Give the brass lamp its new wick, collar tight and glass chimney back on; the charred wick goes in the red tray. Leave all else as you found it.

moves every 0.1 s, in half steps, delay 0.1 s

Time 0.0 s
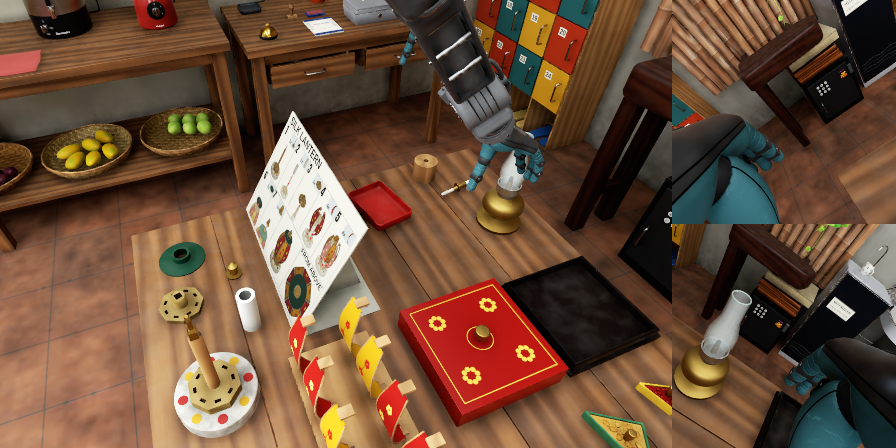C544 R574634415499600500593501537096t515488623i521606624m504606625r487607622e504516375 L554626529500600499407500463096t515512623i521394624m504394625r487393622e475566592

hold
Lm500502500
Li498500500m500519499r500511501
Li496500500m500544485r500542494
Li495500500m502555462r502564467
Lm502542456r503551448
Li498500500m502518468r502524455
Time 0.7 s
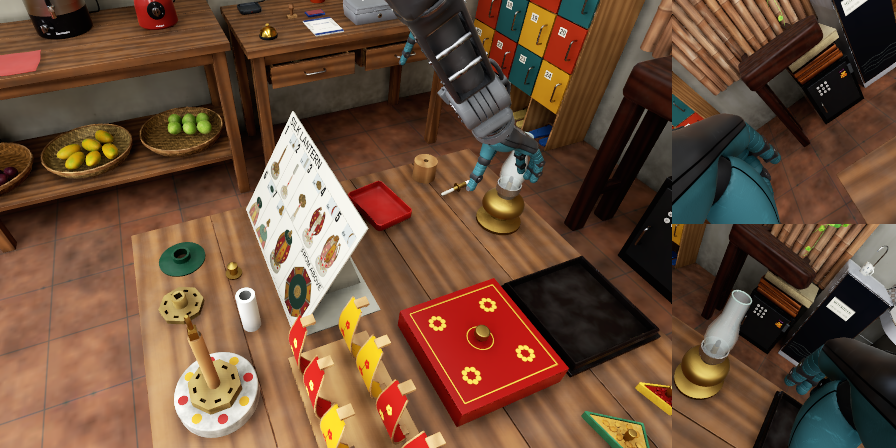C544 R574634415499600500593501537096t515488623i521606624m504606625r487607622e504516375 L554626529500600499407500463081t515512623i517394624m504438610r488437614e475566592

Lr501503476
Lm500501494r500500492
Lm500500496r500500496
Lr500500498 B500500498
B500500492
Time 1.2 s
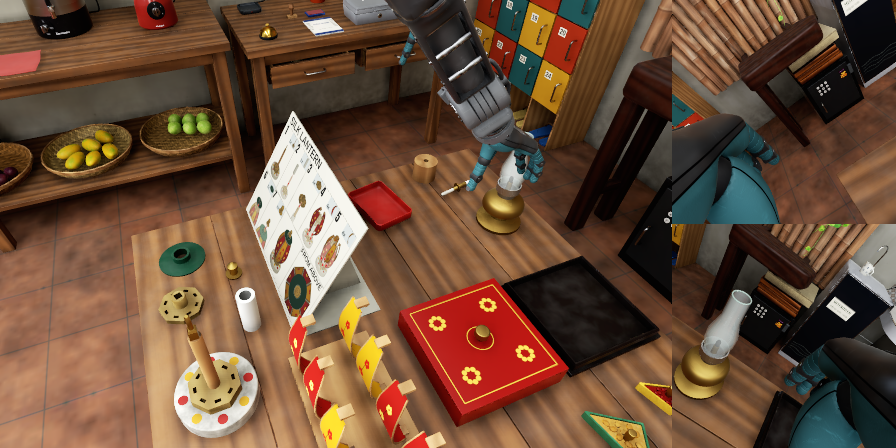C544 R574634415499600500593501537096t515488623i521606624m504606625r487607622e504516375 L554626529500600499407500463072t515512623i516395624m506457576r490460567e475566592

B500500483
B500500474
B500500466
B500500459
B500500452
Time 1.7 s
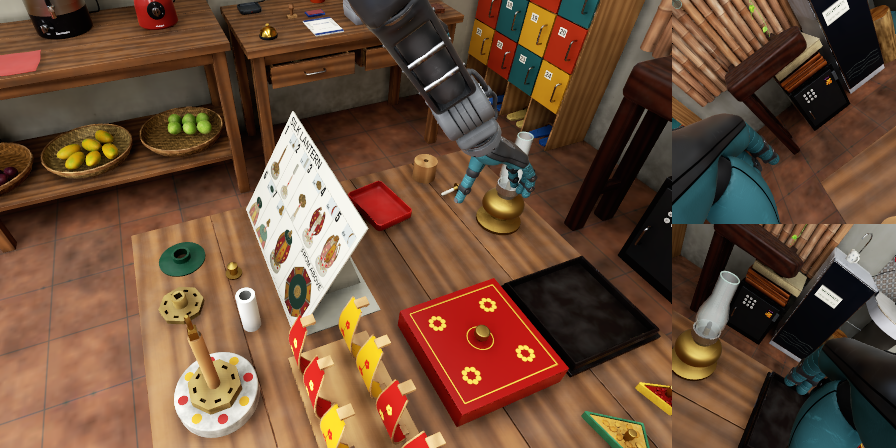C544 R566634404499600500596501529096t515488623i521606624m504606625r487607622e495516371 L556626519500600499404500472072t515512623i516395624m506456575r490460566e481566590

B500500445
B500500438
B500500433
B500500428
B500500424
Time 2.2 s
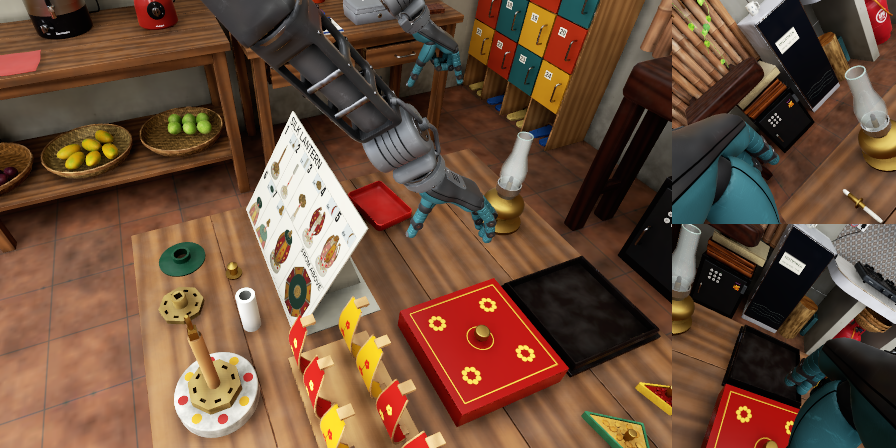C544 R541634379499600500600501507096t515488623i521606624m504606625r487607622e465516363 L556626493500600500400500494072t515512623i516395624m506456575r490460566e499566580

B500500421
B500500419
B500500417
B500500416
B500500416
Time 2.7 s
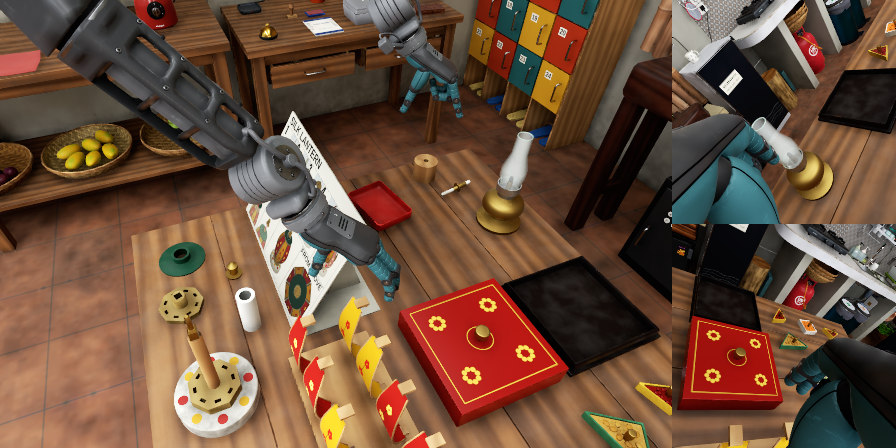C544 R499634356500600500597501477096t515488623i521606624m504606625r487607622e423516363 L548626460500600500403500524072t515512623i516395624m506456575r490460566e518566560

B500500417
B500500420
B500500423
B500500426
B500500430
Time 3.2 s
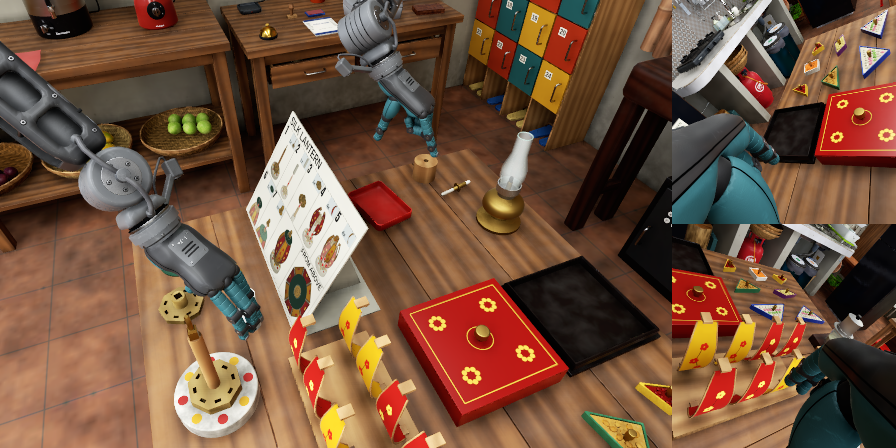C544 R452634346500600500586500449096t515488623i521606624m504606625r487607622e381516375 L529626431500600500414500552072t515512623i516395624m506456575r490460566e531566535

B500500435
B500500441
B500500448
B500500455
B500500463
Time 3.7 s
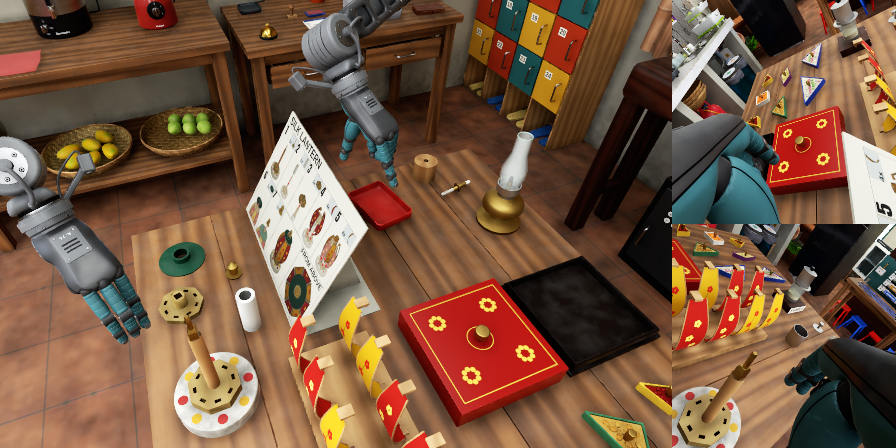C544 R416634347500600500572500431096t515488623i521606624m504606625r487607622e353516393 L511626413500600500428500569072t515512623i516395624m506456575r490460566e536566513

B500500471
B500500479
B500500487
hold
hold
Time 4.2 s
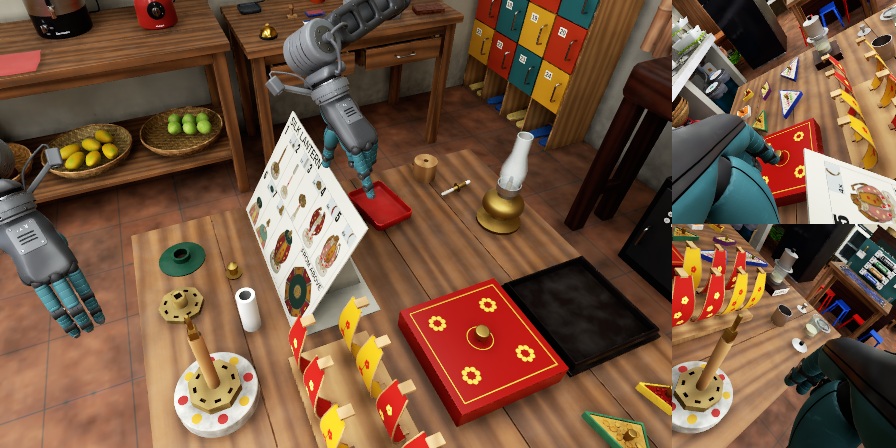C544 R403634350500600500566501425096t515488623i521606624m504606625r487607622e342516403 L503626408499600500434500575072t515512623i516395624m506456575r490460566e536566504

B500500500
Le489512508
Le469530522
L497500500e452542531
Le445542532
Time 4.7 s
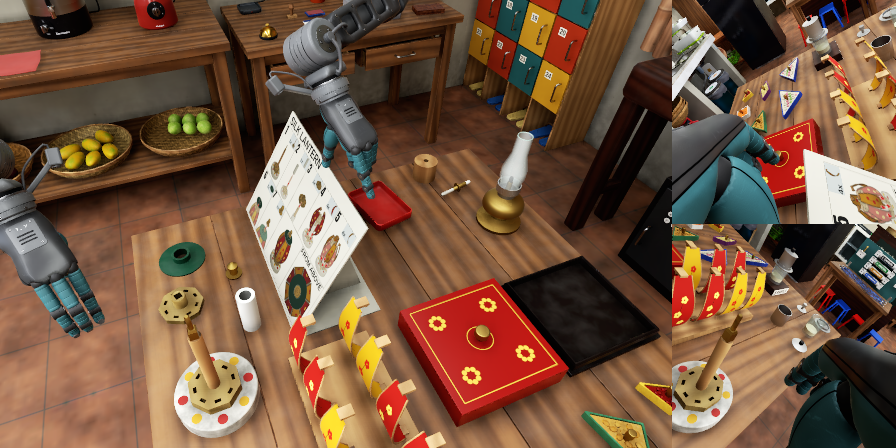C544 R403634350500600500566501425096t515488623i521606624m504606625r487607622e342516403 L503626407499600500434500575072t515512623i516395624m506456575r490460566e533569506

Le442540529
L499502501e438536528
Le433532526
Le431526523
Le436520518
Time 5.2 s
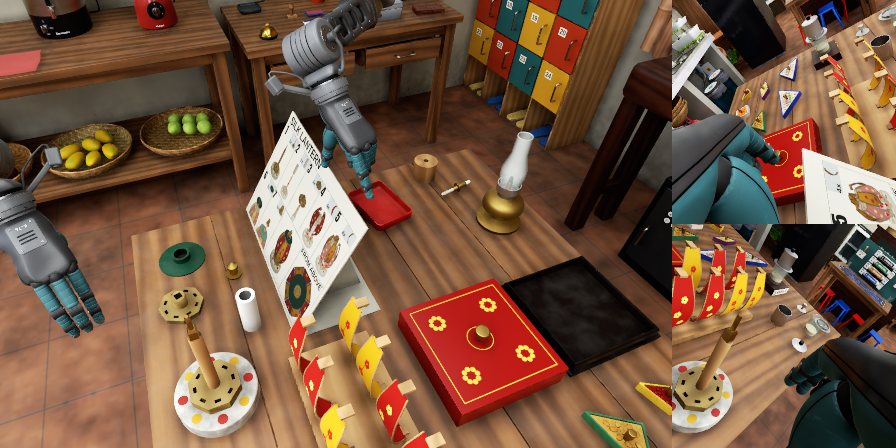C544 R403634350500600500566501425096t515488623i521606624m504606625r487607622e342516403 L503626407499600500434499575072t515512623i516395624m506456575r490460566e517579513

hold
hold
hold
hold
L511484506500504500500t500497501i500503501
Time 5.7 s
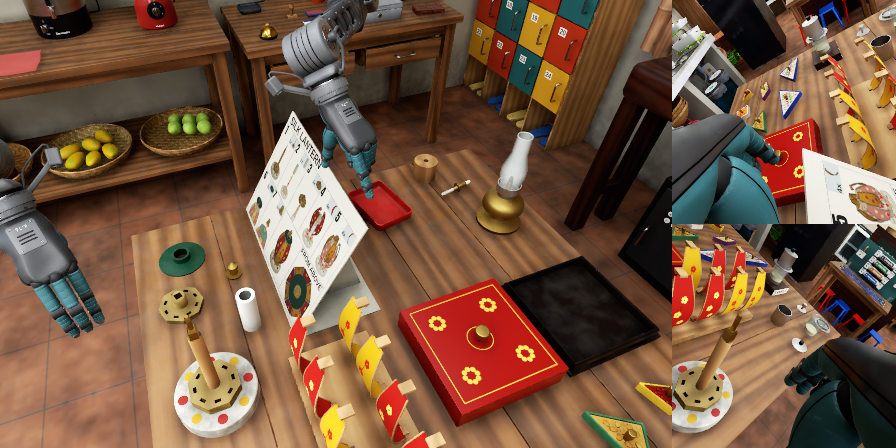C544 R403634350500600500566501425096t515488623i521606624m504606625r487607622e342516403 L503626408500600500434500575072t515512623i516395624m506456575r490460566e509582515

L527466513500506500500t500488501i500511501
L545448523500510500500i500511501
L558440530500514500500t500487500i500513500
L570436535500514500500t500497501i500505501e565490534
L576440537500514500500t500482500i500520500m500500498r500500498e570484537
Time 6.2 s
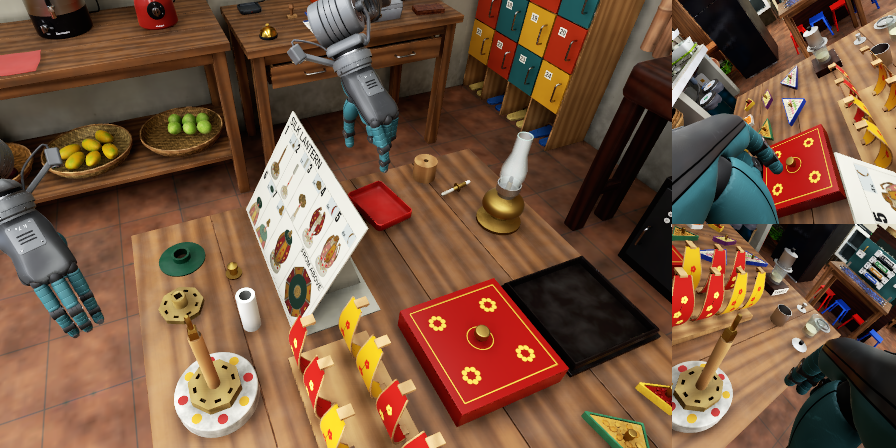C544 R403634350500600500566501425096t515488623i521606624m504606625r487607622e342516403 L513614413500600500441500581050t515498624i516409625m506456575r490460566e516582520

L579446540501514501500t500492500i500507500m500500499r500500499
L582450543501514501500t501478498i501520498m500500498r500500498
L585456543500516500500t500506500i500492500m500500501r500500501
L589460545500516500500i499491500
L590466546501514499500t499512500
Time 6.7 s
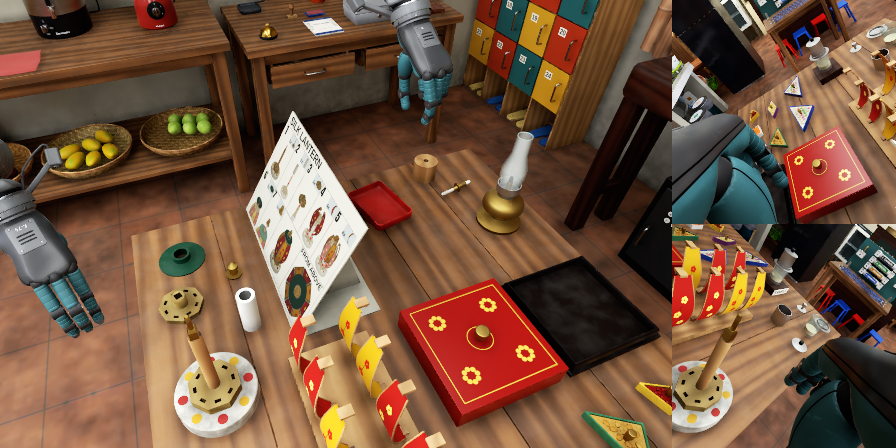C544 R403634350500600500566501425096t515488623i521606624m504606625r487607622e342516403 L535601424499600500453500588032t516486625i516421626m506456573r490460565e533577532

L590468546500514500500
L590474546500514500500
L590476546500514500500
L592480547500514500500
L593482549500514500500
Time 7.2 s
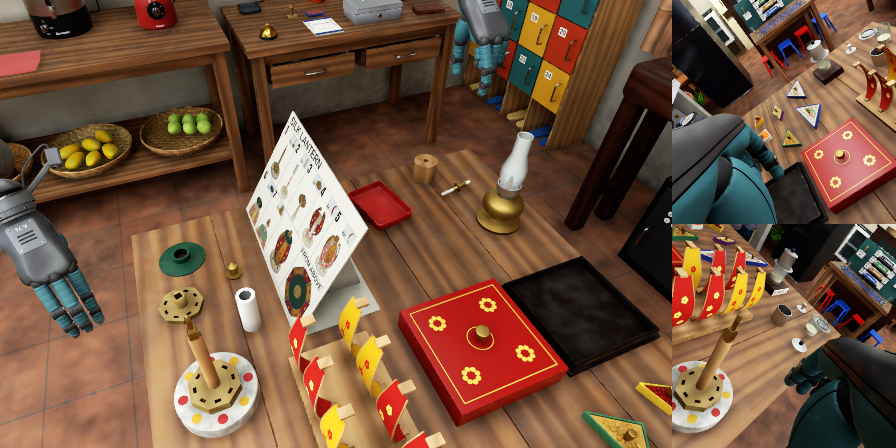C544 R403634350500600500566501425096t515488623i521606624m504606625r487607622e342516403 L559593437500600500465500594044t515494625i515413625m506456574r490460566e546568546

L594486547501516501500
L593488546500516500500
L594490547500518500500
L593496549500520500500
L590496546500520500500
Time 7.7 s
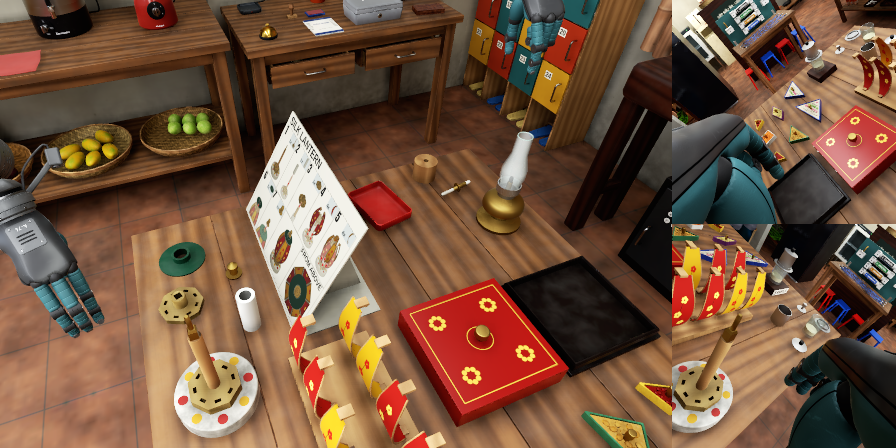C544 R403634350500600500566501425096t515488623i521606624m504606625r487607622e342516403 L585590450500600500480500598044t515494624i515413625m506456574r490460566e555557557

L582500543500522500500
L566500533500520500500
L545502523500516500500
L523502511501510499500
hold
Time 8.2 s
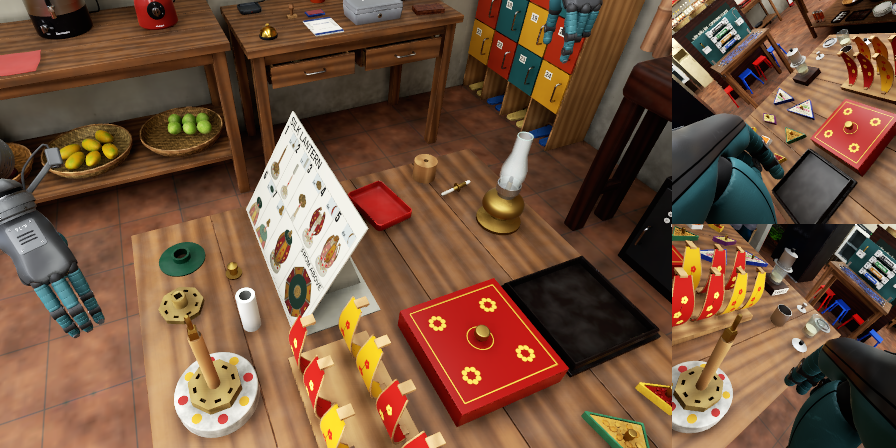C544 R403634350500600500566501425096t515488623i521606624m504606625r487607622e342516403 L602590459499600500497500600044t515494624i515413625m506456574r490460566e559551560

hold
L497502500500500500500
hold
R500508500e500508500 L500508500e501506501
R500520500e500520500 L500518500e501518501
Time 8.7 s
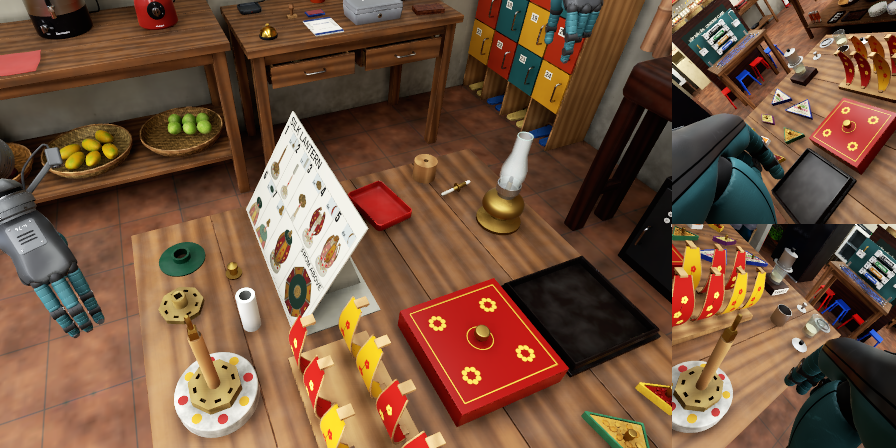C544 R403634350500600500566501425096t515488623i521606624m504606625r487607622e342516403 L602590459500600500498500600044t515494624i515413625m506456574r490460566e560551559

R500534500e500534500 L500532500e500532500
R500544500e500544503 L500544500e500540500
R501552499e500556503 L500554500e497546500
R500550500e500552503 L500550500e497544500
R500542500e500544500 L500542500e500540500
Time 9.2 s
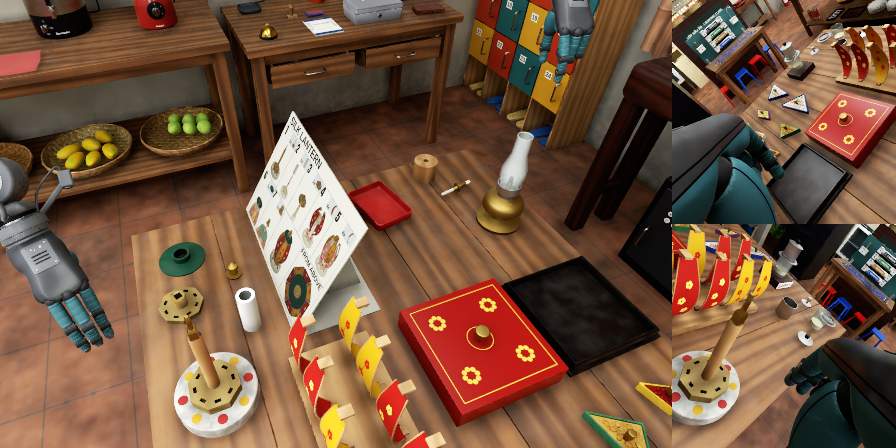C544 R403645350500600500566501425096t515488623i521606624m504606625r487607622e342526403 L602601459500600500498500600044t515494624i515413625m506456574r490460566e559559559

R500540500e500540500 L500538500e501540501
R500544500e500544500 L500542500e500544500
R501544499e500544500 L500542500e500544500
R500542500e500540500 L500542500e500542500
R500538500e500538500 L500540500e500540500
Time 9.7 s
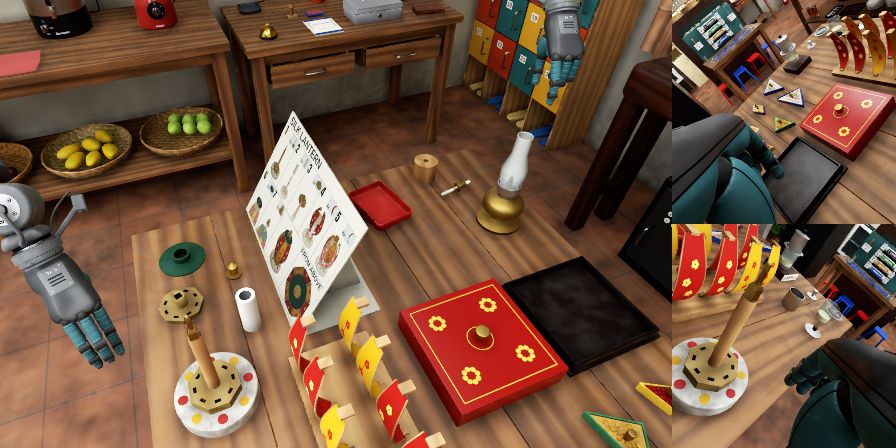C544 R403657350500600500566501425096t515488623i521606624m504606625r487607622e342538404 L602613459500600500498500600044t515494624i515413625m506456574r490460566e559571559

R500538500e500538500 L500540500e500540500
R500540500e500540500 L500540500e500542500
R500544500e500542500 L500542500e500542500
R500538500e501538499 L500536500e500540500
R500526497e501524496 L500526500e503536500
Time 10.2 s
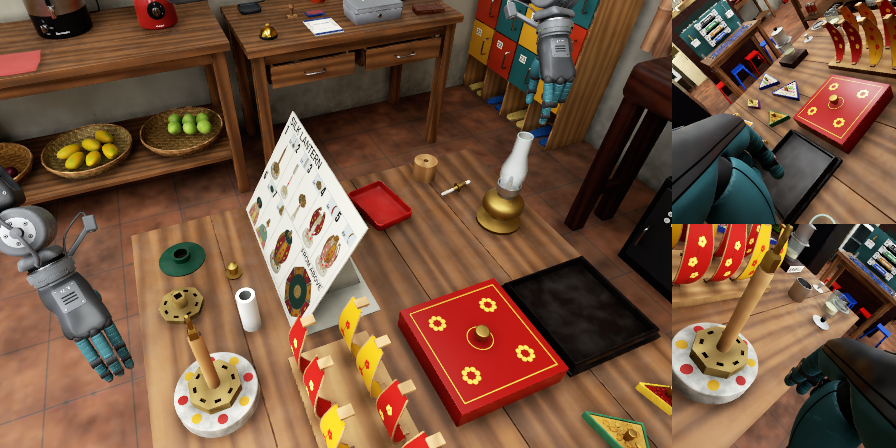C544 R403667351499600500566501425096t515488623i521606624m504606625r487607622e342549404 L602623459500600500498500600044t515494624i515413625m506456574r490460566e559582559

R499512499 L500512500
hold
hold
hold
hold
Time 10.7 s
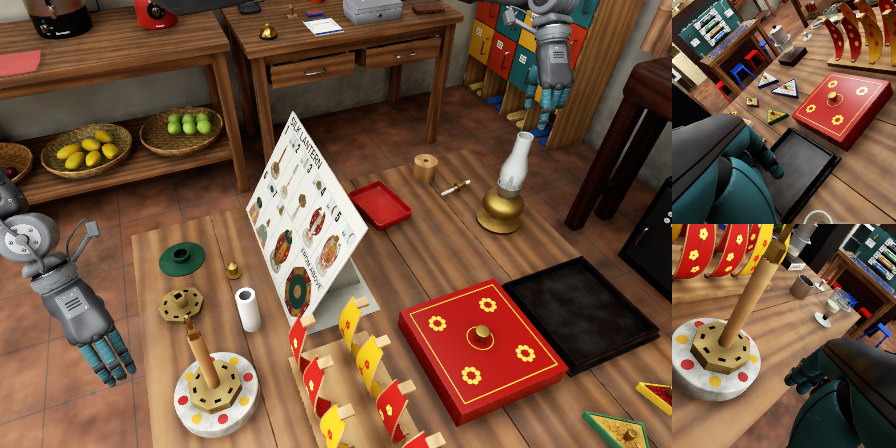C544 R403670350500600500566501425096t515488623i521606624m504606625r487607622e342552403 L602626459500600500498500600044t515494624i515413625m506456574r490460566e560586559

L499526504
L499550507t500494500i500506500
L496566507t500488500i500512500
L499566504t500488500i500512500
L500556503t500490500i500512500
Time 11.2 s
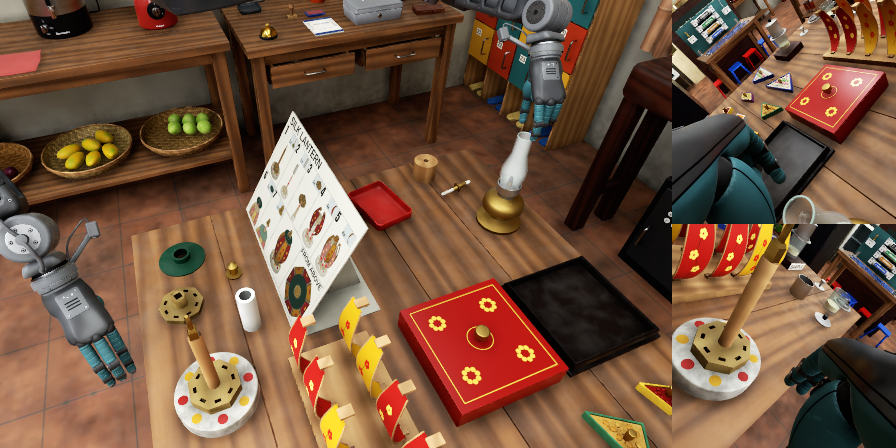C544 R403670350500600500566501425096t515488623i521606624m504606625r487607622e342552403 L602634460500600500498500600036t515489625i515419626m506456574r490460566e558589560

L500540500t500491500i500511500
L500520500t500491500i500506500
Lt500499500i500503500
Lt501499499i501506499m500500499
Lt501495498i501511497m500500497r500500497
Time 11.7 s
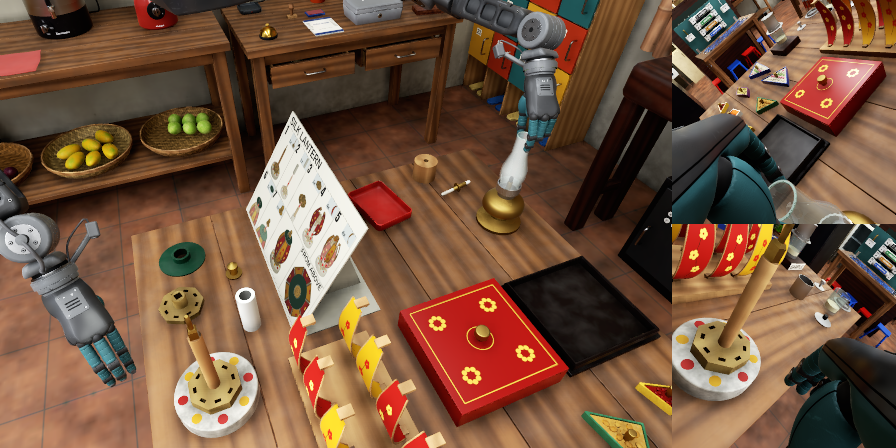C544 R403670350500600500566501425096t515488623i521606624m504606625r487607622e342552403 L602643460500600500498500600019t514477625i515430626m506456574r490460566e556591559

Lt501490497i502513496
L500502500i502510497m500500497r500500497
Lt501486498i501510498m500500497r500500497
Lt501487498m500500497
Li501511498m500500497r500500497
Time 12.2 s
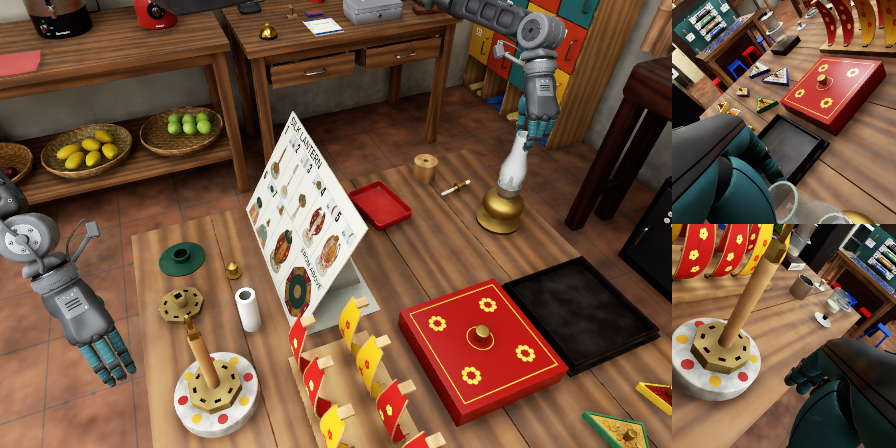C544 R403670350500600500566501425096t515488623i521606624m504606625r487607622e342552403 L602643460500600500498500600018t515477624i515433625m506456570r490460561e556591559

Lt501489498i502513497m500500497r500499497
hold
Lm500500497r500499498
L500498500
L499482501m500500497r500499498
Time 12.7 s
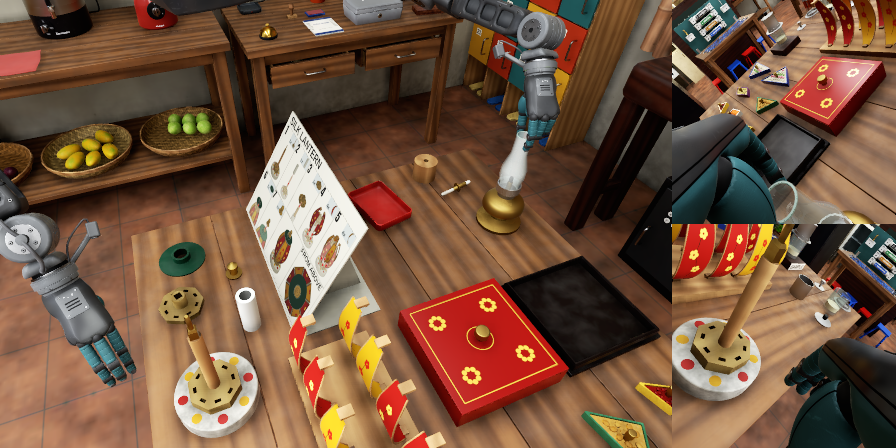C544 R403670350500600500566501425096t515488623i521606624m504606625r487607622e342552403 L602643460500600500498500600018t515477624i515433625m506456565r490459558e556591559

L499464499
R501500501 L499446490500508500500
L495438474500516500500
L486452443500522500500
L477476416500526500500
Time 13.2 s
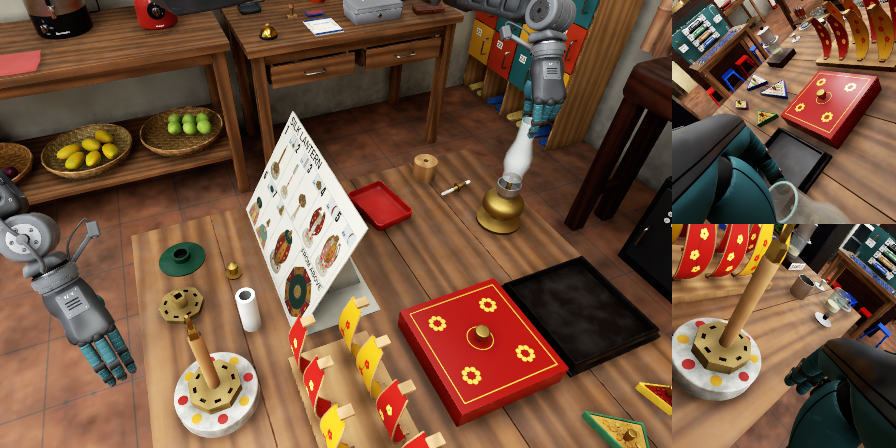C544 R403670350500600500566501425096t515488623i521606624m504606625r487607622e342552403 L601632456500600500505500600018t515477624i515433625m506456563r490458556e558589558

L473504401500526500500
L473526404500522500500
L475550412500520500500
L478566423500518500500
L484580438500516500500
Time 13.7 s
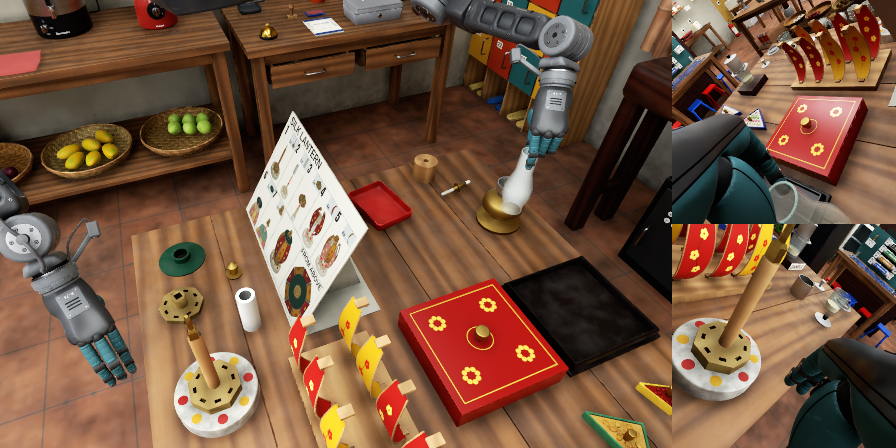C544 R403670350499600500566501425096t515488623i521606624m504606625r487607622e342552403 L594638432500600500527500596018t515477624i515433625m506456563r490458556e559591533

L488590450499516499500
L492594466499514499500
L493592479499510499500
L497572491500508500500
L500550497500506500500
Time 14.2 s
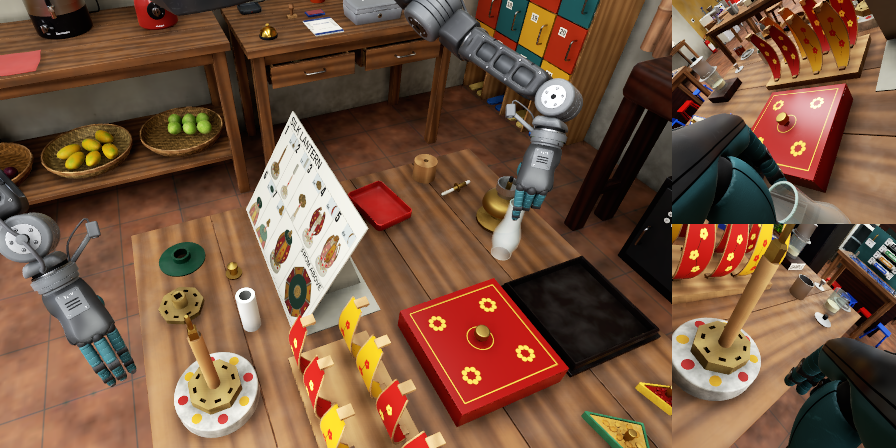C544 R403670350499600500566501425096t515488623i521606624m504606625r487607622e342552403 L591662422500600500539500592018t515477624i515433625m506456563r490458556e553593514

L501524499
hold
hold
hold
hold
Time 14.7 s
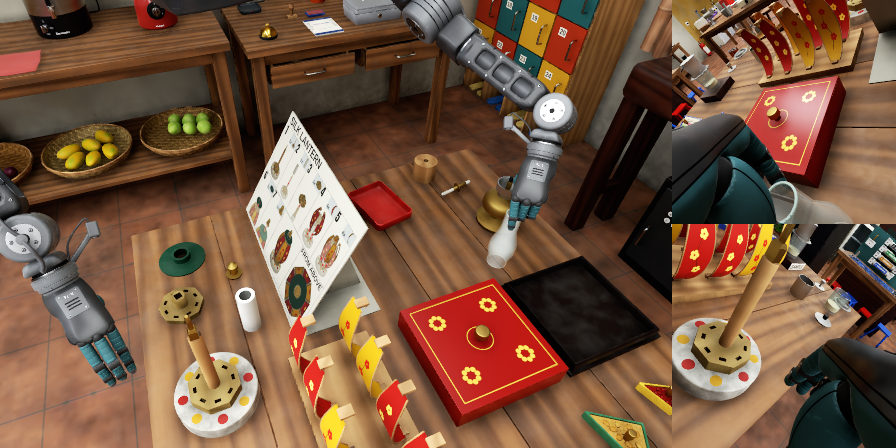C544 R403670350500600500566501425096t515488623i521606624m504606625r487607622e342552403 L591666422500600500540500591018t515477624i515433625m506456563r490458556e552592509

hold
L501510499t501494499i501506499m500499500
L501520499t499500500i500501500m500500499
L500514500t500502500i500498500m500501500
L500504500t500504500i500496500m500501500
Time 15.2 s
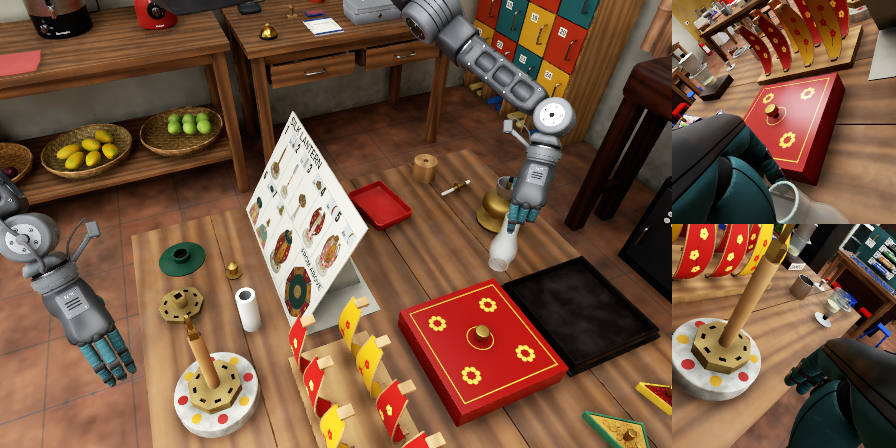C544 R403670350500600500566501425096t515488623i521606624m504606625r487607622e342552403 L591669421500600500540500591019t514478624i516432626m506456562r490458556e551591507

Lt500510500i500488500m500500503r500501502
Lt501508500i500488500m500500506r500501505
Li500492500r500502506
Lt501501500m500500506r500501506
L500496500m500500506r500501505
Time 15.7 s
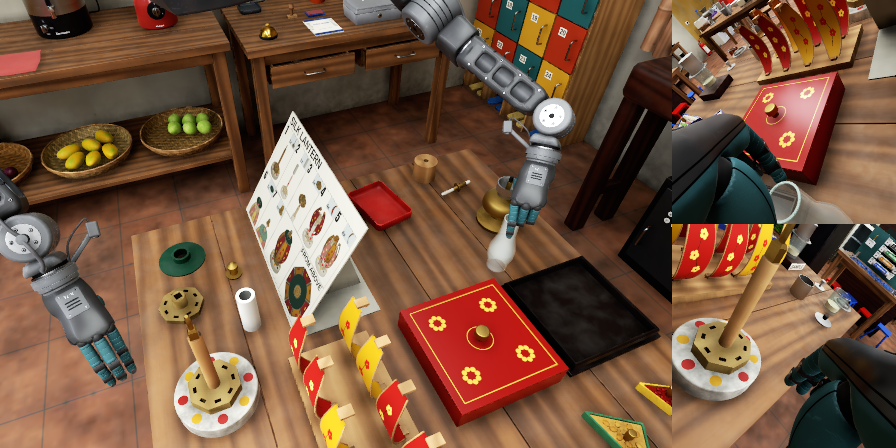C544 R403670350500600500566501425096t515488623i521606624m504606625r487607622e342552403 L591669421500600500540500592034t515487624i515420626m506457568r490459560e551591507

L500480500t500499500
L500460506500502500500t500503500i500497500r500500502
L504444518500510500500m500500501
L511440540500520500500
L519450568500524500500
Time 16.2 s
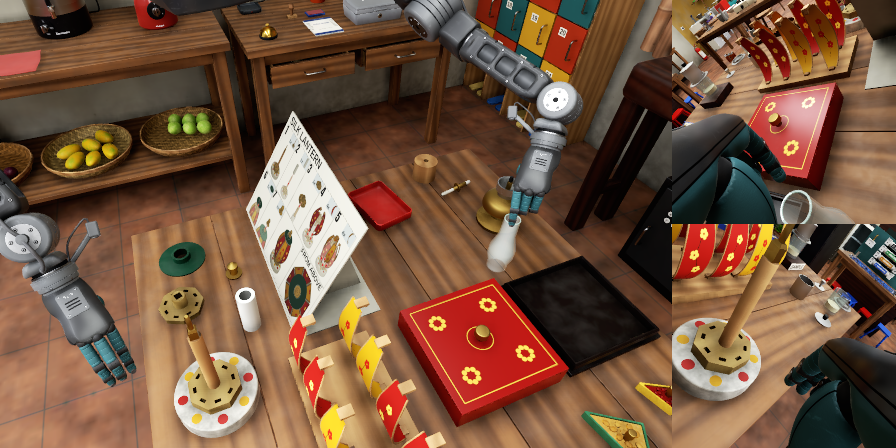C544 R403670350500600500566501425096t515488623i521606624m504606625r487607622e342552403 L592661423500600500543500590037t515489624i515417626m506457574r490460566e553592512

L526468595500524500500
L529488606501524501500
L529504606501524501500
L526520598499526501500
L523532589500526500500
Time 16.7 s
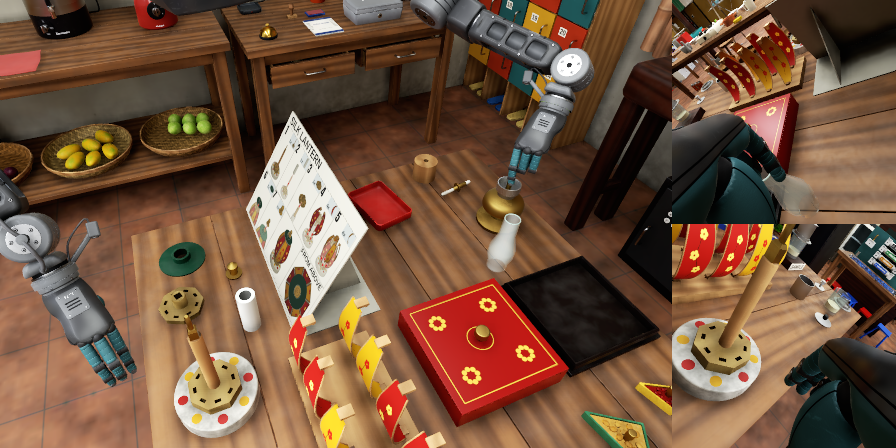C544 R403670350500600500566501425096t515488623i521606624m504606625r487607622e342552403 L599655449500600500564500577038t515490624i515417626m506457574r490460566e558592529

L516538560501522501500
L508536531501516501500
L501522510500508500500
hold
hold
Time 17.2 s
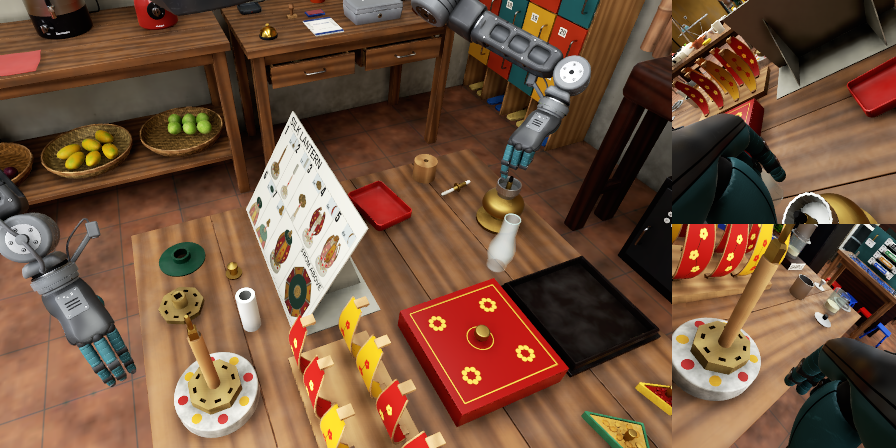C544 R403670350500600500566501425096t515488623i521606624m504606625r487607622e342552403 L602663461500600499575501567038t515490624i515417626m506457574r490460566e559591531

hold
L501516499
L503532497
L503542497
L503544497t500494500i500503500
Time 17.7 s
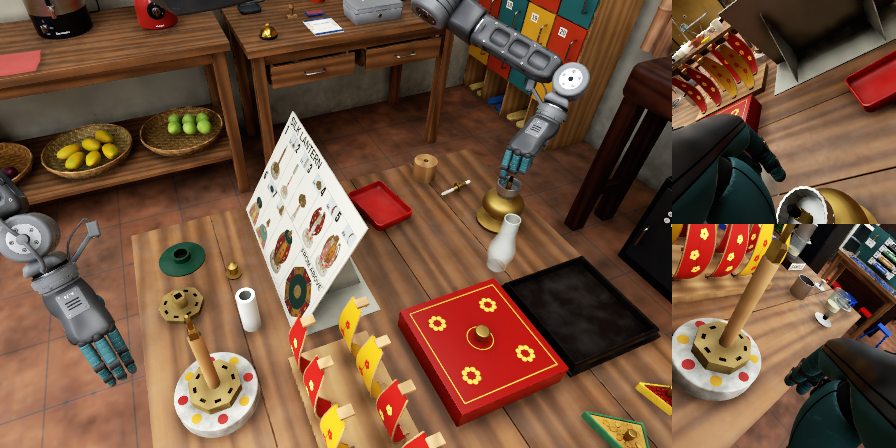C544 R403670350500600500566501425096t515488623i521606624m504606625r487607622e342552403 L602667460500600500575500567038t515490624i515417626m506457574r490460566e559591528

L501538499
L500528500i500504500
L501514501t500501500i500500499
L501506501501494499500t500493499i500508499m500500499r500500499
L501504501501466499500t501484498i501517498m500500497r500500497e495524558
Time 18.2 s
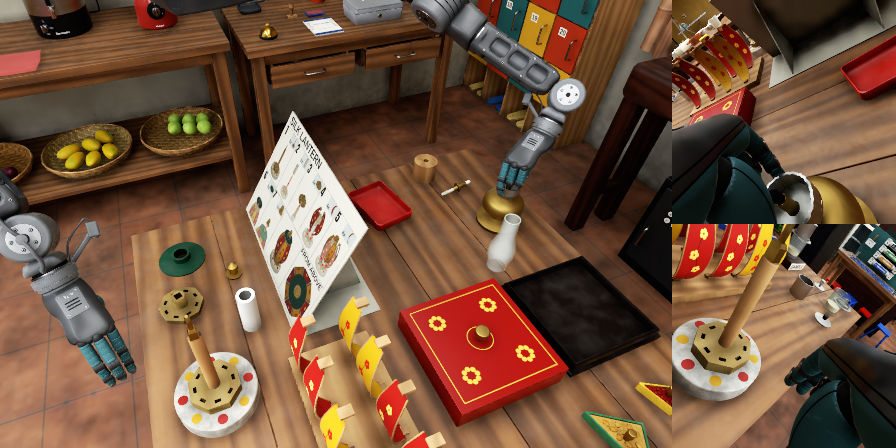C544 R403670350500600500566501425096t515488623i521606624m504606625r487607622e342552403 L602674460500600499575501567034t515486625i515417626m506457574r490460566e558590521

L501504501500436500500t501478496i501522497
L499502504499420501500i502521497m500500497r500500497
L500504503500412500500t501478496i502523496m500500497r500500497
L499506501500408500500t502479496m500500497
L499506501499412499500m500500497r500500497e463526570
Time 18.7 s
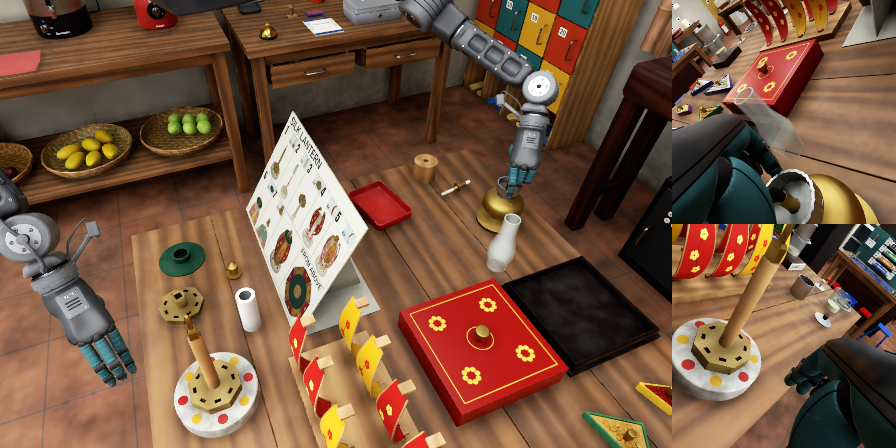C544 R403670350500600500566501425096t515488623i521606624m504606625r487607622e342552403 L602675460500600501520499598031t515484624i515419625m506457569r490460561e553598542

L499506501499416499500t502478496m500500497r500499497
L500506500500418500500
L499506499499420501500t501478496m500500497r500499498e452536514
L499506499499418499500
L499506499499412499500
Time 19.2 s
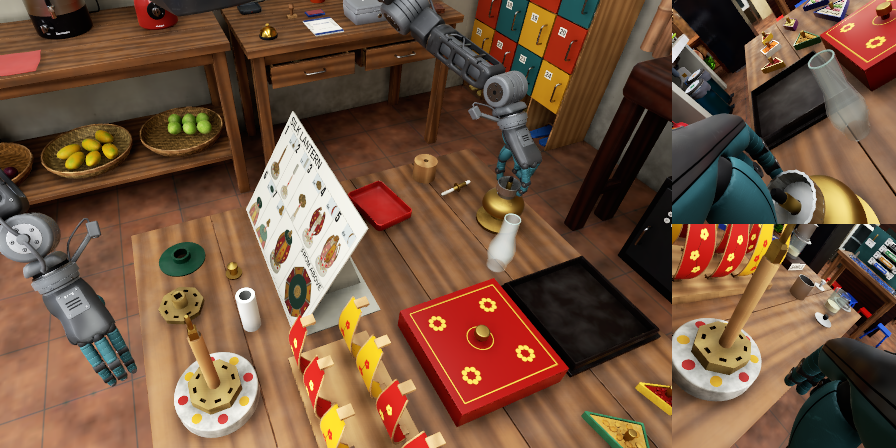C544 R403670350500600500566501425096t515488623i521606624m504606625r487607622e342552403 L602674460499600500454499589031t516485624i515421625m506457565r490459558e543605554

L500506500500406500500i502520497m500499499r500499499
L500506500500398500500
L501506499501392499500
L499506499501388499500e464514401
L499506499501388499500e515488415
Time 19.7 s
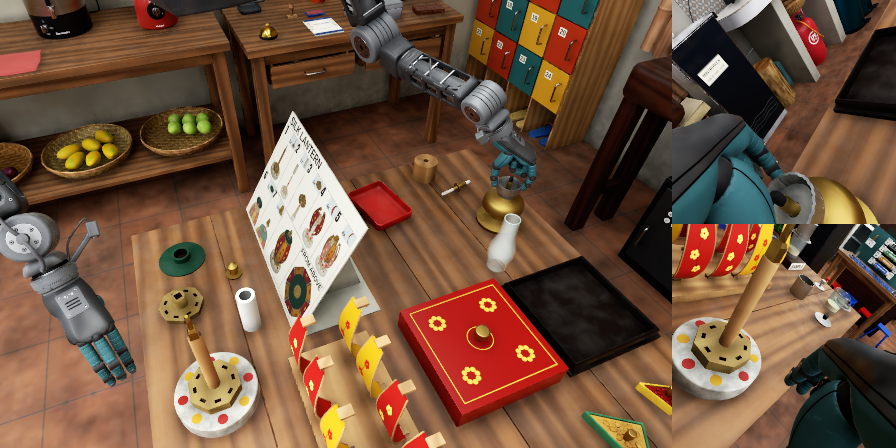C544 R403670350499600500566501425096t515488623i521606624m504606625r487607622e342552403 L602674460499600499401499511032t513486624i515422625m506456563r490458556e524617539

L501506501503386500500e545470417
L501504501503386500500e549460404
L503504503501388499500t506475496m500499499r500499499
L503504503501392499500
L501504501503402500500t505481497i501514498
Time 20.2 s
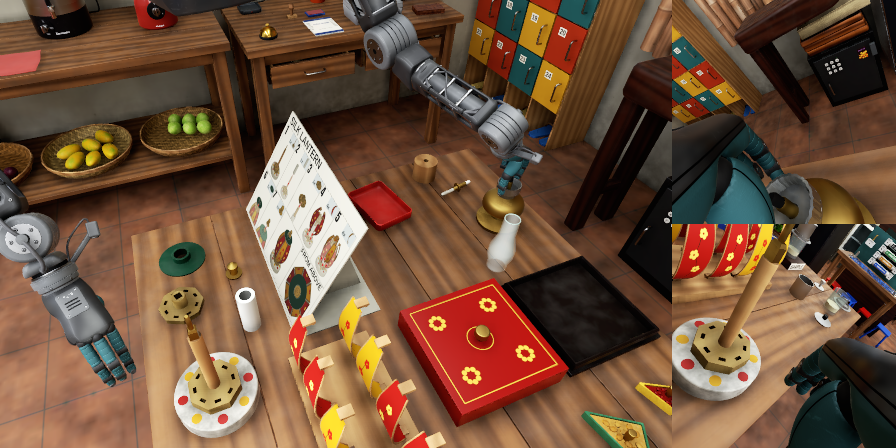C544 R403670350499600500566501425096t515488623i521606624m504606625r487607622e342552403 L602674460500600498439499421033t511486624i515422625m506455563r490457556e531610515

L501500501503438500500t502494500i501505500m500501500r500501501
L500498503t500501500i500499500m500501501r500501501
L500498503t500504500i500497500
Lt500504500i500495500
Lt502506500i500492500m500501505r500501504
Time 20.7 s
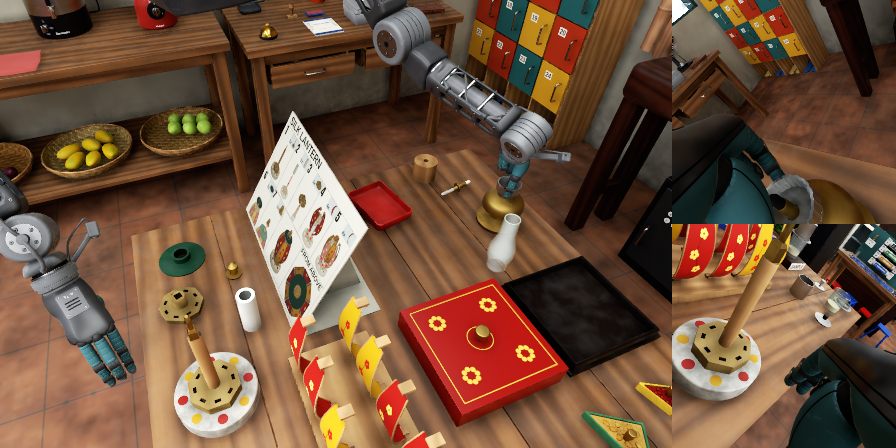C544 R403670350500600500566501425096t515488623i521606624m504606625r487607622e342552403 L602674460500600500471500404037t511490624i515420625m506456563r490458556e535601500

Lt504505500m500500506r500502506
Lt503502500m500500506r500502506
L500500500500508500500t502500500m500500506r500501505
L501502499500548500500m500500505r500500504
L499502499500588500500e477560593
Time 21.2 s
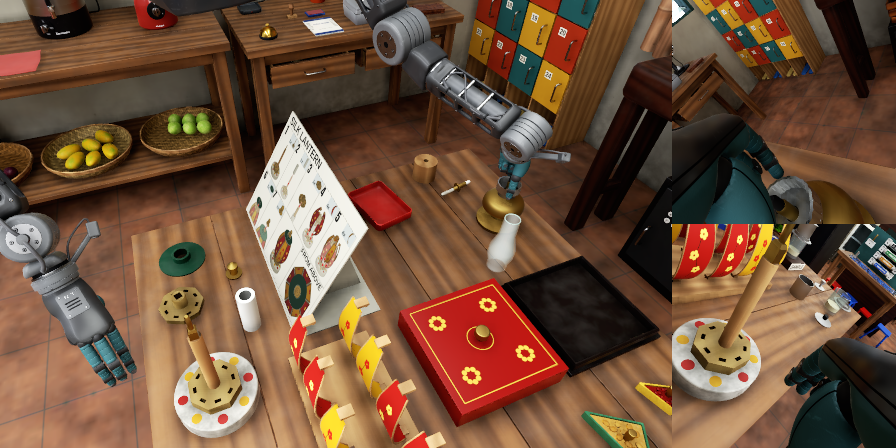C544 R403670350500600500566501425096t515488623i521606624m504606625r487607622e342552403 L603674460500600500465500406045t514494624i515413625m506457572r490460564e535601501

L497502500500604500500e489554620
L499502499500608500500
L500500497500608500500e510520625
L499500499500608500500
L501500501500608500500
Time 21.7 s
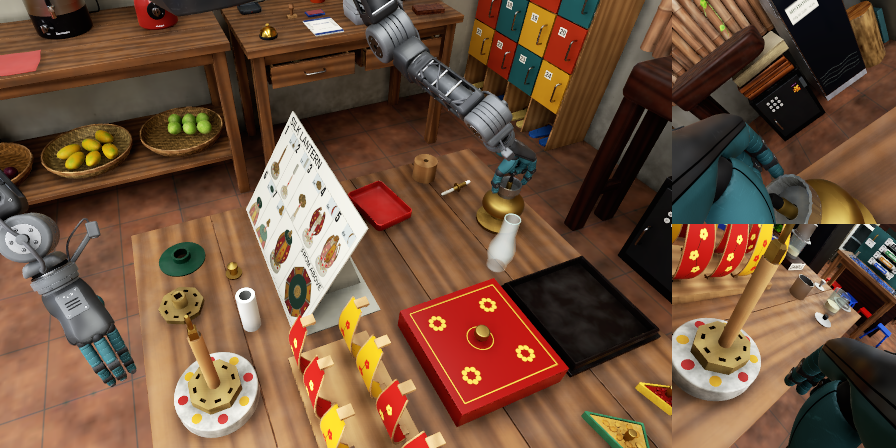C544 R403670350500600500566501425096t515488623i521606624m504606625r487607622e342552403 L602674460500600500403500475045t515494624i515413625m506456574r490460566e533613529

L501500501499608501500
L501498501499608501500e556452591
L501498501497606500500
L504498501497594500500
L504498501499580501500
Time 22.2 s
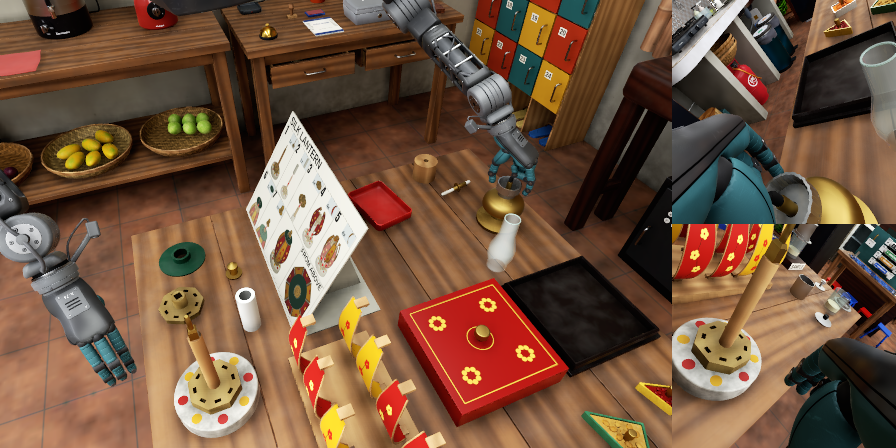C544 R403670350500600501566501425096t515488623i521606624m504606625r487607622e342552403 L602675460500600501425500567045t515494624i515413625m506456574r490460566e544604554

L504496501499572501500
L506496503499568501500
L507498501499564501500
L506498500499562501500
L503498500500568500500
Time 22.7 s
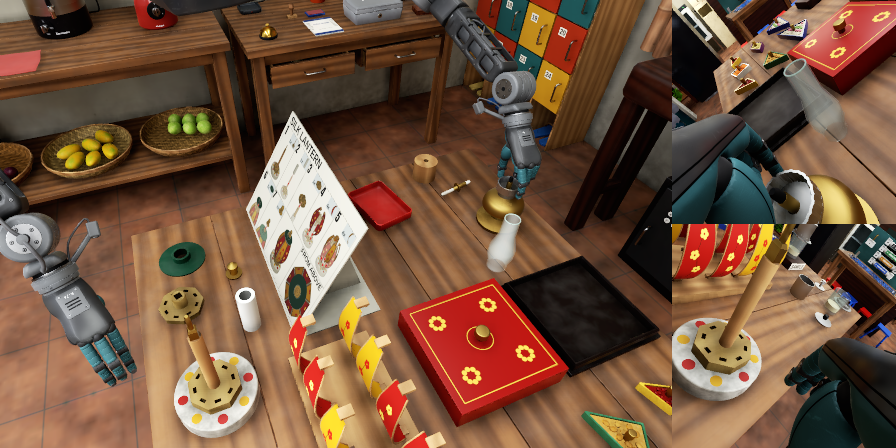C544 R403670350500600500566501425096t515488623i521606624m504606625r487607622e342552403 L602674460500600500480500598045t515494624i515413625m506456574r490460566e557591556

L500498500500574500500
L501498499499572501500t500494500i500507500
L500498497499546501500t500488500i500512500
Lt500488500
Lt501496500i501504500
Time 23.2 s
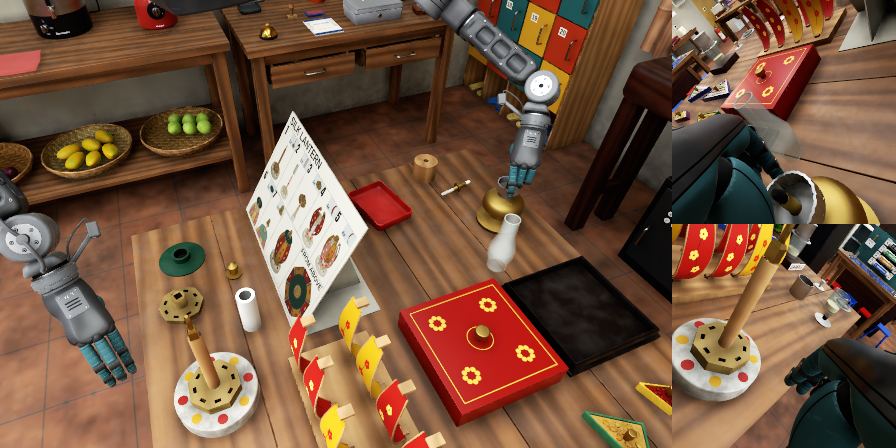C544 R403670350500600500566501425096t515488623i521606624m504606625r487607622e342552403 L602674460500600499532501595034t515487624i514420625m506456574r490460566e559592543

L500500503501496499500t501491499i502512499m500500497r500500498
L500502503501468499500t502483498i503520497r500500497
L500504503500440500500t501482497i502521496m500500497
L500504503500426500500t502478496i502524495m500500497r500500497
L499506501500426500500m500500497r500500497e480514545
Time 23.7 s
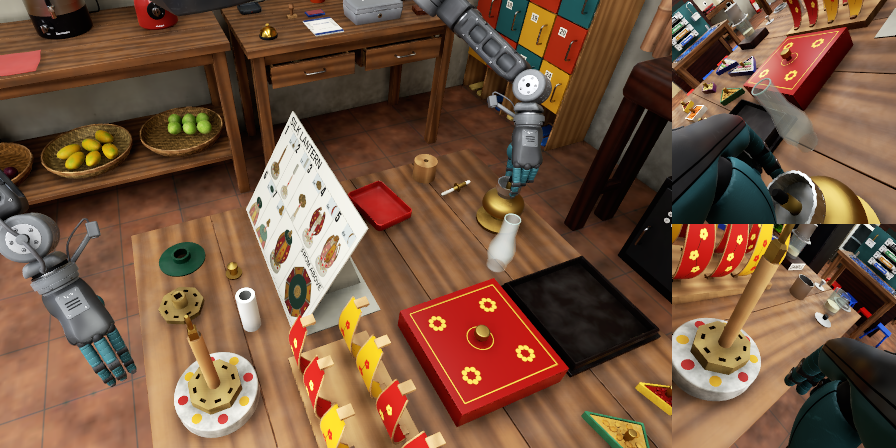C544 R403670350500600500566501425096t515488623i521606624m504606625r487607622e342552403 L602674460500600500504500600032t515485624i515421625m506456571r490460563e558592549

L497506500500428500500i502523496m500500497e459538532
L497506500500428500500m500500497r500499497e449550519
L497506500499424499500
L497508500499422499500i502522496m500500497r500499497
L499508499500416500500
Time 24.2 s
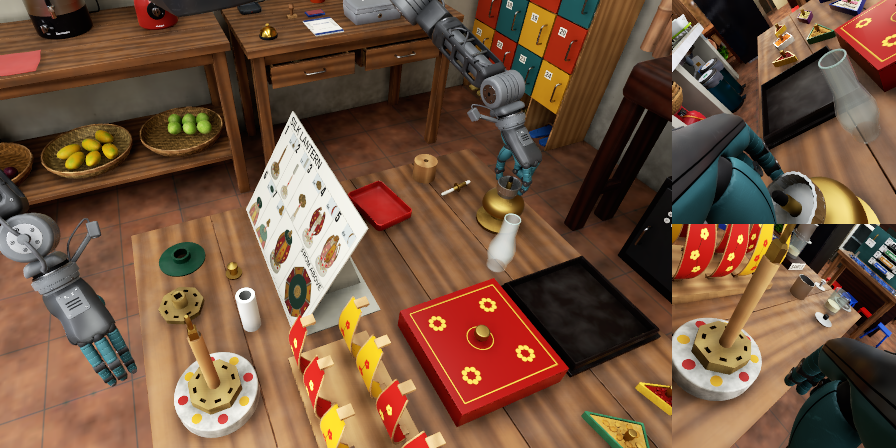C544 R403670350500600500566501425096t515488623i521606624m504606625r487607622e342552403 L602674460500600500440500580032t514486624i515422625m506456566r490459559e549600557

L499506499500404500500i502521496m500500497r500499498
L497506497501394499500
L497506497501390499500
L499506496501390499500
L499506496501390499500t506476496m500499500r500499499e473506384
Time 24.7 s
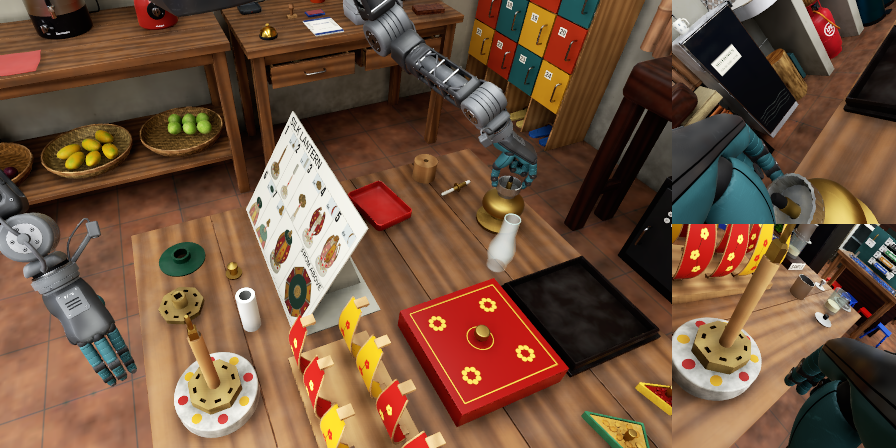C544 R403670350499600500566501425096t515488623i521606624m504606625r487607622e342552403 L602674460499600499400499502033t512487624i514423625m506456563r490458556e532614542

L499506496501392499500e508480391
L499506496501392499500e531462394
L500506497500392500500
L501504496500396500500
L499504496500412500500t505484498i502513498
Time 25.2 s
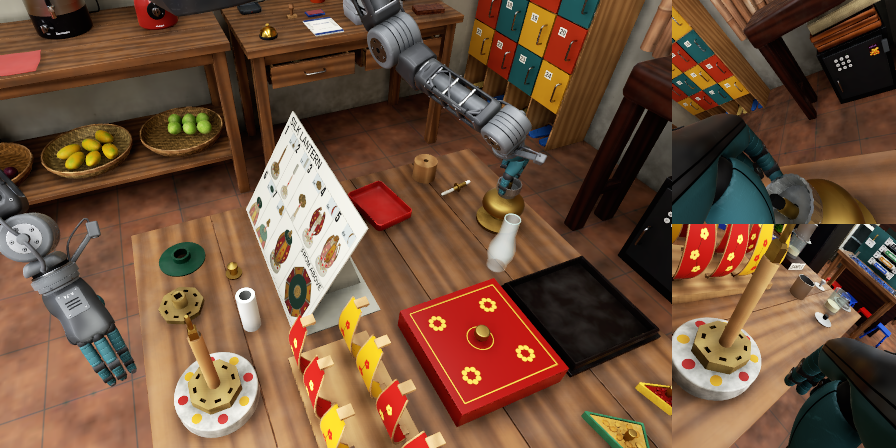C544 R403670350499600500566501425096t515488623i521606624m504606625r487607622e342552403 L602674460500600499443499418033t511487624i514423625m506455563r490457555e533609514

L497500494501450499500t501496500i500503500
L499500496501482501500t500502500i500499500
Lt500505500i500498500
L501500499500512500500t501507500i501494500m500500501r500501501
L501500501500550500500t502507500i501492500m500501505r500501505
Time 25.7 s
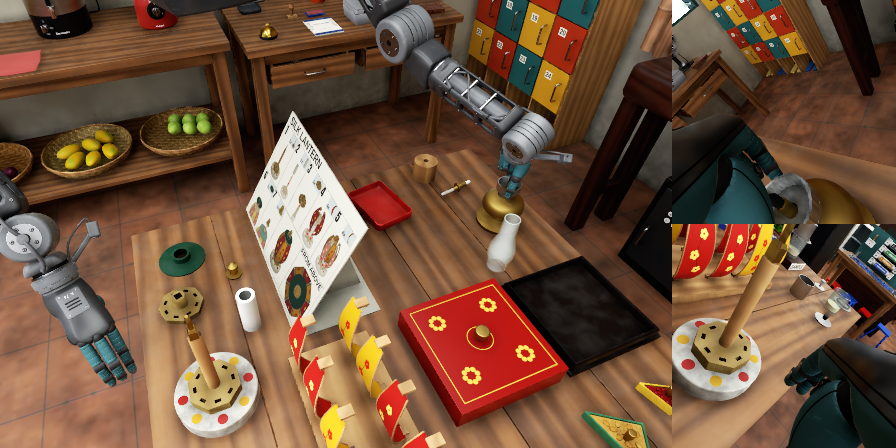C544 R403670350500600500566501425096t515488623i521606624m504606625r487607622e342552403 L602674459500600500471500404037t511489624i513419625m506455563r490457555e537600500

L500500503500586500500t503504500i502493500m500502507r500502508e478560597
L499502501500604500500i501497500m500501508r500502508
L500500500500608500500t502499500m500500506r500501505
L500500500500608500500r500501503
L499500501499606499500m500500502e522502622
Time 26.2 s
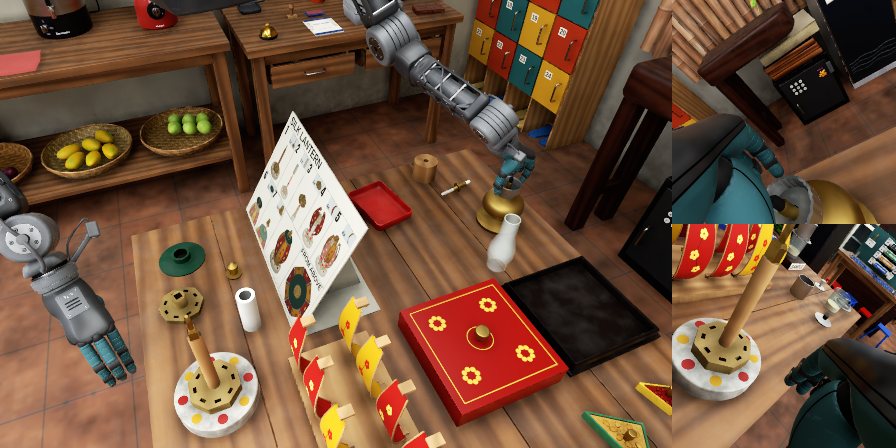C544 R403670350500600500566501425096t515488623i521606624m504606625r487607622e342552403 L602674460500600500415500448045t515494624i515412625m506457572r490460564e533612523

L501500501497606500500i500501500
L504498501499608501500m500500501
L503498500499608501500
L503498500499604501500
L504498501499592501500e566436547
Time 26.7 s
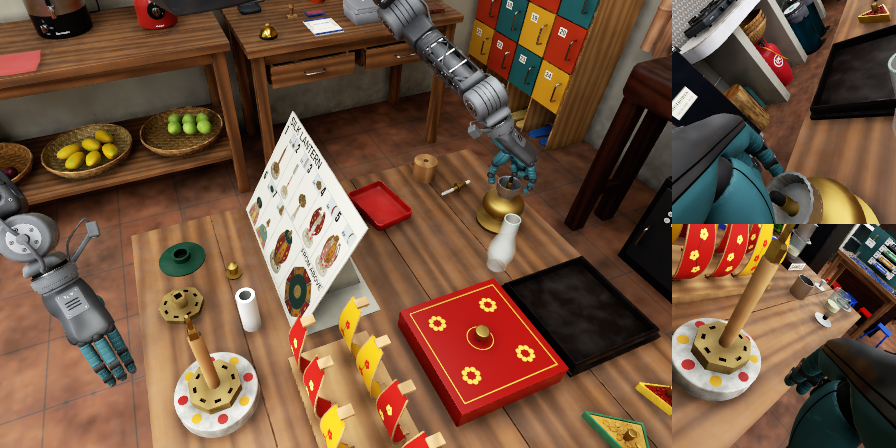C544 R403670350500600500566501425096t515488623i521606624m504606625r487607622e342552403 L602674460500600501410500544044t515494624i515413625m506457574r490460566e541607551

L507498501499580501500
L507498501499572501500
L507496501499566501500
L507496501499564501500
L507498501499562501500
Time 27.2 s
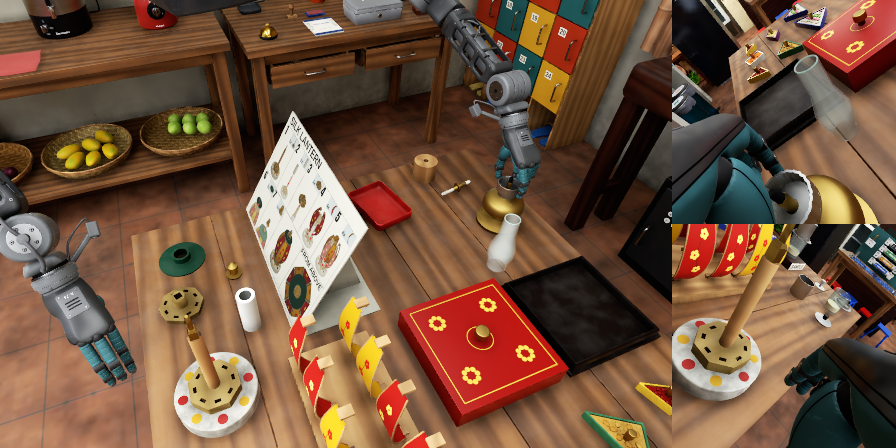C544 R403670350500600500566501425096t515488623i521606624m504606625r487607622e342552403 L602674460500600501464499593044t515494624i515413625m506457574r490460566e556593557

L503498500499566501500
L499498499499572501500
L500498497499572501500t500494500i500506500
L500498497499548499500t500498500i500503500
L501498499499518499500t500491500i500509500m500500499r500500499
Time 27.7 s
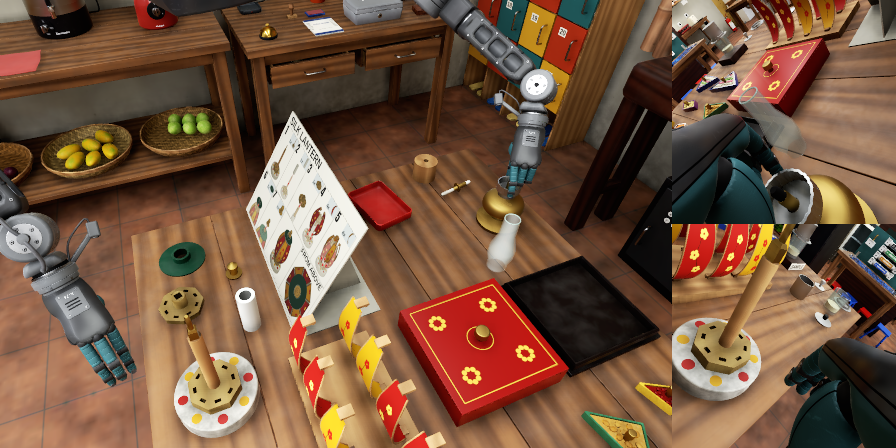C544 R403670350500600500566501425096t515488623i521606624m504606625r487607622e342552403 L602674460500600500529500596040t515491624i515416625m506457574r490460566e559592546

Lt500495500i500506500m499500500r500500501
Li500501500m500500501
Lt500497500m500500501r500500501
L500500503i500505500
Lt501489499i501515499m500500497r500500497
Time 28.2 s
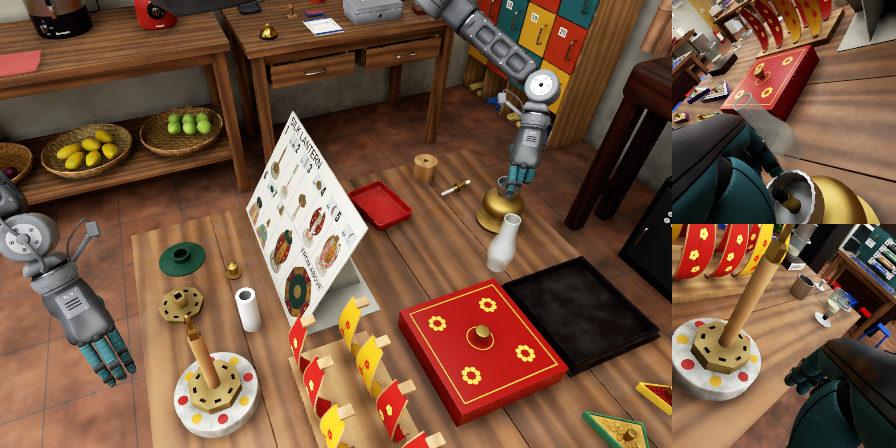C544 R403670350500600500566501425096t515488623i521606624m504606625r487607622e342552403 L602674460500600500532500595033t515485624i515417625m506457575r490460566e559592544

L500500500500496500500t501482497i502523497
L501502501501472501500t501480497i502523497m500500497r500500497e500494525
L501504504503444500500t501478496i502523496m500500497r500500497
L501504504501432499500t502478496m500500497r500500497
L500504503499432499500m500500497r500500497
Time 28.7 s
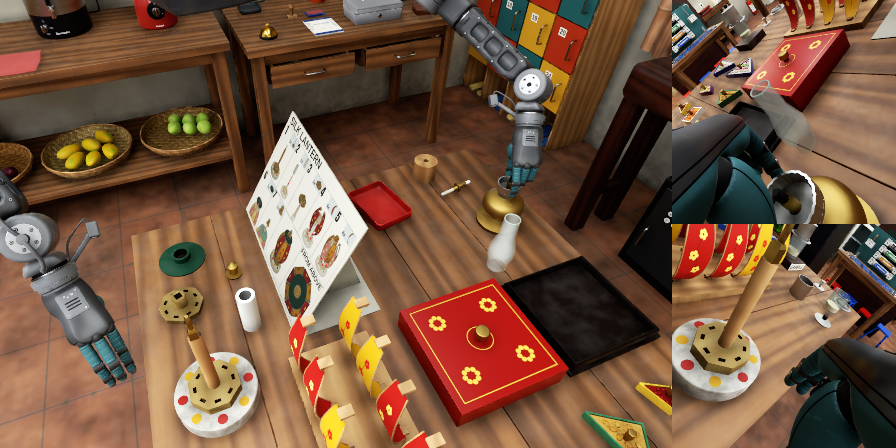C544 R403670350500600500566500425096t515488623i521606624m504606625r487607622e342552403 L602674460500600501513499599031t515484624i515420625m506456571r490460563e559591549

L500506503499436499500m500500497r500500497e488504534
L499506501500440500500
L497506500500438500500t500479496m500500497r500499497
L499508499500432500500
L499508499500428500500m500500497
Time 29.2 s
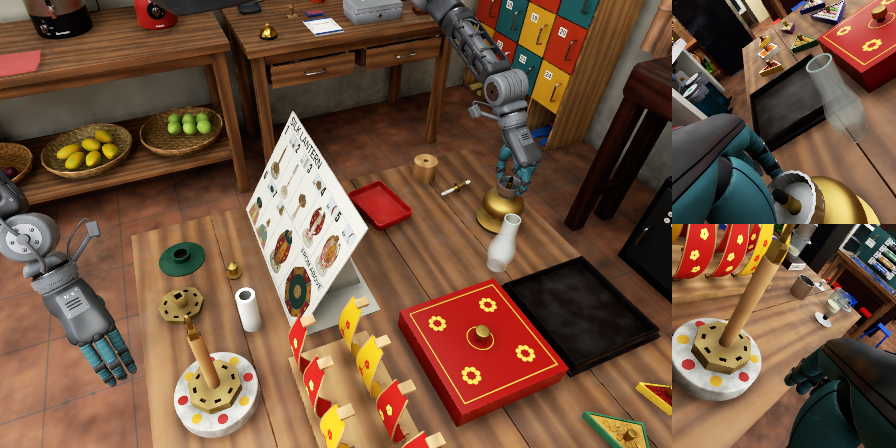C544 R403670350500600500566501425096t515488623i521606624m504606625r487607622e342552403 L602674460500600500456500590031t516484624i515420625m506456567r490460558e556592557

L499508499500420500500m500499498r500499499
L500508500501406499500
L500508500501396499500
L500508500501390499500t503477496i502520497m500499499r500498499
L500508500501390499500
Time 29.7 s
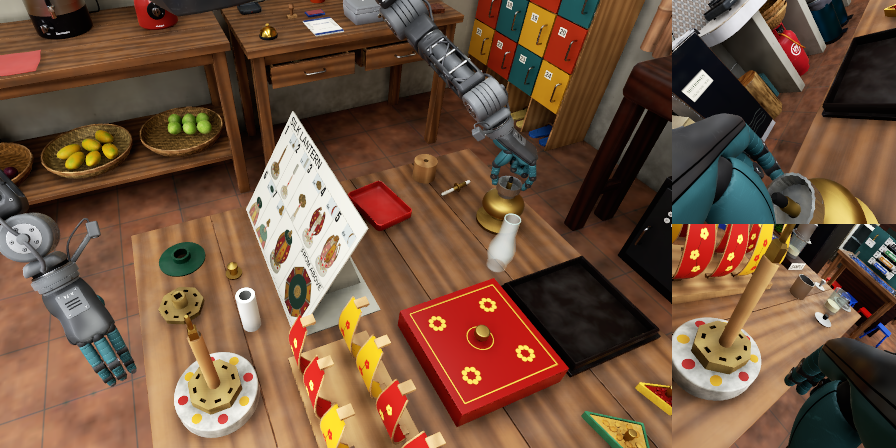C544 R403670350499600500566501425096t515488623i521606624m504606625r487607622e342552403 L602674460499600500403499523032t513486624i515422625m506455564r490458556e543606550

L499506499501390499500
L499506499501390499500e478502381
L499508499501390499500
L500506500501392499500t506476496i502519497
L499506499501394501500
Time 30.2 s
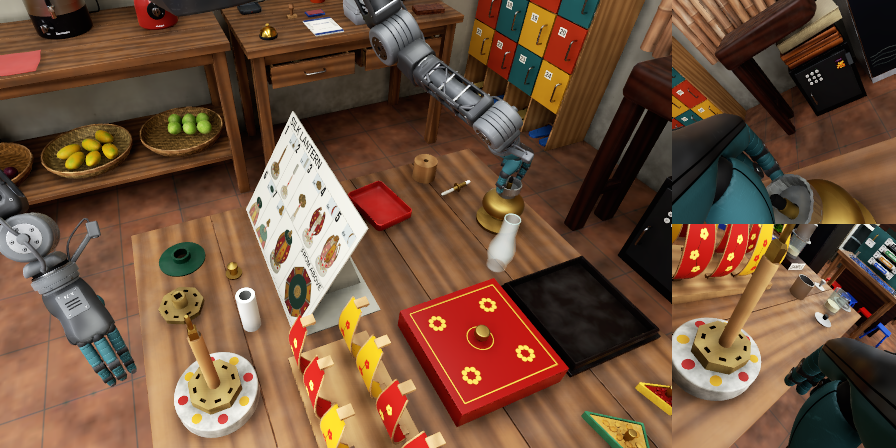C544 R403670350499600500566501425096t515488623i521606624m504606625r487607622e342552403 L602674460500600499428499430033t511486624i514422625m506455563r490456555e535610521

L499506499501412501500t505486499i502511499
L497502497501450501500t501498500i501502500
L497500500t500502500i500499500
Lt500505500i500498500
L499502499500516500500t501508500i500493500m500501502r500501502
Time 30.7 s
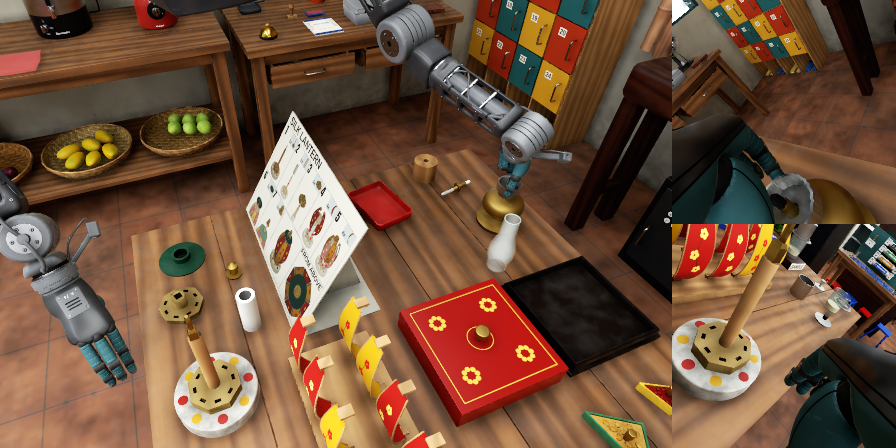C544 R403670350500600500566501425096t515488623i521606624m504606625r487607622e342552403 L602674460500600500472500404035t511488624i514420625m506455563r490456555e537600501

L501500499500554500500t503508500i501492500m500501505r500501505
L500502503501588499500t503504500m500500506r500501505e482556599
L499502504501604499500i501498500m500500506r500501505
L499500501500608500500t502499500m500500506r500501505
L500500500499608501500i500501500m500501505r500501504
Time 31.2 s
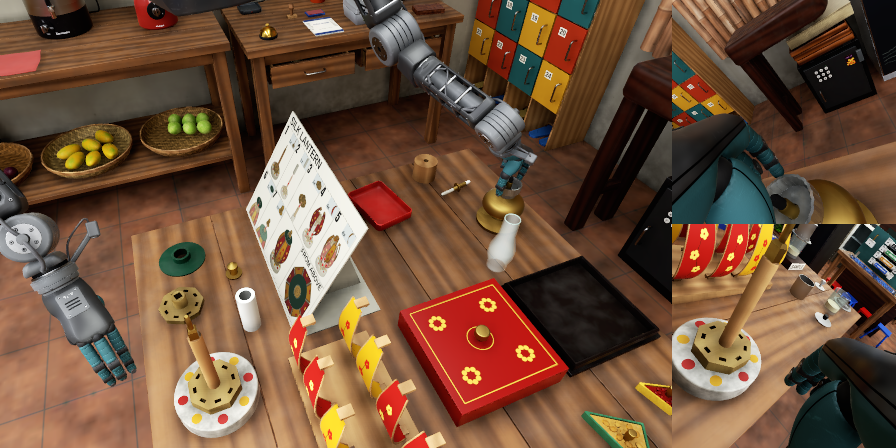C544 R403670350500600500566501425096t515488623i521606624m504606625r487607622e342552403 L602674460500600500419500441046t514495624i515412625m506455570r490458562e534610519

L500500500500608500500r500501503e524496619
L501500501500606500500r500501502
L503498500499606501500
L503498500499608501500e554448587
L503498500499604501500
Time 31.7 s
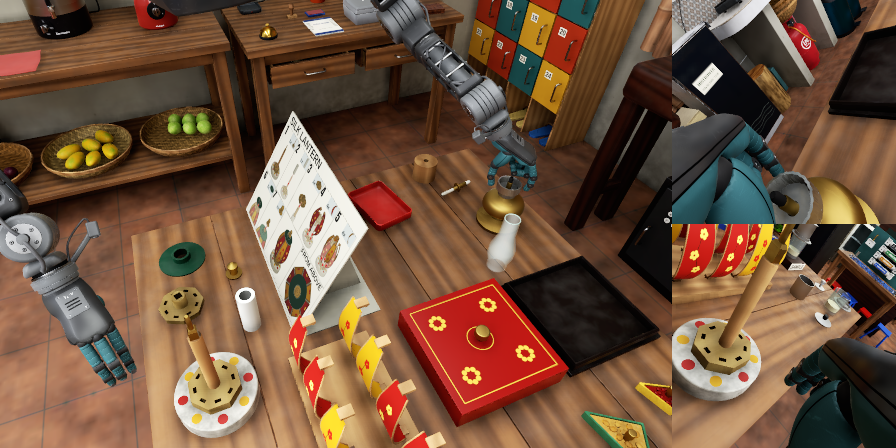C544 R403670350500600500566501425096t515488623i521606624m504606625r487607622e342552403 L601674460500600501407500536044t515494624i515413625m506456574r490460566e541608548

L504498501499590501500
L504498501497578503500
L504498501497572503500
L508496503499566501500
L508496500499562501500e533466482
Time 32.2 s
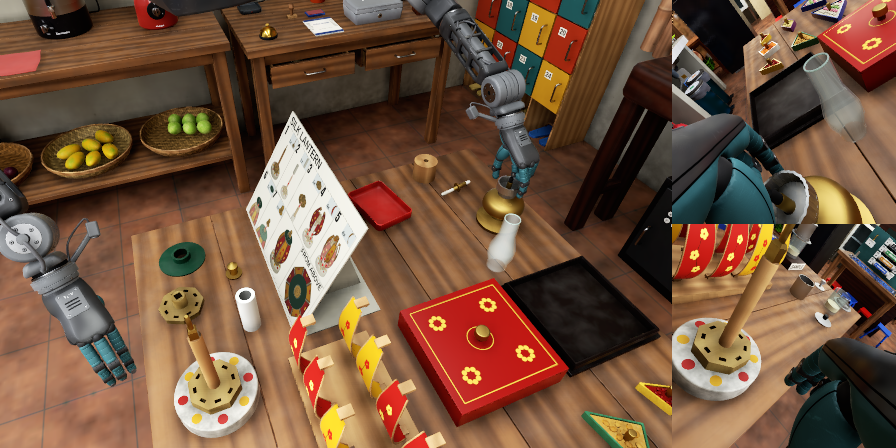C544 R403670350500600500566501425096t515488623i521606624m504606625r487607622e342552403 L601674460500600501460499592044t515494624i515413625m506456574r490460566e555593558

L507498499499560501500
L506498500500564500500
L500498500500570500500
L499498499499572501500t500494500i500505500
L500498497497548500500t500497500i500502500
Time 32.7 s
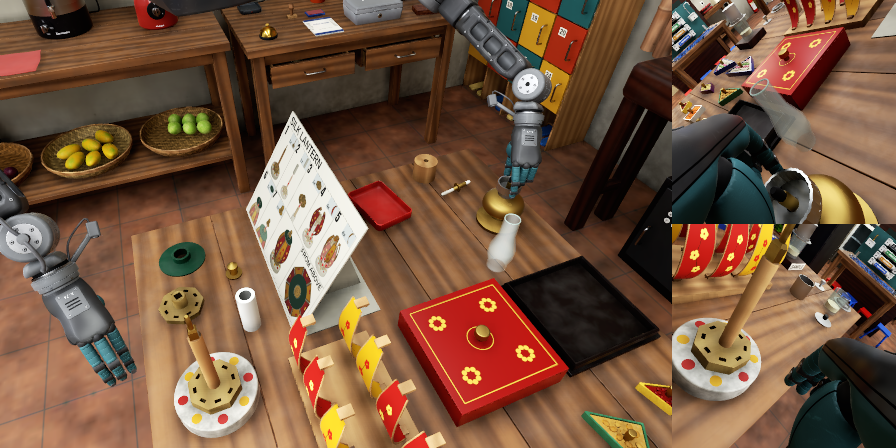C544 R403670350500600500566501425096t515488623i521606624m504606625r487607622e342552403 L602674460500600501518499598044t515494624i515413625m506456574r490460566e560590550

Lt500491500i500508500m500500499r500500499
L500500503t500495500i500505500m500500501r500500501
L501500501500498500500i500505500r500500501
L501502501501474499500t500497500i500499500m500500501
L503502503503444500500t500499500i500502500
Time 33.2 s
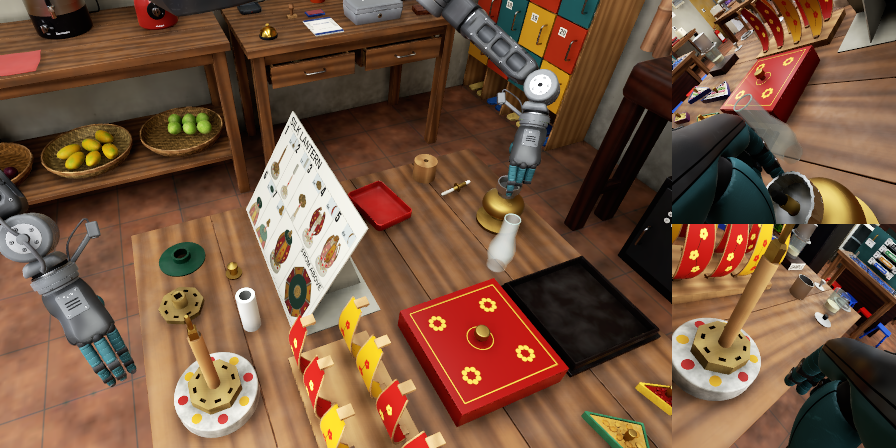C544 R403670350500600500566501425096t515488623i521606624m504606625r487607622e342552403 L602673460500600499532501595034t515486624i515418625m506456574r490460566e560590544

L500504503500430500500t501491499i501511499m500500498r500500498
L500504500500432500500t501484498i501521498m500500497r500500497
L499502501500438500500t501480497i502523497m500500497
L499504501500440500500t501478496i502523496m500500497r500500497
L497504500499440501500m500500497r500500497
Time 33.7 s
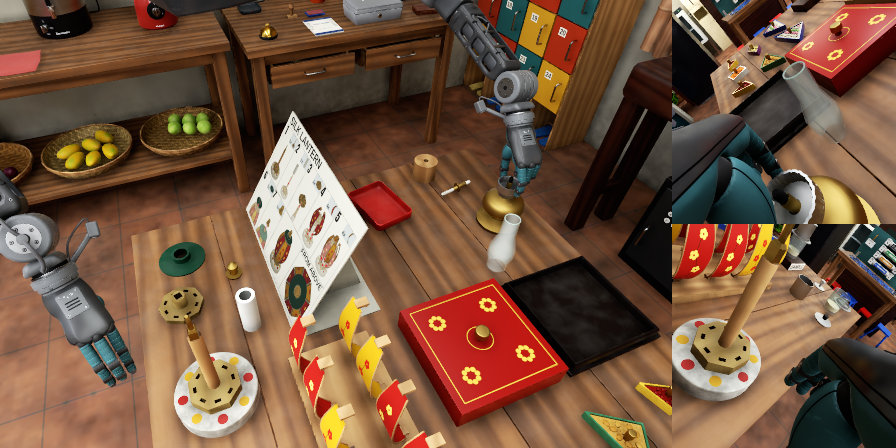C544 R403670350500600500566501425096t515488623i521606624m504606625r487607622e342552403 L602674460500600501472499596031t515484624i515420625m506456572r490460564e559589555

L497504500499436501500m500500497r500500497
L499504499500432500500t502478496m500500497r500500497e456550498
L499504499500424500500
L499504499500410500500t503478496m500500497r500499497
L500504497501398499500
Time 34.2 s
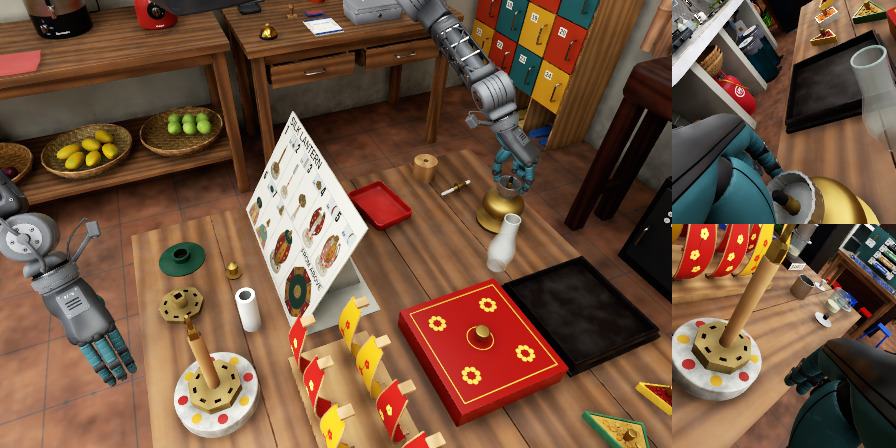C544 R403670350499600500566501425096t515488623i521606624m504606625r487607622e342552403 L602674460499600500426500567031t514485624i515420625m506456567r490460560e551598557

L500504497501392499500m500500497r500499498
L500504497500390500500e456542403
L500504497500390500500m500499498r500499498
L500504497501390499500
L500504497503390500500
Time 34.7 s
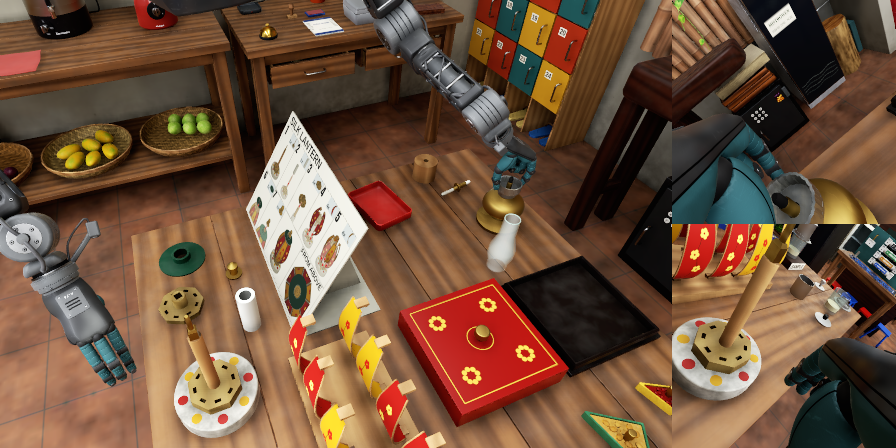C544 R403670350499600500566501425096t515488623i521606624m504606625r487607622e342552403 L602674460500600499405499468032t513486624i515422625m506456563r490458556e538610536

L500502497501392501500t506476496i502519497r500499500
L500502497501394501500
L499502499503404500500
L497496497503442500500
L497490500501480501500t508476496
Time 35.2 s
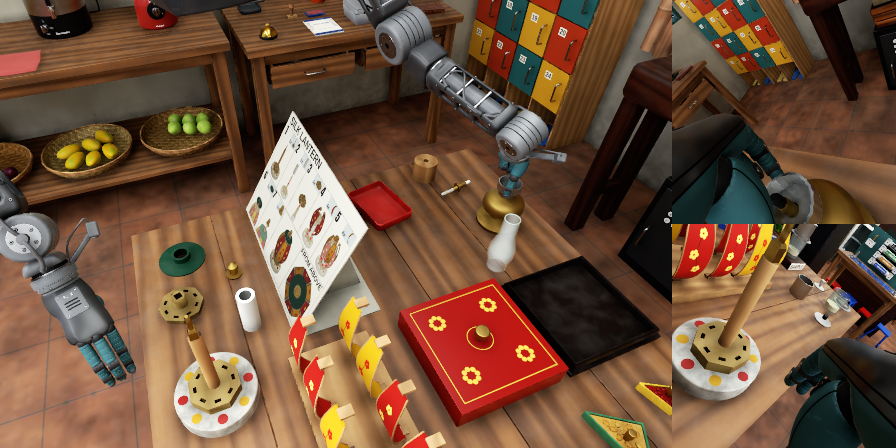C544 R403670350499600500566501425096t515488623i521606624m504606625r487607622e342552403 L602674460500600499463499407032t512486624i515421625m506455563r490457556e537603505

L497492500
Lt503476495
hold
hold
L500482500t500478496i502522496
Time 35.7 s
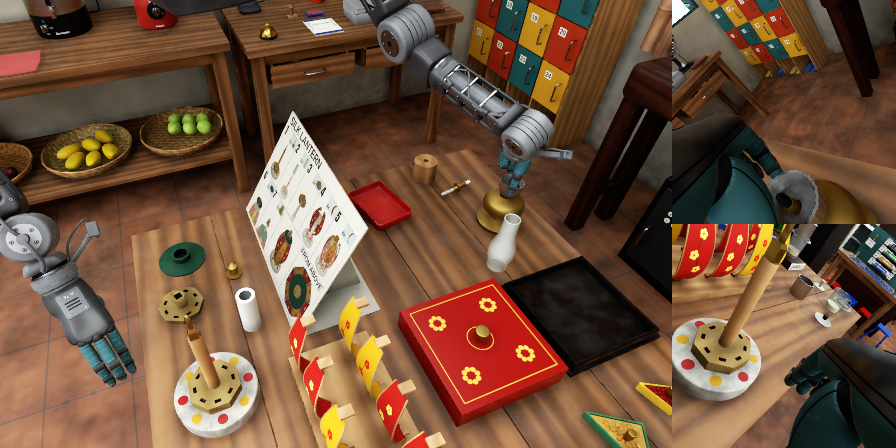C544 R403670350500600500566501425096t515488623i521606624m504606625r487607622e342552403 L602672459500600500471500404031t517484624i515420626m506455563r490457556e538601502

L500462500e506506517
L500444500500502500500
L500436503500506500500
L500444511500518500500
L501456524501530501500
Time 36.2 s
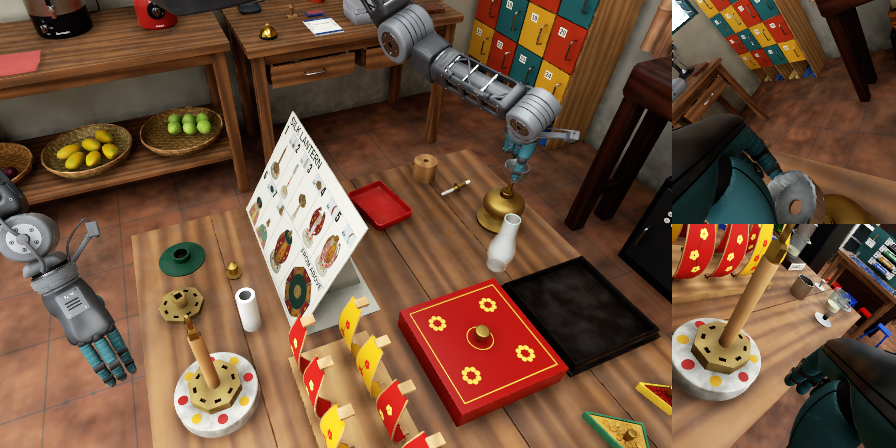C544 R403670350500600500566501425096t515488623i521606624m504606625r487607622e342552403 L602659460501600499468500405032t517485624i514420625m506455563r490457556e538602507

L503474540501536501500
L505486551500536500500
L505504562500536500500t500477495
L507522567500536500500
L505544568500536500500
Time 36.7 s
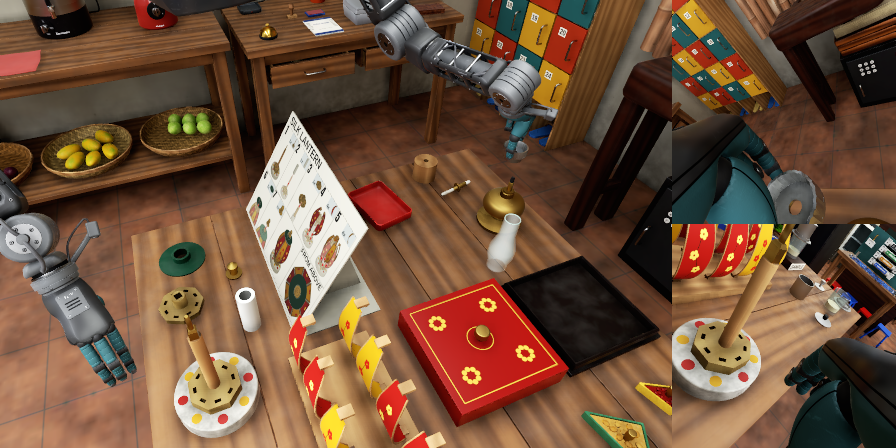C544 R403670350500600500566501425096t515488623i521606624m504606625r487607622e342552403 L603655471500600500442500419032t517484624i514420625m506455563r490457556e538609526

L505564565500536500500t500478496e492506595
L505582557500534500500
L507594544500530500500
L504602530500528500500
L500602520500524500500
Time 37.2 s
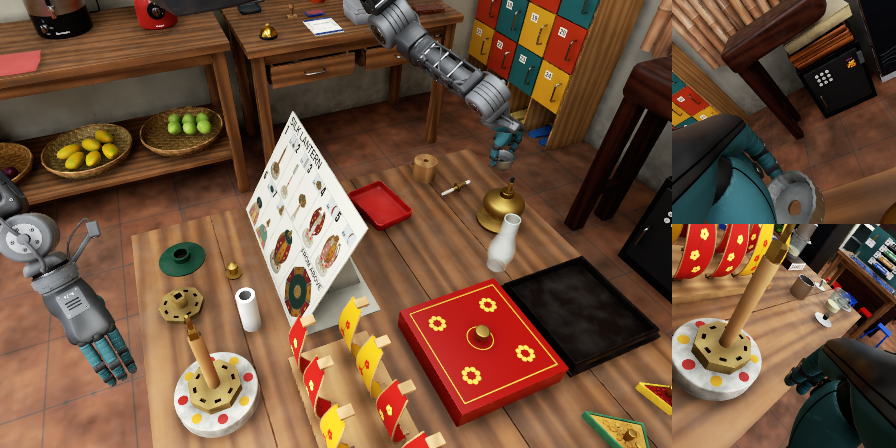C544 R403670350500600500566501425096t515488623i521606624m504606625r487607622e342552403 L604676487500600500418500443032t515485624i514420625m506455563r490457556e535611548

L501588513499518499500
L501572504499512499500t500483497i502517497
L500548500500506500500t500494500i501506500
L499528499500502500500t500501500i500499500
L500512500t501503500i500497500
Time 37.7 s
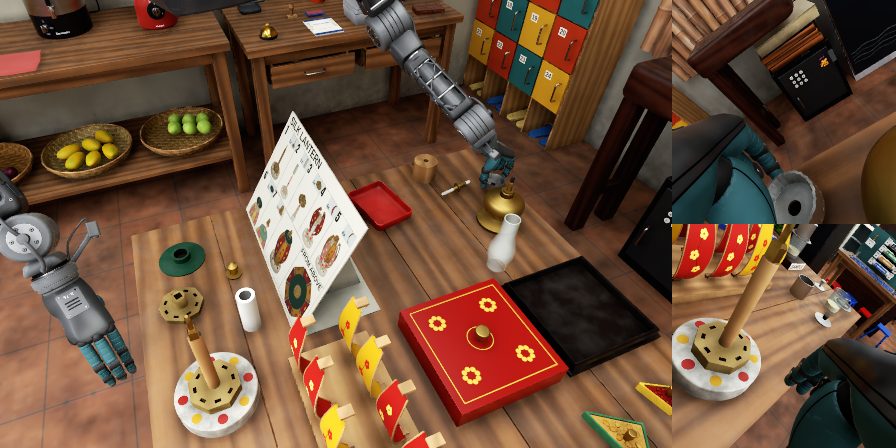C544 R403670350499600500566501425096t515488623i521606624m504606625r487607622e342552403 L604695489500600500411500454032t515485624i515420625m506455563r490457556e533613547

Lt501504500i500496500
Lt500503500
Lt500503500i500499500m500500502r500501501
L500496500m500501505r500501505
L500480500t500501500m500500506r500503507e507494513
L500464500497502500500t499494500i500505500m500501509r500502509
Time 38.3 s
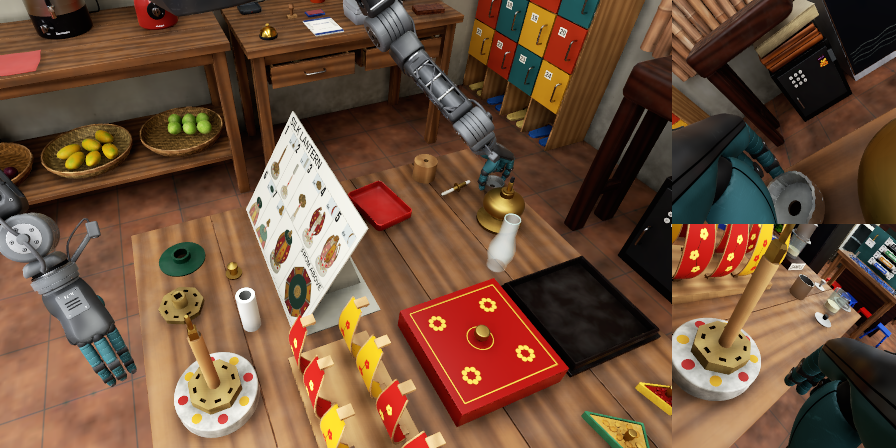C544 R403670350500600500566501425096t515488623i521606624m504606625r487607622e342552403 L604696489500600500411500454039t516490624i515416626m506456565r490458558e533613547

L503450500490512501500t499488500i500511500
L501446501484520504500i501512500r500500503
L504446499480526505500t500494500i500504500
L506450494477528505500t501496499i501506499r500500499
L507454490474530505500t501498500i500504500r499500500
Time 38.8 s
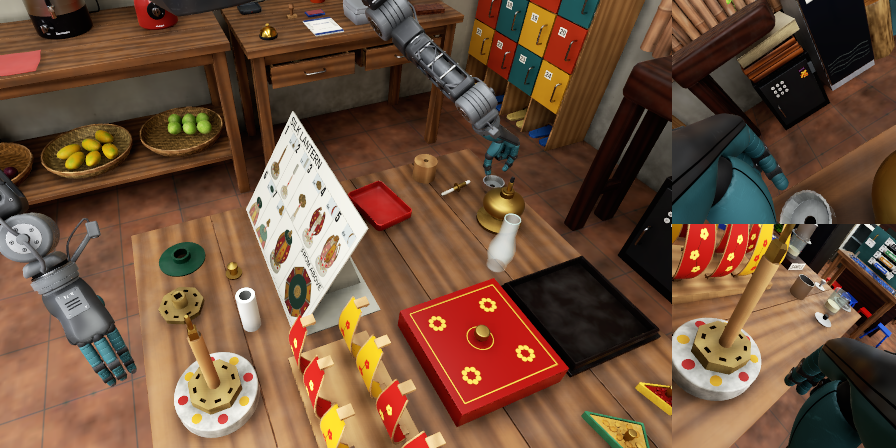C544 R403670350500600500566501425096t515488623i521606624m504606625r487607622e342552403 L605684489497599490406494466023t515479625i515427626m506457574r490460566e534609559

L507460487474530505500t500497500r500500501
L507464485477528505500t500494499i500507499m500500499r500500499
L507468482477528505500t500498500i500501500m500500501r501500500e522468534
L509474480474530505500
L510476479474530505500m500500501
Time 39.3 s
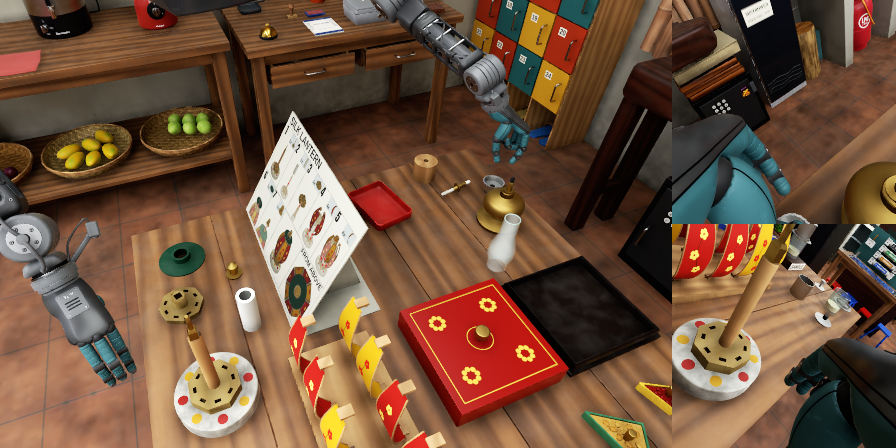C544 R403670350500600500566501425096t515488623i521606624m504606625r487607622e342552403 L606674485488595472401486492014t515474624i516433625m506457574r490460566e538602571

L511480477477528505500
L510484476477528505500
L510486476474528505500
L509490477476528507500
L510492476477528505500
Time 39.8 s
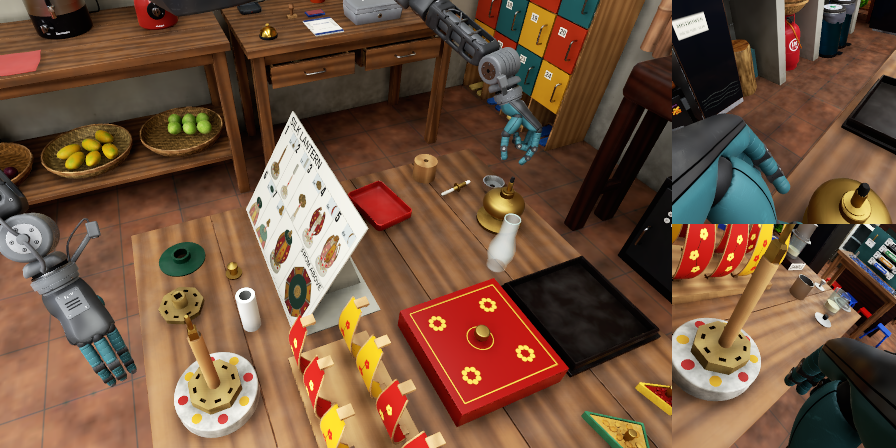C544 R403670350500600500566501425096t515488623i521606624m504606625r487607622e342552403 L608668478473585456405483525016t515475624i516431626m506457575r491460566e545595574

L510494476476528504500
L509498477476530504500
L504500479477530505500
L503500477474530505500
L503502480474530505500
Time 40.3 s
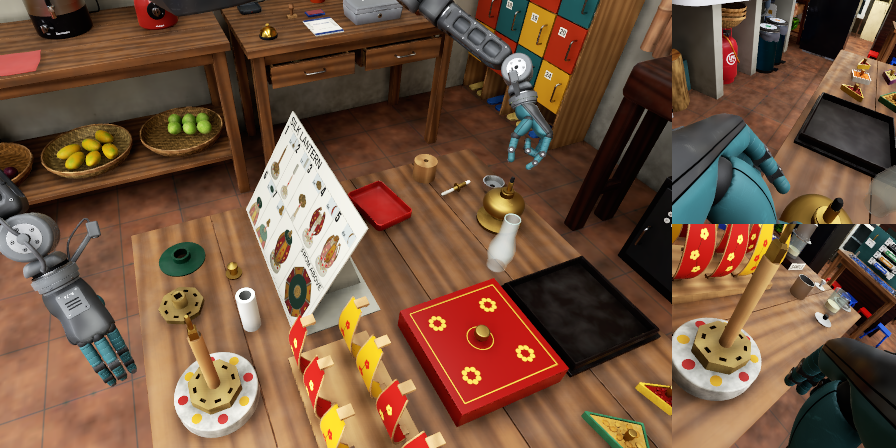C544 R403670350500600500566501425096t515488623i521606624m504606625r487607622e342552403 L610666471456574448416487552016t515475624i516431626m506457575r491460566e548596566

L502506482476530504500
L502506484477528503500
L500506489480524503500
L497506494483520503500
L497504497491512503500
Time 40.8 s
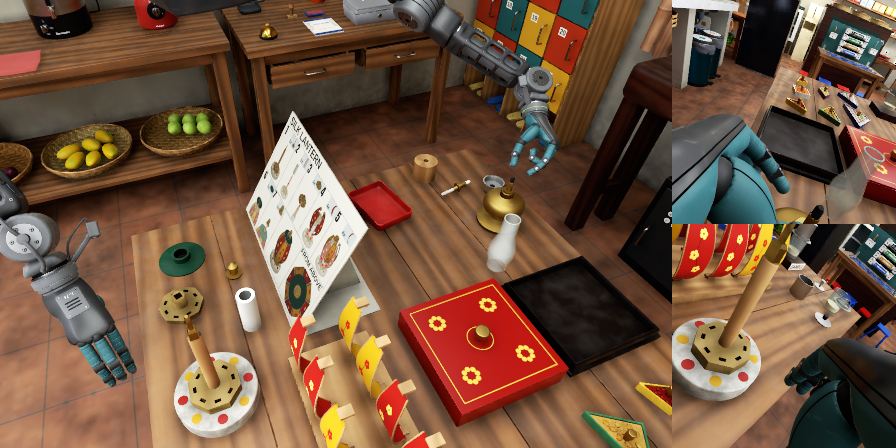C544 R403670350499600500566501425096t515488623i521606624m504606625r487607622e342552403 L610667467440560447432498574016t515475624i516431626m506457575r491460566e551600545

hold
hold
hold
L500500500
hold
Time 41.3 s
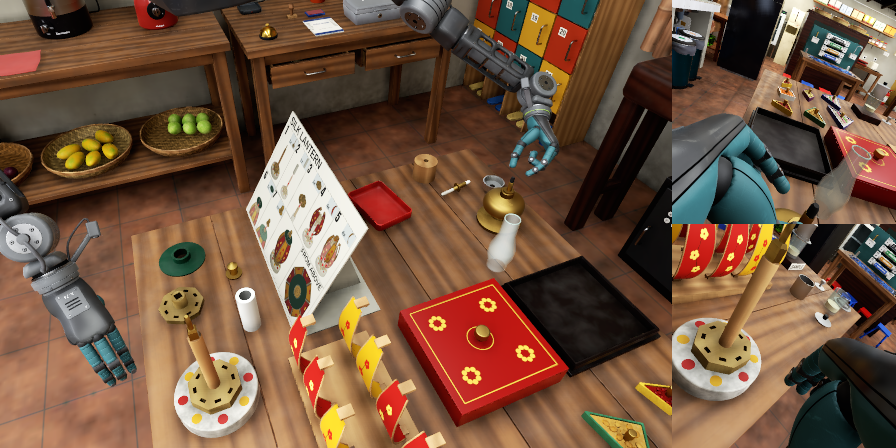C544 R403670350500600500566501425096t515488623i521606624m504606625r487607622e342552403 L609667466436557448437500577016t515475624i516431626m506457575r491460566e554598539

L493508493
L480524480
L471532473t500495500i500505500
L470530476
L480518486t500495500i500506500
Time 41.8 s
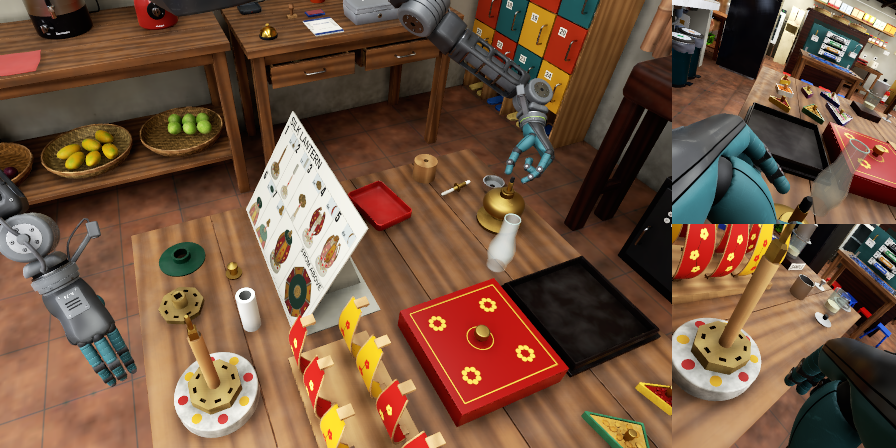C544 R403670350499600500566501425096t515488623i521606624m504606625r487607622e342552403 L606671463436557448437500577015t515474624i516432626m506457575r491460566e552600537

L493508493499500499500t500496500i500506500
Lt500496500i500506500
Li500506500
Lt500496500i501506500
Lt500496500i501506500
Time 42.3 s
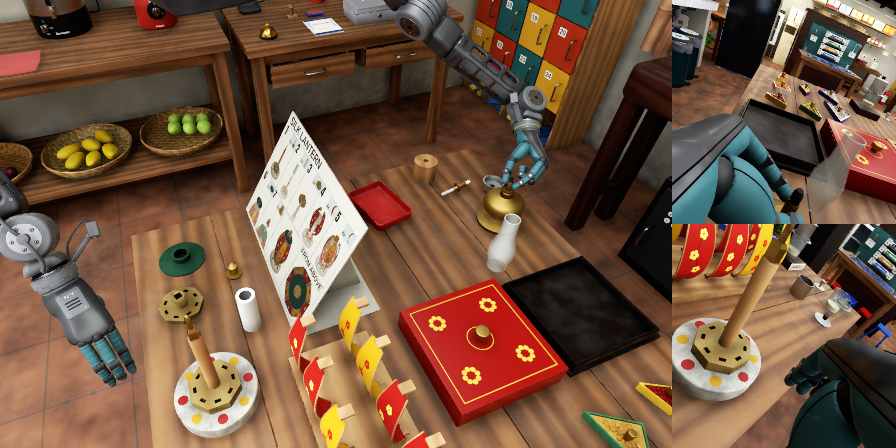C544 R403670350500600500566501425096t515488623i521606624m504606625r487607622e342552403 L603673461437557448437500577003t515467624i516441626m506457575r491460566e551601535

Lt499500500i500503499
Lt500495498i501507497m500500498r499500499
Lt500493498i501508497m500500497r499500497
Lt501491498m500500497
Lm500500497r500500497
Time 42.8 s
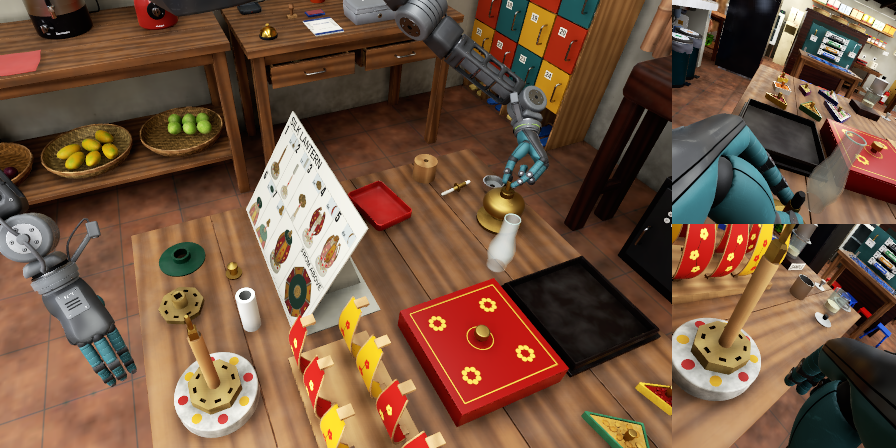C544 R403670350500600500566501425096t515488623i521606624m504606625r487607622e342552403 L603673461437557448437500577001t515467624i516444626m506457573r490460565e551601535

L500490500m500500497r500500497
L500470500t500493498m500500497
L500452503m500500497r500500497
L500440503e497498559
L497444500500504494500t501493498m500500497r500499498e504494550
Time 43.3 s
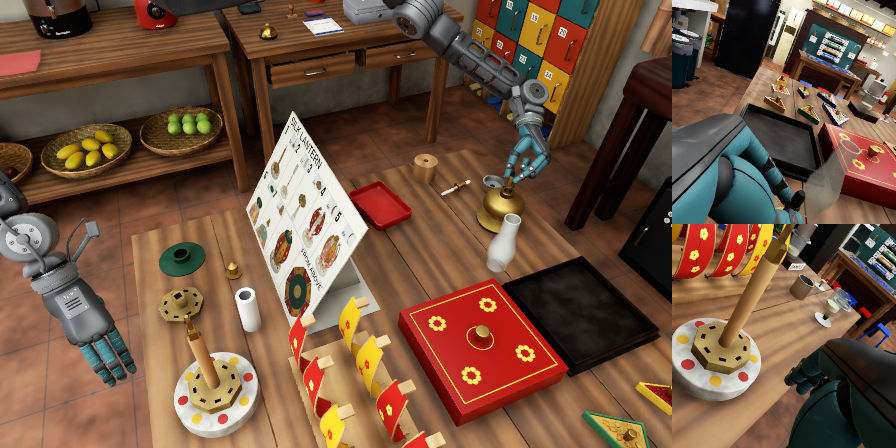C544 R403670350500600500566501425096t515488623i521606624m504606625r487607622e342552403 L603668461437557448437500577001t515466625i516444626m506457568r490460560e549602542

L494460500500512486500
L486474500499518479500
L477478503499524473500
L467480504497524472500
L458484505496524470500
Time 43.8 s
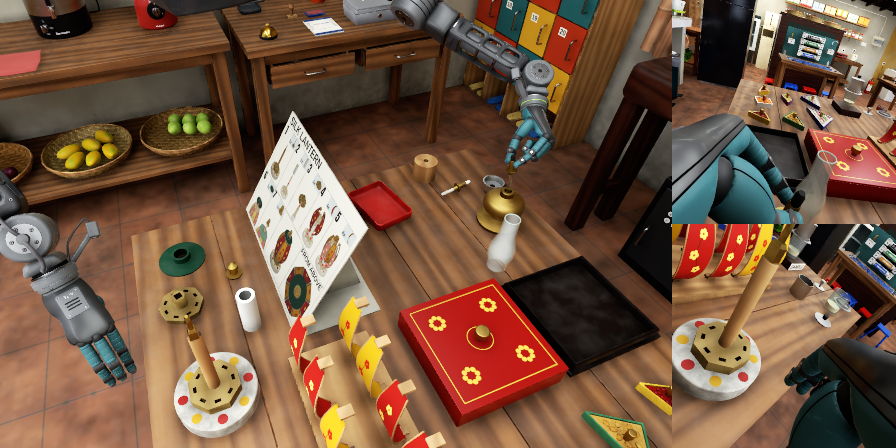C544 R403670350500600500566501425096t515488623i521606624m504606625r487607622e342552403 L601658462440566455447509584001t515466625i516444626m506456566r490459558e549600552

L446486508497524469500
L439488509499524470500
L433490512499524470500
L428494512499524470500
L424498514497524472500
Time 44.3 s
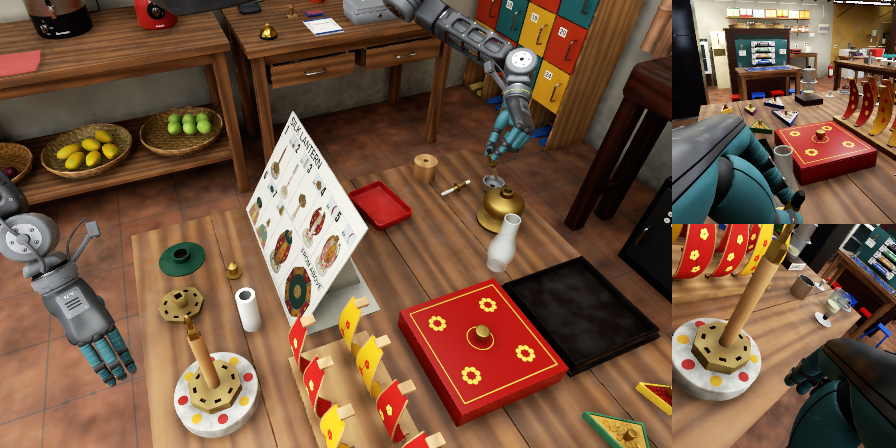C544 R403670350500600500566501425096t515488623i521606624m504606625r487607622e342552403 L587654464453581466472522593001t515466625i516444626m506456566r490459558e545600565

L419502515499524473500e483486551
L416506515500526472500
L414510515499526470500
L411514515497524472500
L412518516497524472500
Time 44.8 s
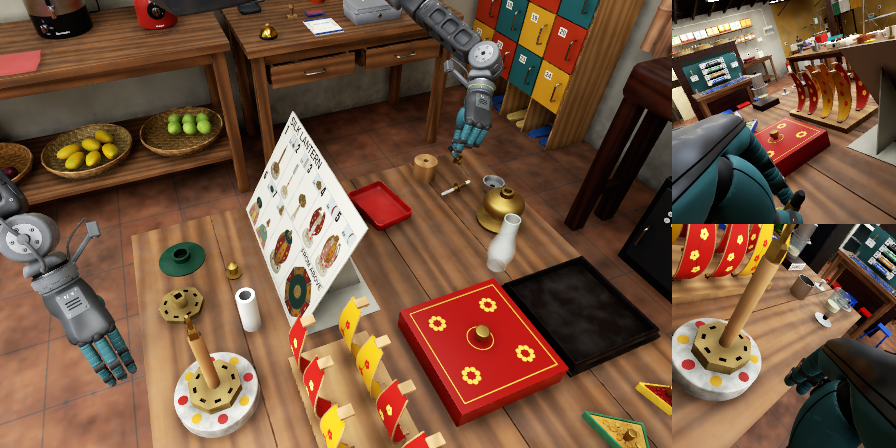C544 R403670350500600500566501425096t515488623i521606624m504606625r487607622e342552403 L568655468468591474498527596001t515466625i516444626m506456566r490459558e539597578

L415522516499524470500
L415526516499524470500
L416532515499524470500
L419538515499524470500
L426542514499524470500
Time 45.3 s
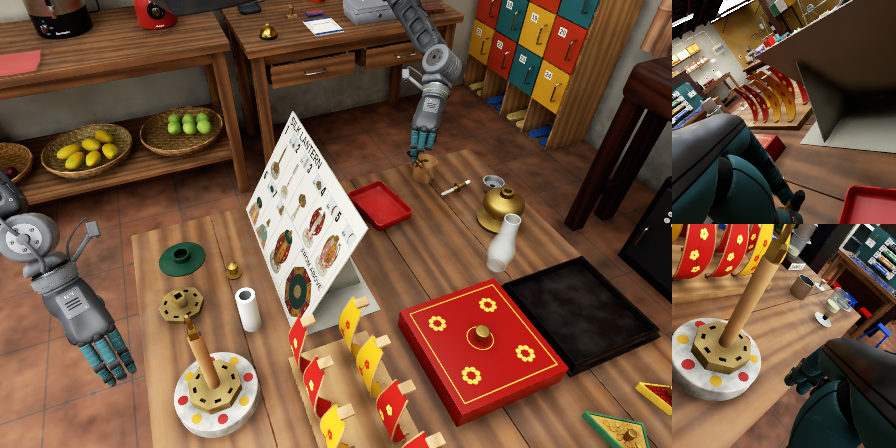C544 R403670350500600500566501425096t515488623i521606624m504606625r487607622e342552403 L545661472489597477526525593001t515466625i516444626m506456566r490459558e533594587

L432546514500524472500
L439552512500524472500
L445558509497524472500
L455566508499526470500
L466572508499524470500
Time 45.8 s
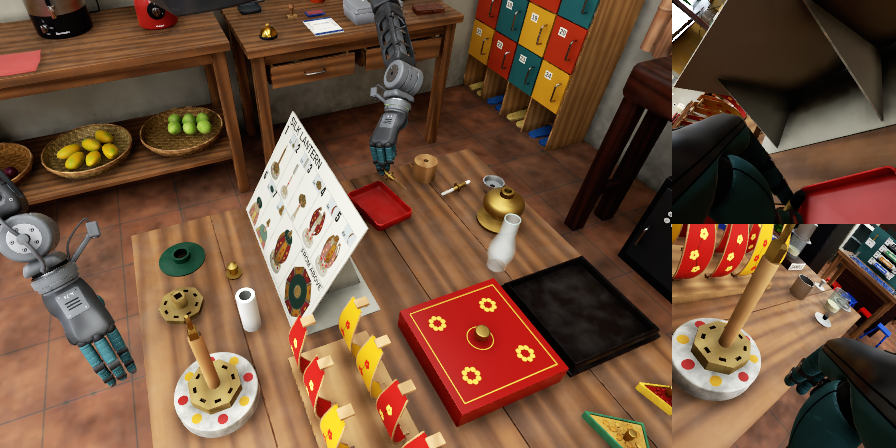C544 R403670350499600500566501425096t515488623i521606624m504606625r487607622e342552403 L526675476513596476554514583001t515466625i516444626m506456566r490459558e527597588

L477568505499522473500
L484558504500518477500
L494538500499512484500
L499518501
L501504501
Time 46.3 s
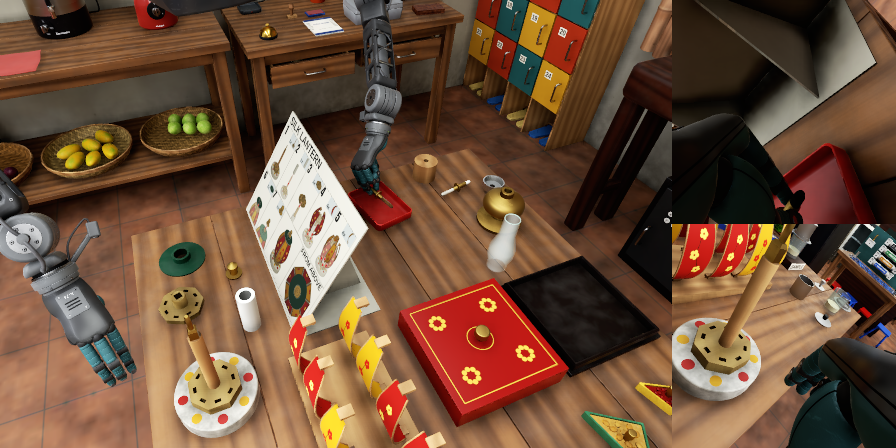C544 R403670350499600500566501425096t515488623i521606624m504606625r487607622e342552403 L521691477529591471570500572001t515466625i516444626m506456566r490459558e523602584

hold
hold
L500514500
L501526499t502494498i501505498m500499500r500499500
L501526499t500498500i500502500m500499500r500499500
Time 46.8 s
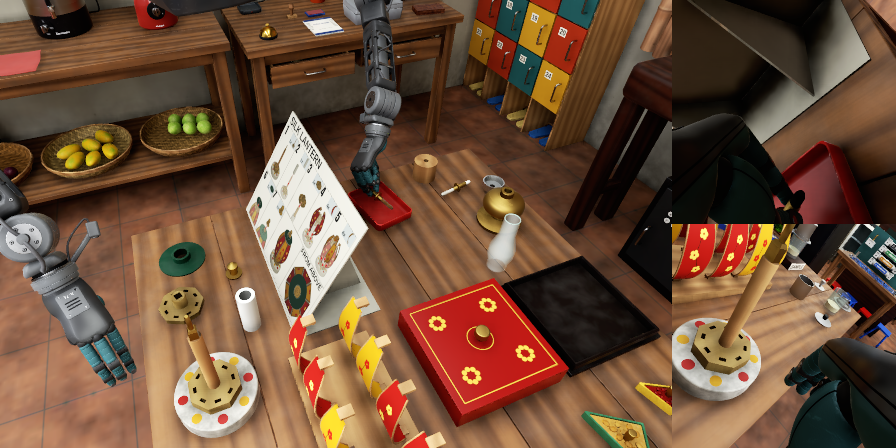C544 R403670350500600500566501425096t515488623i521606624m504606625r487607622e342552403 L521692477529591471570500571001t515466625i516444626m506456566r490459558e523603583

L500518500t500501500i500499500m500501500r500501500
L499510501t499503500i499497500m500501500r500501500
Lt500505500i500495500
Lt500512499i499486499m500500502r500500503
Lt500507500i500489500m500500505r500501505
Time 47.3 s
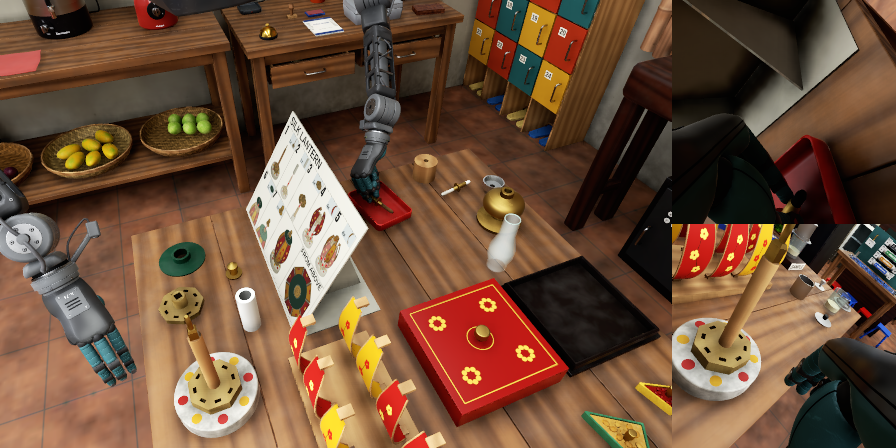C544 R403670350500600500566501425096t515488623i521606624m504606625r487607622e342552403 L521697477529591471570500571005t515469625i516441626m506457566r490459558e524604582

Lr500501506
Li500499500m500499504
Lm500500502r500500503
L500496500m500500502
L500480500m500500502e490498510
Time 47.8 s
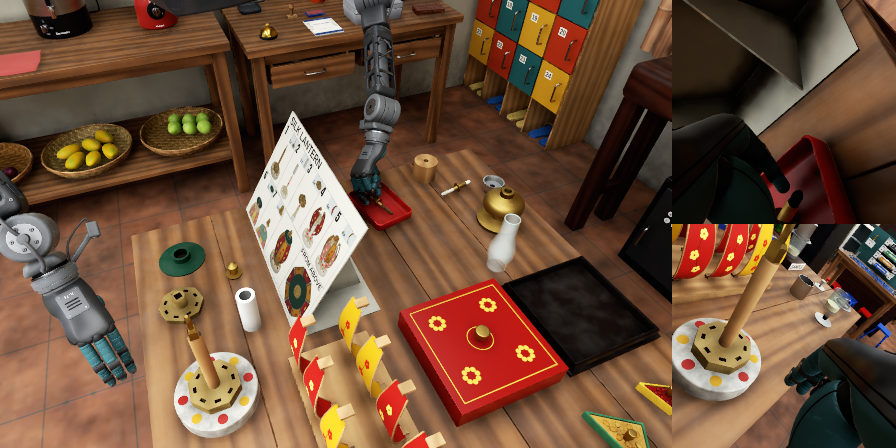C544 R403670350500600500566501425096t515488623i521606624m504606625r487607622e342552403 L521697477529591471570500571018t515476625i515431626m507456571r490460565e524604582

L503468500501496501500i500499500m500500502
L506468500501488507500
L513472502503478511500
L524476504504472516500
L537478506504470518500
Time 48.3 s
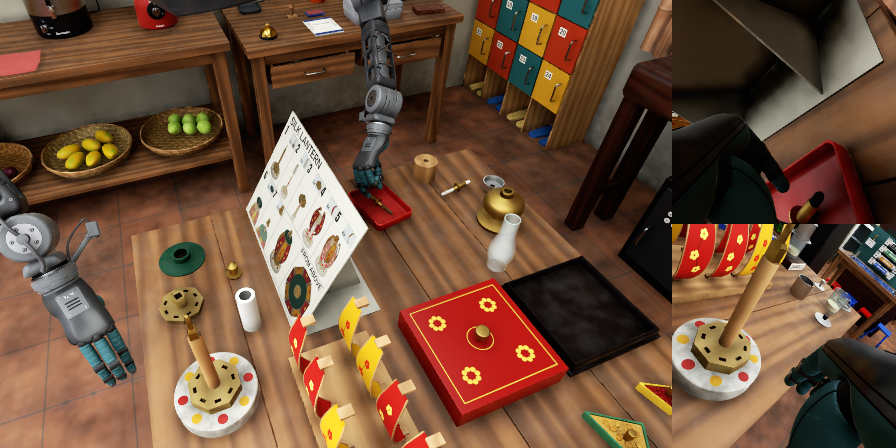C544 R403670350500600500566501425096t515488623i521606624m504606625r487607622e342552403 L523690477527593474564503577018t515476625i516430626m507457574r490460566e520603585

L551480509504470518500
L559480512504470518500
L568484515504470518500
L575486516504470518500e513490504
L580488516503468517500
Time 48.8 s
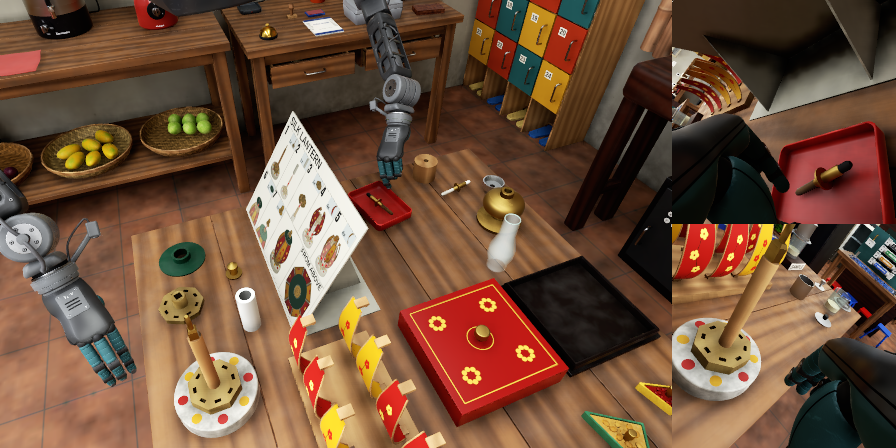C544 R403670350500600500566501425096t515488623i521606624m504606625r487607622e342552403 L536685480517597484539508592018t515476625i516430626m507457574r490460566e522601587

L583492519504468518500
L586494519504470518500
L589494519504470516500
L586498519506470517500
L583500519504470518500
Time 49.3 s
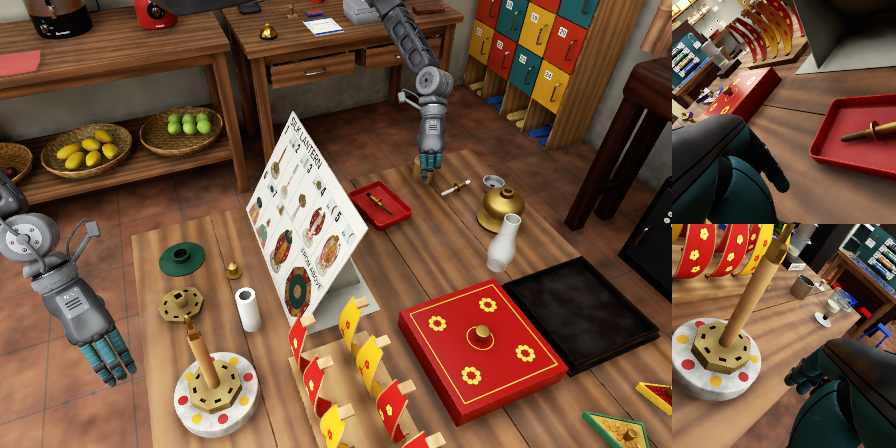C544 R403670350500600500566501425096t515488623i521606624m504606625r487607622e342552403 L556683485505599490513509599018t515476625i516430626m507457574r490460566e527599586

L580500516503470517500
L573502518504468516500
L564506516506470517500
L558508513504470518500
L549508510504470518500
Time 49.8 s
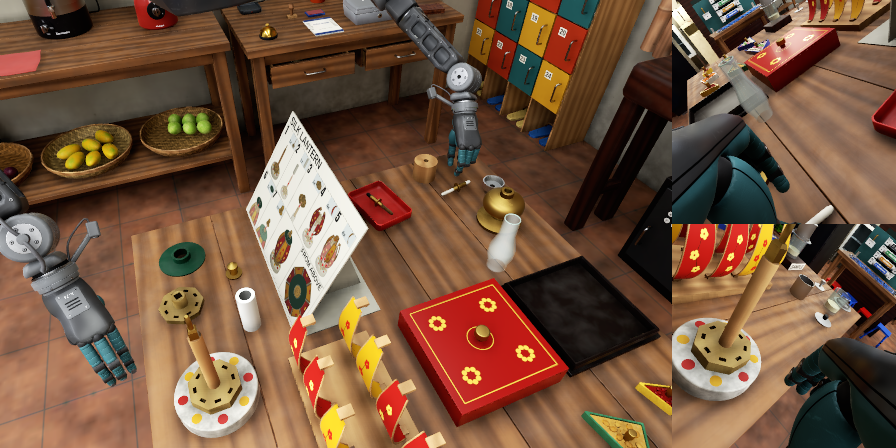C544 R403670350500600500566501425096t515488623i521606624m504606625r487607622e342552403 L577684491489599494480504598018t515476625i516430626m507457574r490460566e532599582

L537510509504470516500
L521510504504474513500
L510508501503480511500
hold
hold
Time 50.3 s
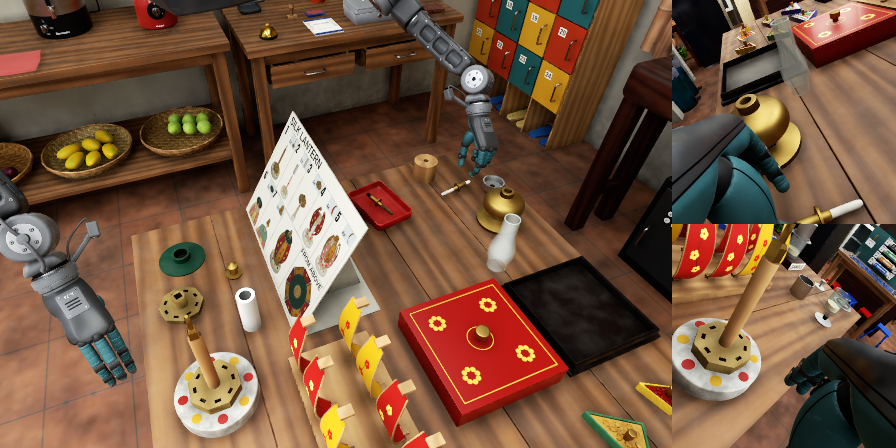C544 R403670350500600500566501425096t515488623i521606624m504606625r487607622e342552403 L586686492476597492457496590018t515476625i516430626m507457574r490460566e533601578

L500516500500500500500
L499534499t500494500i500506500
L497546497500502500500
L497548500t500494500i500506500
L500538500t500495500i500506500
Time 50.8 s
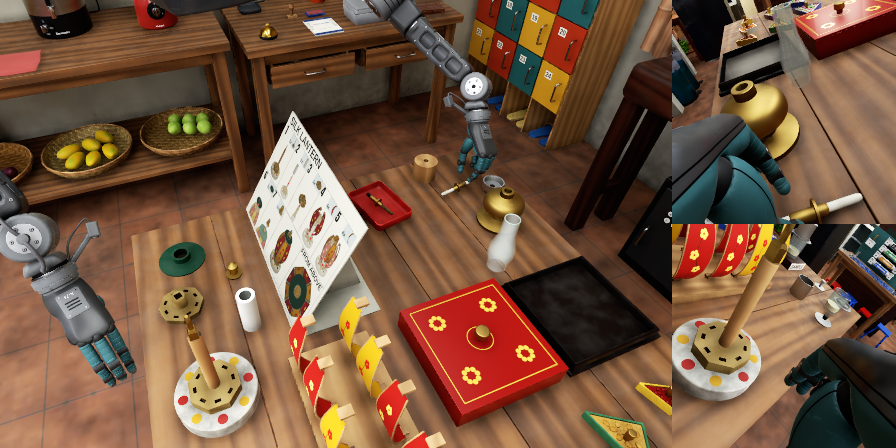C544 R403670350499600500566501425096t515488623i521606624m504606625r487607622e342552403 L585692492475597492456496590012t515472625i516434626m507457574r490460566e533604574

L500528500t499495500i500506500
L500514500t499495500i500507500
Lt500495500i501507500
Lt500494500i501507500
Lt501495498i501505498
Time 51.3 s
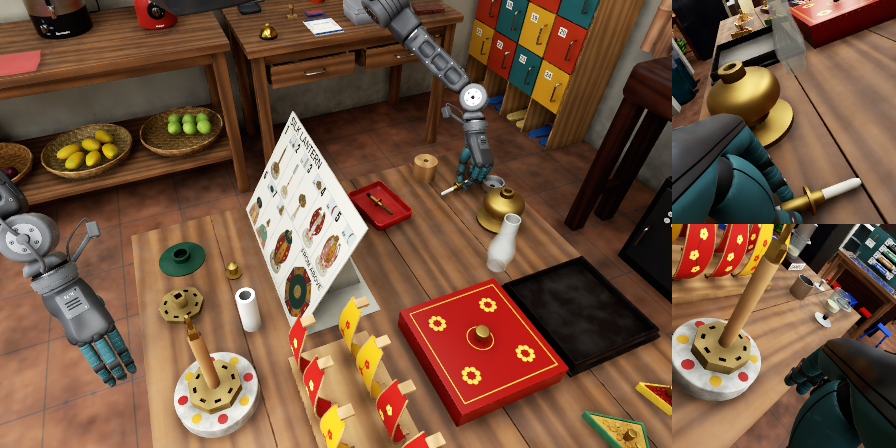C544 R403670350500600500566501425096t515488623i521606624m504606625r487607622e342552403 L585698492475597492457496590002t515466625i516441626m507457574r490460566e532606570

Lt501493497i501508496m500500497r500500497
Lt501493497
Li501506498m500500497
Lm500500497r500500497
L500496500m500500497
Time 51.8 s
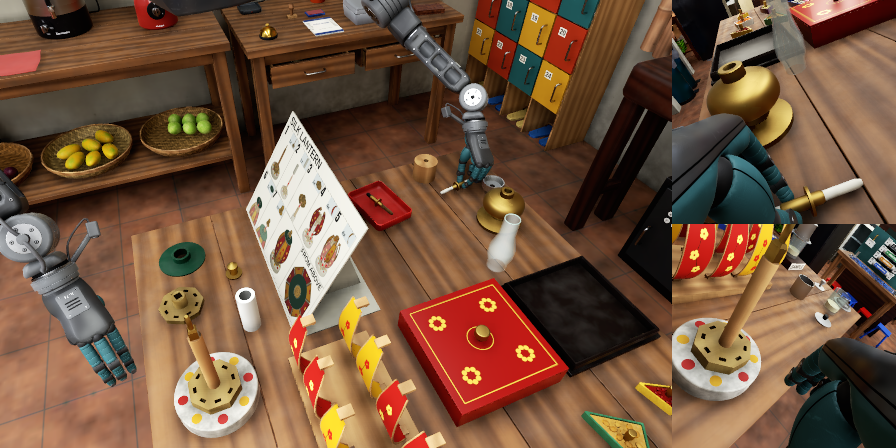C544 R403670350500600500566501425096t515488623i521606624m504606625r487607622e342552403 L585698492475597493457496590001t515466624i516443625m507457571r490460563e532606570

L500482500
L500462500503498497500m500500497r500499498
L501440496511496489500
L500422492517494480500e504472544
L502418484519492476500m500499499r500499498e494484531
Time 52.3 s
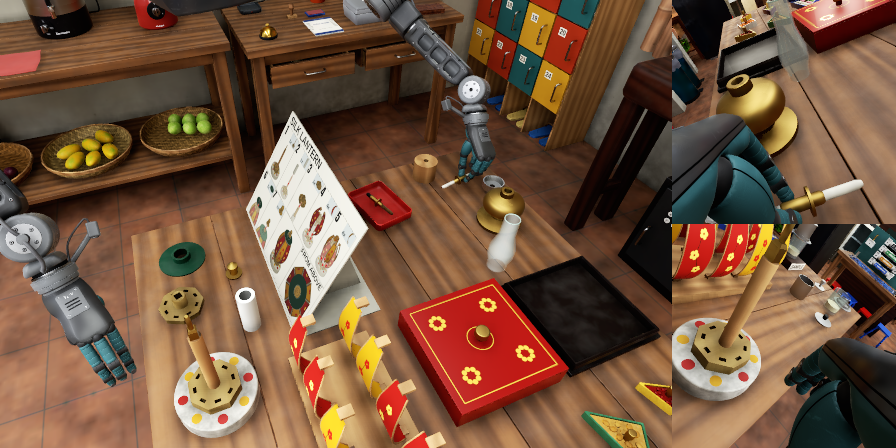C544 R403670350500600500566501425096t515488623i521606624m504606625r487607622e342552403 L585691492479598496455494589001t515465624i516443626m507456567r490459560e533603576

L503422477520490475500
L509428472521490473500
L513434468523490472500
L514444463523490472500
L516452459521490470500
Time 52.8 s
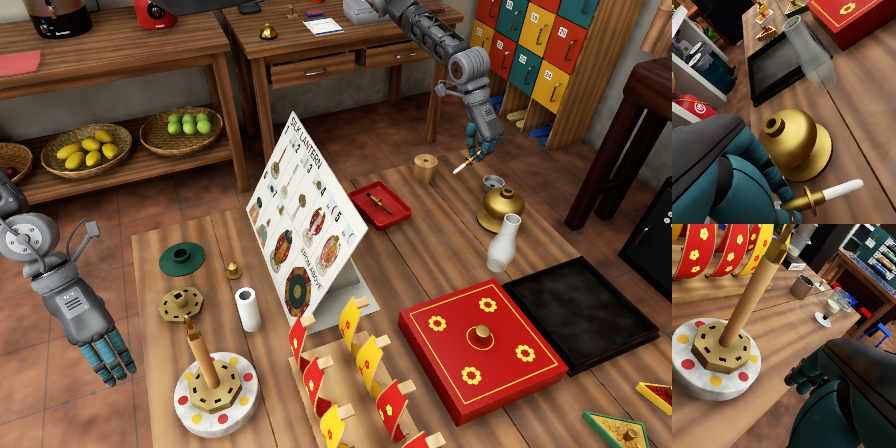C544 R403670350500600500566501425096t515488623i521606624m504606625r487607622e342552403 L588671487502599514446489584001t515465624i516443626m507455566r490458558e532602578

L517460458523490472500
L517466458523490472500
L519472456523490472500
L517478455523490472500
L519484453523490472500
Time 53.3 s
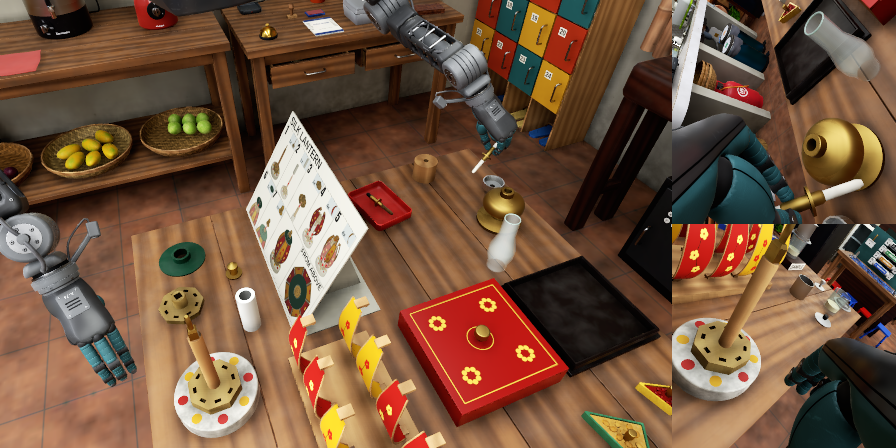C544 R403670350499600500566501425096t515488623i521606624m504606625r487607622e342552403 L593660476525590535436488576001t515465624i516443626m507455566r490458558e533609562

L519490456523490472500
L516494459523490472500
L514498461521490470500
L514504463520492472500
L514506469521492473500
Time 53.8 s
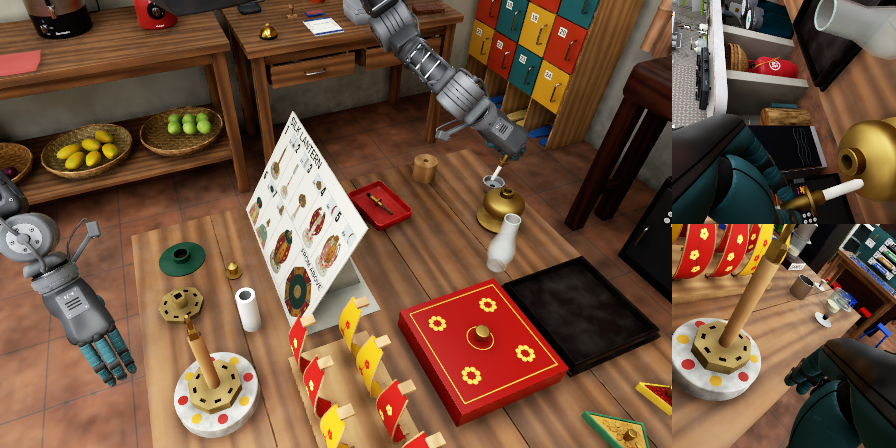C544 R403670350499600500566501425096t515488623i521606624m504606625r487607622e342552403 L599657466542572555426492567001t515465624i516443626m507455566r490458558e535612542

L510508476523490472500
L507510479521490473500
L503512486519492476500
L501510493516494482500
L500506497509496489500
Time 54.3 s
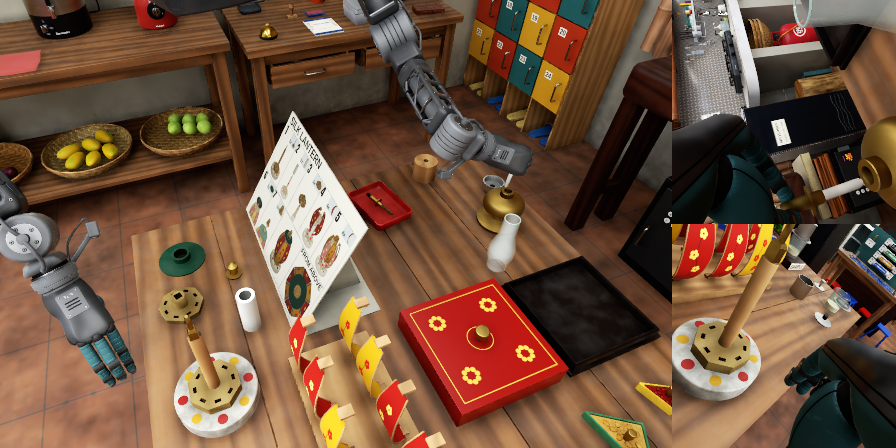C544 R403670350499600500566501425096t515488623i521606624m504606625r487607622e342552403 L602658460551548571419498559001t515465624i516443626m507455566r490458558e534611525

L500502500
hold
hold
hold
L499510493504500496500
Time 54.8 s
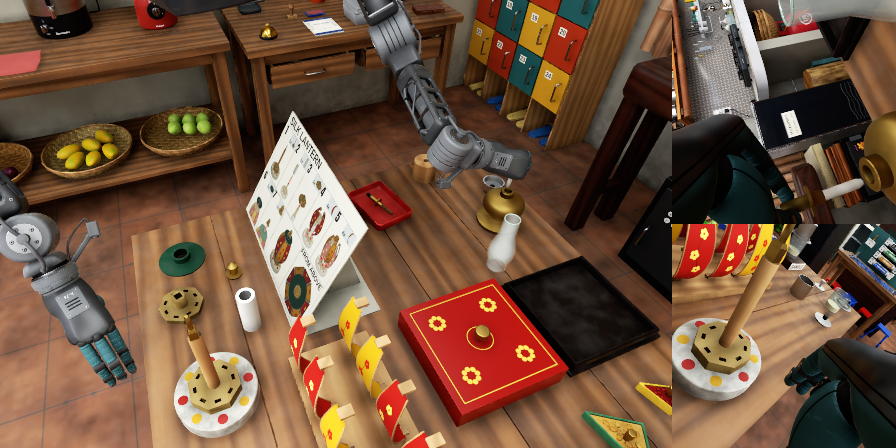C544 R403670350500600500566501425096t515488623i521606624m504606625r487607622e342552403 L602659460552543574418500558001t515465624i516443626m507455566r490458558e533611522

L497520489507500490500
L496530490506500492500
L497536497
L500546500
L500550500
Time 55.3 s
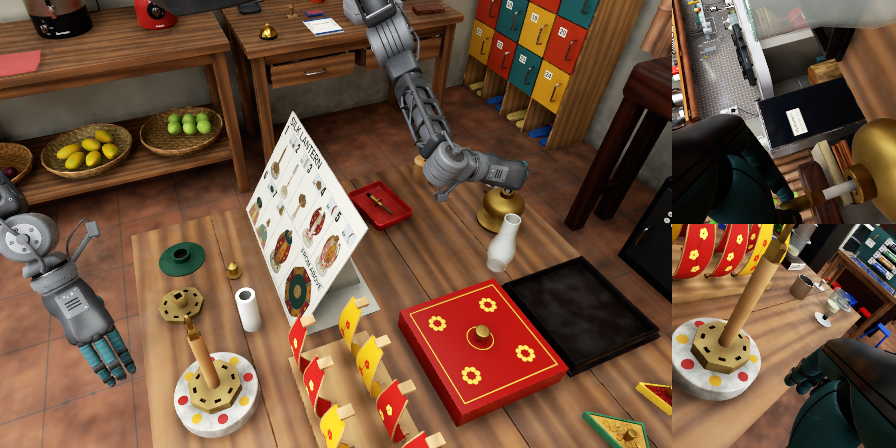C544 R403670350499600500566501425096t515488623i521606624m504606625r487607622e342552403 L601664458554537576418502557001t515465624i516443626m507455566r490458558e531611516

L500540500
L500526500
L500514500
hold
hold
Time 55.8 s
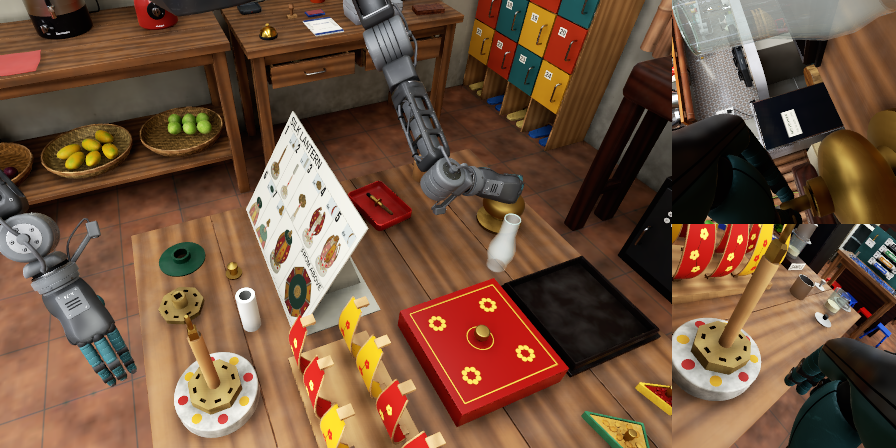C544 R403670350500600500566501425096t515488623i521606624m504606625r487607622e342552403 L601673458554537576418502557001t515465624i516443626m507455566r490458558e529610511

hold
Lt502495499i501505498
Lt500498500i500502500
Lt500501500i500499500
L499498499t500503500i500497500
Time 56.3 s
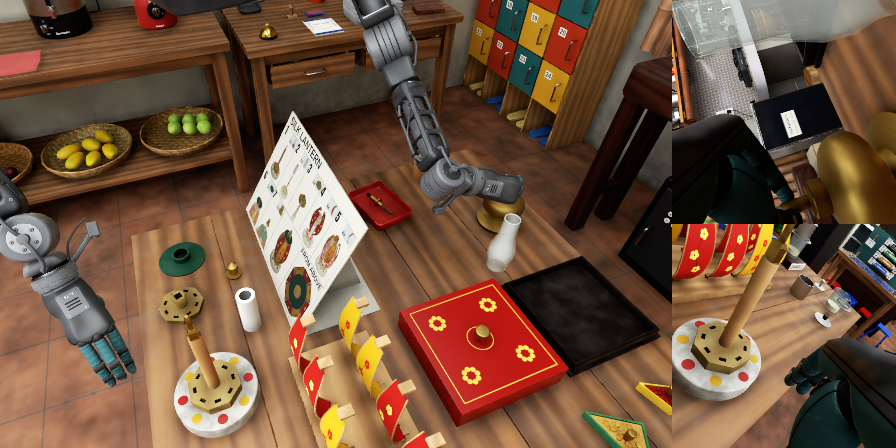C544 R403670350500600500566501425096t515488623i521606624m504606625r487607622e342552403 L601673458554537575418502558002t515466625i516442626m507455566r490458558e529610511

L490492484t500505499i500495499
L480486472t500517499i499482499m500500502r500501504
L478482466496496499500t500523500i499475500r500501505
L480484474492492500500t500519500i499480500m500502505r500501506
L487486484482486501500t500510500m500500505r500501504
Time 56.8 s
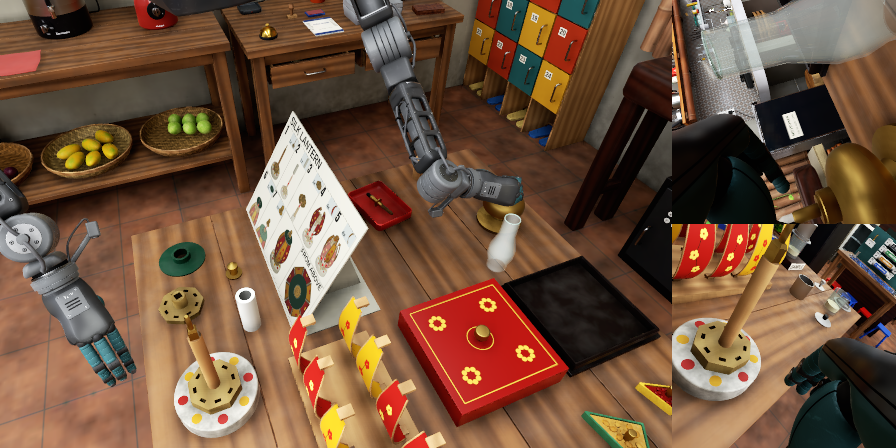C544 R403670350499600500566501425096t515488623i521606624m504606625r487607622e342552403 L598671453553538576418503557025t515481624i515426626m507455567r490459561e528609507

L492488494473480501500m499500505r500501503
L497488506470478501500m499500504
L500490514469478503500
L504492527470476504500m500500501
L507494533472476503500
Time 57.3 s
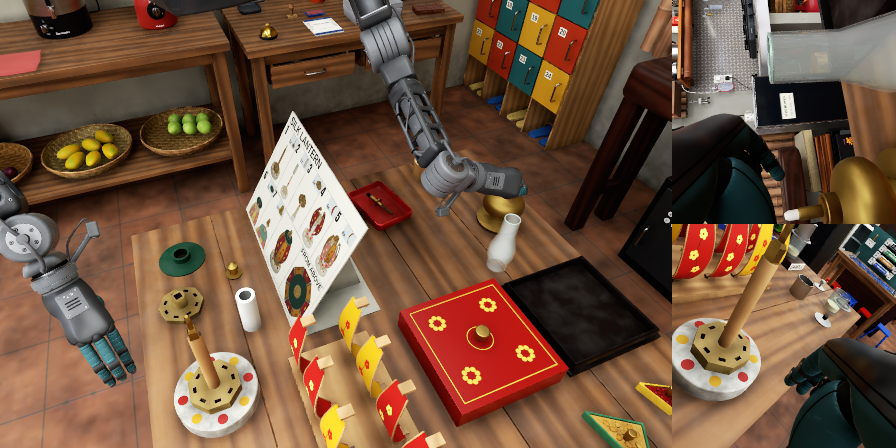C544 R403670350500600500566501425096t515488623i521606624m504606625r487607622e342552403 L595668452541554573410512542040t515491624i515416625m506456574r490460566e527609508

L510496538470476501500
L511498543470476501500
L514500548470476501500
L514504551469478503500
L514506554469478503500
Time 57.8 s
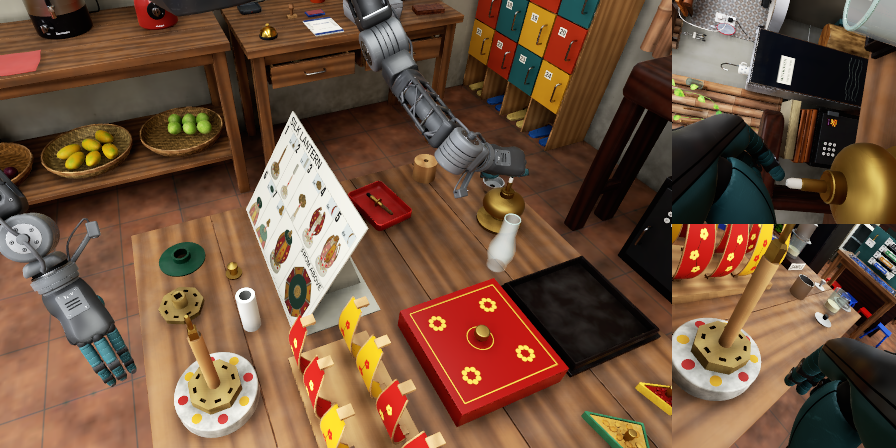C544 R403670350500600500566501425096t515488623i521606624m504606625r487607622e342552403 L597668463523576561403518514040t515491624i515416625m506456574r490460566e527613518

L515510555472476503500
L517512554472476503500e498508547
L517514554470476501500
L515518555470476501500
L512524550469478503500
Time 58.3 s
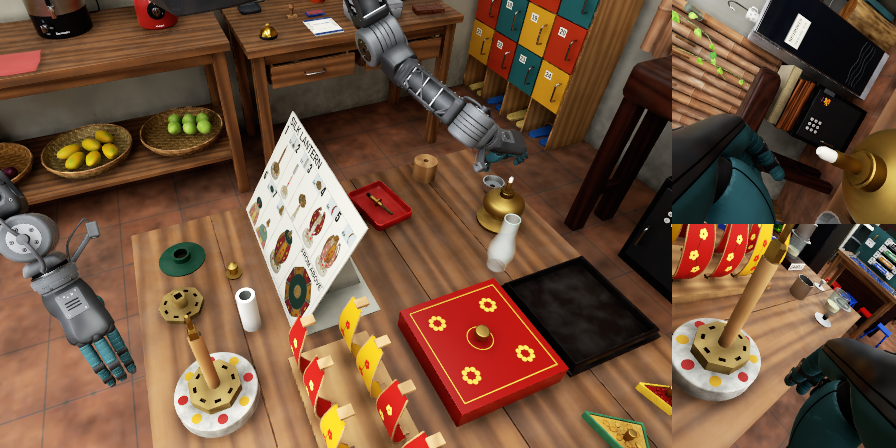C544 R403670350500600500566501425096t515488623i521606624m504606625r487607622e342552403 L601671476510591541402517487040t515491624i515416625m506456574r490460566e526616532

L512526544470478501500
L512528541472476503500
L511534534472476503500
L507538527470478501500
L504538518473480501500
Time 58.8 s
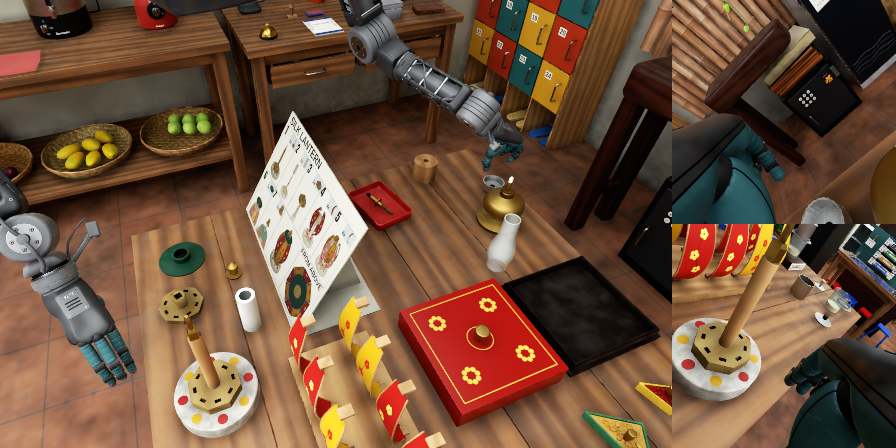C544 R403670350500600500566501425096t515488623i521606624m504606625r487607622e342552403 L604679487502599515407508463040t515491624i515416625m506456574r490460566e522618540

L500532511479484501500
L501518504487490501500
hold
hold
hold
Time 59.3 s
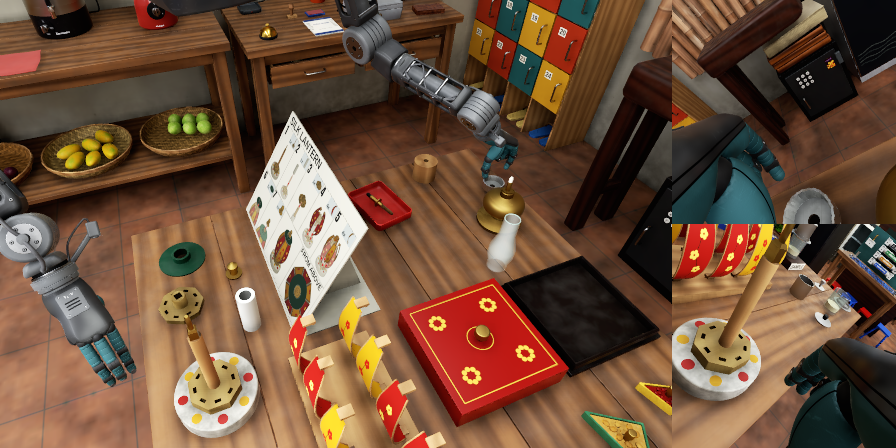C544 R403670350500600500566501425096t515488623i521606624m504606625r487607622e342552403 L604686490500600499413499451040t515491624i515416625m506456574r490460566e519619541

L500524497
L499546496t500495500i500505500
L499550496
L501538499i500505500
L500522500t500496500i500501500
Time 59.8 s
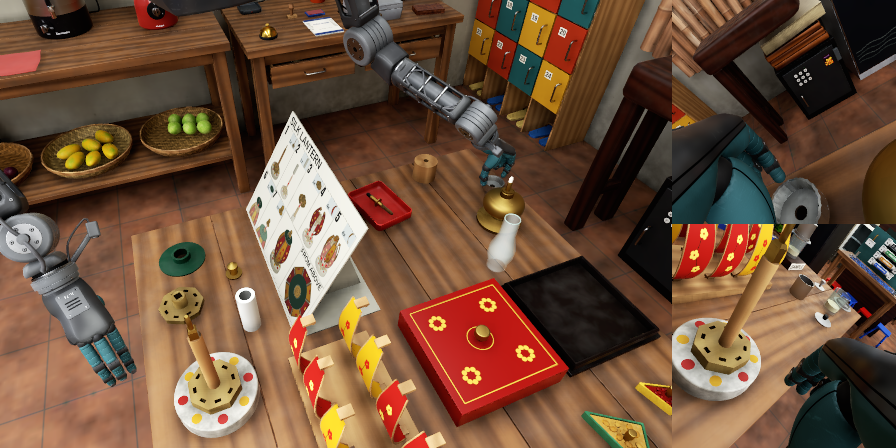C544 R403670350499600500566501425096t515488623i521606624m504606625r487607622e342552403 L604693489500600500413500451035t515488624i515419625m506456574r490460566e520619538

Li500504500
Lt501488499i501513499m500500497r500499498
Lt501481497i502521496r500500497
Lt502479497i503522496m500500497
Lt502477496i503523496m500500497r500500497
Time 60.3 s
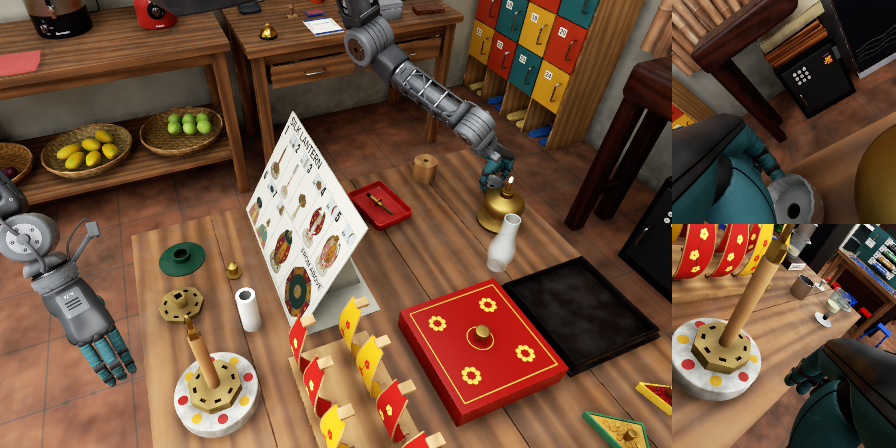C544 R403670350500600500566501425096t515488623i521606624m504606625r487607622e342552403 L604696489500600500413500451032t515486624i515421625m506456572r490460564e520619537

L500498500i502522496m500500497r500500497
L500484500m500500497
L500464500m500500497r500499497
L501442499500492500500e500500511
L500424494500484500500m500500497r500499497
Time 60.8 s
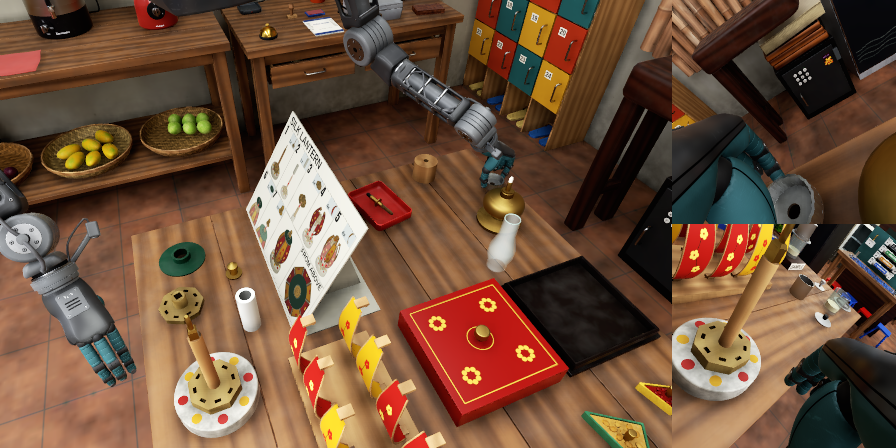C544 R403670350500600500566501425096t515488623i521606624m504606625r487607622e342552403 L604692489500600499413500451032t515486624i515422625m506456568r490460560e519619538

L500410483500478500500
L497406472500474500500t501477496m501500497r500499498e519494473
L495410458501470501500e533486462
L496418448501468501500e532484441
L495434438500466500500m500499499r500499499
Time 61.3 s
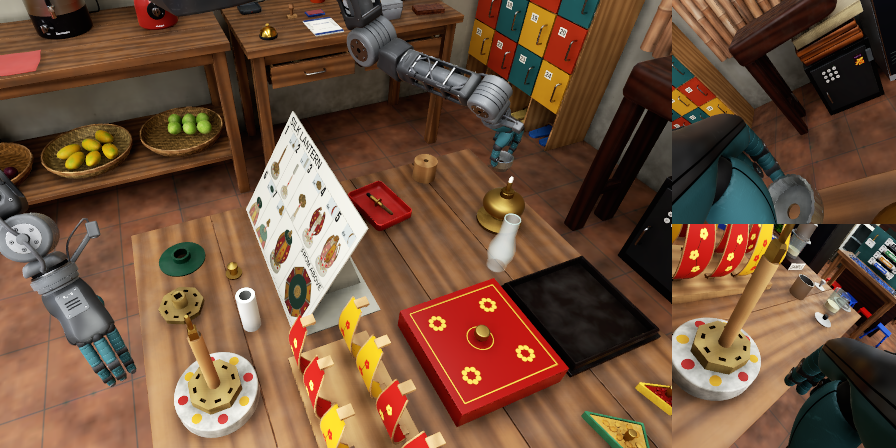C544 R403670350500600500566501425096t515488623i521606624m504606625r487607622e342552403 L604670483500600499425500434032t515486624i515422625m507456564r490458556e523618534

L492452435500466500500
L493468436501466501500
L495482438501464501500
L496494445500464500500
L496504456500466500500
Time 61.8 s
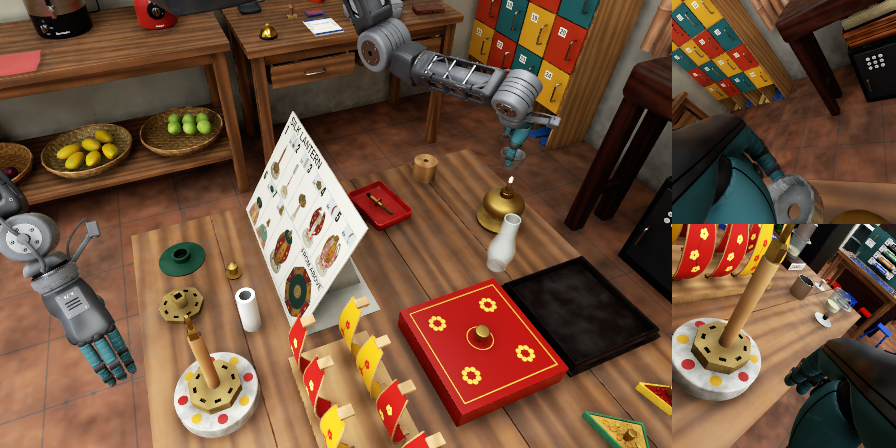C544 R403670350500600500566501425096t515488623i521606624m504606625r487607622e342552403 L602658467500600500450500414032t515486624i515422625m507455563r490457555e528611512

L496508473500472500500
L497510486500478500500
L499508496500488500500
hold
hold
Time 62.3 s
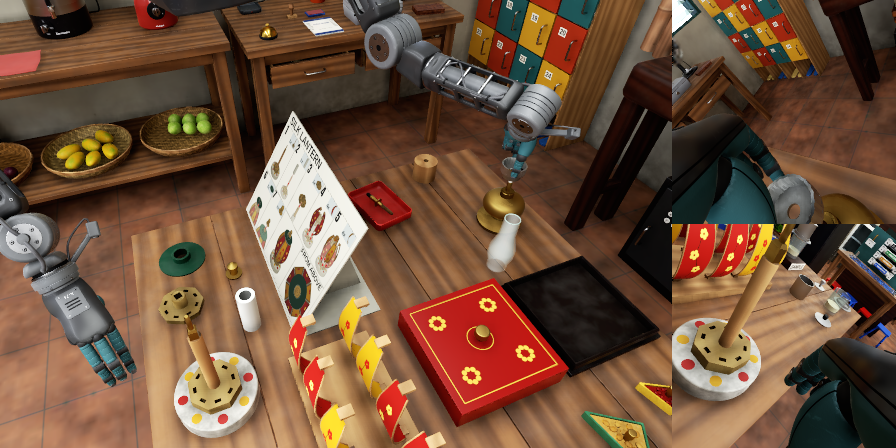C544 R403670350500600500566501425096t515488623i521606624m504606625r487607622e342552403 L601659460500600500471500404032t515486624i515422625m507455563r490457555e531604500

hold
hold
L506512500500498500500
L510526499
L508538500
L501546501
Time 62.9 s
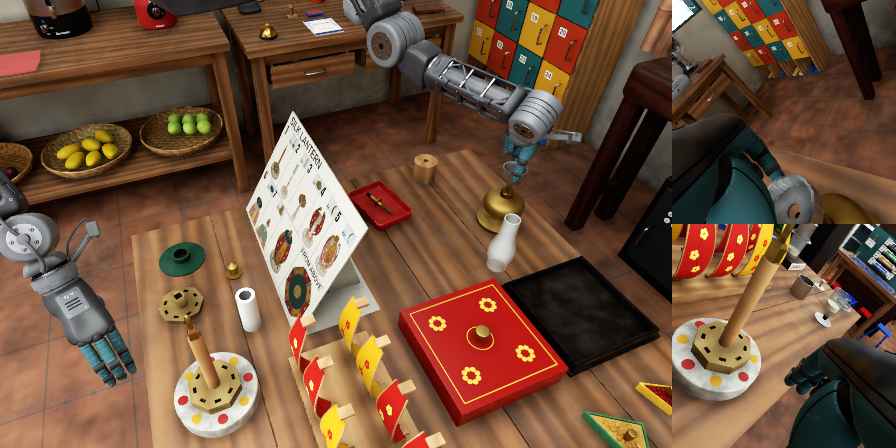C544 R403670350500600500566501425096t515488623i521606624m504606625r487607622e342552403 L602662460500600500472500404032t515486624i515422625m507455563r490457555e532603499

L497542503
L499532501
L500524500
L500520500
hold
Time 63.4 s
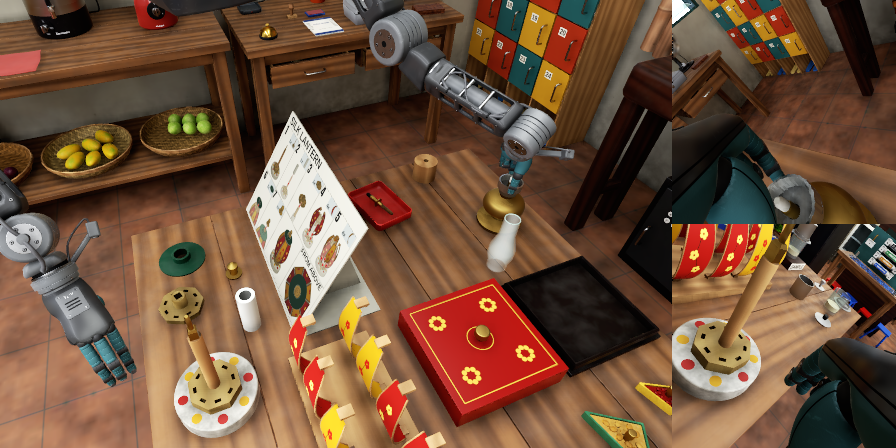C544 R403670350500600500566501425096t515488623i521606624m504606625r487607622e342552403 L602673460500600500472500404032t515486624i515422625m507455563r490457555e533601498

hold
hold
L503506503500546500500
L504506501500592500500e461570592
L497508503501610499500e469570620
L499508501501612499500e485550627
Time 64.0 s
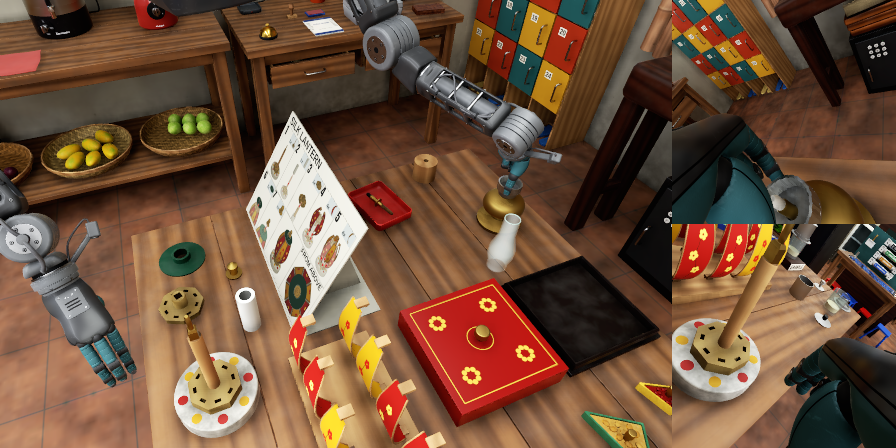C544 R403670350499600500566501425096t515488623i521606624m504606625r487607622e342552403 L603673460499600499443499418033t513486624i514422625m507455563r490457555e529608506

L499508501500614500500
L500510503500614500500
L500510503500614500500
L500508503500612500500e543478612
L499508504499608499500e560460598
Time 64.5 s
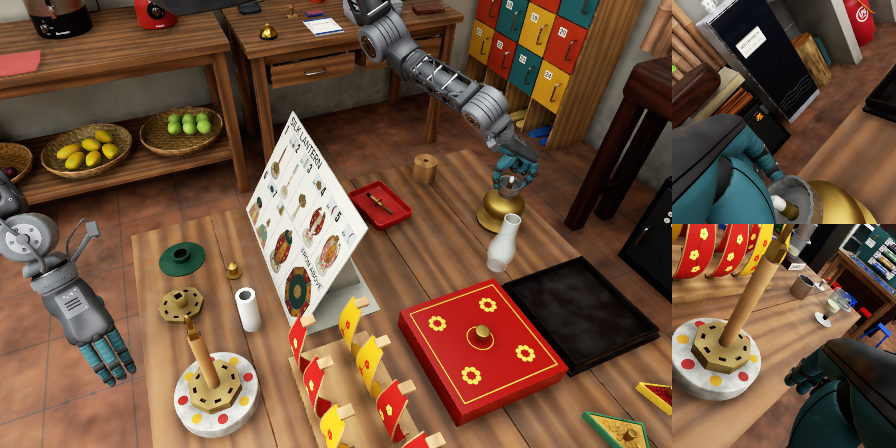C544 R403670350500600500566501425096t515488623i521606624m504606625r487607622e342552403 L603673459500600500400500496033t514487624i514423625m507455563r490457555e529615538

L499508504500604500500
L499510504500596500500
L500510506500586500500
L500508506500578500500
L501508507500576500500
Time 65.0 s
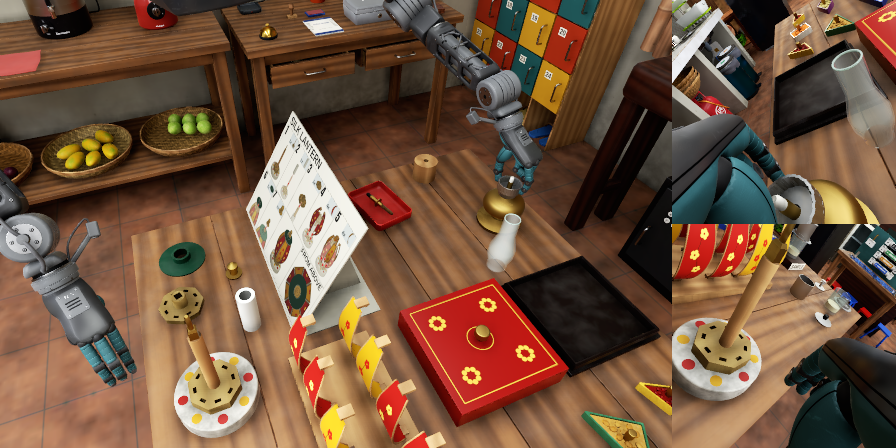C544 R403670350500600500566501425096t515488623i521606624m504606625r487607622e342552403 L602673459500600500443500582033t516487624i515423625m507455563r490457555e547602556

L501508507500574500500t498476496i502520496
L503508509500574500500
L501508507500578500500
L503508506500586500500
L503508506500588500500
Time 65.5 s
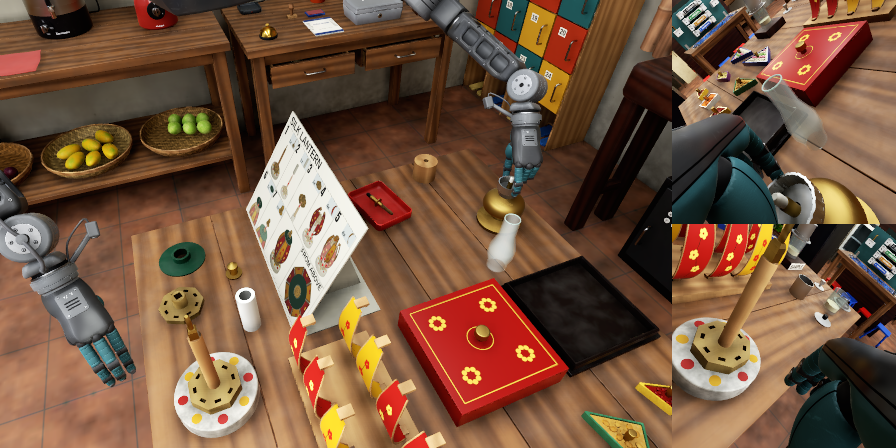C544 R403670350499600500566501425096t515488623i521606624m504606625r487607622e342552403 L602674460500600500508500600032t518485624i515422625m507455563r490457555e556595549

L503508506500584500500t496478496i503523496
L503508506501580499500
L501504504501564499500t498489498i502514498
L501502504503534500500t501500500i500502500
L501500504t501503500i499499500
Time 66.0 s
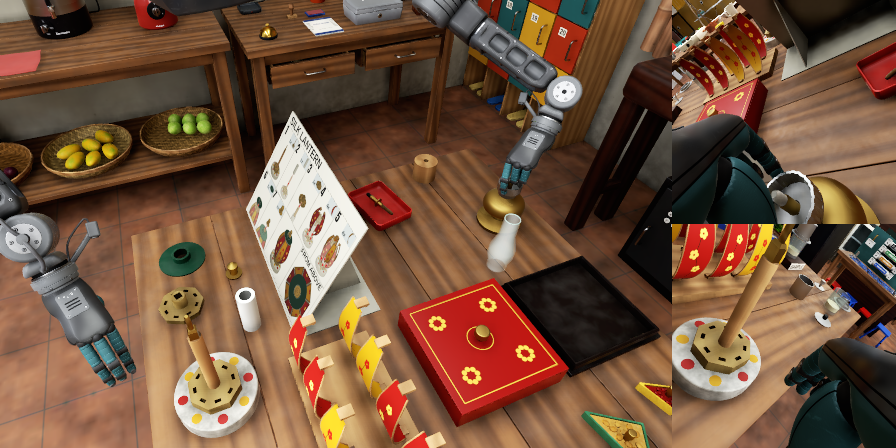C544 R403670350499600500566501425096t515488623i521606624m504606625r487607622e342552403 L603674460500600499568501573031t516484624i515420625m507455563r490457555e559589525

Lt501505500i499498500
L500502503500486500500t500510500i500494500m500501502r500501502
L501502501500454500500t499508500i500495500m500501506r500501505
L500502503500430500500t498505500r500501506
L499500501500418500500i500499500m500500506r500501505
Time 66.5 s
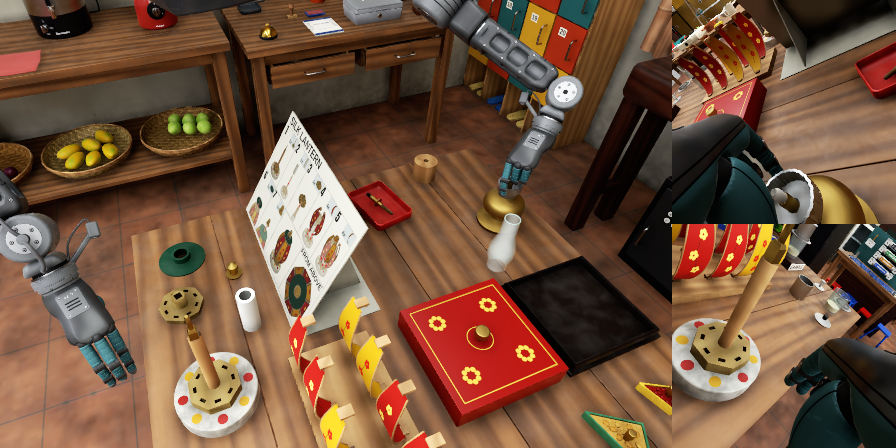C544 R403670350500600500566501425096t515488623i521606624m504606625r487607622e342552403 L603674460500600500563500578043t517493624i515413625m507456565r490458557e559591529

L499500499499412499500i501501500m499500506r500501505
L497500497499412499500r500501504
L496500499497418500500i500501500m500500503r500501503e468522562
L496500496497420500500e449542536
L496502496499420501500m500500501e435554516
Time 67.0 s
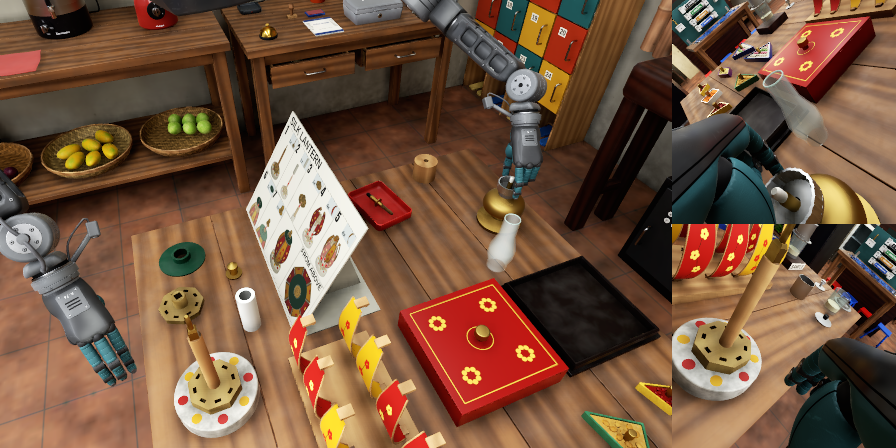C544 R403670350500600500566501425096t515488623i521606624m504606625r487607622e342552403 L603674460500600501491499600045t515494624i515412625m506456573r490460565e553597552

L499502499500418500500
L501500499500418500500
L501500499500412500500e424556463
L499502499500404500500
L497504500501396499500
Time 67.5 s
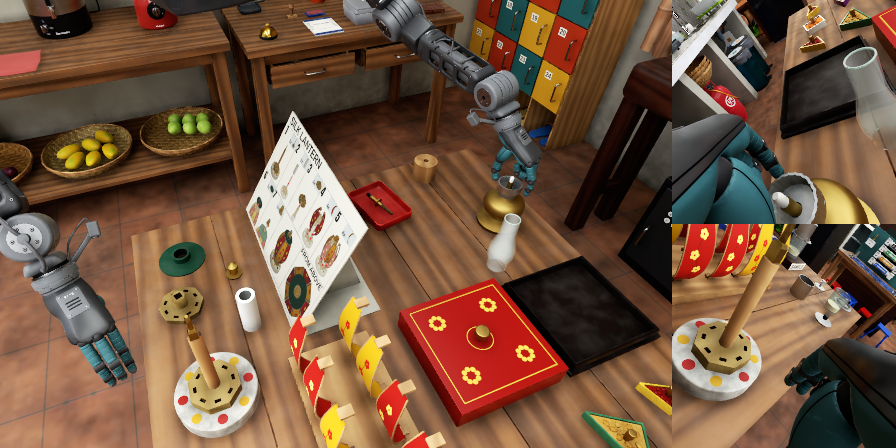C544 R403670351500600500566501425096t515488623i521606624m504606625r487607622e342552403 L603674460499600499425500566045t515494624i515413625m506456574r490460566e536610551

L499502499503392500500e441530401
L499500496503388500500e477508399
L499500496503388500500e521484410
L497500497503388500500e552464416
L500500500503388500500e559452409
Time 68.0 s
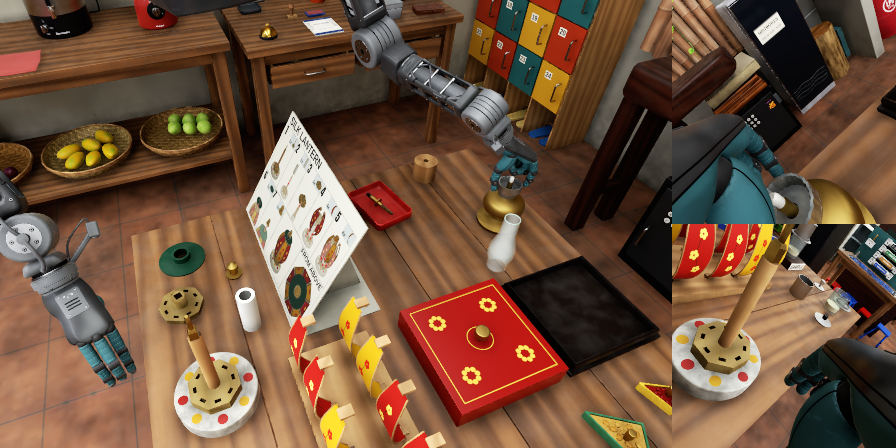C544 R403670350499600500566501425096t515488623i521606624m504606625r487607622e342552403 L602674460500600499403499474045t515494624i515413625m506456574r490460566e526616528

L503498500501390501500
L501498499501394501500
L493498496503412503500t499490500i500510500
L493498496503452503500t499488500i500512500
Lt500497500i501502500
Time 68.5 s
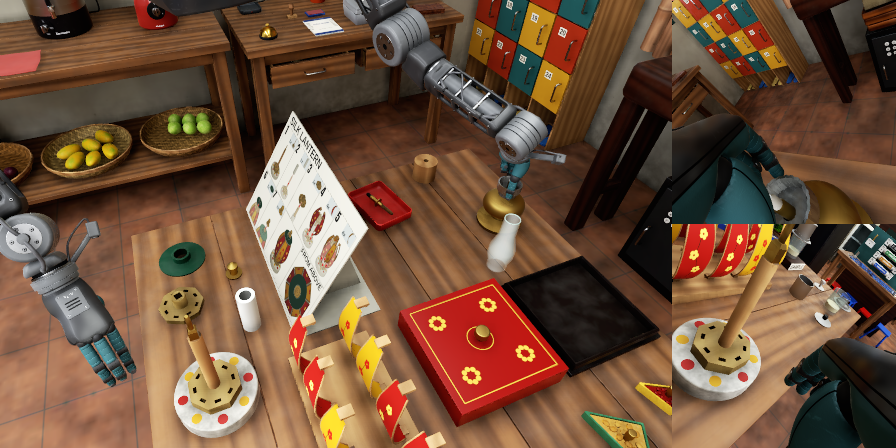C544 R403670350499600500566501425096t515488623i521606624m504606625r487607622e342552403 L603674460501600499460499409044t515494624i515413625m506456574r490460566e536602502

L497502503t501494500i501506500m500500499r500500499
L497500500500500500500t501486498i501514498m500500497r500500497
Lt501479497i502520497
Lm500500497r500500497
L500500500500516500500t501478496i502523496m500500497r500500497
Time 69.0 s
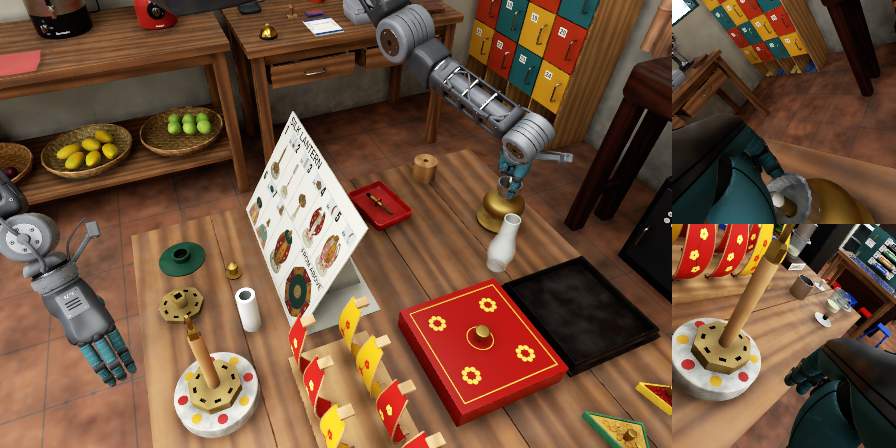C544 R403670350500600500566501425096t515488623i521606624m504606625r487607622e342552403 L603674459500600500472500404032t516485624i515420625m506456572r490460563e537600500

L501502501500554500500m500500497
L501504501500588500500m500500497r500499497e481560600
L500504503500604500500m500500497r500499497
L500504503500610500500
L500506503500612500500i502521496m500500497r500499498
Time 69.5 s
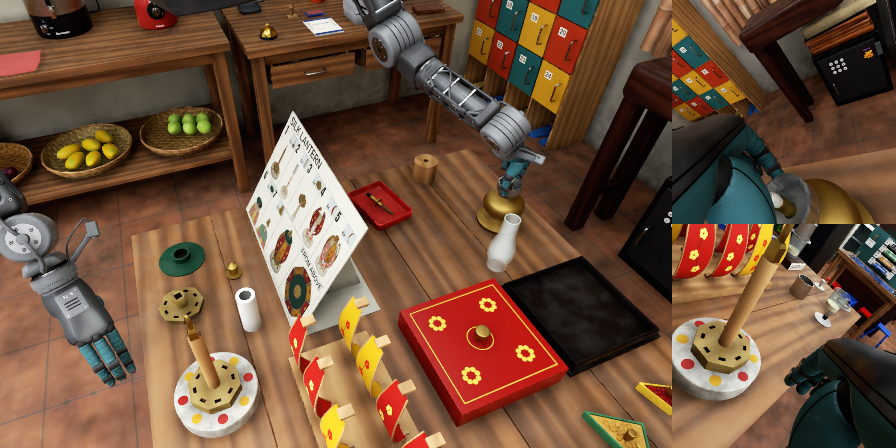C544 R403670350500600500566501425096t515488623i521606624m504606625r487607622e342552403 L603674459500600500426500433032t515486624i515421625m506456567r490459559e534610517

L501506504500612500500e523500623
L501506504500612500500t501477496m500500497r500499498
L503506506500612500500
L503506506500610500500m500499498r500499499e557448587
L503506506500604500500
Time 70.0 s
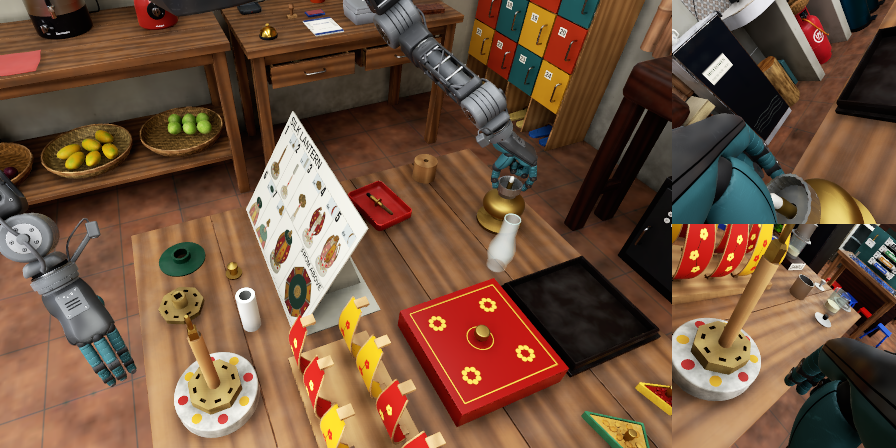C544 R403670350500600500566501425096t515488623i521606624m504606625r487607622e342552403 L602674459500600500404500529032t516486624i515422625m506456563r490458556e540609547

L506504506499590501500
L506504506499576501500
L506506506500568500500
L506504506500564500500
L507504507500562500500e533466482
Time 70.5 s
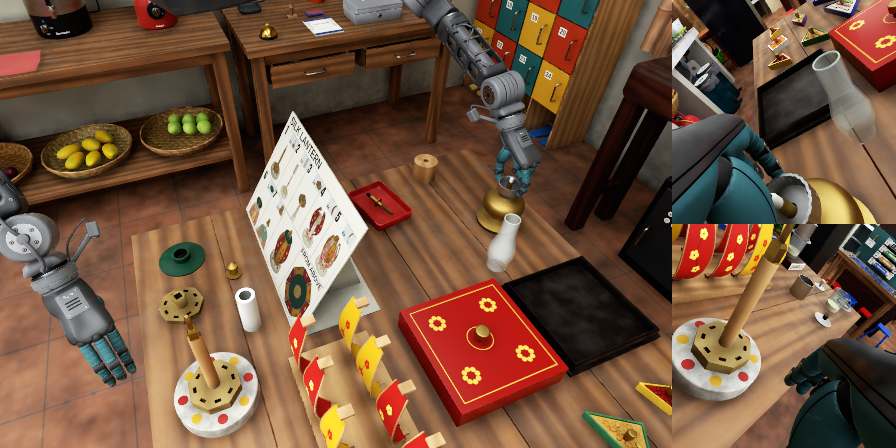C544 R403670350500600500566501425096t515488623i521606624m504606625r487607622e342552403 L602674459500600500454500589033t516486624i516422625m506455562r490457556e554594557

L507504507500562500500
L508504506500564500500
L507504504500570500500
L507504504500578500500
L507504504500580500500
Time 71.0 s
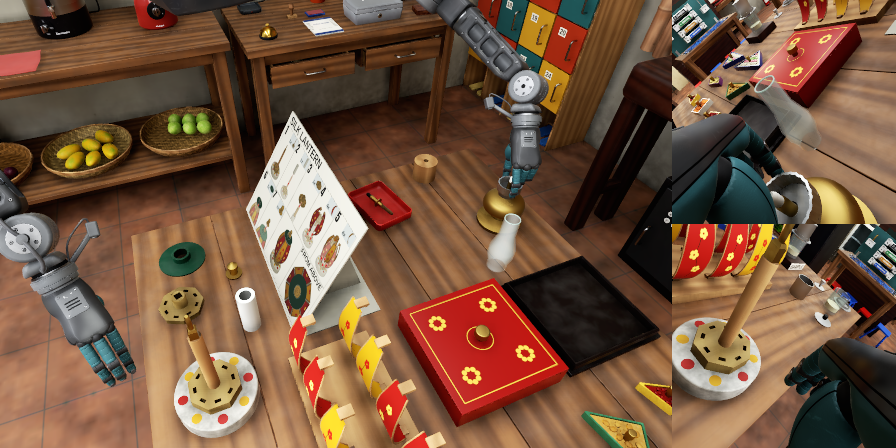C544 R403670350499600500566501425096t515488623i521606624m504606625r487607622e342552403 L602674460500600500512500599032t517485624i516421625m506455562r490457556e559590549

L507504504500578500500
L506504503500576500500t497478496
L506502503500560500500t498488499i501513499
L503498503500530500500t500499500i500502500
L503496503t500503500i500499500
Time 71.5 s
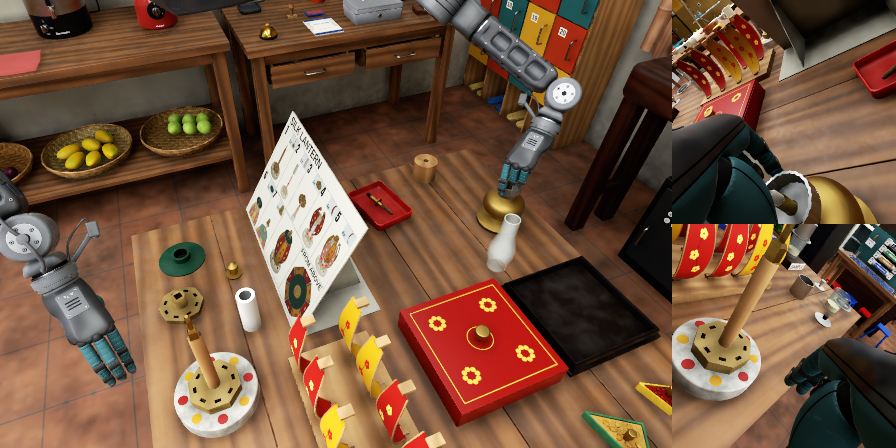C544 R403670350499600500566501425096t515488623i521606624m504606625r487607622e342552403 L602675460500600499572501570032t517484624i516420625m506455562r490457556e561588524

L503498503503502500500t500505500i500497500
L503498500503486500500t500509500i500494500m500501502r500501502
L503500500500454500500t499508500i500494500m500501506r500501505
L501502504500430500500t498505500i499497500r500501505e499520610
L500500503500420500500m500500506r500501505
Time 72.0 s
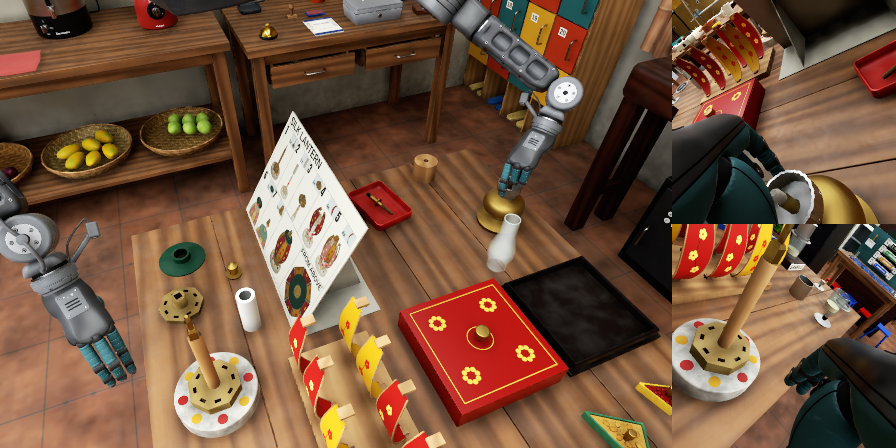C544 R403670350500600500566500425096t515488623i521606624m504606625r487607622e342552403 L603674460500600500569500573041t517491624i516414626m506456563r490458557e561589529

L500498497500418500500t499500500m500500506r500501505
L500500497497418500500i500501500m500500505r500501505
L499500499497426500500m500500504
L499500499497436500500
L499500499500442500500
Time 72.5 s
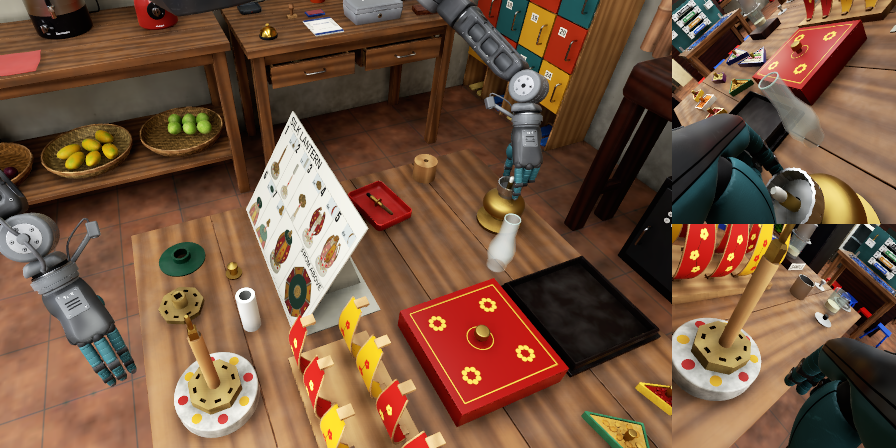C544 R403670350500600500566501425096t515488623i521606624m504606625r487607622e342552403 L603674460500600501497499600044t516494624i515413626m506456573r490460565e559590552

L499500499500442500500e489508523
L499500499499438501500
L499502499499436501500
L501500499500436500500
L501500499501424499500
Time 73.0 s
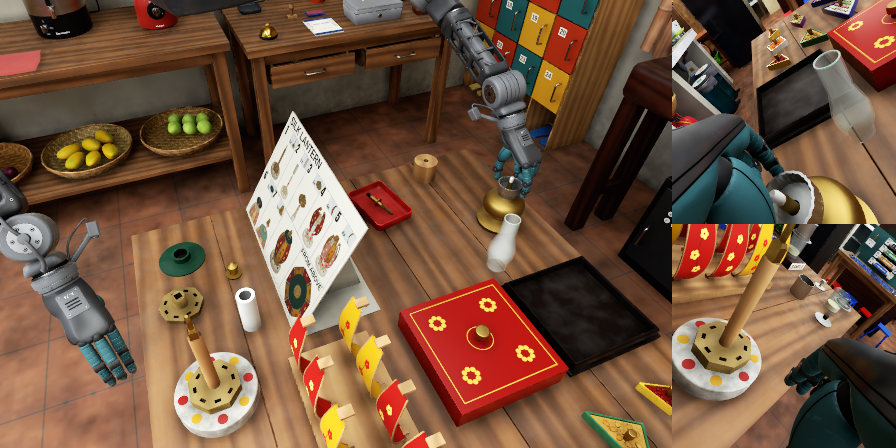C544 R403670350499600500566501425096t515488623i521606624m504606625r487607622e342552403 L602674460499600500445499583044t516494624i515413626m506456574r490459566e555593557

L501500499501406499500
L500502500499392499500
L501500499500388497500
L500500500501388499500
L500500497501388499500
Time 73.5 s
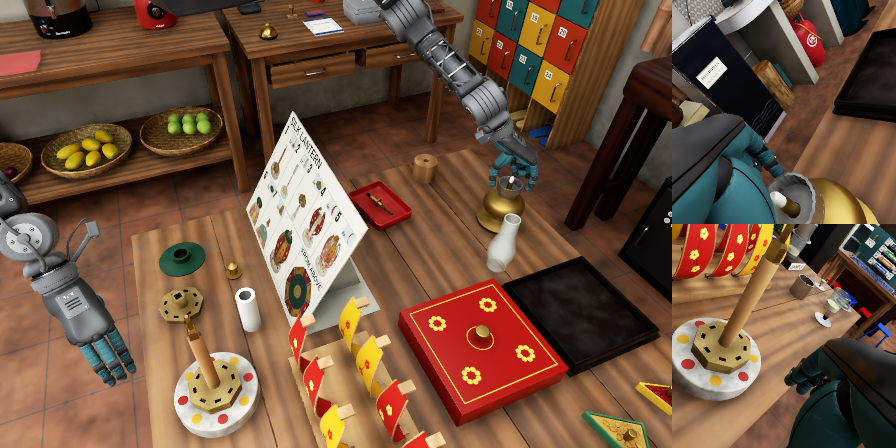C544 R403670350499600500566501425096t515488623i521606624m504606625r487607622e342552403 L603674460499600499401500512044t516494624i515413626m506456574r490459566e541608546

L499500499501388501500e480500374
L497500497501388501500
L500498497503392500500
L499500496503398500500
L497500497501418501500t499491500i500509500
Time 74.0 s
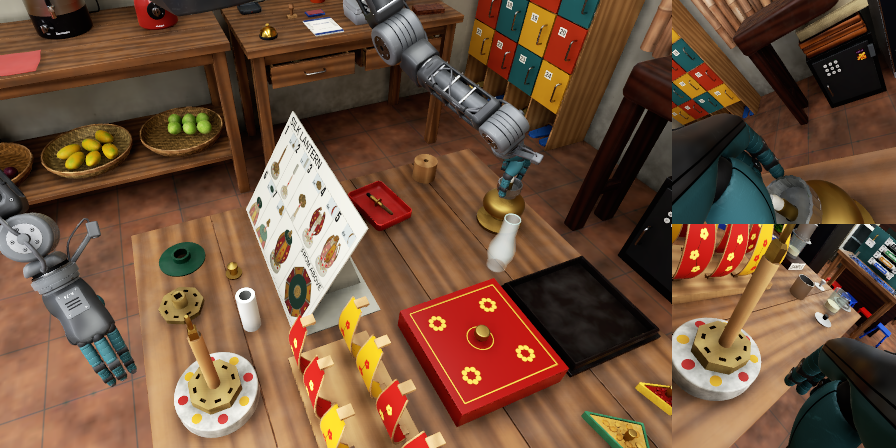C544 R403670350499600500566501425096t515488623i521606624m504606625r487607622e342552403 L603674460500600499438499422044t516494624i515413626m506456574r490459566e536607514

L497498497501456501500t499488500i500511500
L497500500501486501500i500510500
Lt500498500i500503500m500500499
Lt501491499i501510499m500500497r500500498
Lt501483497i502518497r500500497
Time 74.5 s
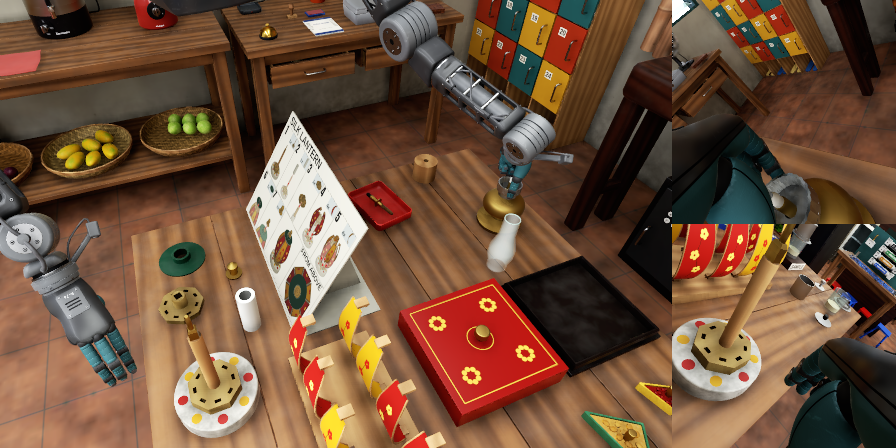C544 R403670350500600500566501425096t515488623i521606624m504606625r487607622e342552403 L603674459500600500472500404033t515486625i515419626m506456574r490459566e539599500

Lt501481497i502520497m500500497
L500500500500516500500t501478496i502523496m500500497r500500497
L501502501500554500500m500500497r500500497
L501504501499588499500m500500497e485560602
L499504501500604500500t501478496m500500497r500499497
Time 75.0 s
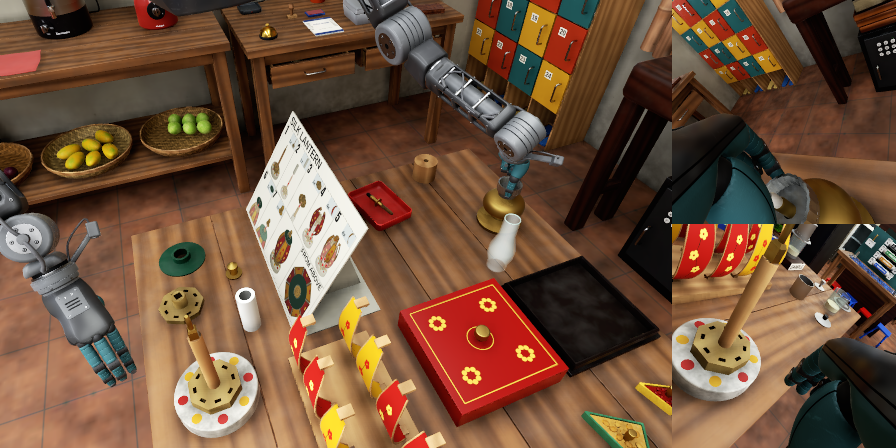C544 R403670350500600500566501425096t515488623i521606624m504606625r487607622e342552403 L603674459500600500448500415032t515485624i515421626m506456569r490459561e537603506

L500506503500610500500
L500506503500612500500m500500497r500499497
L501506504500612500500e526496623
L501506504500612500500m500500497r500499498
L503506506500610500500
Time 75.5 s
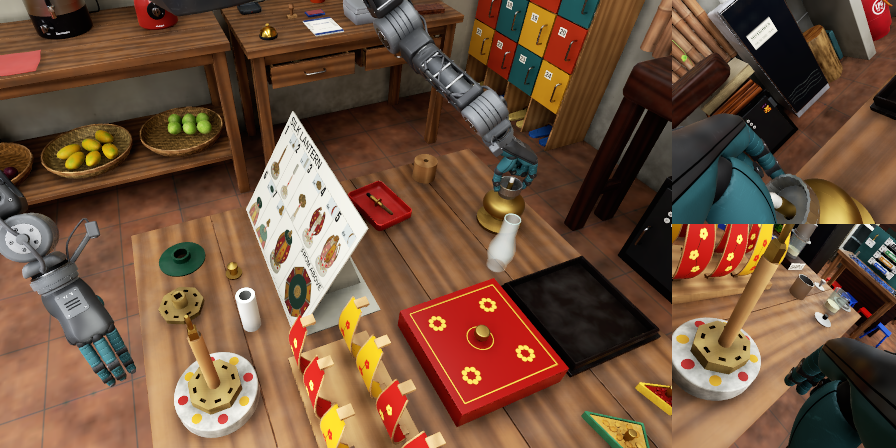C544 R403670350500600500566501425096t515488623i521606624m504606625r487607622e342552403 L602675459500600500401500488032t515486624i515422626m506456565r490458557e538610537

L503506506500608500500e554446584
L503506506500604500500m500499499r500499499
L504506507499590501500
L504506507499572501500
L506506506499564501500
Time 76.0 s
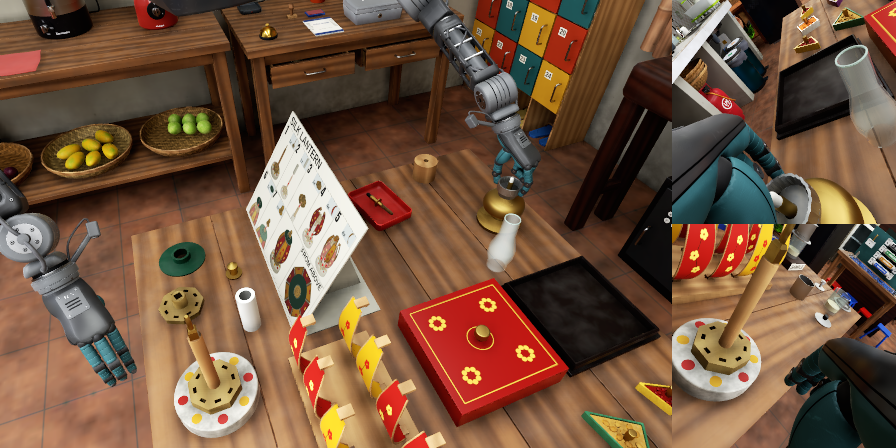C544 R403670350500600500566501425096t515488623i521606624m504606625r487607622e342552403 L602675459500600500438500578033t516486624i515422626m506455563r490457556e552597556

L506506506500562500500
L506506506500560500500e531466483
L507506507500558500500
L507504507500558500500
L506504506500564500500
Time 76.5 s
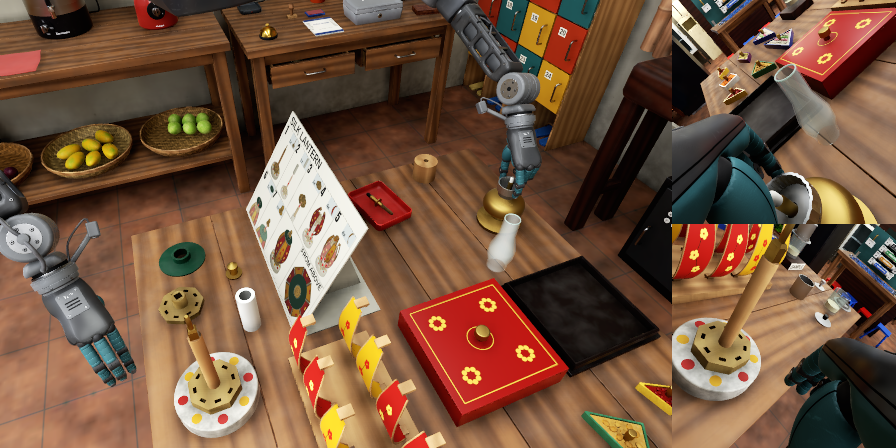C544 R403670350500600500566501425096t515488623i521606624m504606625r487607622e342552403 L602675459500600500489500599032t517486624i516421626m506455562r490457556e560588554

L507506504500574500500
L507504504500580500500t498477496
L507504504500578500500
L507504504500574500500
L506504503500570500500t497483497i501519497
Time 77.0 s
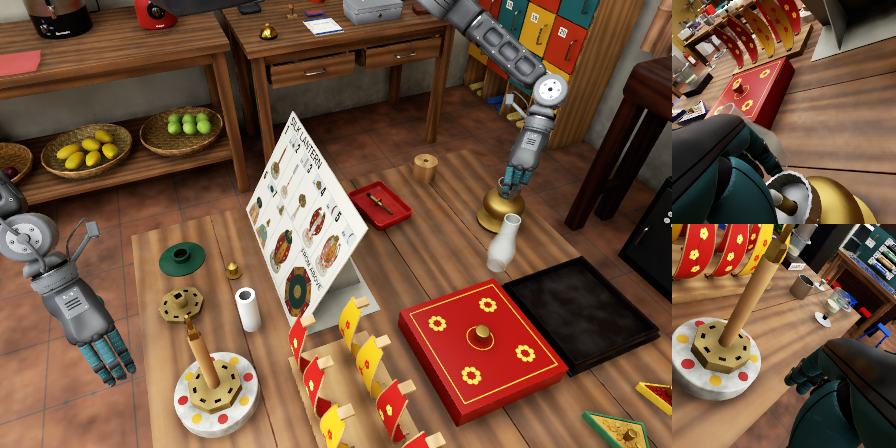C544 R403670350499600500566501425096t515488623i521606624m504606625r487607622e342552403 L602675460500600500548500588032t517484624i516420626m506455562r490457556e561590537

L504500501500546500500t499494499i500508499
L503496503t500502500i501500500
L503498503t500504500i500498500
L504498501501496499500t500506500i500497500
L504500499501472499500t500509500i500494500m500501505r500502504
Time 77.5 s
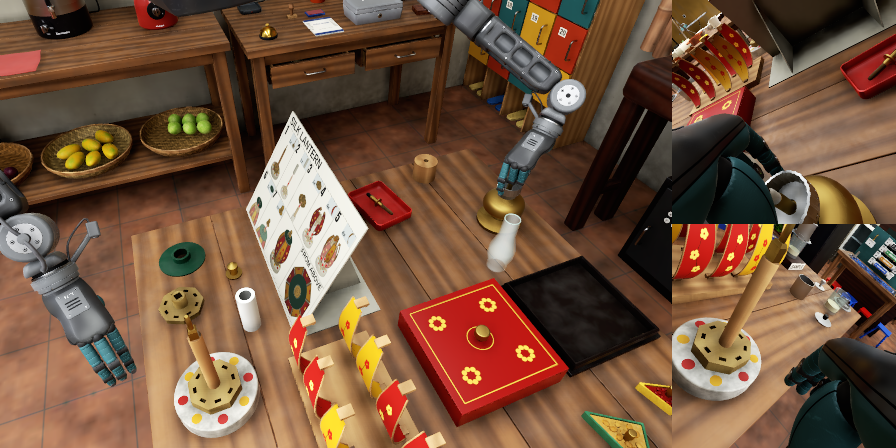C544 R403670350499600500566501425096t515488623i521606624m504606625r487607622e342552403 L602675460500600499574501567036t517486624i516416626m506455562r490457556e561587522

L501500501500442500500t499506500m500502507r500501505e505514593
L499500504500426500500i500497500m500502508r500501505
L499500501499420501500t498501500i499501500m500500506r500501505
L500500497499418501500m500499505r500501505
L500500497499422501500i500501500r500501504
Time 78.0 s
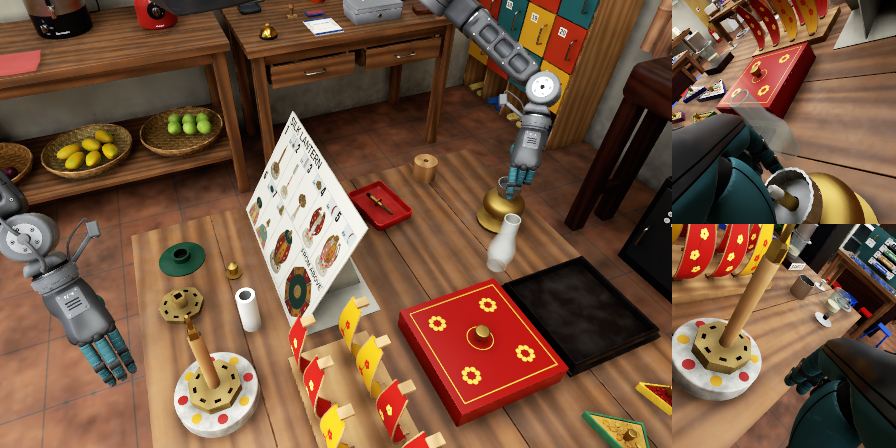C544 R403670350500600500566501425096t515488623i521606624m504606625r487607622e342552403 L603675460500600501526499596044t515494624i515412626m506457572r490459563e561589543

L499500499499432499500
L499500499499440499500
L499500499499444501500
L499500499499444501500e489510520
L500500500500442500500
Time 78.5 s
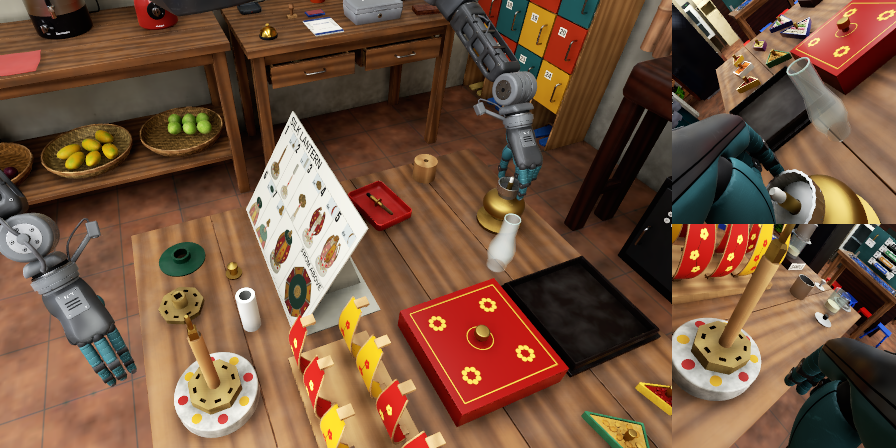C544 R403670350500600500566501425096t515488623i521606624m504606625r487607622e342552403 L603675460500600500468500595044t515494624i515413626m506456574r490459565e561587555

L499502499500440500500
L501500499499438499500
L501500499499426499500
L500500500500406500500
L500502500500392500500
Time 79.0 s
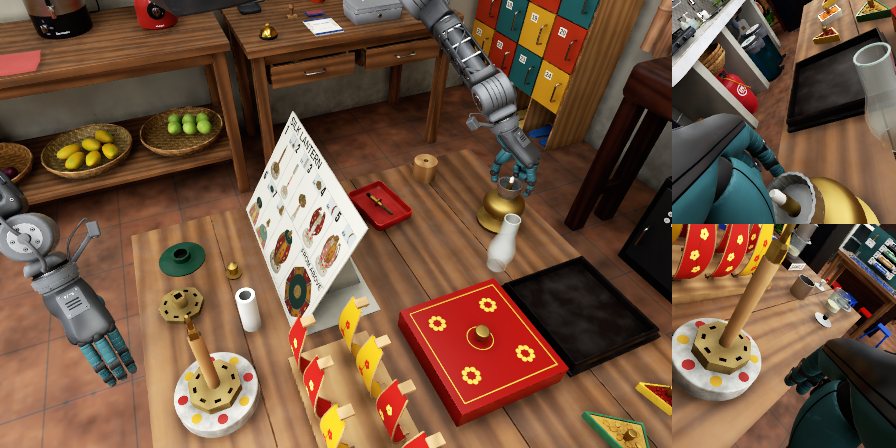C544 R403670350500600500566501425096t515488623i521606624m504606625r487607622e342552403 L602675460500600500425500566044t515494624i515413626m506456574r490459565e553596556

L500500497501388499500
L501500499501388499500e460538399
L500500497501388499500
L500500497501388499500
L497500497501390501500
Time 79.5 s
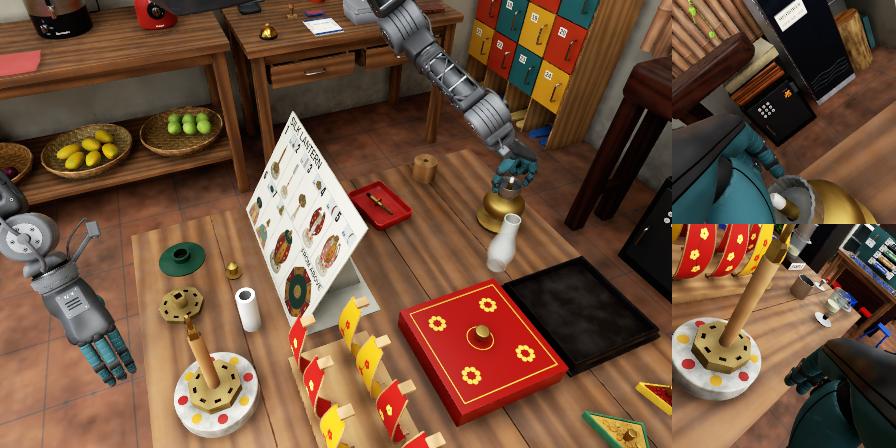C544 R403670350499600500566501425096t515488623i521606624m504606625r487607622e342552403 L603675460500600499408500461044t515494624i515413626m506456574r490459565e540609535

L497500497501394501500
L500500497501398501500
L497498497501416501500t500490500i500509500
L496498496501454501500t500488500i500511500
Li500511500
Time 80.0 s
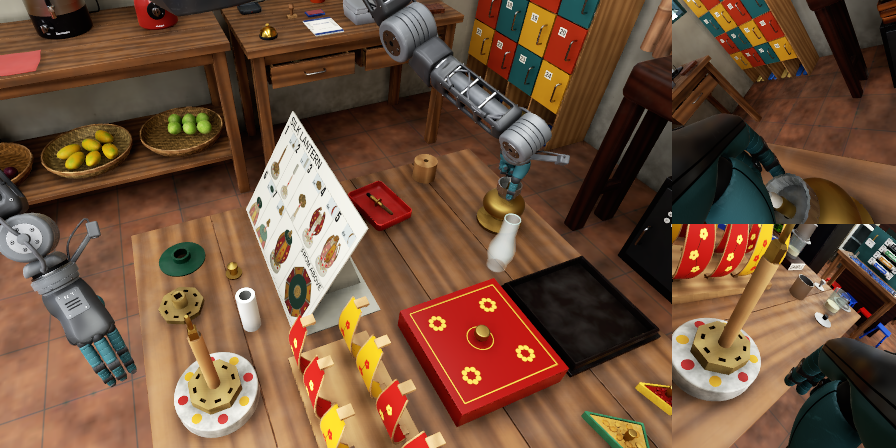C544 R403670350500600500566501425096t515488623i521606624m504606625r487607622e342552403 L603675459500600499470499405038t515489624i515417626m506456574r490459565e539600503

Lt500498500i500503500
Lt501490499i501510499m500500497r500500498
Lt501482497i501518497r500500497
Lt501481497i501520497m500500497
L500500500500514500500t502474494i503527494m500500497r500500497
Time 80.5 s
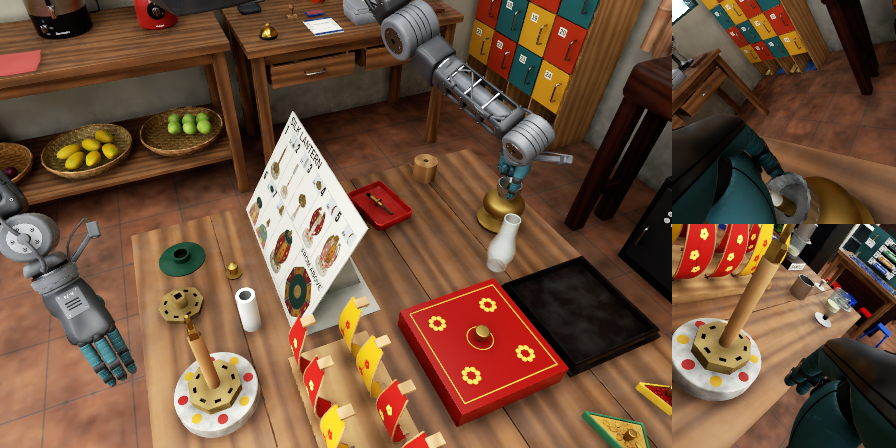C544 R403670350500600500566501425096t515488623i521606624m504606625r487607622e342552403 L603675459500600500472499404031t515485624i515420626m506456572r490459563e540598501

L501502501500552500500t503469492i504532492m500500497r500500497e492542564
L501504501500584500500t503464489i505536489m500500497
L500504503501596499500i504537489m500500497r500499497
L501506501499596499500m500500497
L503506503500598500500t506463490m500500497r500499497e515512612
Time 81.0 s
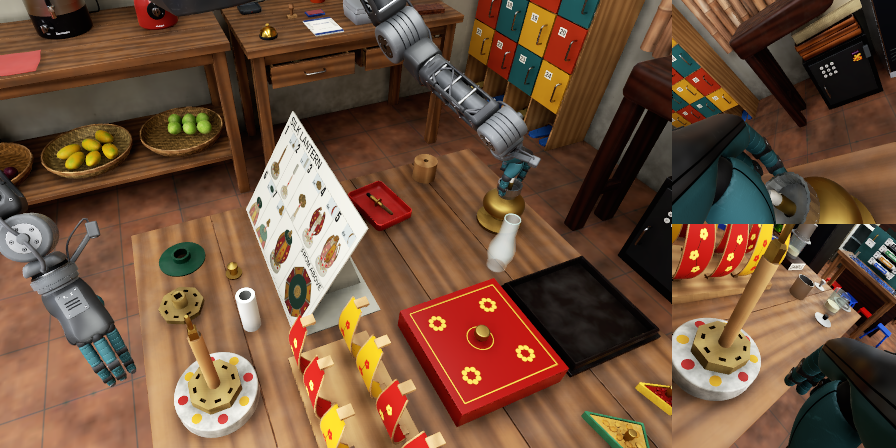C544 R403670350500600500566501425096t515488623i521606624m504606625r487607622e342552403 L602675459500600500428500430031t513484624i518421626m506456567r490459560e538608518

L503506503500598500500
L503508503500598500500t507463489i501535489m500499497r500499498
L503508503500588500500
L504510504500566500500e528476562
L504514504499548499500e524478541
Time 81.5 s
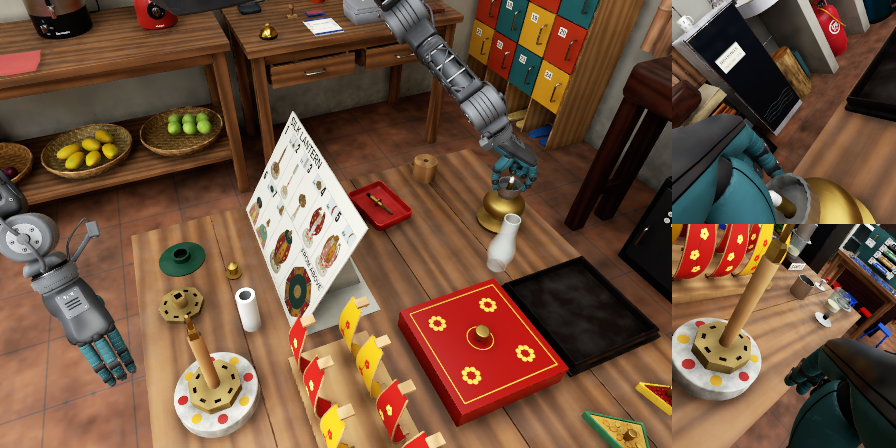C544 R403670350500600500566501425096t515488623i521606624m504606625r487607622e342552403 L602675459500600500401500516032t516486624i515423625m506455563r490457556e543607544

L503516506499542499500i504533490
L503516506500540500500
L503516506500540500500
L503516506501540499500t501462490i505531491
L503516506501540499500
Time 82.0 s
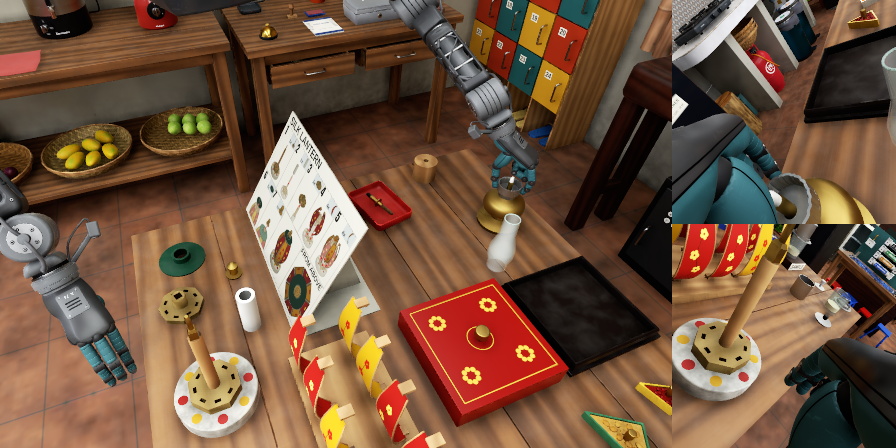C544 R403670350500600500566501425096t515488623i521606624m504606625r487607622e342552403 L602676459500600499414500552032t519487624i514424625m506455563r490457556e549601553

L503516506500540500500
L503516506500540500500t499463490
L503516506501540499500
L503516506501540499500
L503516506500540500500t499462490i506532491
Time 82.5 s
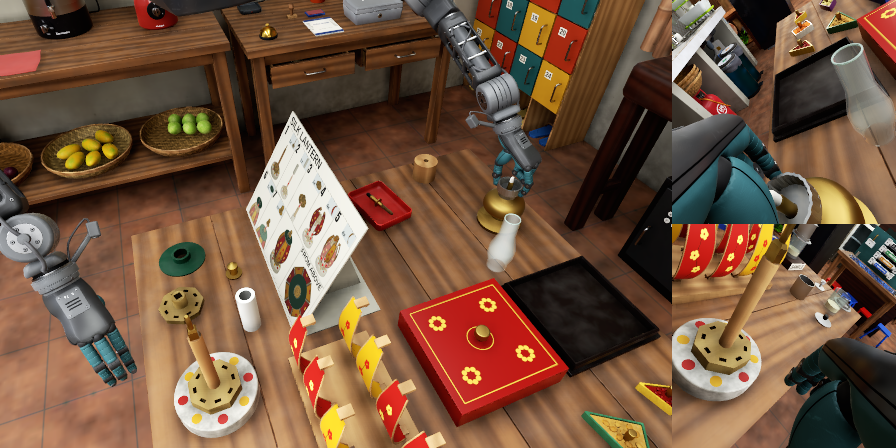C544 R403670350500600500566501425096t515488623i521606624m504606625r487607622e342552403 L602676459500600500439500579032t520487624i514424625m506455563r490457556e555594556

L501516507500540500500
L500516506500536500500
L497500500500496500500t494462490i504533490
hold
hold
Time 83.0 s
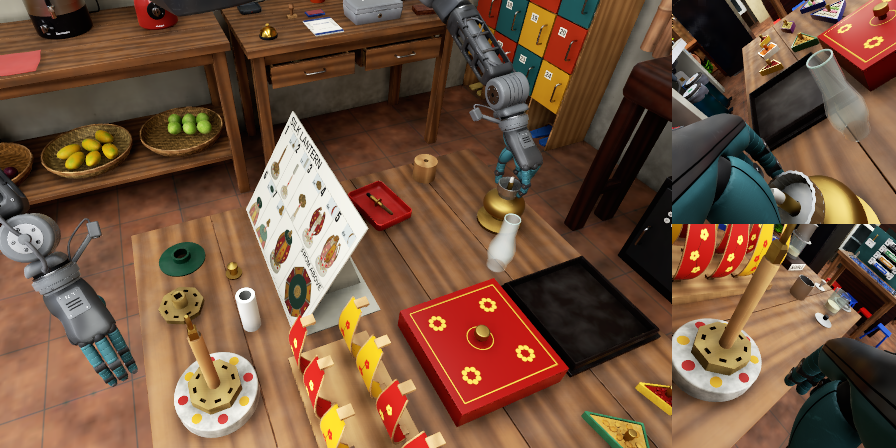C544 R403670350500600500566501425096t515488623i521606624m504606625r487607622e342552403 L602675459500600500453500588032t522486624i516423625m506455563r490457556e559589556

hold
L501504499500502500500t500462489
hold
hold
L500500500
hold
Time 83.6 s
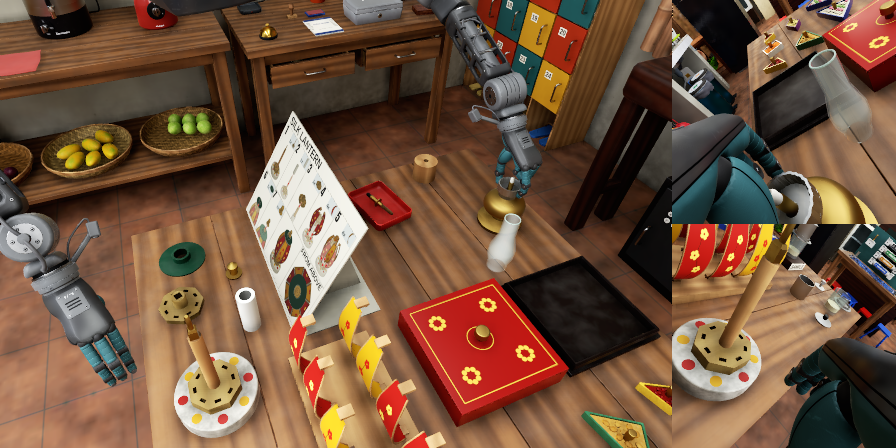C544 R403670350500600500566501425096t515488623i521606624m504606625r487607622e342552403 L602675459500600499453500588032t519486624i516423625m506455563r490457556e559589556

hold
Lt502463489
Lt502468492i503530492
Lt500486498i500513498
L500502500t500501500i500499500
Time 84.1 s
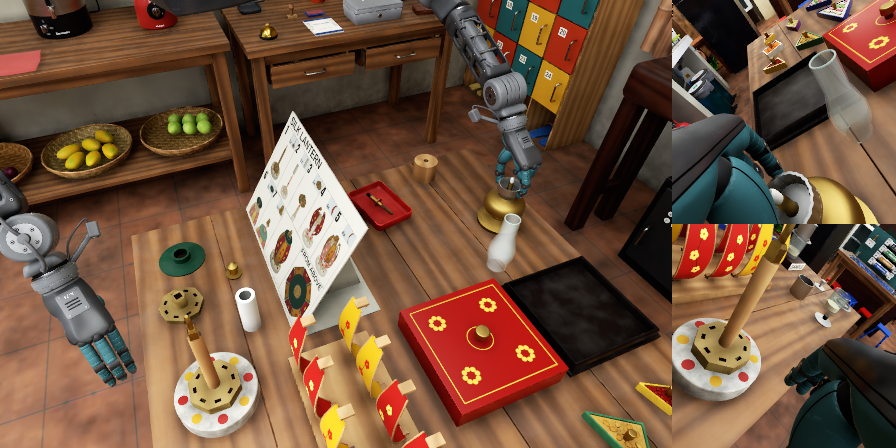C544 R403670350500600500566501425096t515488623i521606624m504606625r487607622e342552403 L602675459500600499453500588032t520486624i516423625m506455563r490457556e559589556

Lt500503500i500497500
L501502501500498500500t500504500i501496500
Lt498505500i500494500m500501504r500501504
L500500500500500500500t496503500m500501506r500501505
L501486499t496500500i499499500m500500506r500501505
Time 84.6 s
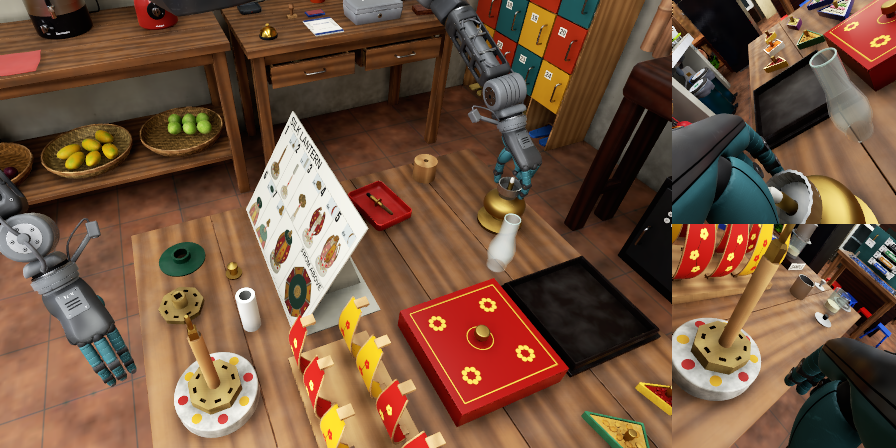C544 R403670350500600500566501425096t515488623i521606624m504606625r487607622e342552403 L602676459500600499452500588040t519491624i516416625m506456565r490458558e559589556

L500468500m500500506r500501505
L500448500500504500500t499498500m500500505r500501505
L499436496500508500500m500501504
L495430474500518500500m500500503
L485436453501528501500
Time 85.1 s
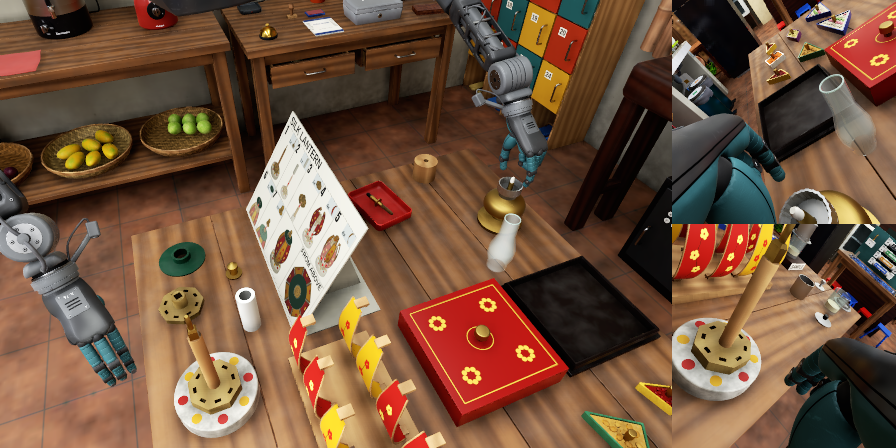C544 R403670350500600500566501425096t515488623i521606624m504606625r487607622e342552403 L602664458500600499456501590039t515490624i515417625m506457573r490459565e561585559

L479448431500532500500
L474464416500532500500
L470478406500532500500
L470486404500532500500
L471496411500532500500
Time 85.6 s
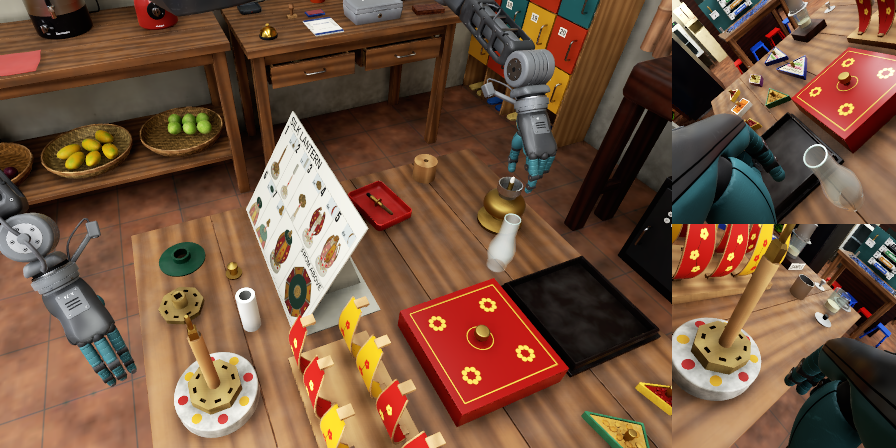C544 R403670350499600500566501425096t515488623i521606624m504606625r487607622e342552403 L596653438500600499484500599039t515490624i515417625m506456574r490459566e564584547

L475506421500532500500
L483512443500528500500
L490512467500524500500
L496510487500516500500
hold
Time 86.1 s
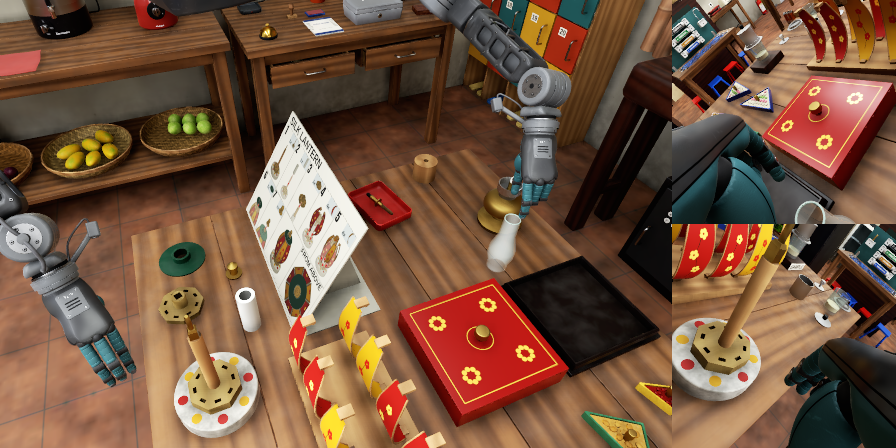C544 R403670350499600500566501425096t515488623i521606624m504606625r487607622e342552403 L591655422500600500508500600039t515490624i515417625m506456574r490459566e562587527

hold
hold
L500520503
L499540501t500495500i500506500
L497554503t500489500i500512500
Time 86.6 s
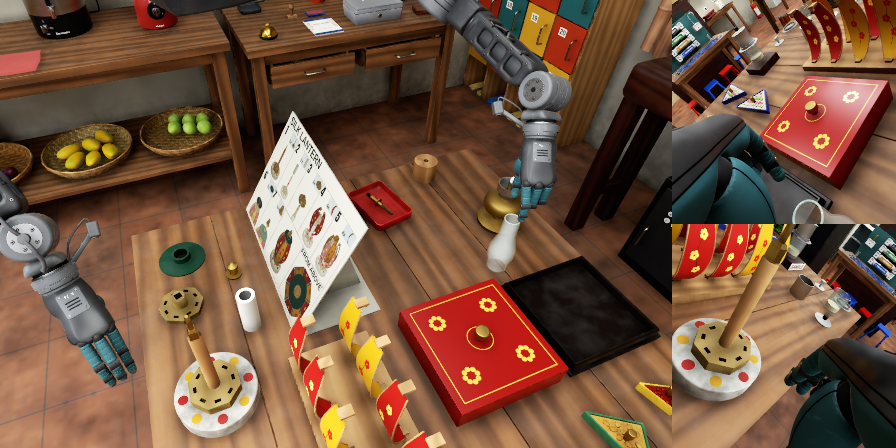C544 R403670350500600500566501425096t515488623i521606624m504606625r487607622e342552403 L591658422500600500511500599038t515490624i515417625m506456574r490459566e561588525

L499554501t500489500i500512500
L500546500t500490500i500512500
L500534500501500499500t500491500i500505500
L500518500t500496500i500505500
L501506501t500500499i500503499
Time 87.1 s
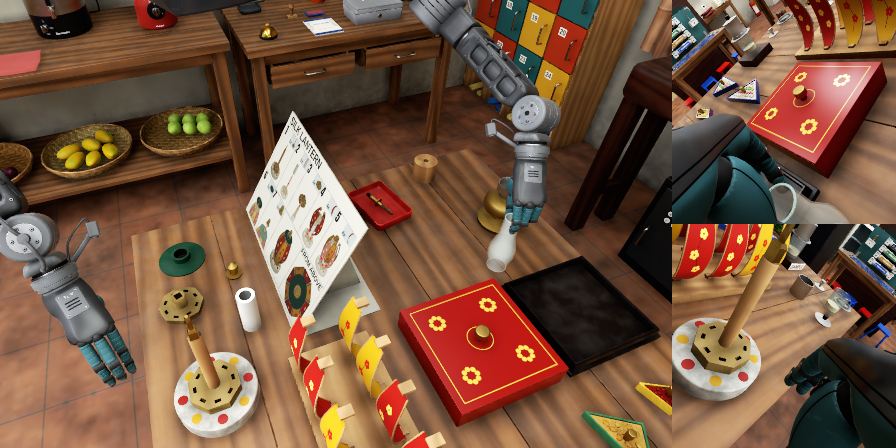C544 R403670350499600500566501425096t515488623i521606624m504606625r487607622e342552403 L591669422500600500511500599018t515476625i515430626m506456574r490459566e557591520

Lt500497499i501509498m500500498r500500499
Lt500491498i501512497m500500497r500500497
Lt501489498m500500497
Lt501487497i501511497m500500497r500500497
Lm500500497r500500497
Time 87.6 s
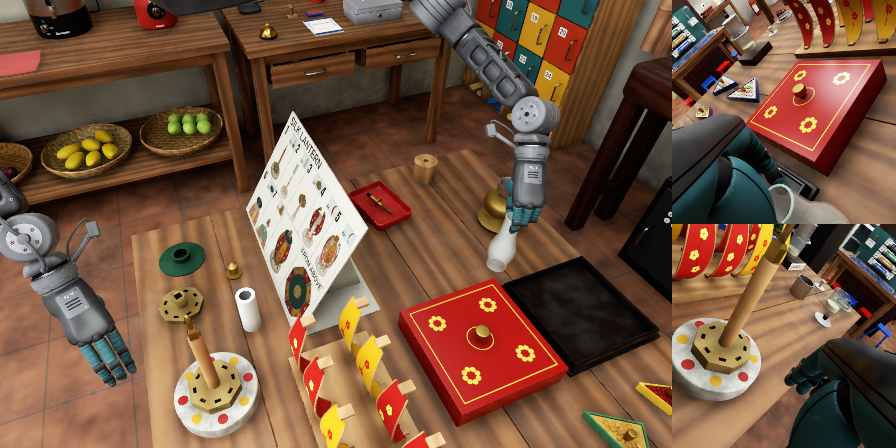C544 R403670350500600500566501425096t515488623i521606624m504606625r487607622e342552403 L591670422500600500511500599017t515477624i515433625m506456571r490459563e557591520

Lm500500497
Lm500500497r500499497
hold
L500498500m500500497r500499497
L500486500
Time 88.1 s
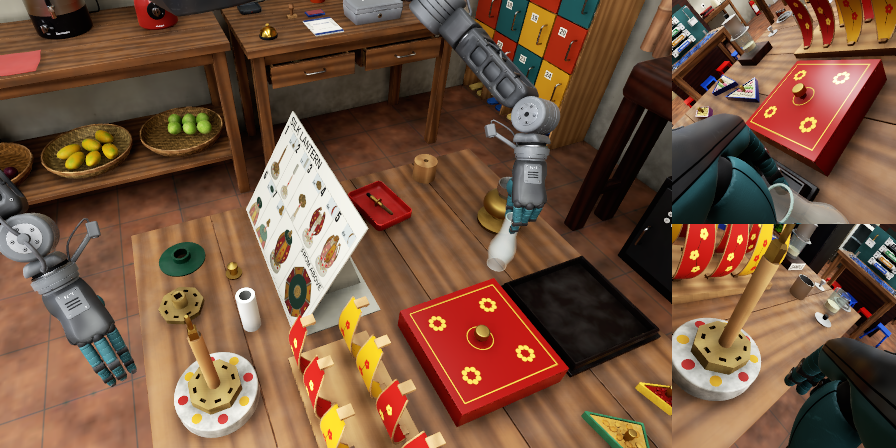C544 R403670350500600500566501425096t515488623i521606624m504606625r487607622e342552403 L591670422500600500511500599017t515477624i515433625m506456567r490459559e557592520

L500472500m500500497r500499498
L501456501e520482520
L503446503
L503432509m500499499r500499499
L504422516
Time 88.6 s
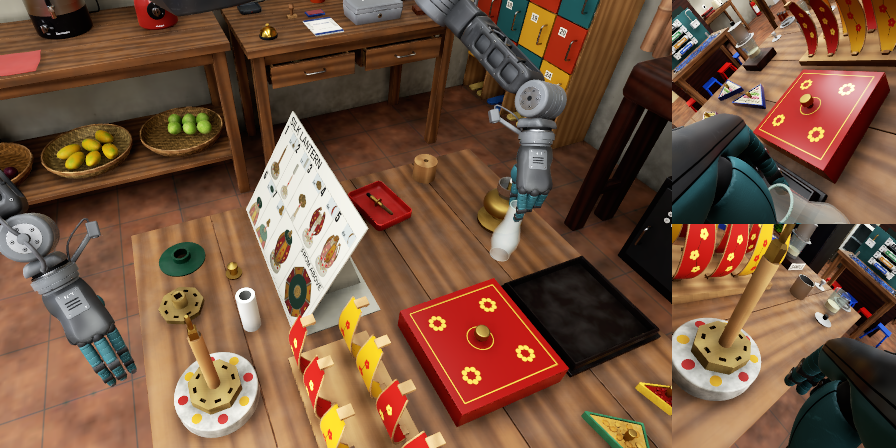C544 R403670350500600500566501425096t515488623i521606624m504606625r487607622e342552403 L591660423500600500511500599017t515477624i515433625m506456564r490457556e560588524

L510416527
L512418538
L515424550
L518434561
L521446572
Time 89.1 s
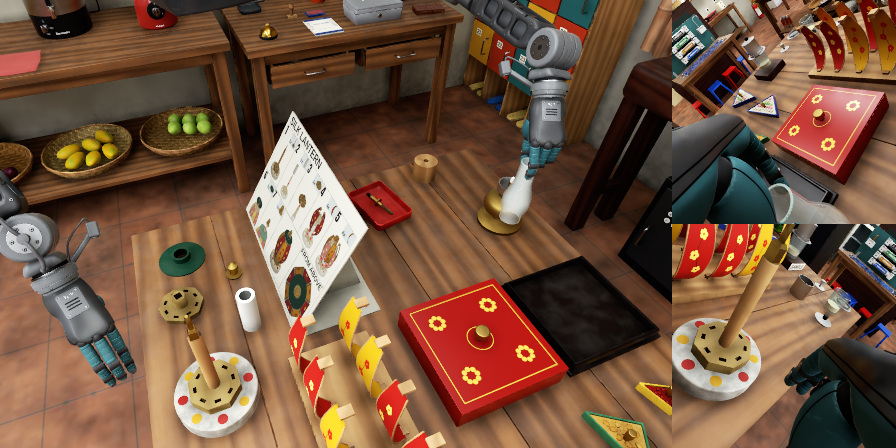C544 R403670350500600500566501425096t515488623i521606624m504606625r487607622e342552403 L594638433500600500511500599017t515477624i515433625m506455563r490457556e566581537

L525456579
L523470578e507466569
L523482572
L519492562
L515500552
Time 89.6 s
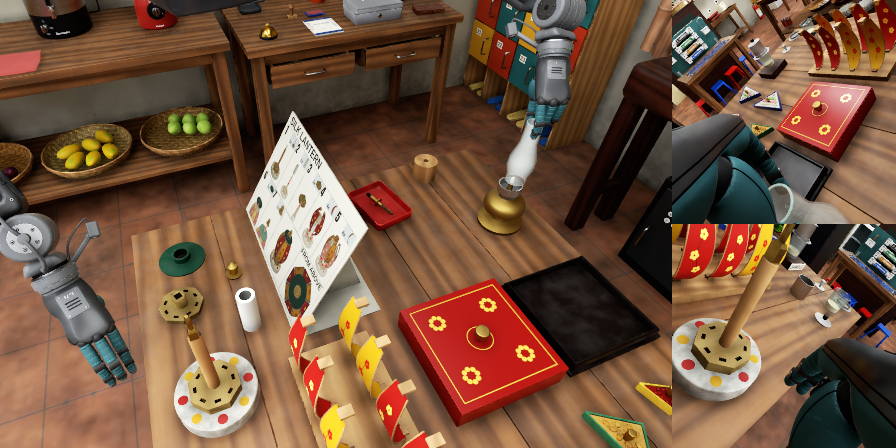C544 R403670350500600500566501425096t515488623i521606624m504606625r487607622e342552403 L600630453500600500511500599017t515477624i515433625m506455563r490457556e568573556

L511508537
L508512523
L504508510
hold
hold
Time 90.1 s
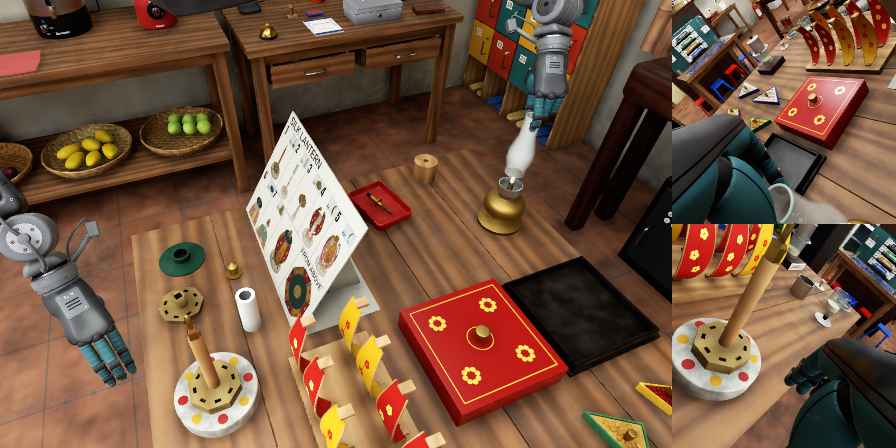C544 R403670350500600500566501425096t515488623i521606624m504606625r487607622e342552403 L602631460500600500511500599017t515477624i515433625m506455563r490457556e567571562

L499508499499500499500
L497518497
L494524497499500496500
L496522496
L497522497500500497500
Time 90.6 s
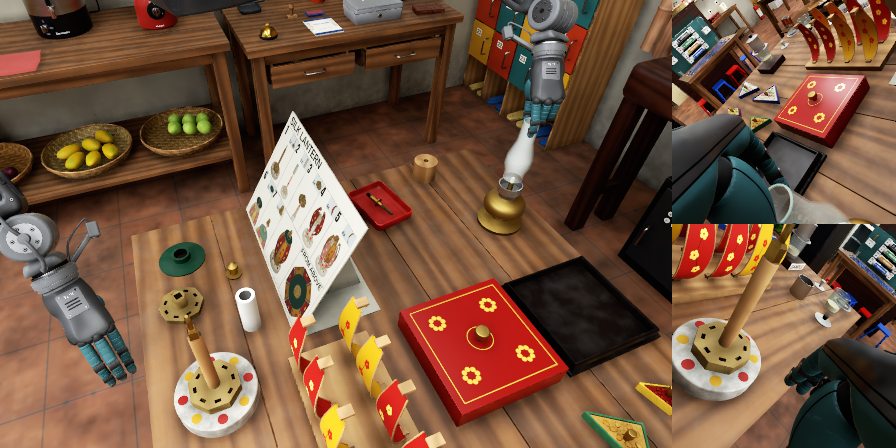C544 R403670350500600500566501425096t515488623i521606624m504606625r487607622e342552403 L602635459502600499511501599017t515477624i515433625m506455563r490457556e567572562

L499522499500500497500
L500524500
L500526500
L500524500
L500520500
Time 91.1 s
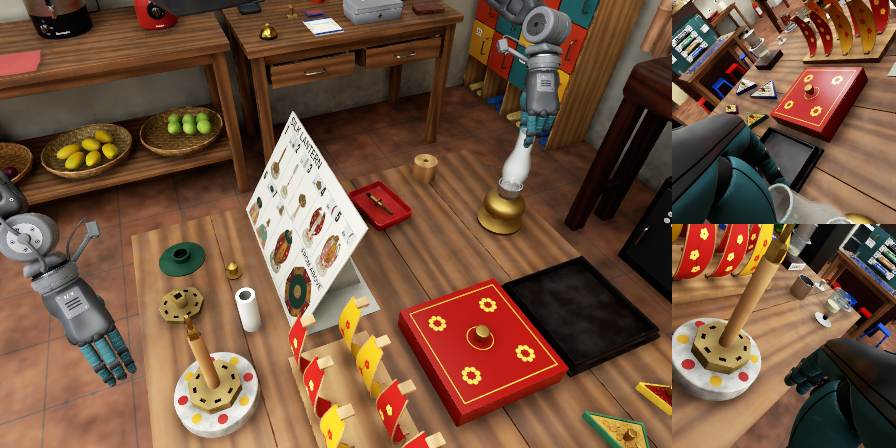C544 R403670350500600500566501425096t515488623i521606624m504606625r487607622e342552403 L602641459503600499511500599017t515477624i515433625m506455563r490457556e566574561

L500512500t500488498
hold
hold
hold
L500486500
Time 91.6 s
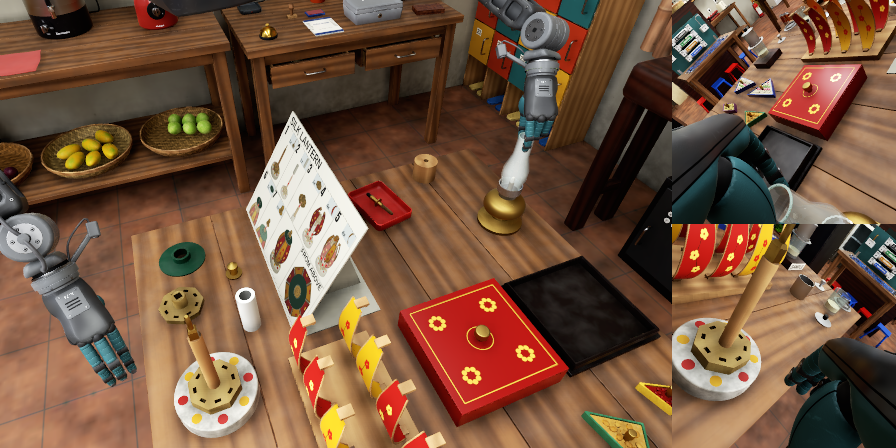C544 R403670350500600500566501425096t515488623i521606624m504606625r487607622e342552403 L601643459503600499511500599017t515477624i515433625m506455563r490457556e566575561

L500470500
L501460501
L500458500
L500462500
L500466500
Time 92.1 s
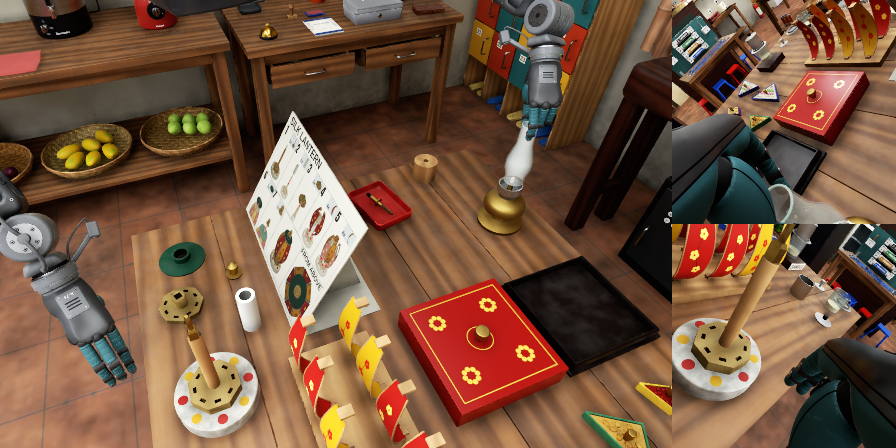C544 R403670350500600500566501425096t515488623i521606624m504606625r487607622e342552403 L601635459503600499511500599017t515477624i515433625m506455563r490457556e567573562

L500480500
hold
hold
L499500499503500503500
L500498500504500504500
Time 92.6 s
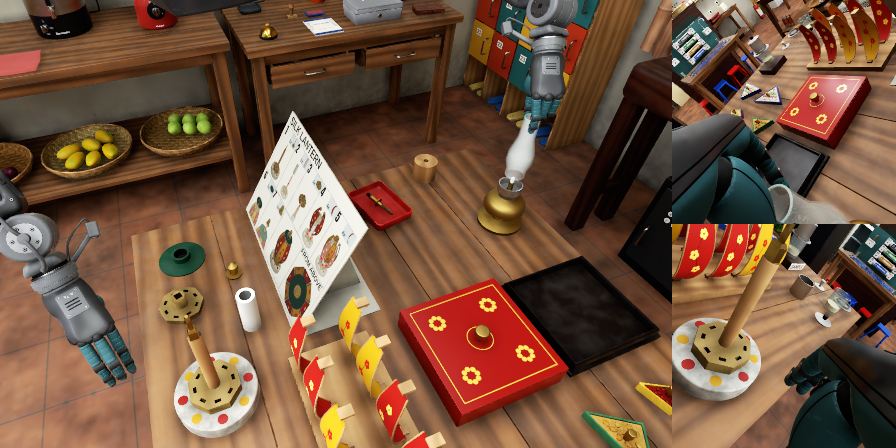C544 R403670350500600500566501425096t515488623i521606624m504606625r487607622e342552403 L601632459503600500511500599017t515477624i515433625m506455563r490457556e567571563

hold
hold
hold
hold
L500508500
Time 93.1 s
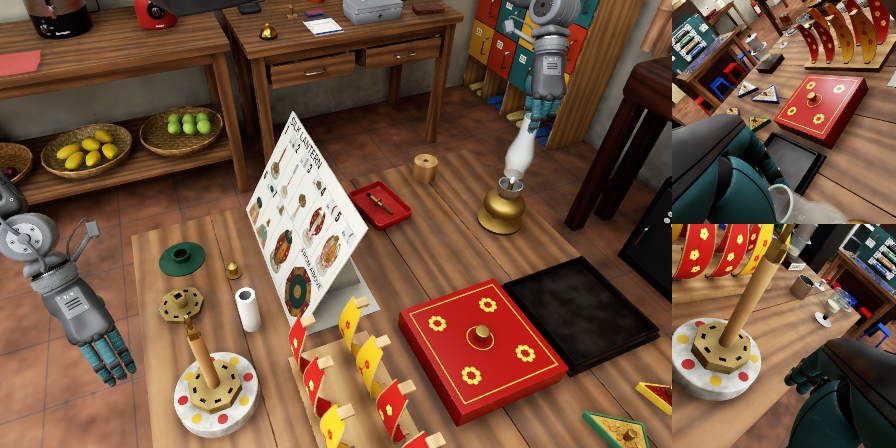C544 R403670350500600500566501425096t515488623i521606624m504606625r487607622e342552403 L601631459501600501511499599017t515477624i515433625m506455563r490457556e567571562

L500518500
L500522500
L501520501
L501520501501500499500
L500522500
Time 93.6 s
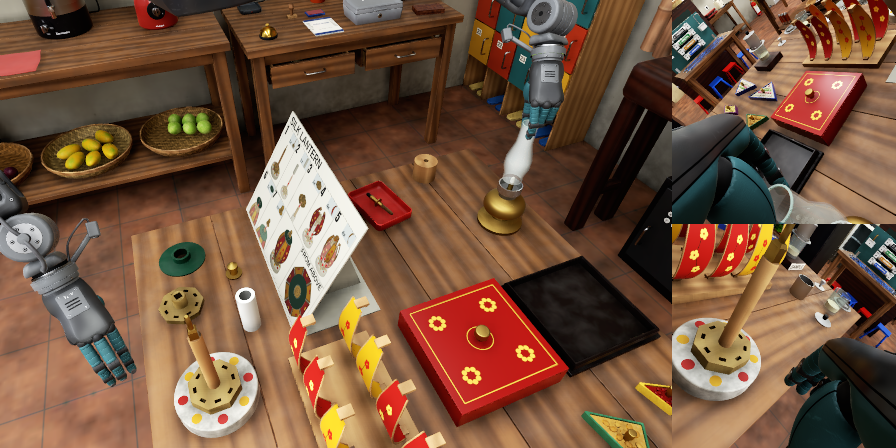C544 R403670350500600500566501425096t515488623i521606624m504606625r487607622e342552403 L601636460501600501511499599017t515477624i515433625m506455563r490457556e567573562

L500524500
L500524500
L500522500e500502494
L500520500
hold
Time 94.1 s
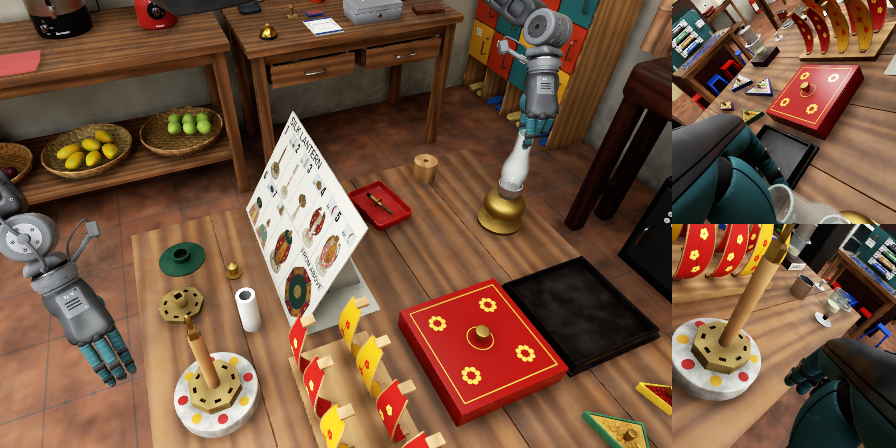C544 R403670350499600500566501425096t515488623i521606624m504606625r487607622e342552403 L601642459502600502511498599017t515477624i515433625m506455563r490457556e566575560

L500504500
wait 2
Lt501491498i501509498
Lt500497500i500503500
Lt500501500i500499500
L500496500t500503500i500497500
L500484500t500505500i500495500
L499466501t500501500i500498500m500501503r500501502
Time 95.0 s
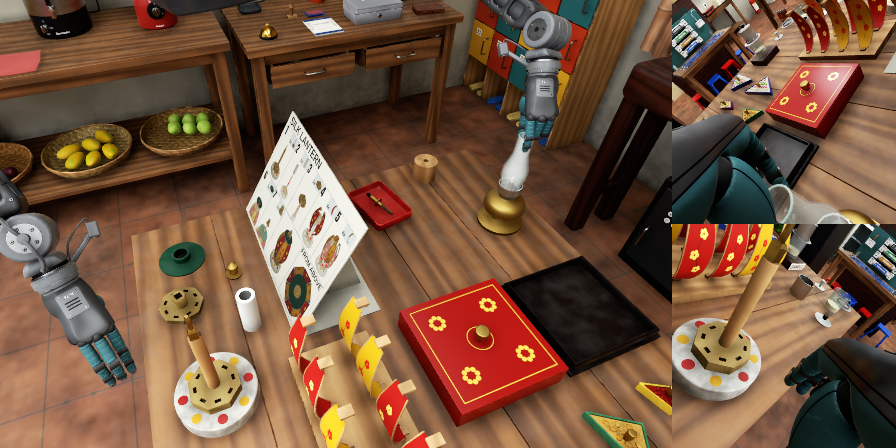C544 R403670350500600500566501425096t515488623i521606624m504606625r487607622e342552403 L601643459502600502511498599020t514478624i515431625m506455563r490457556e566575560

L493444507t500506500i500493500m500501505r500502504
L481430515t500517500i500482500m500501507r500503506
L459436532t500520500i500478500m500500506r500502506
L437450548t501515500m500500505r500501505
L427466557m500500504r500500504
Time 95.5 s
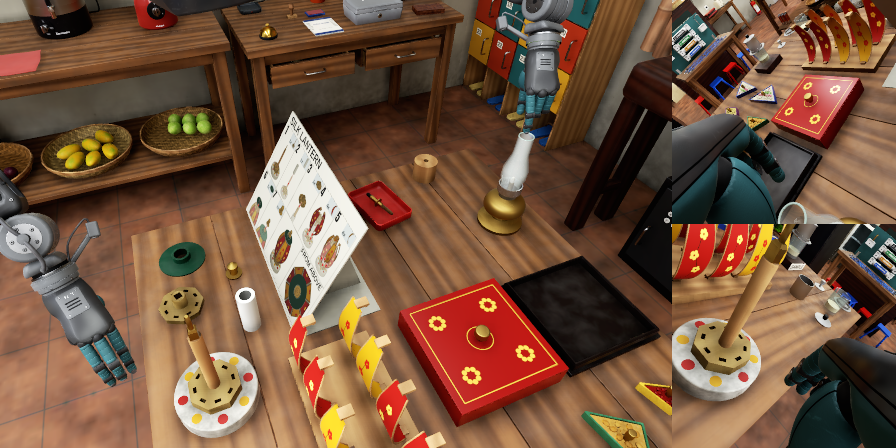C544 R403670350500600500566501425096t515488623i521606624m504606625r487607622e342552403 L598630462502600502511498599039t514490625i514417626m506456569r490459561e567567568

L427478557
L442488546
L460494531r500500501
L480498514
L493500504
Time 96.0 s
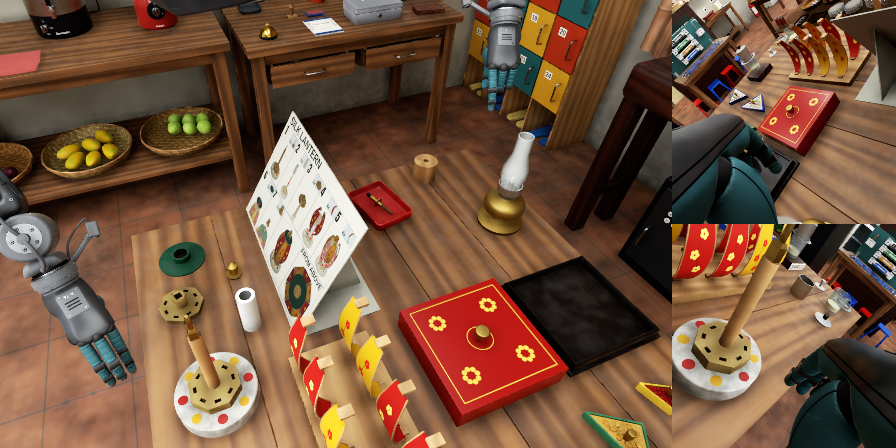C544 R403670350500600500566501425096t515488623i521606624m504606625r487607622e342552403 L581623476502600502511498599055t515501625i515406625m506456574r490460566e563551583

hold
hold
hold
hold
hold
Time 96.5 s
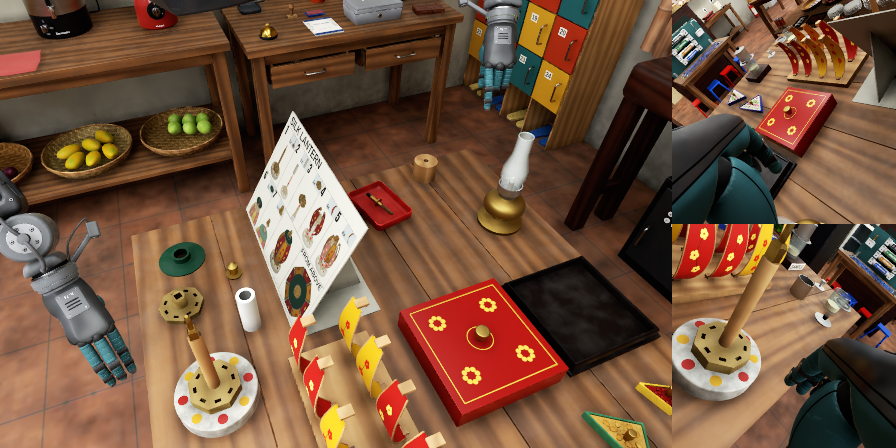C544 R403670350500600500566501425096t515488623i521606624m504606625r487607622e342552403 L580623476502600502511498599055t515501625i515406625m506456574r490460566e563550583

hold
hold
hold
hold
hold
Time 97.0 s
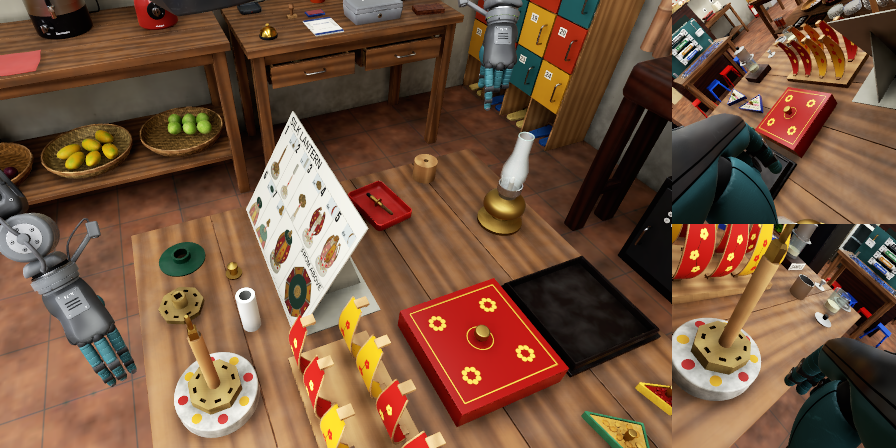C544 R403670350500600500566501425096t515488623i521606624m504606625r487607622e342552403 L580623476502600502511498599055t515501625i515406625m506456574r490460566e563550583

done
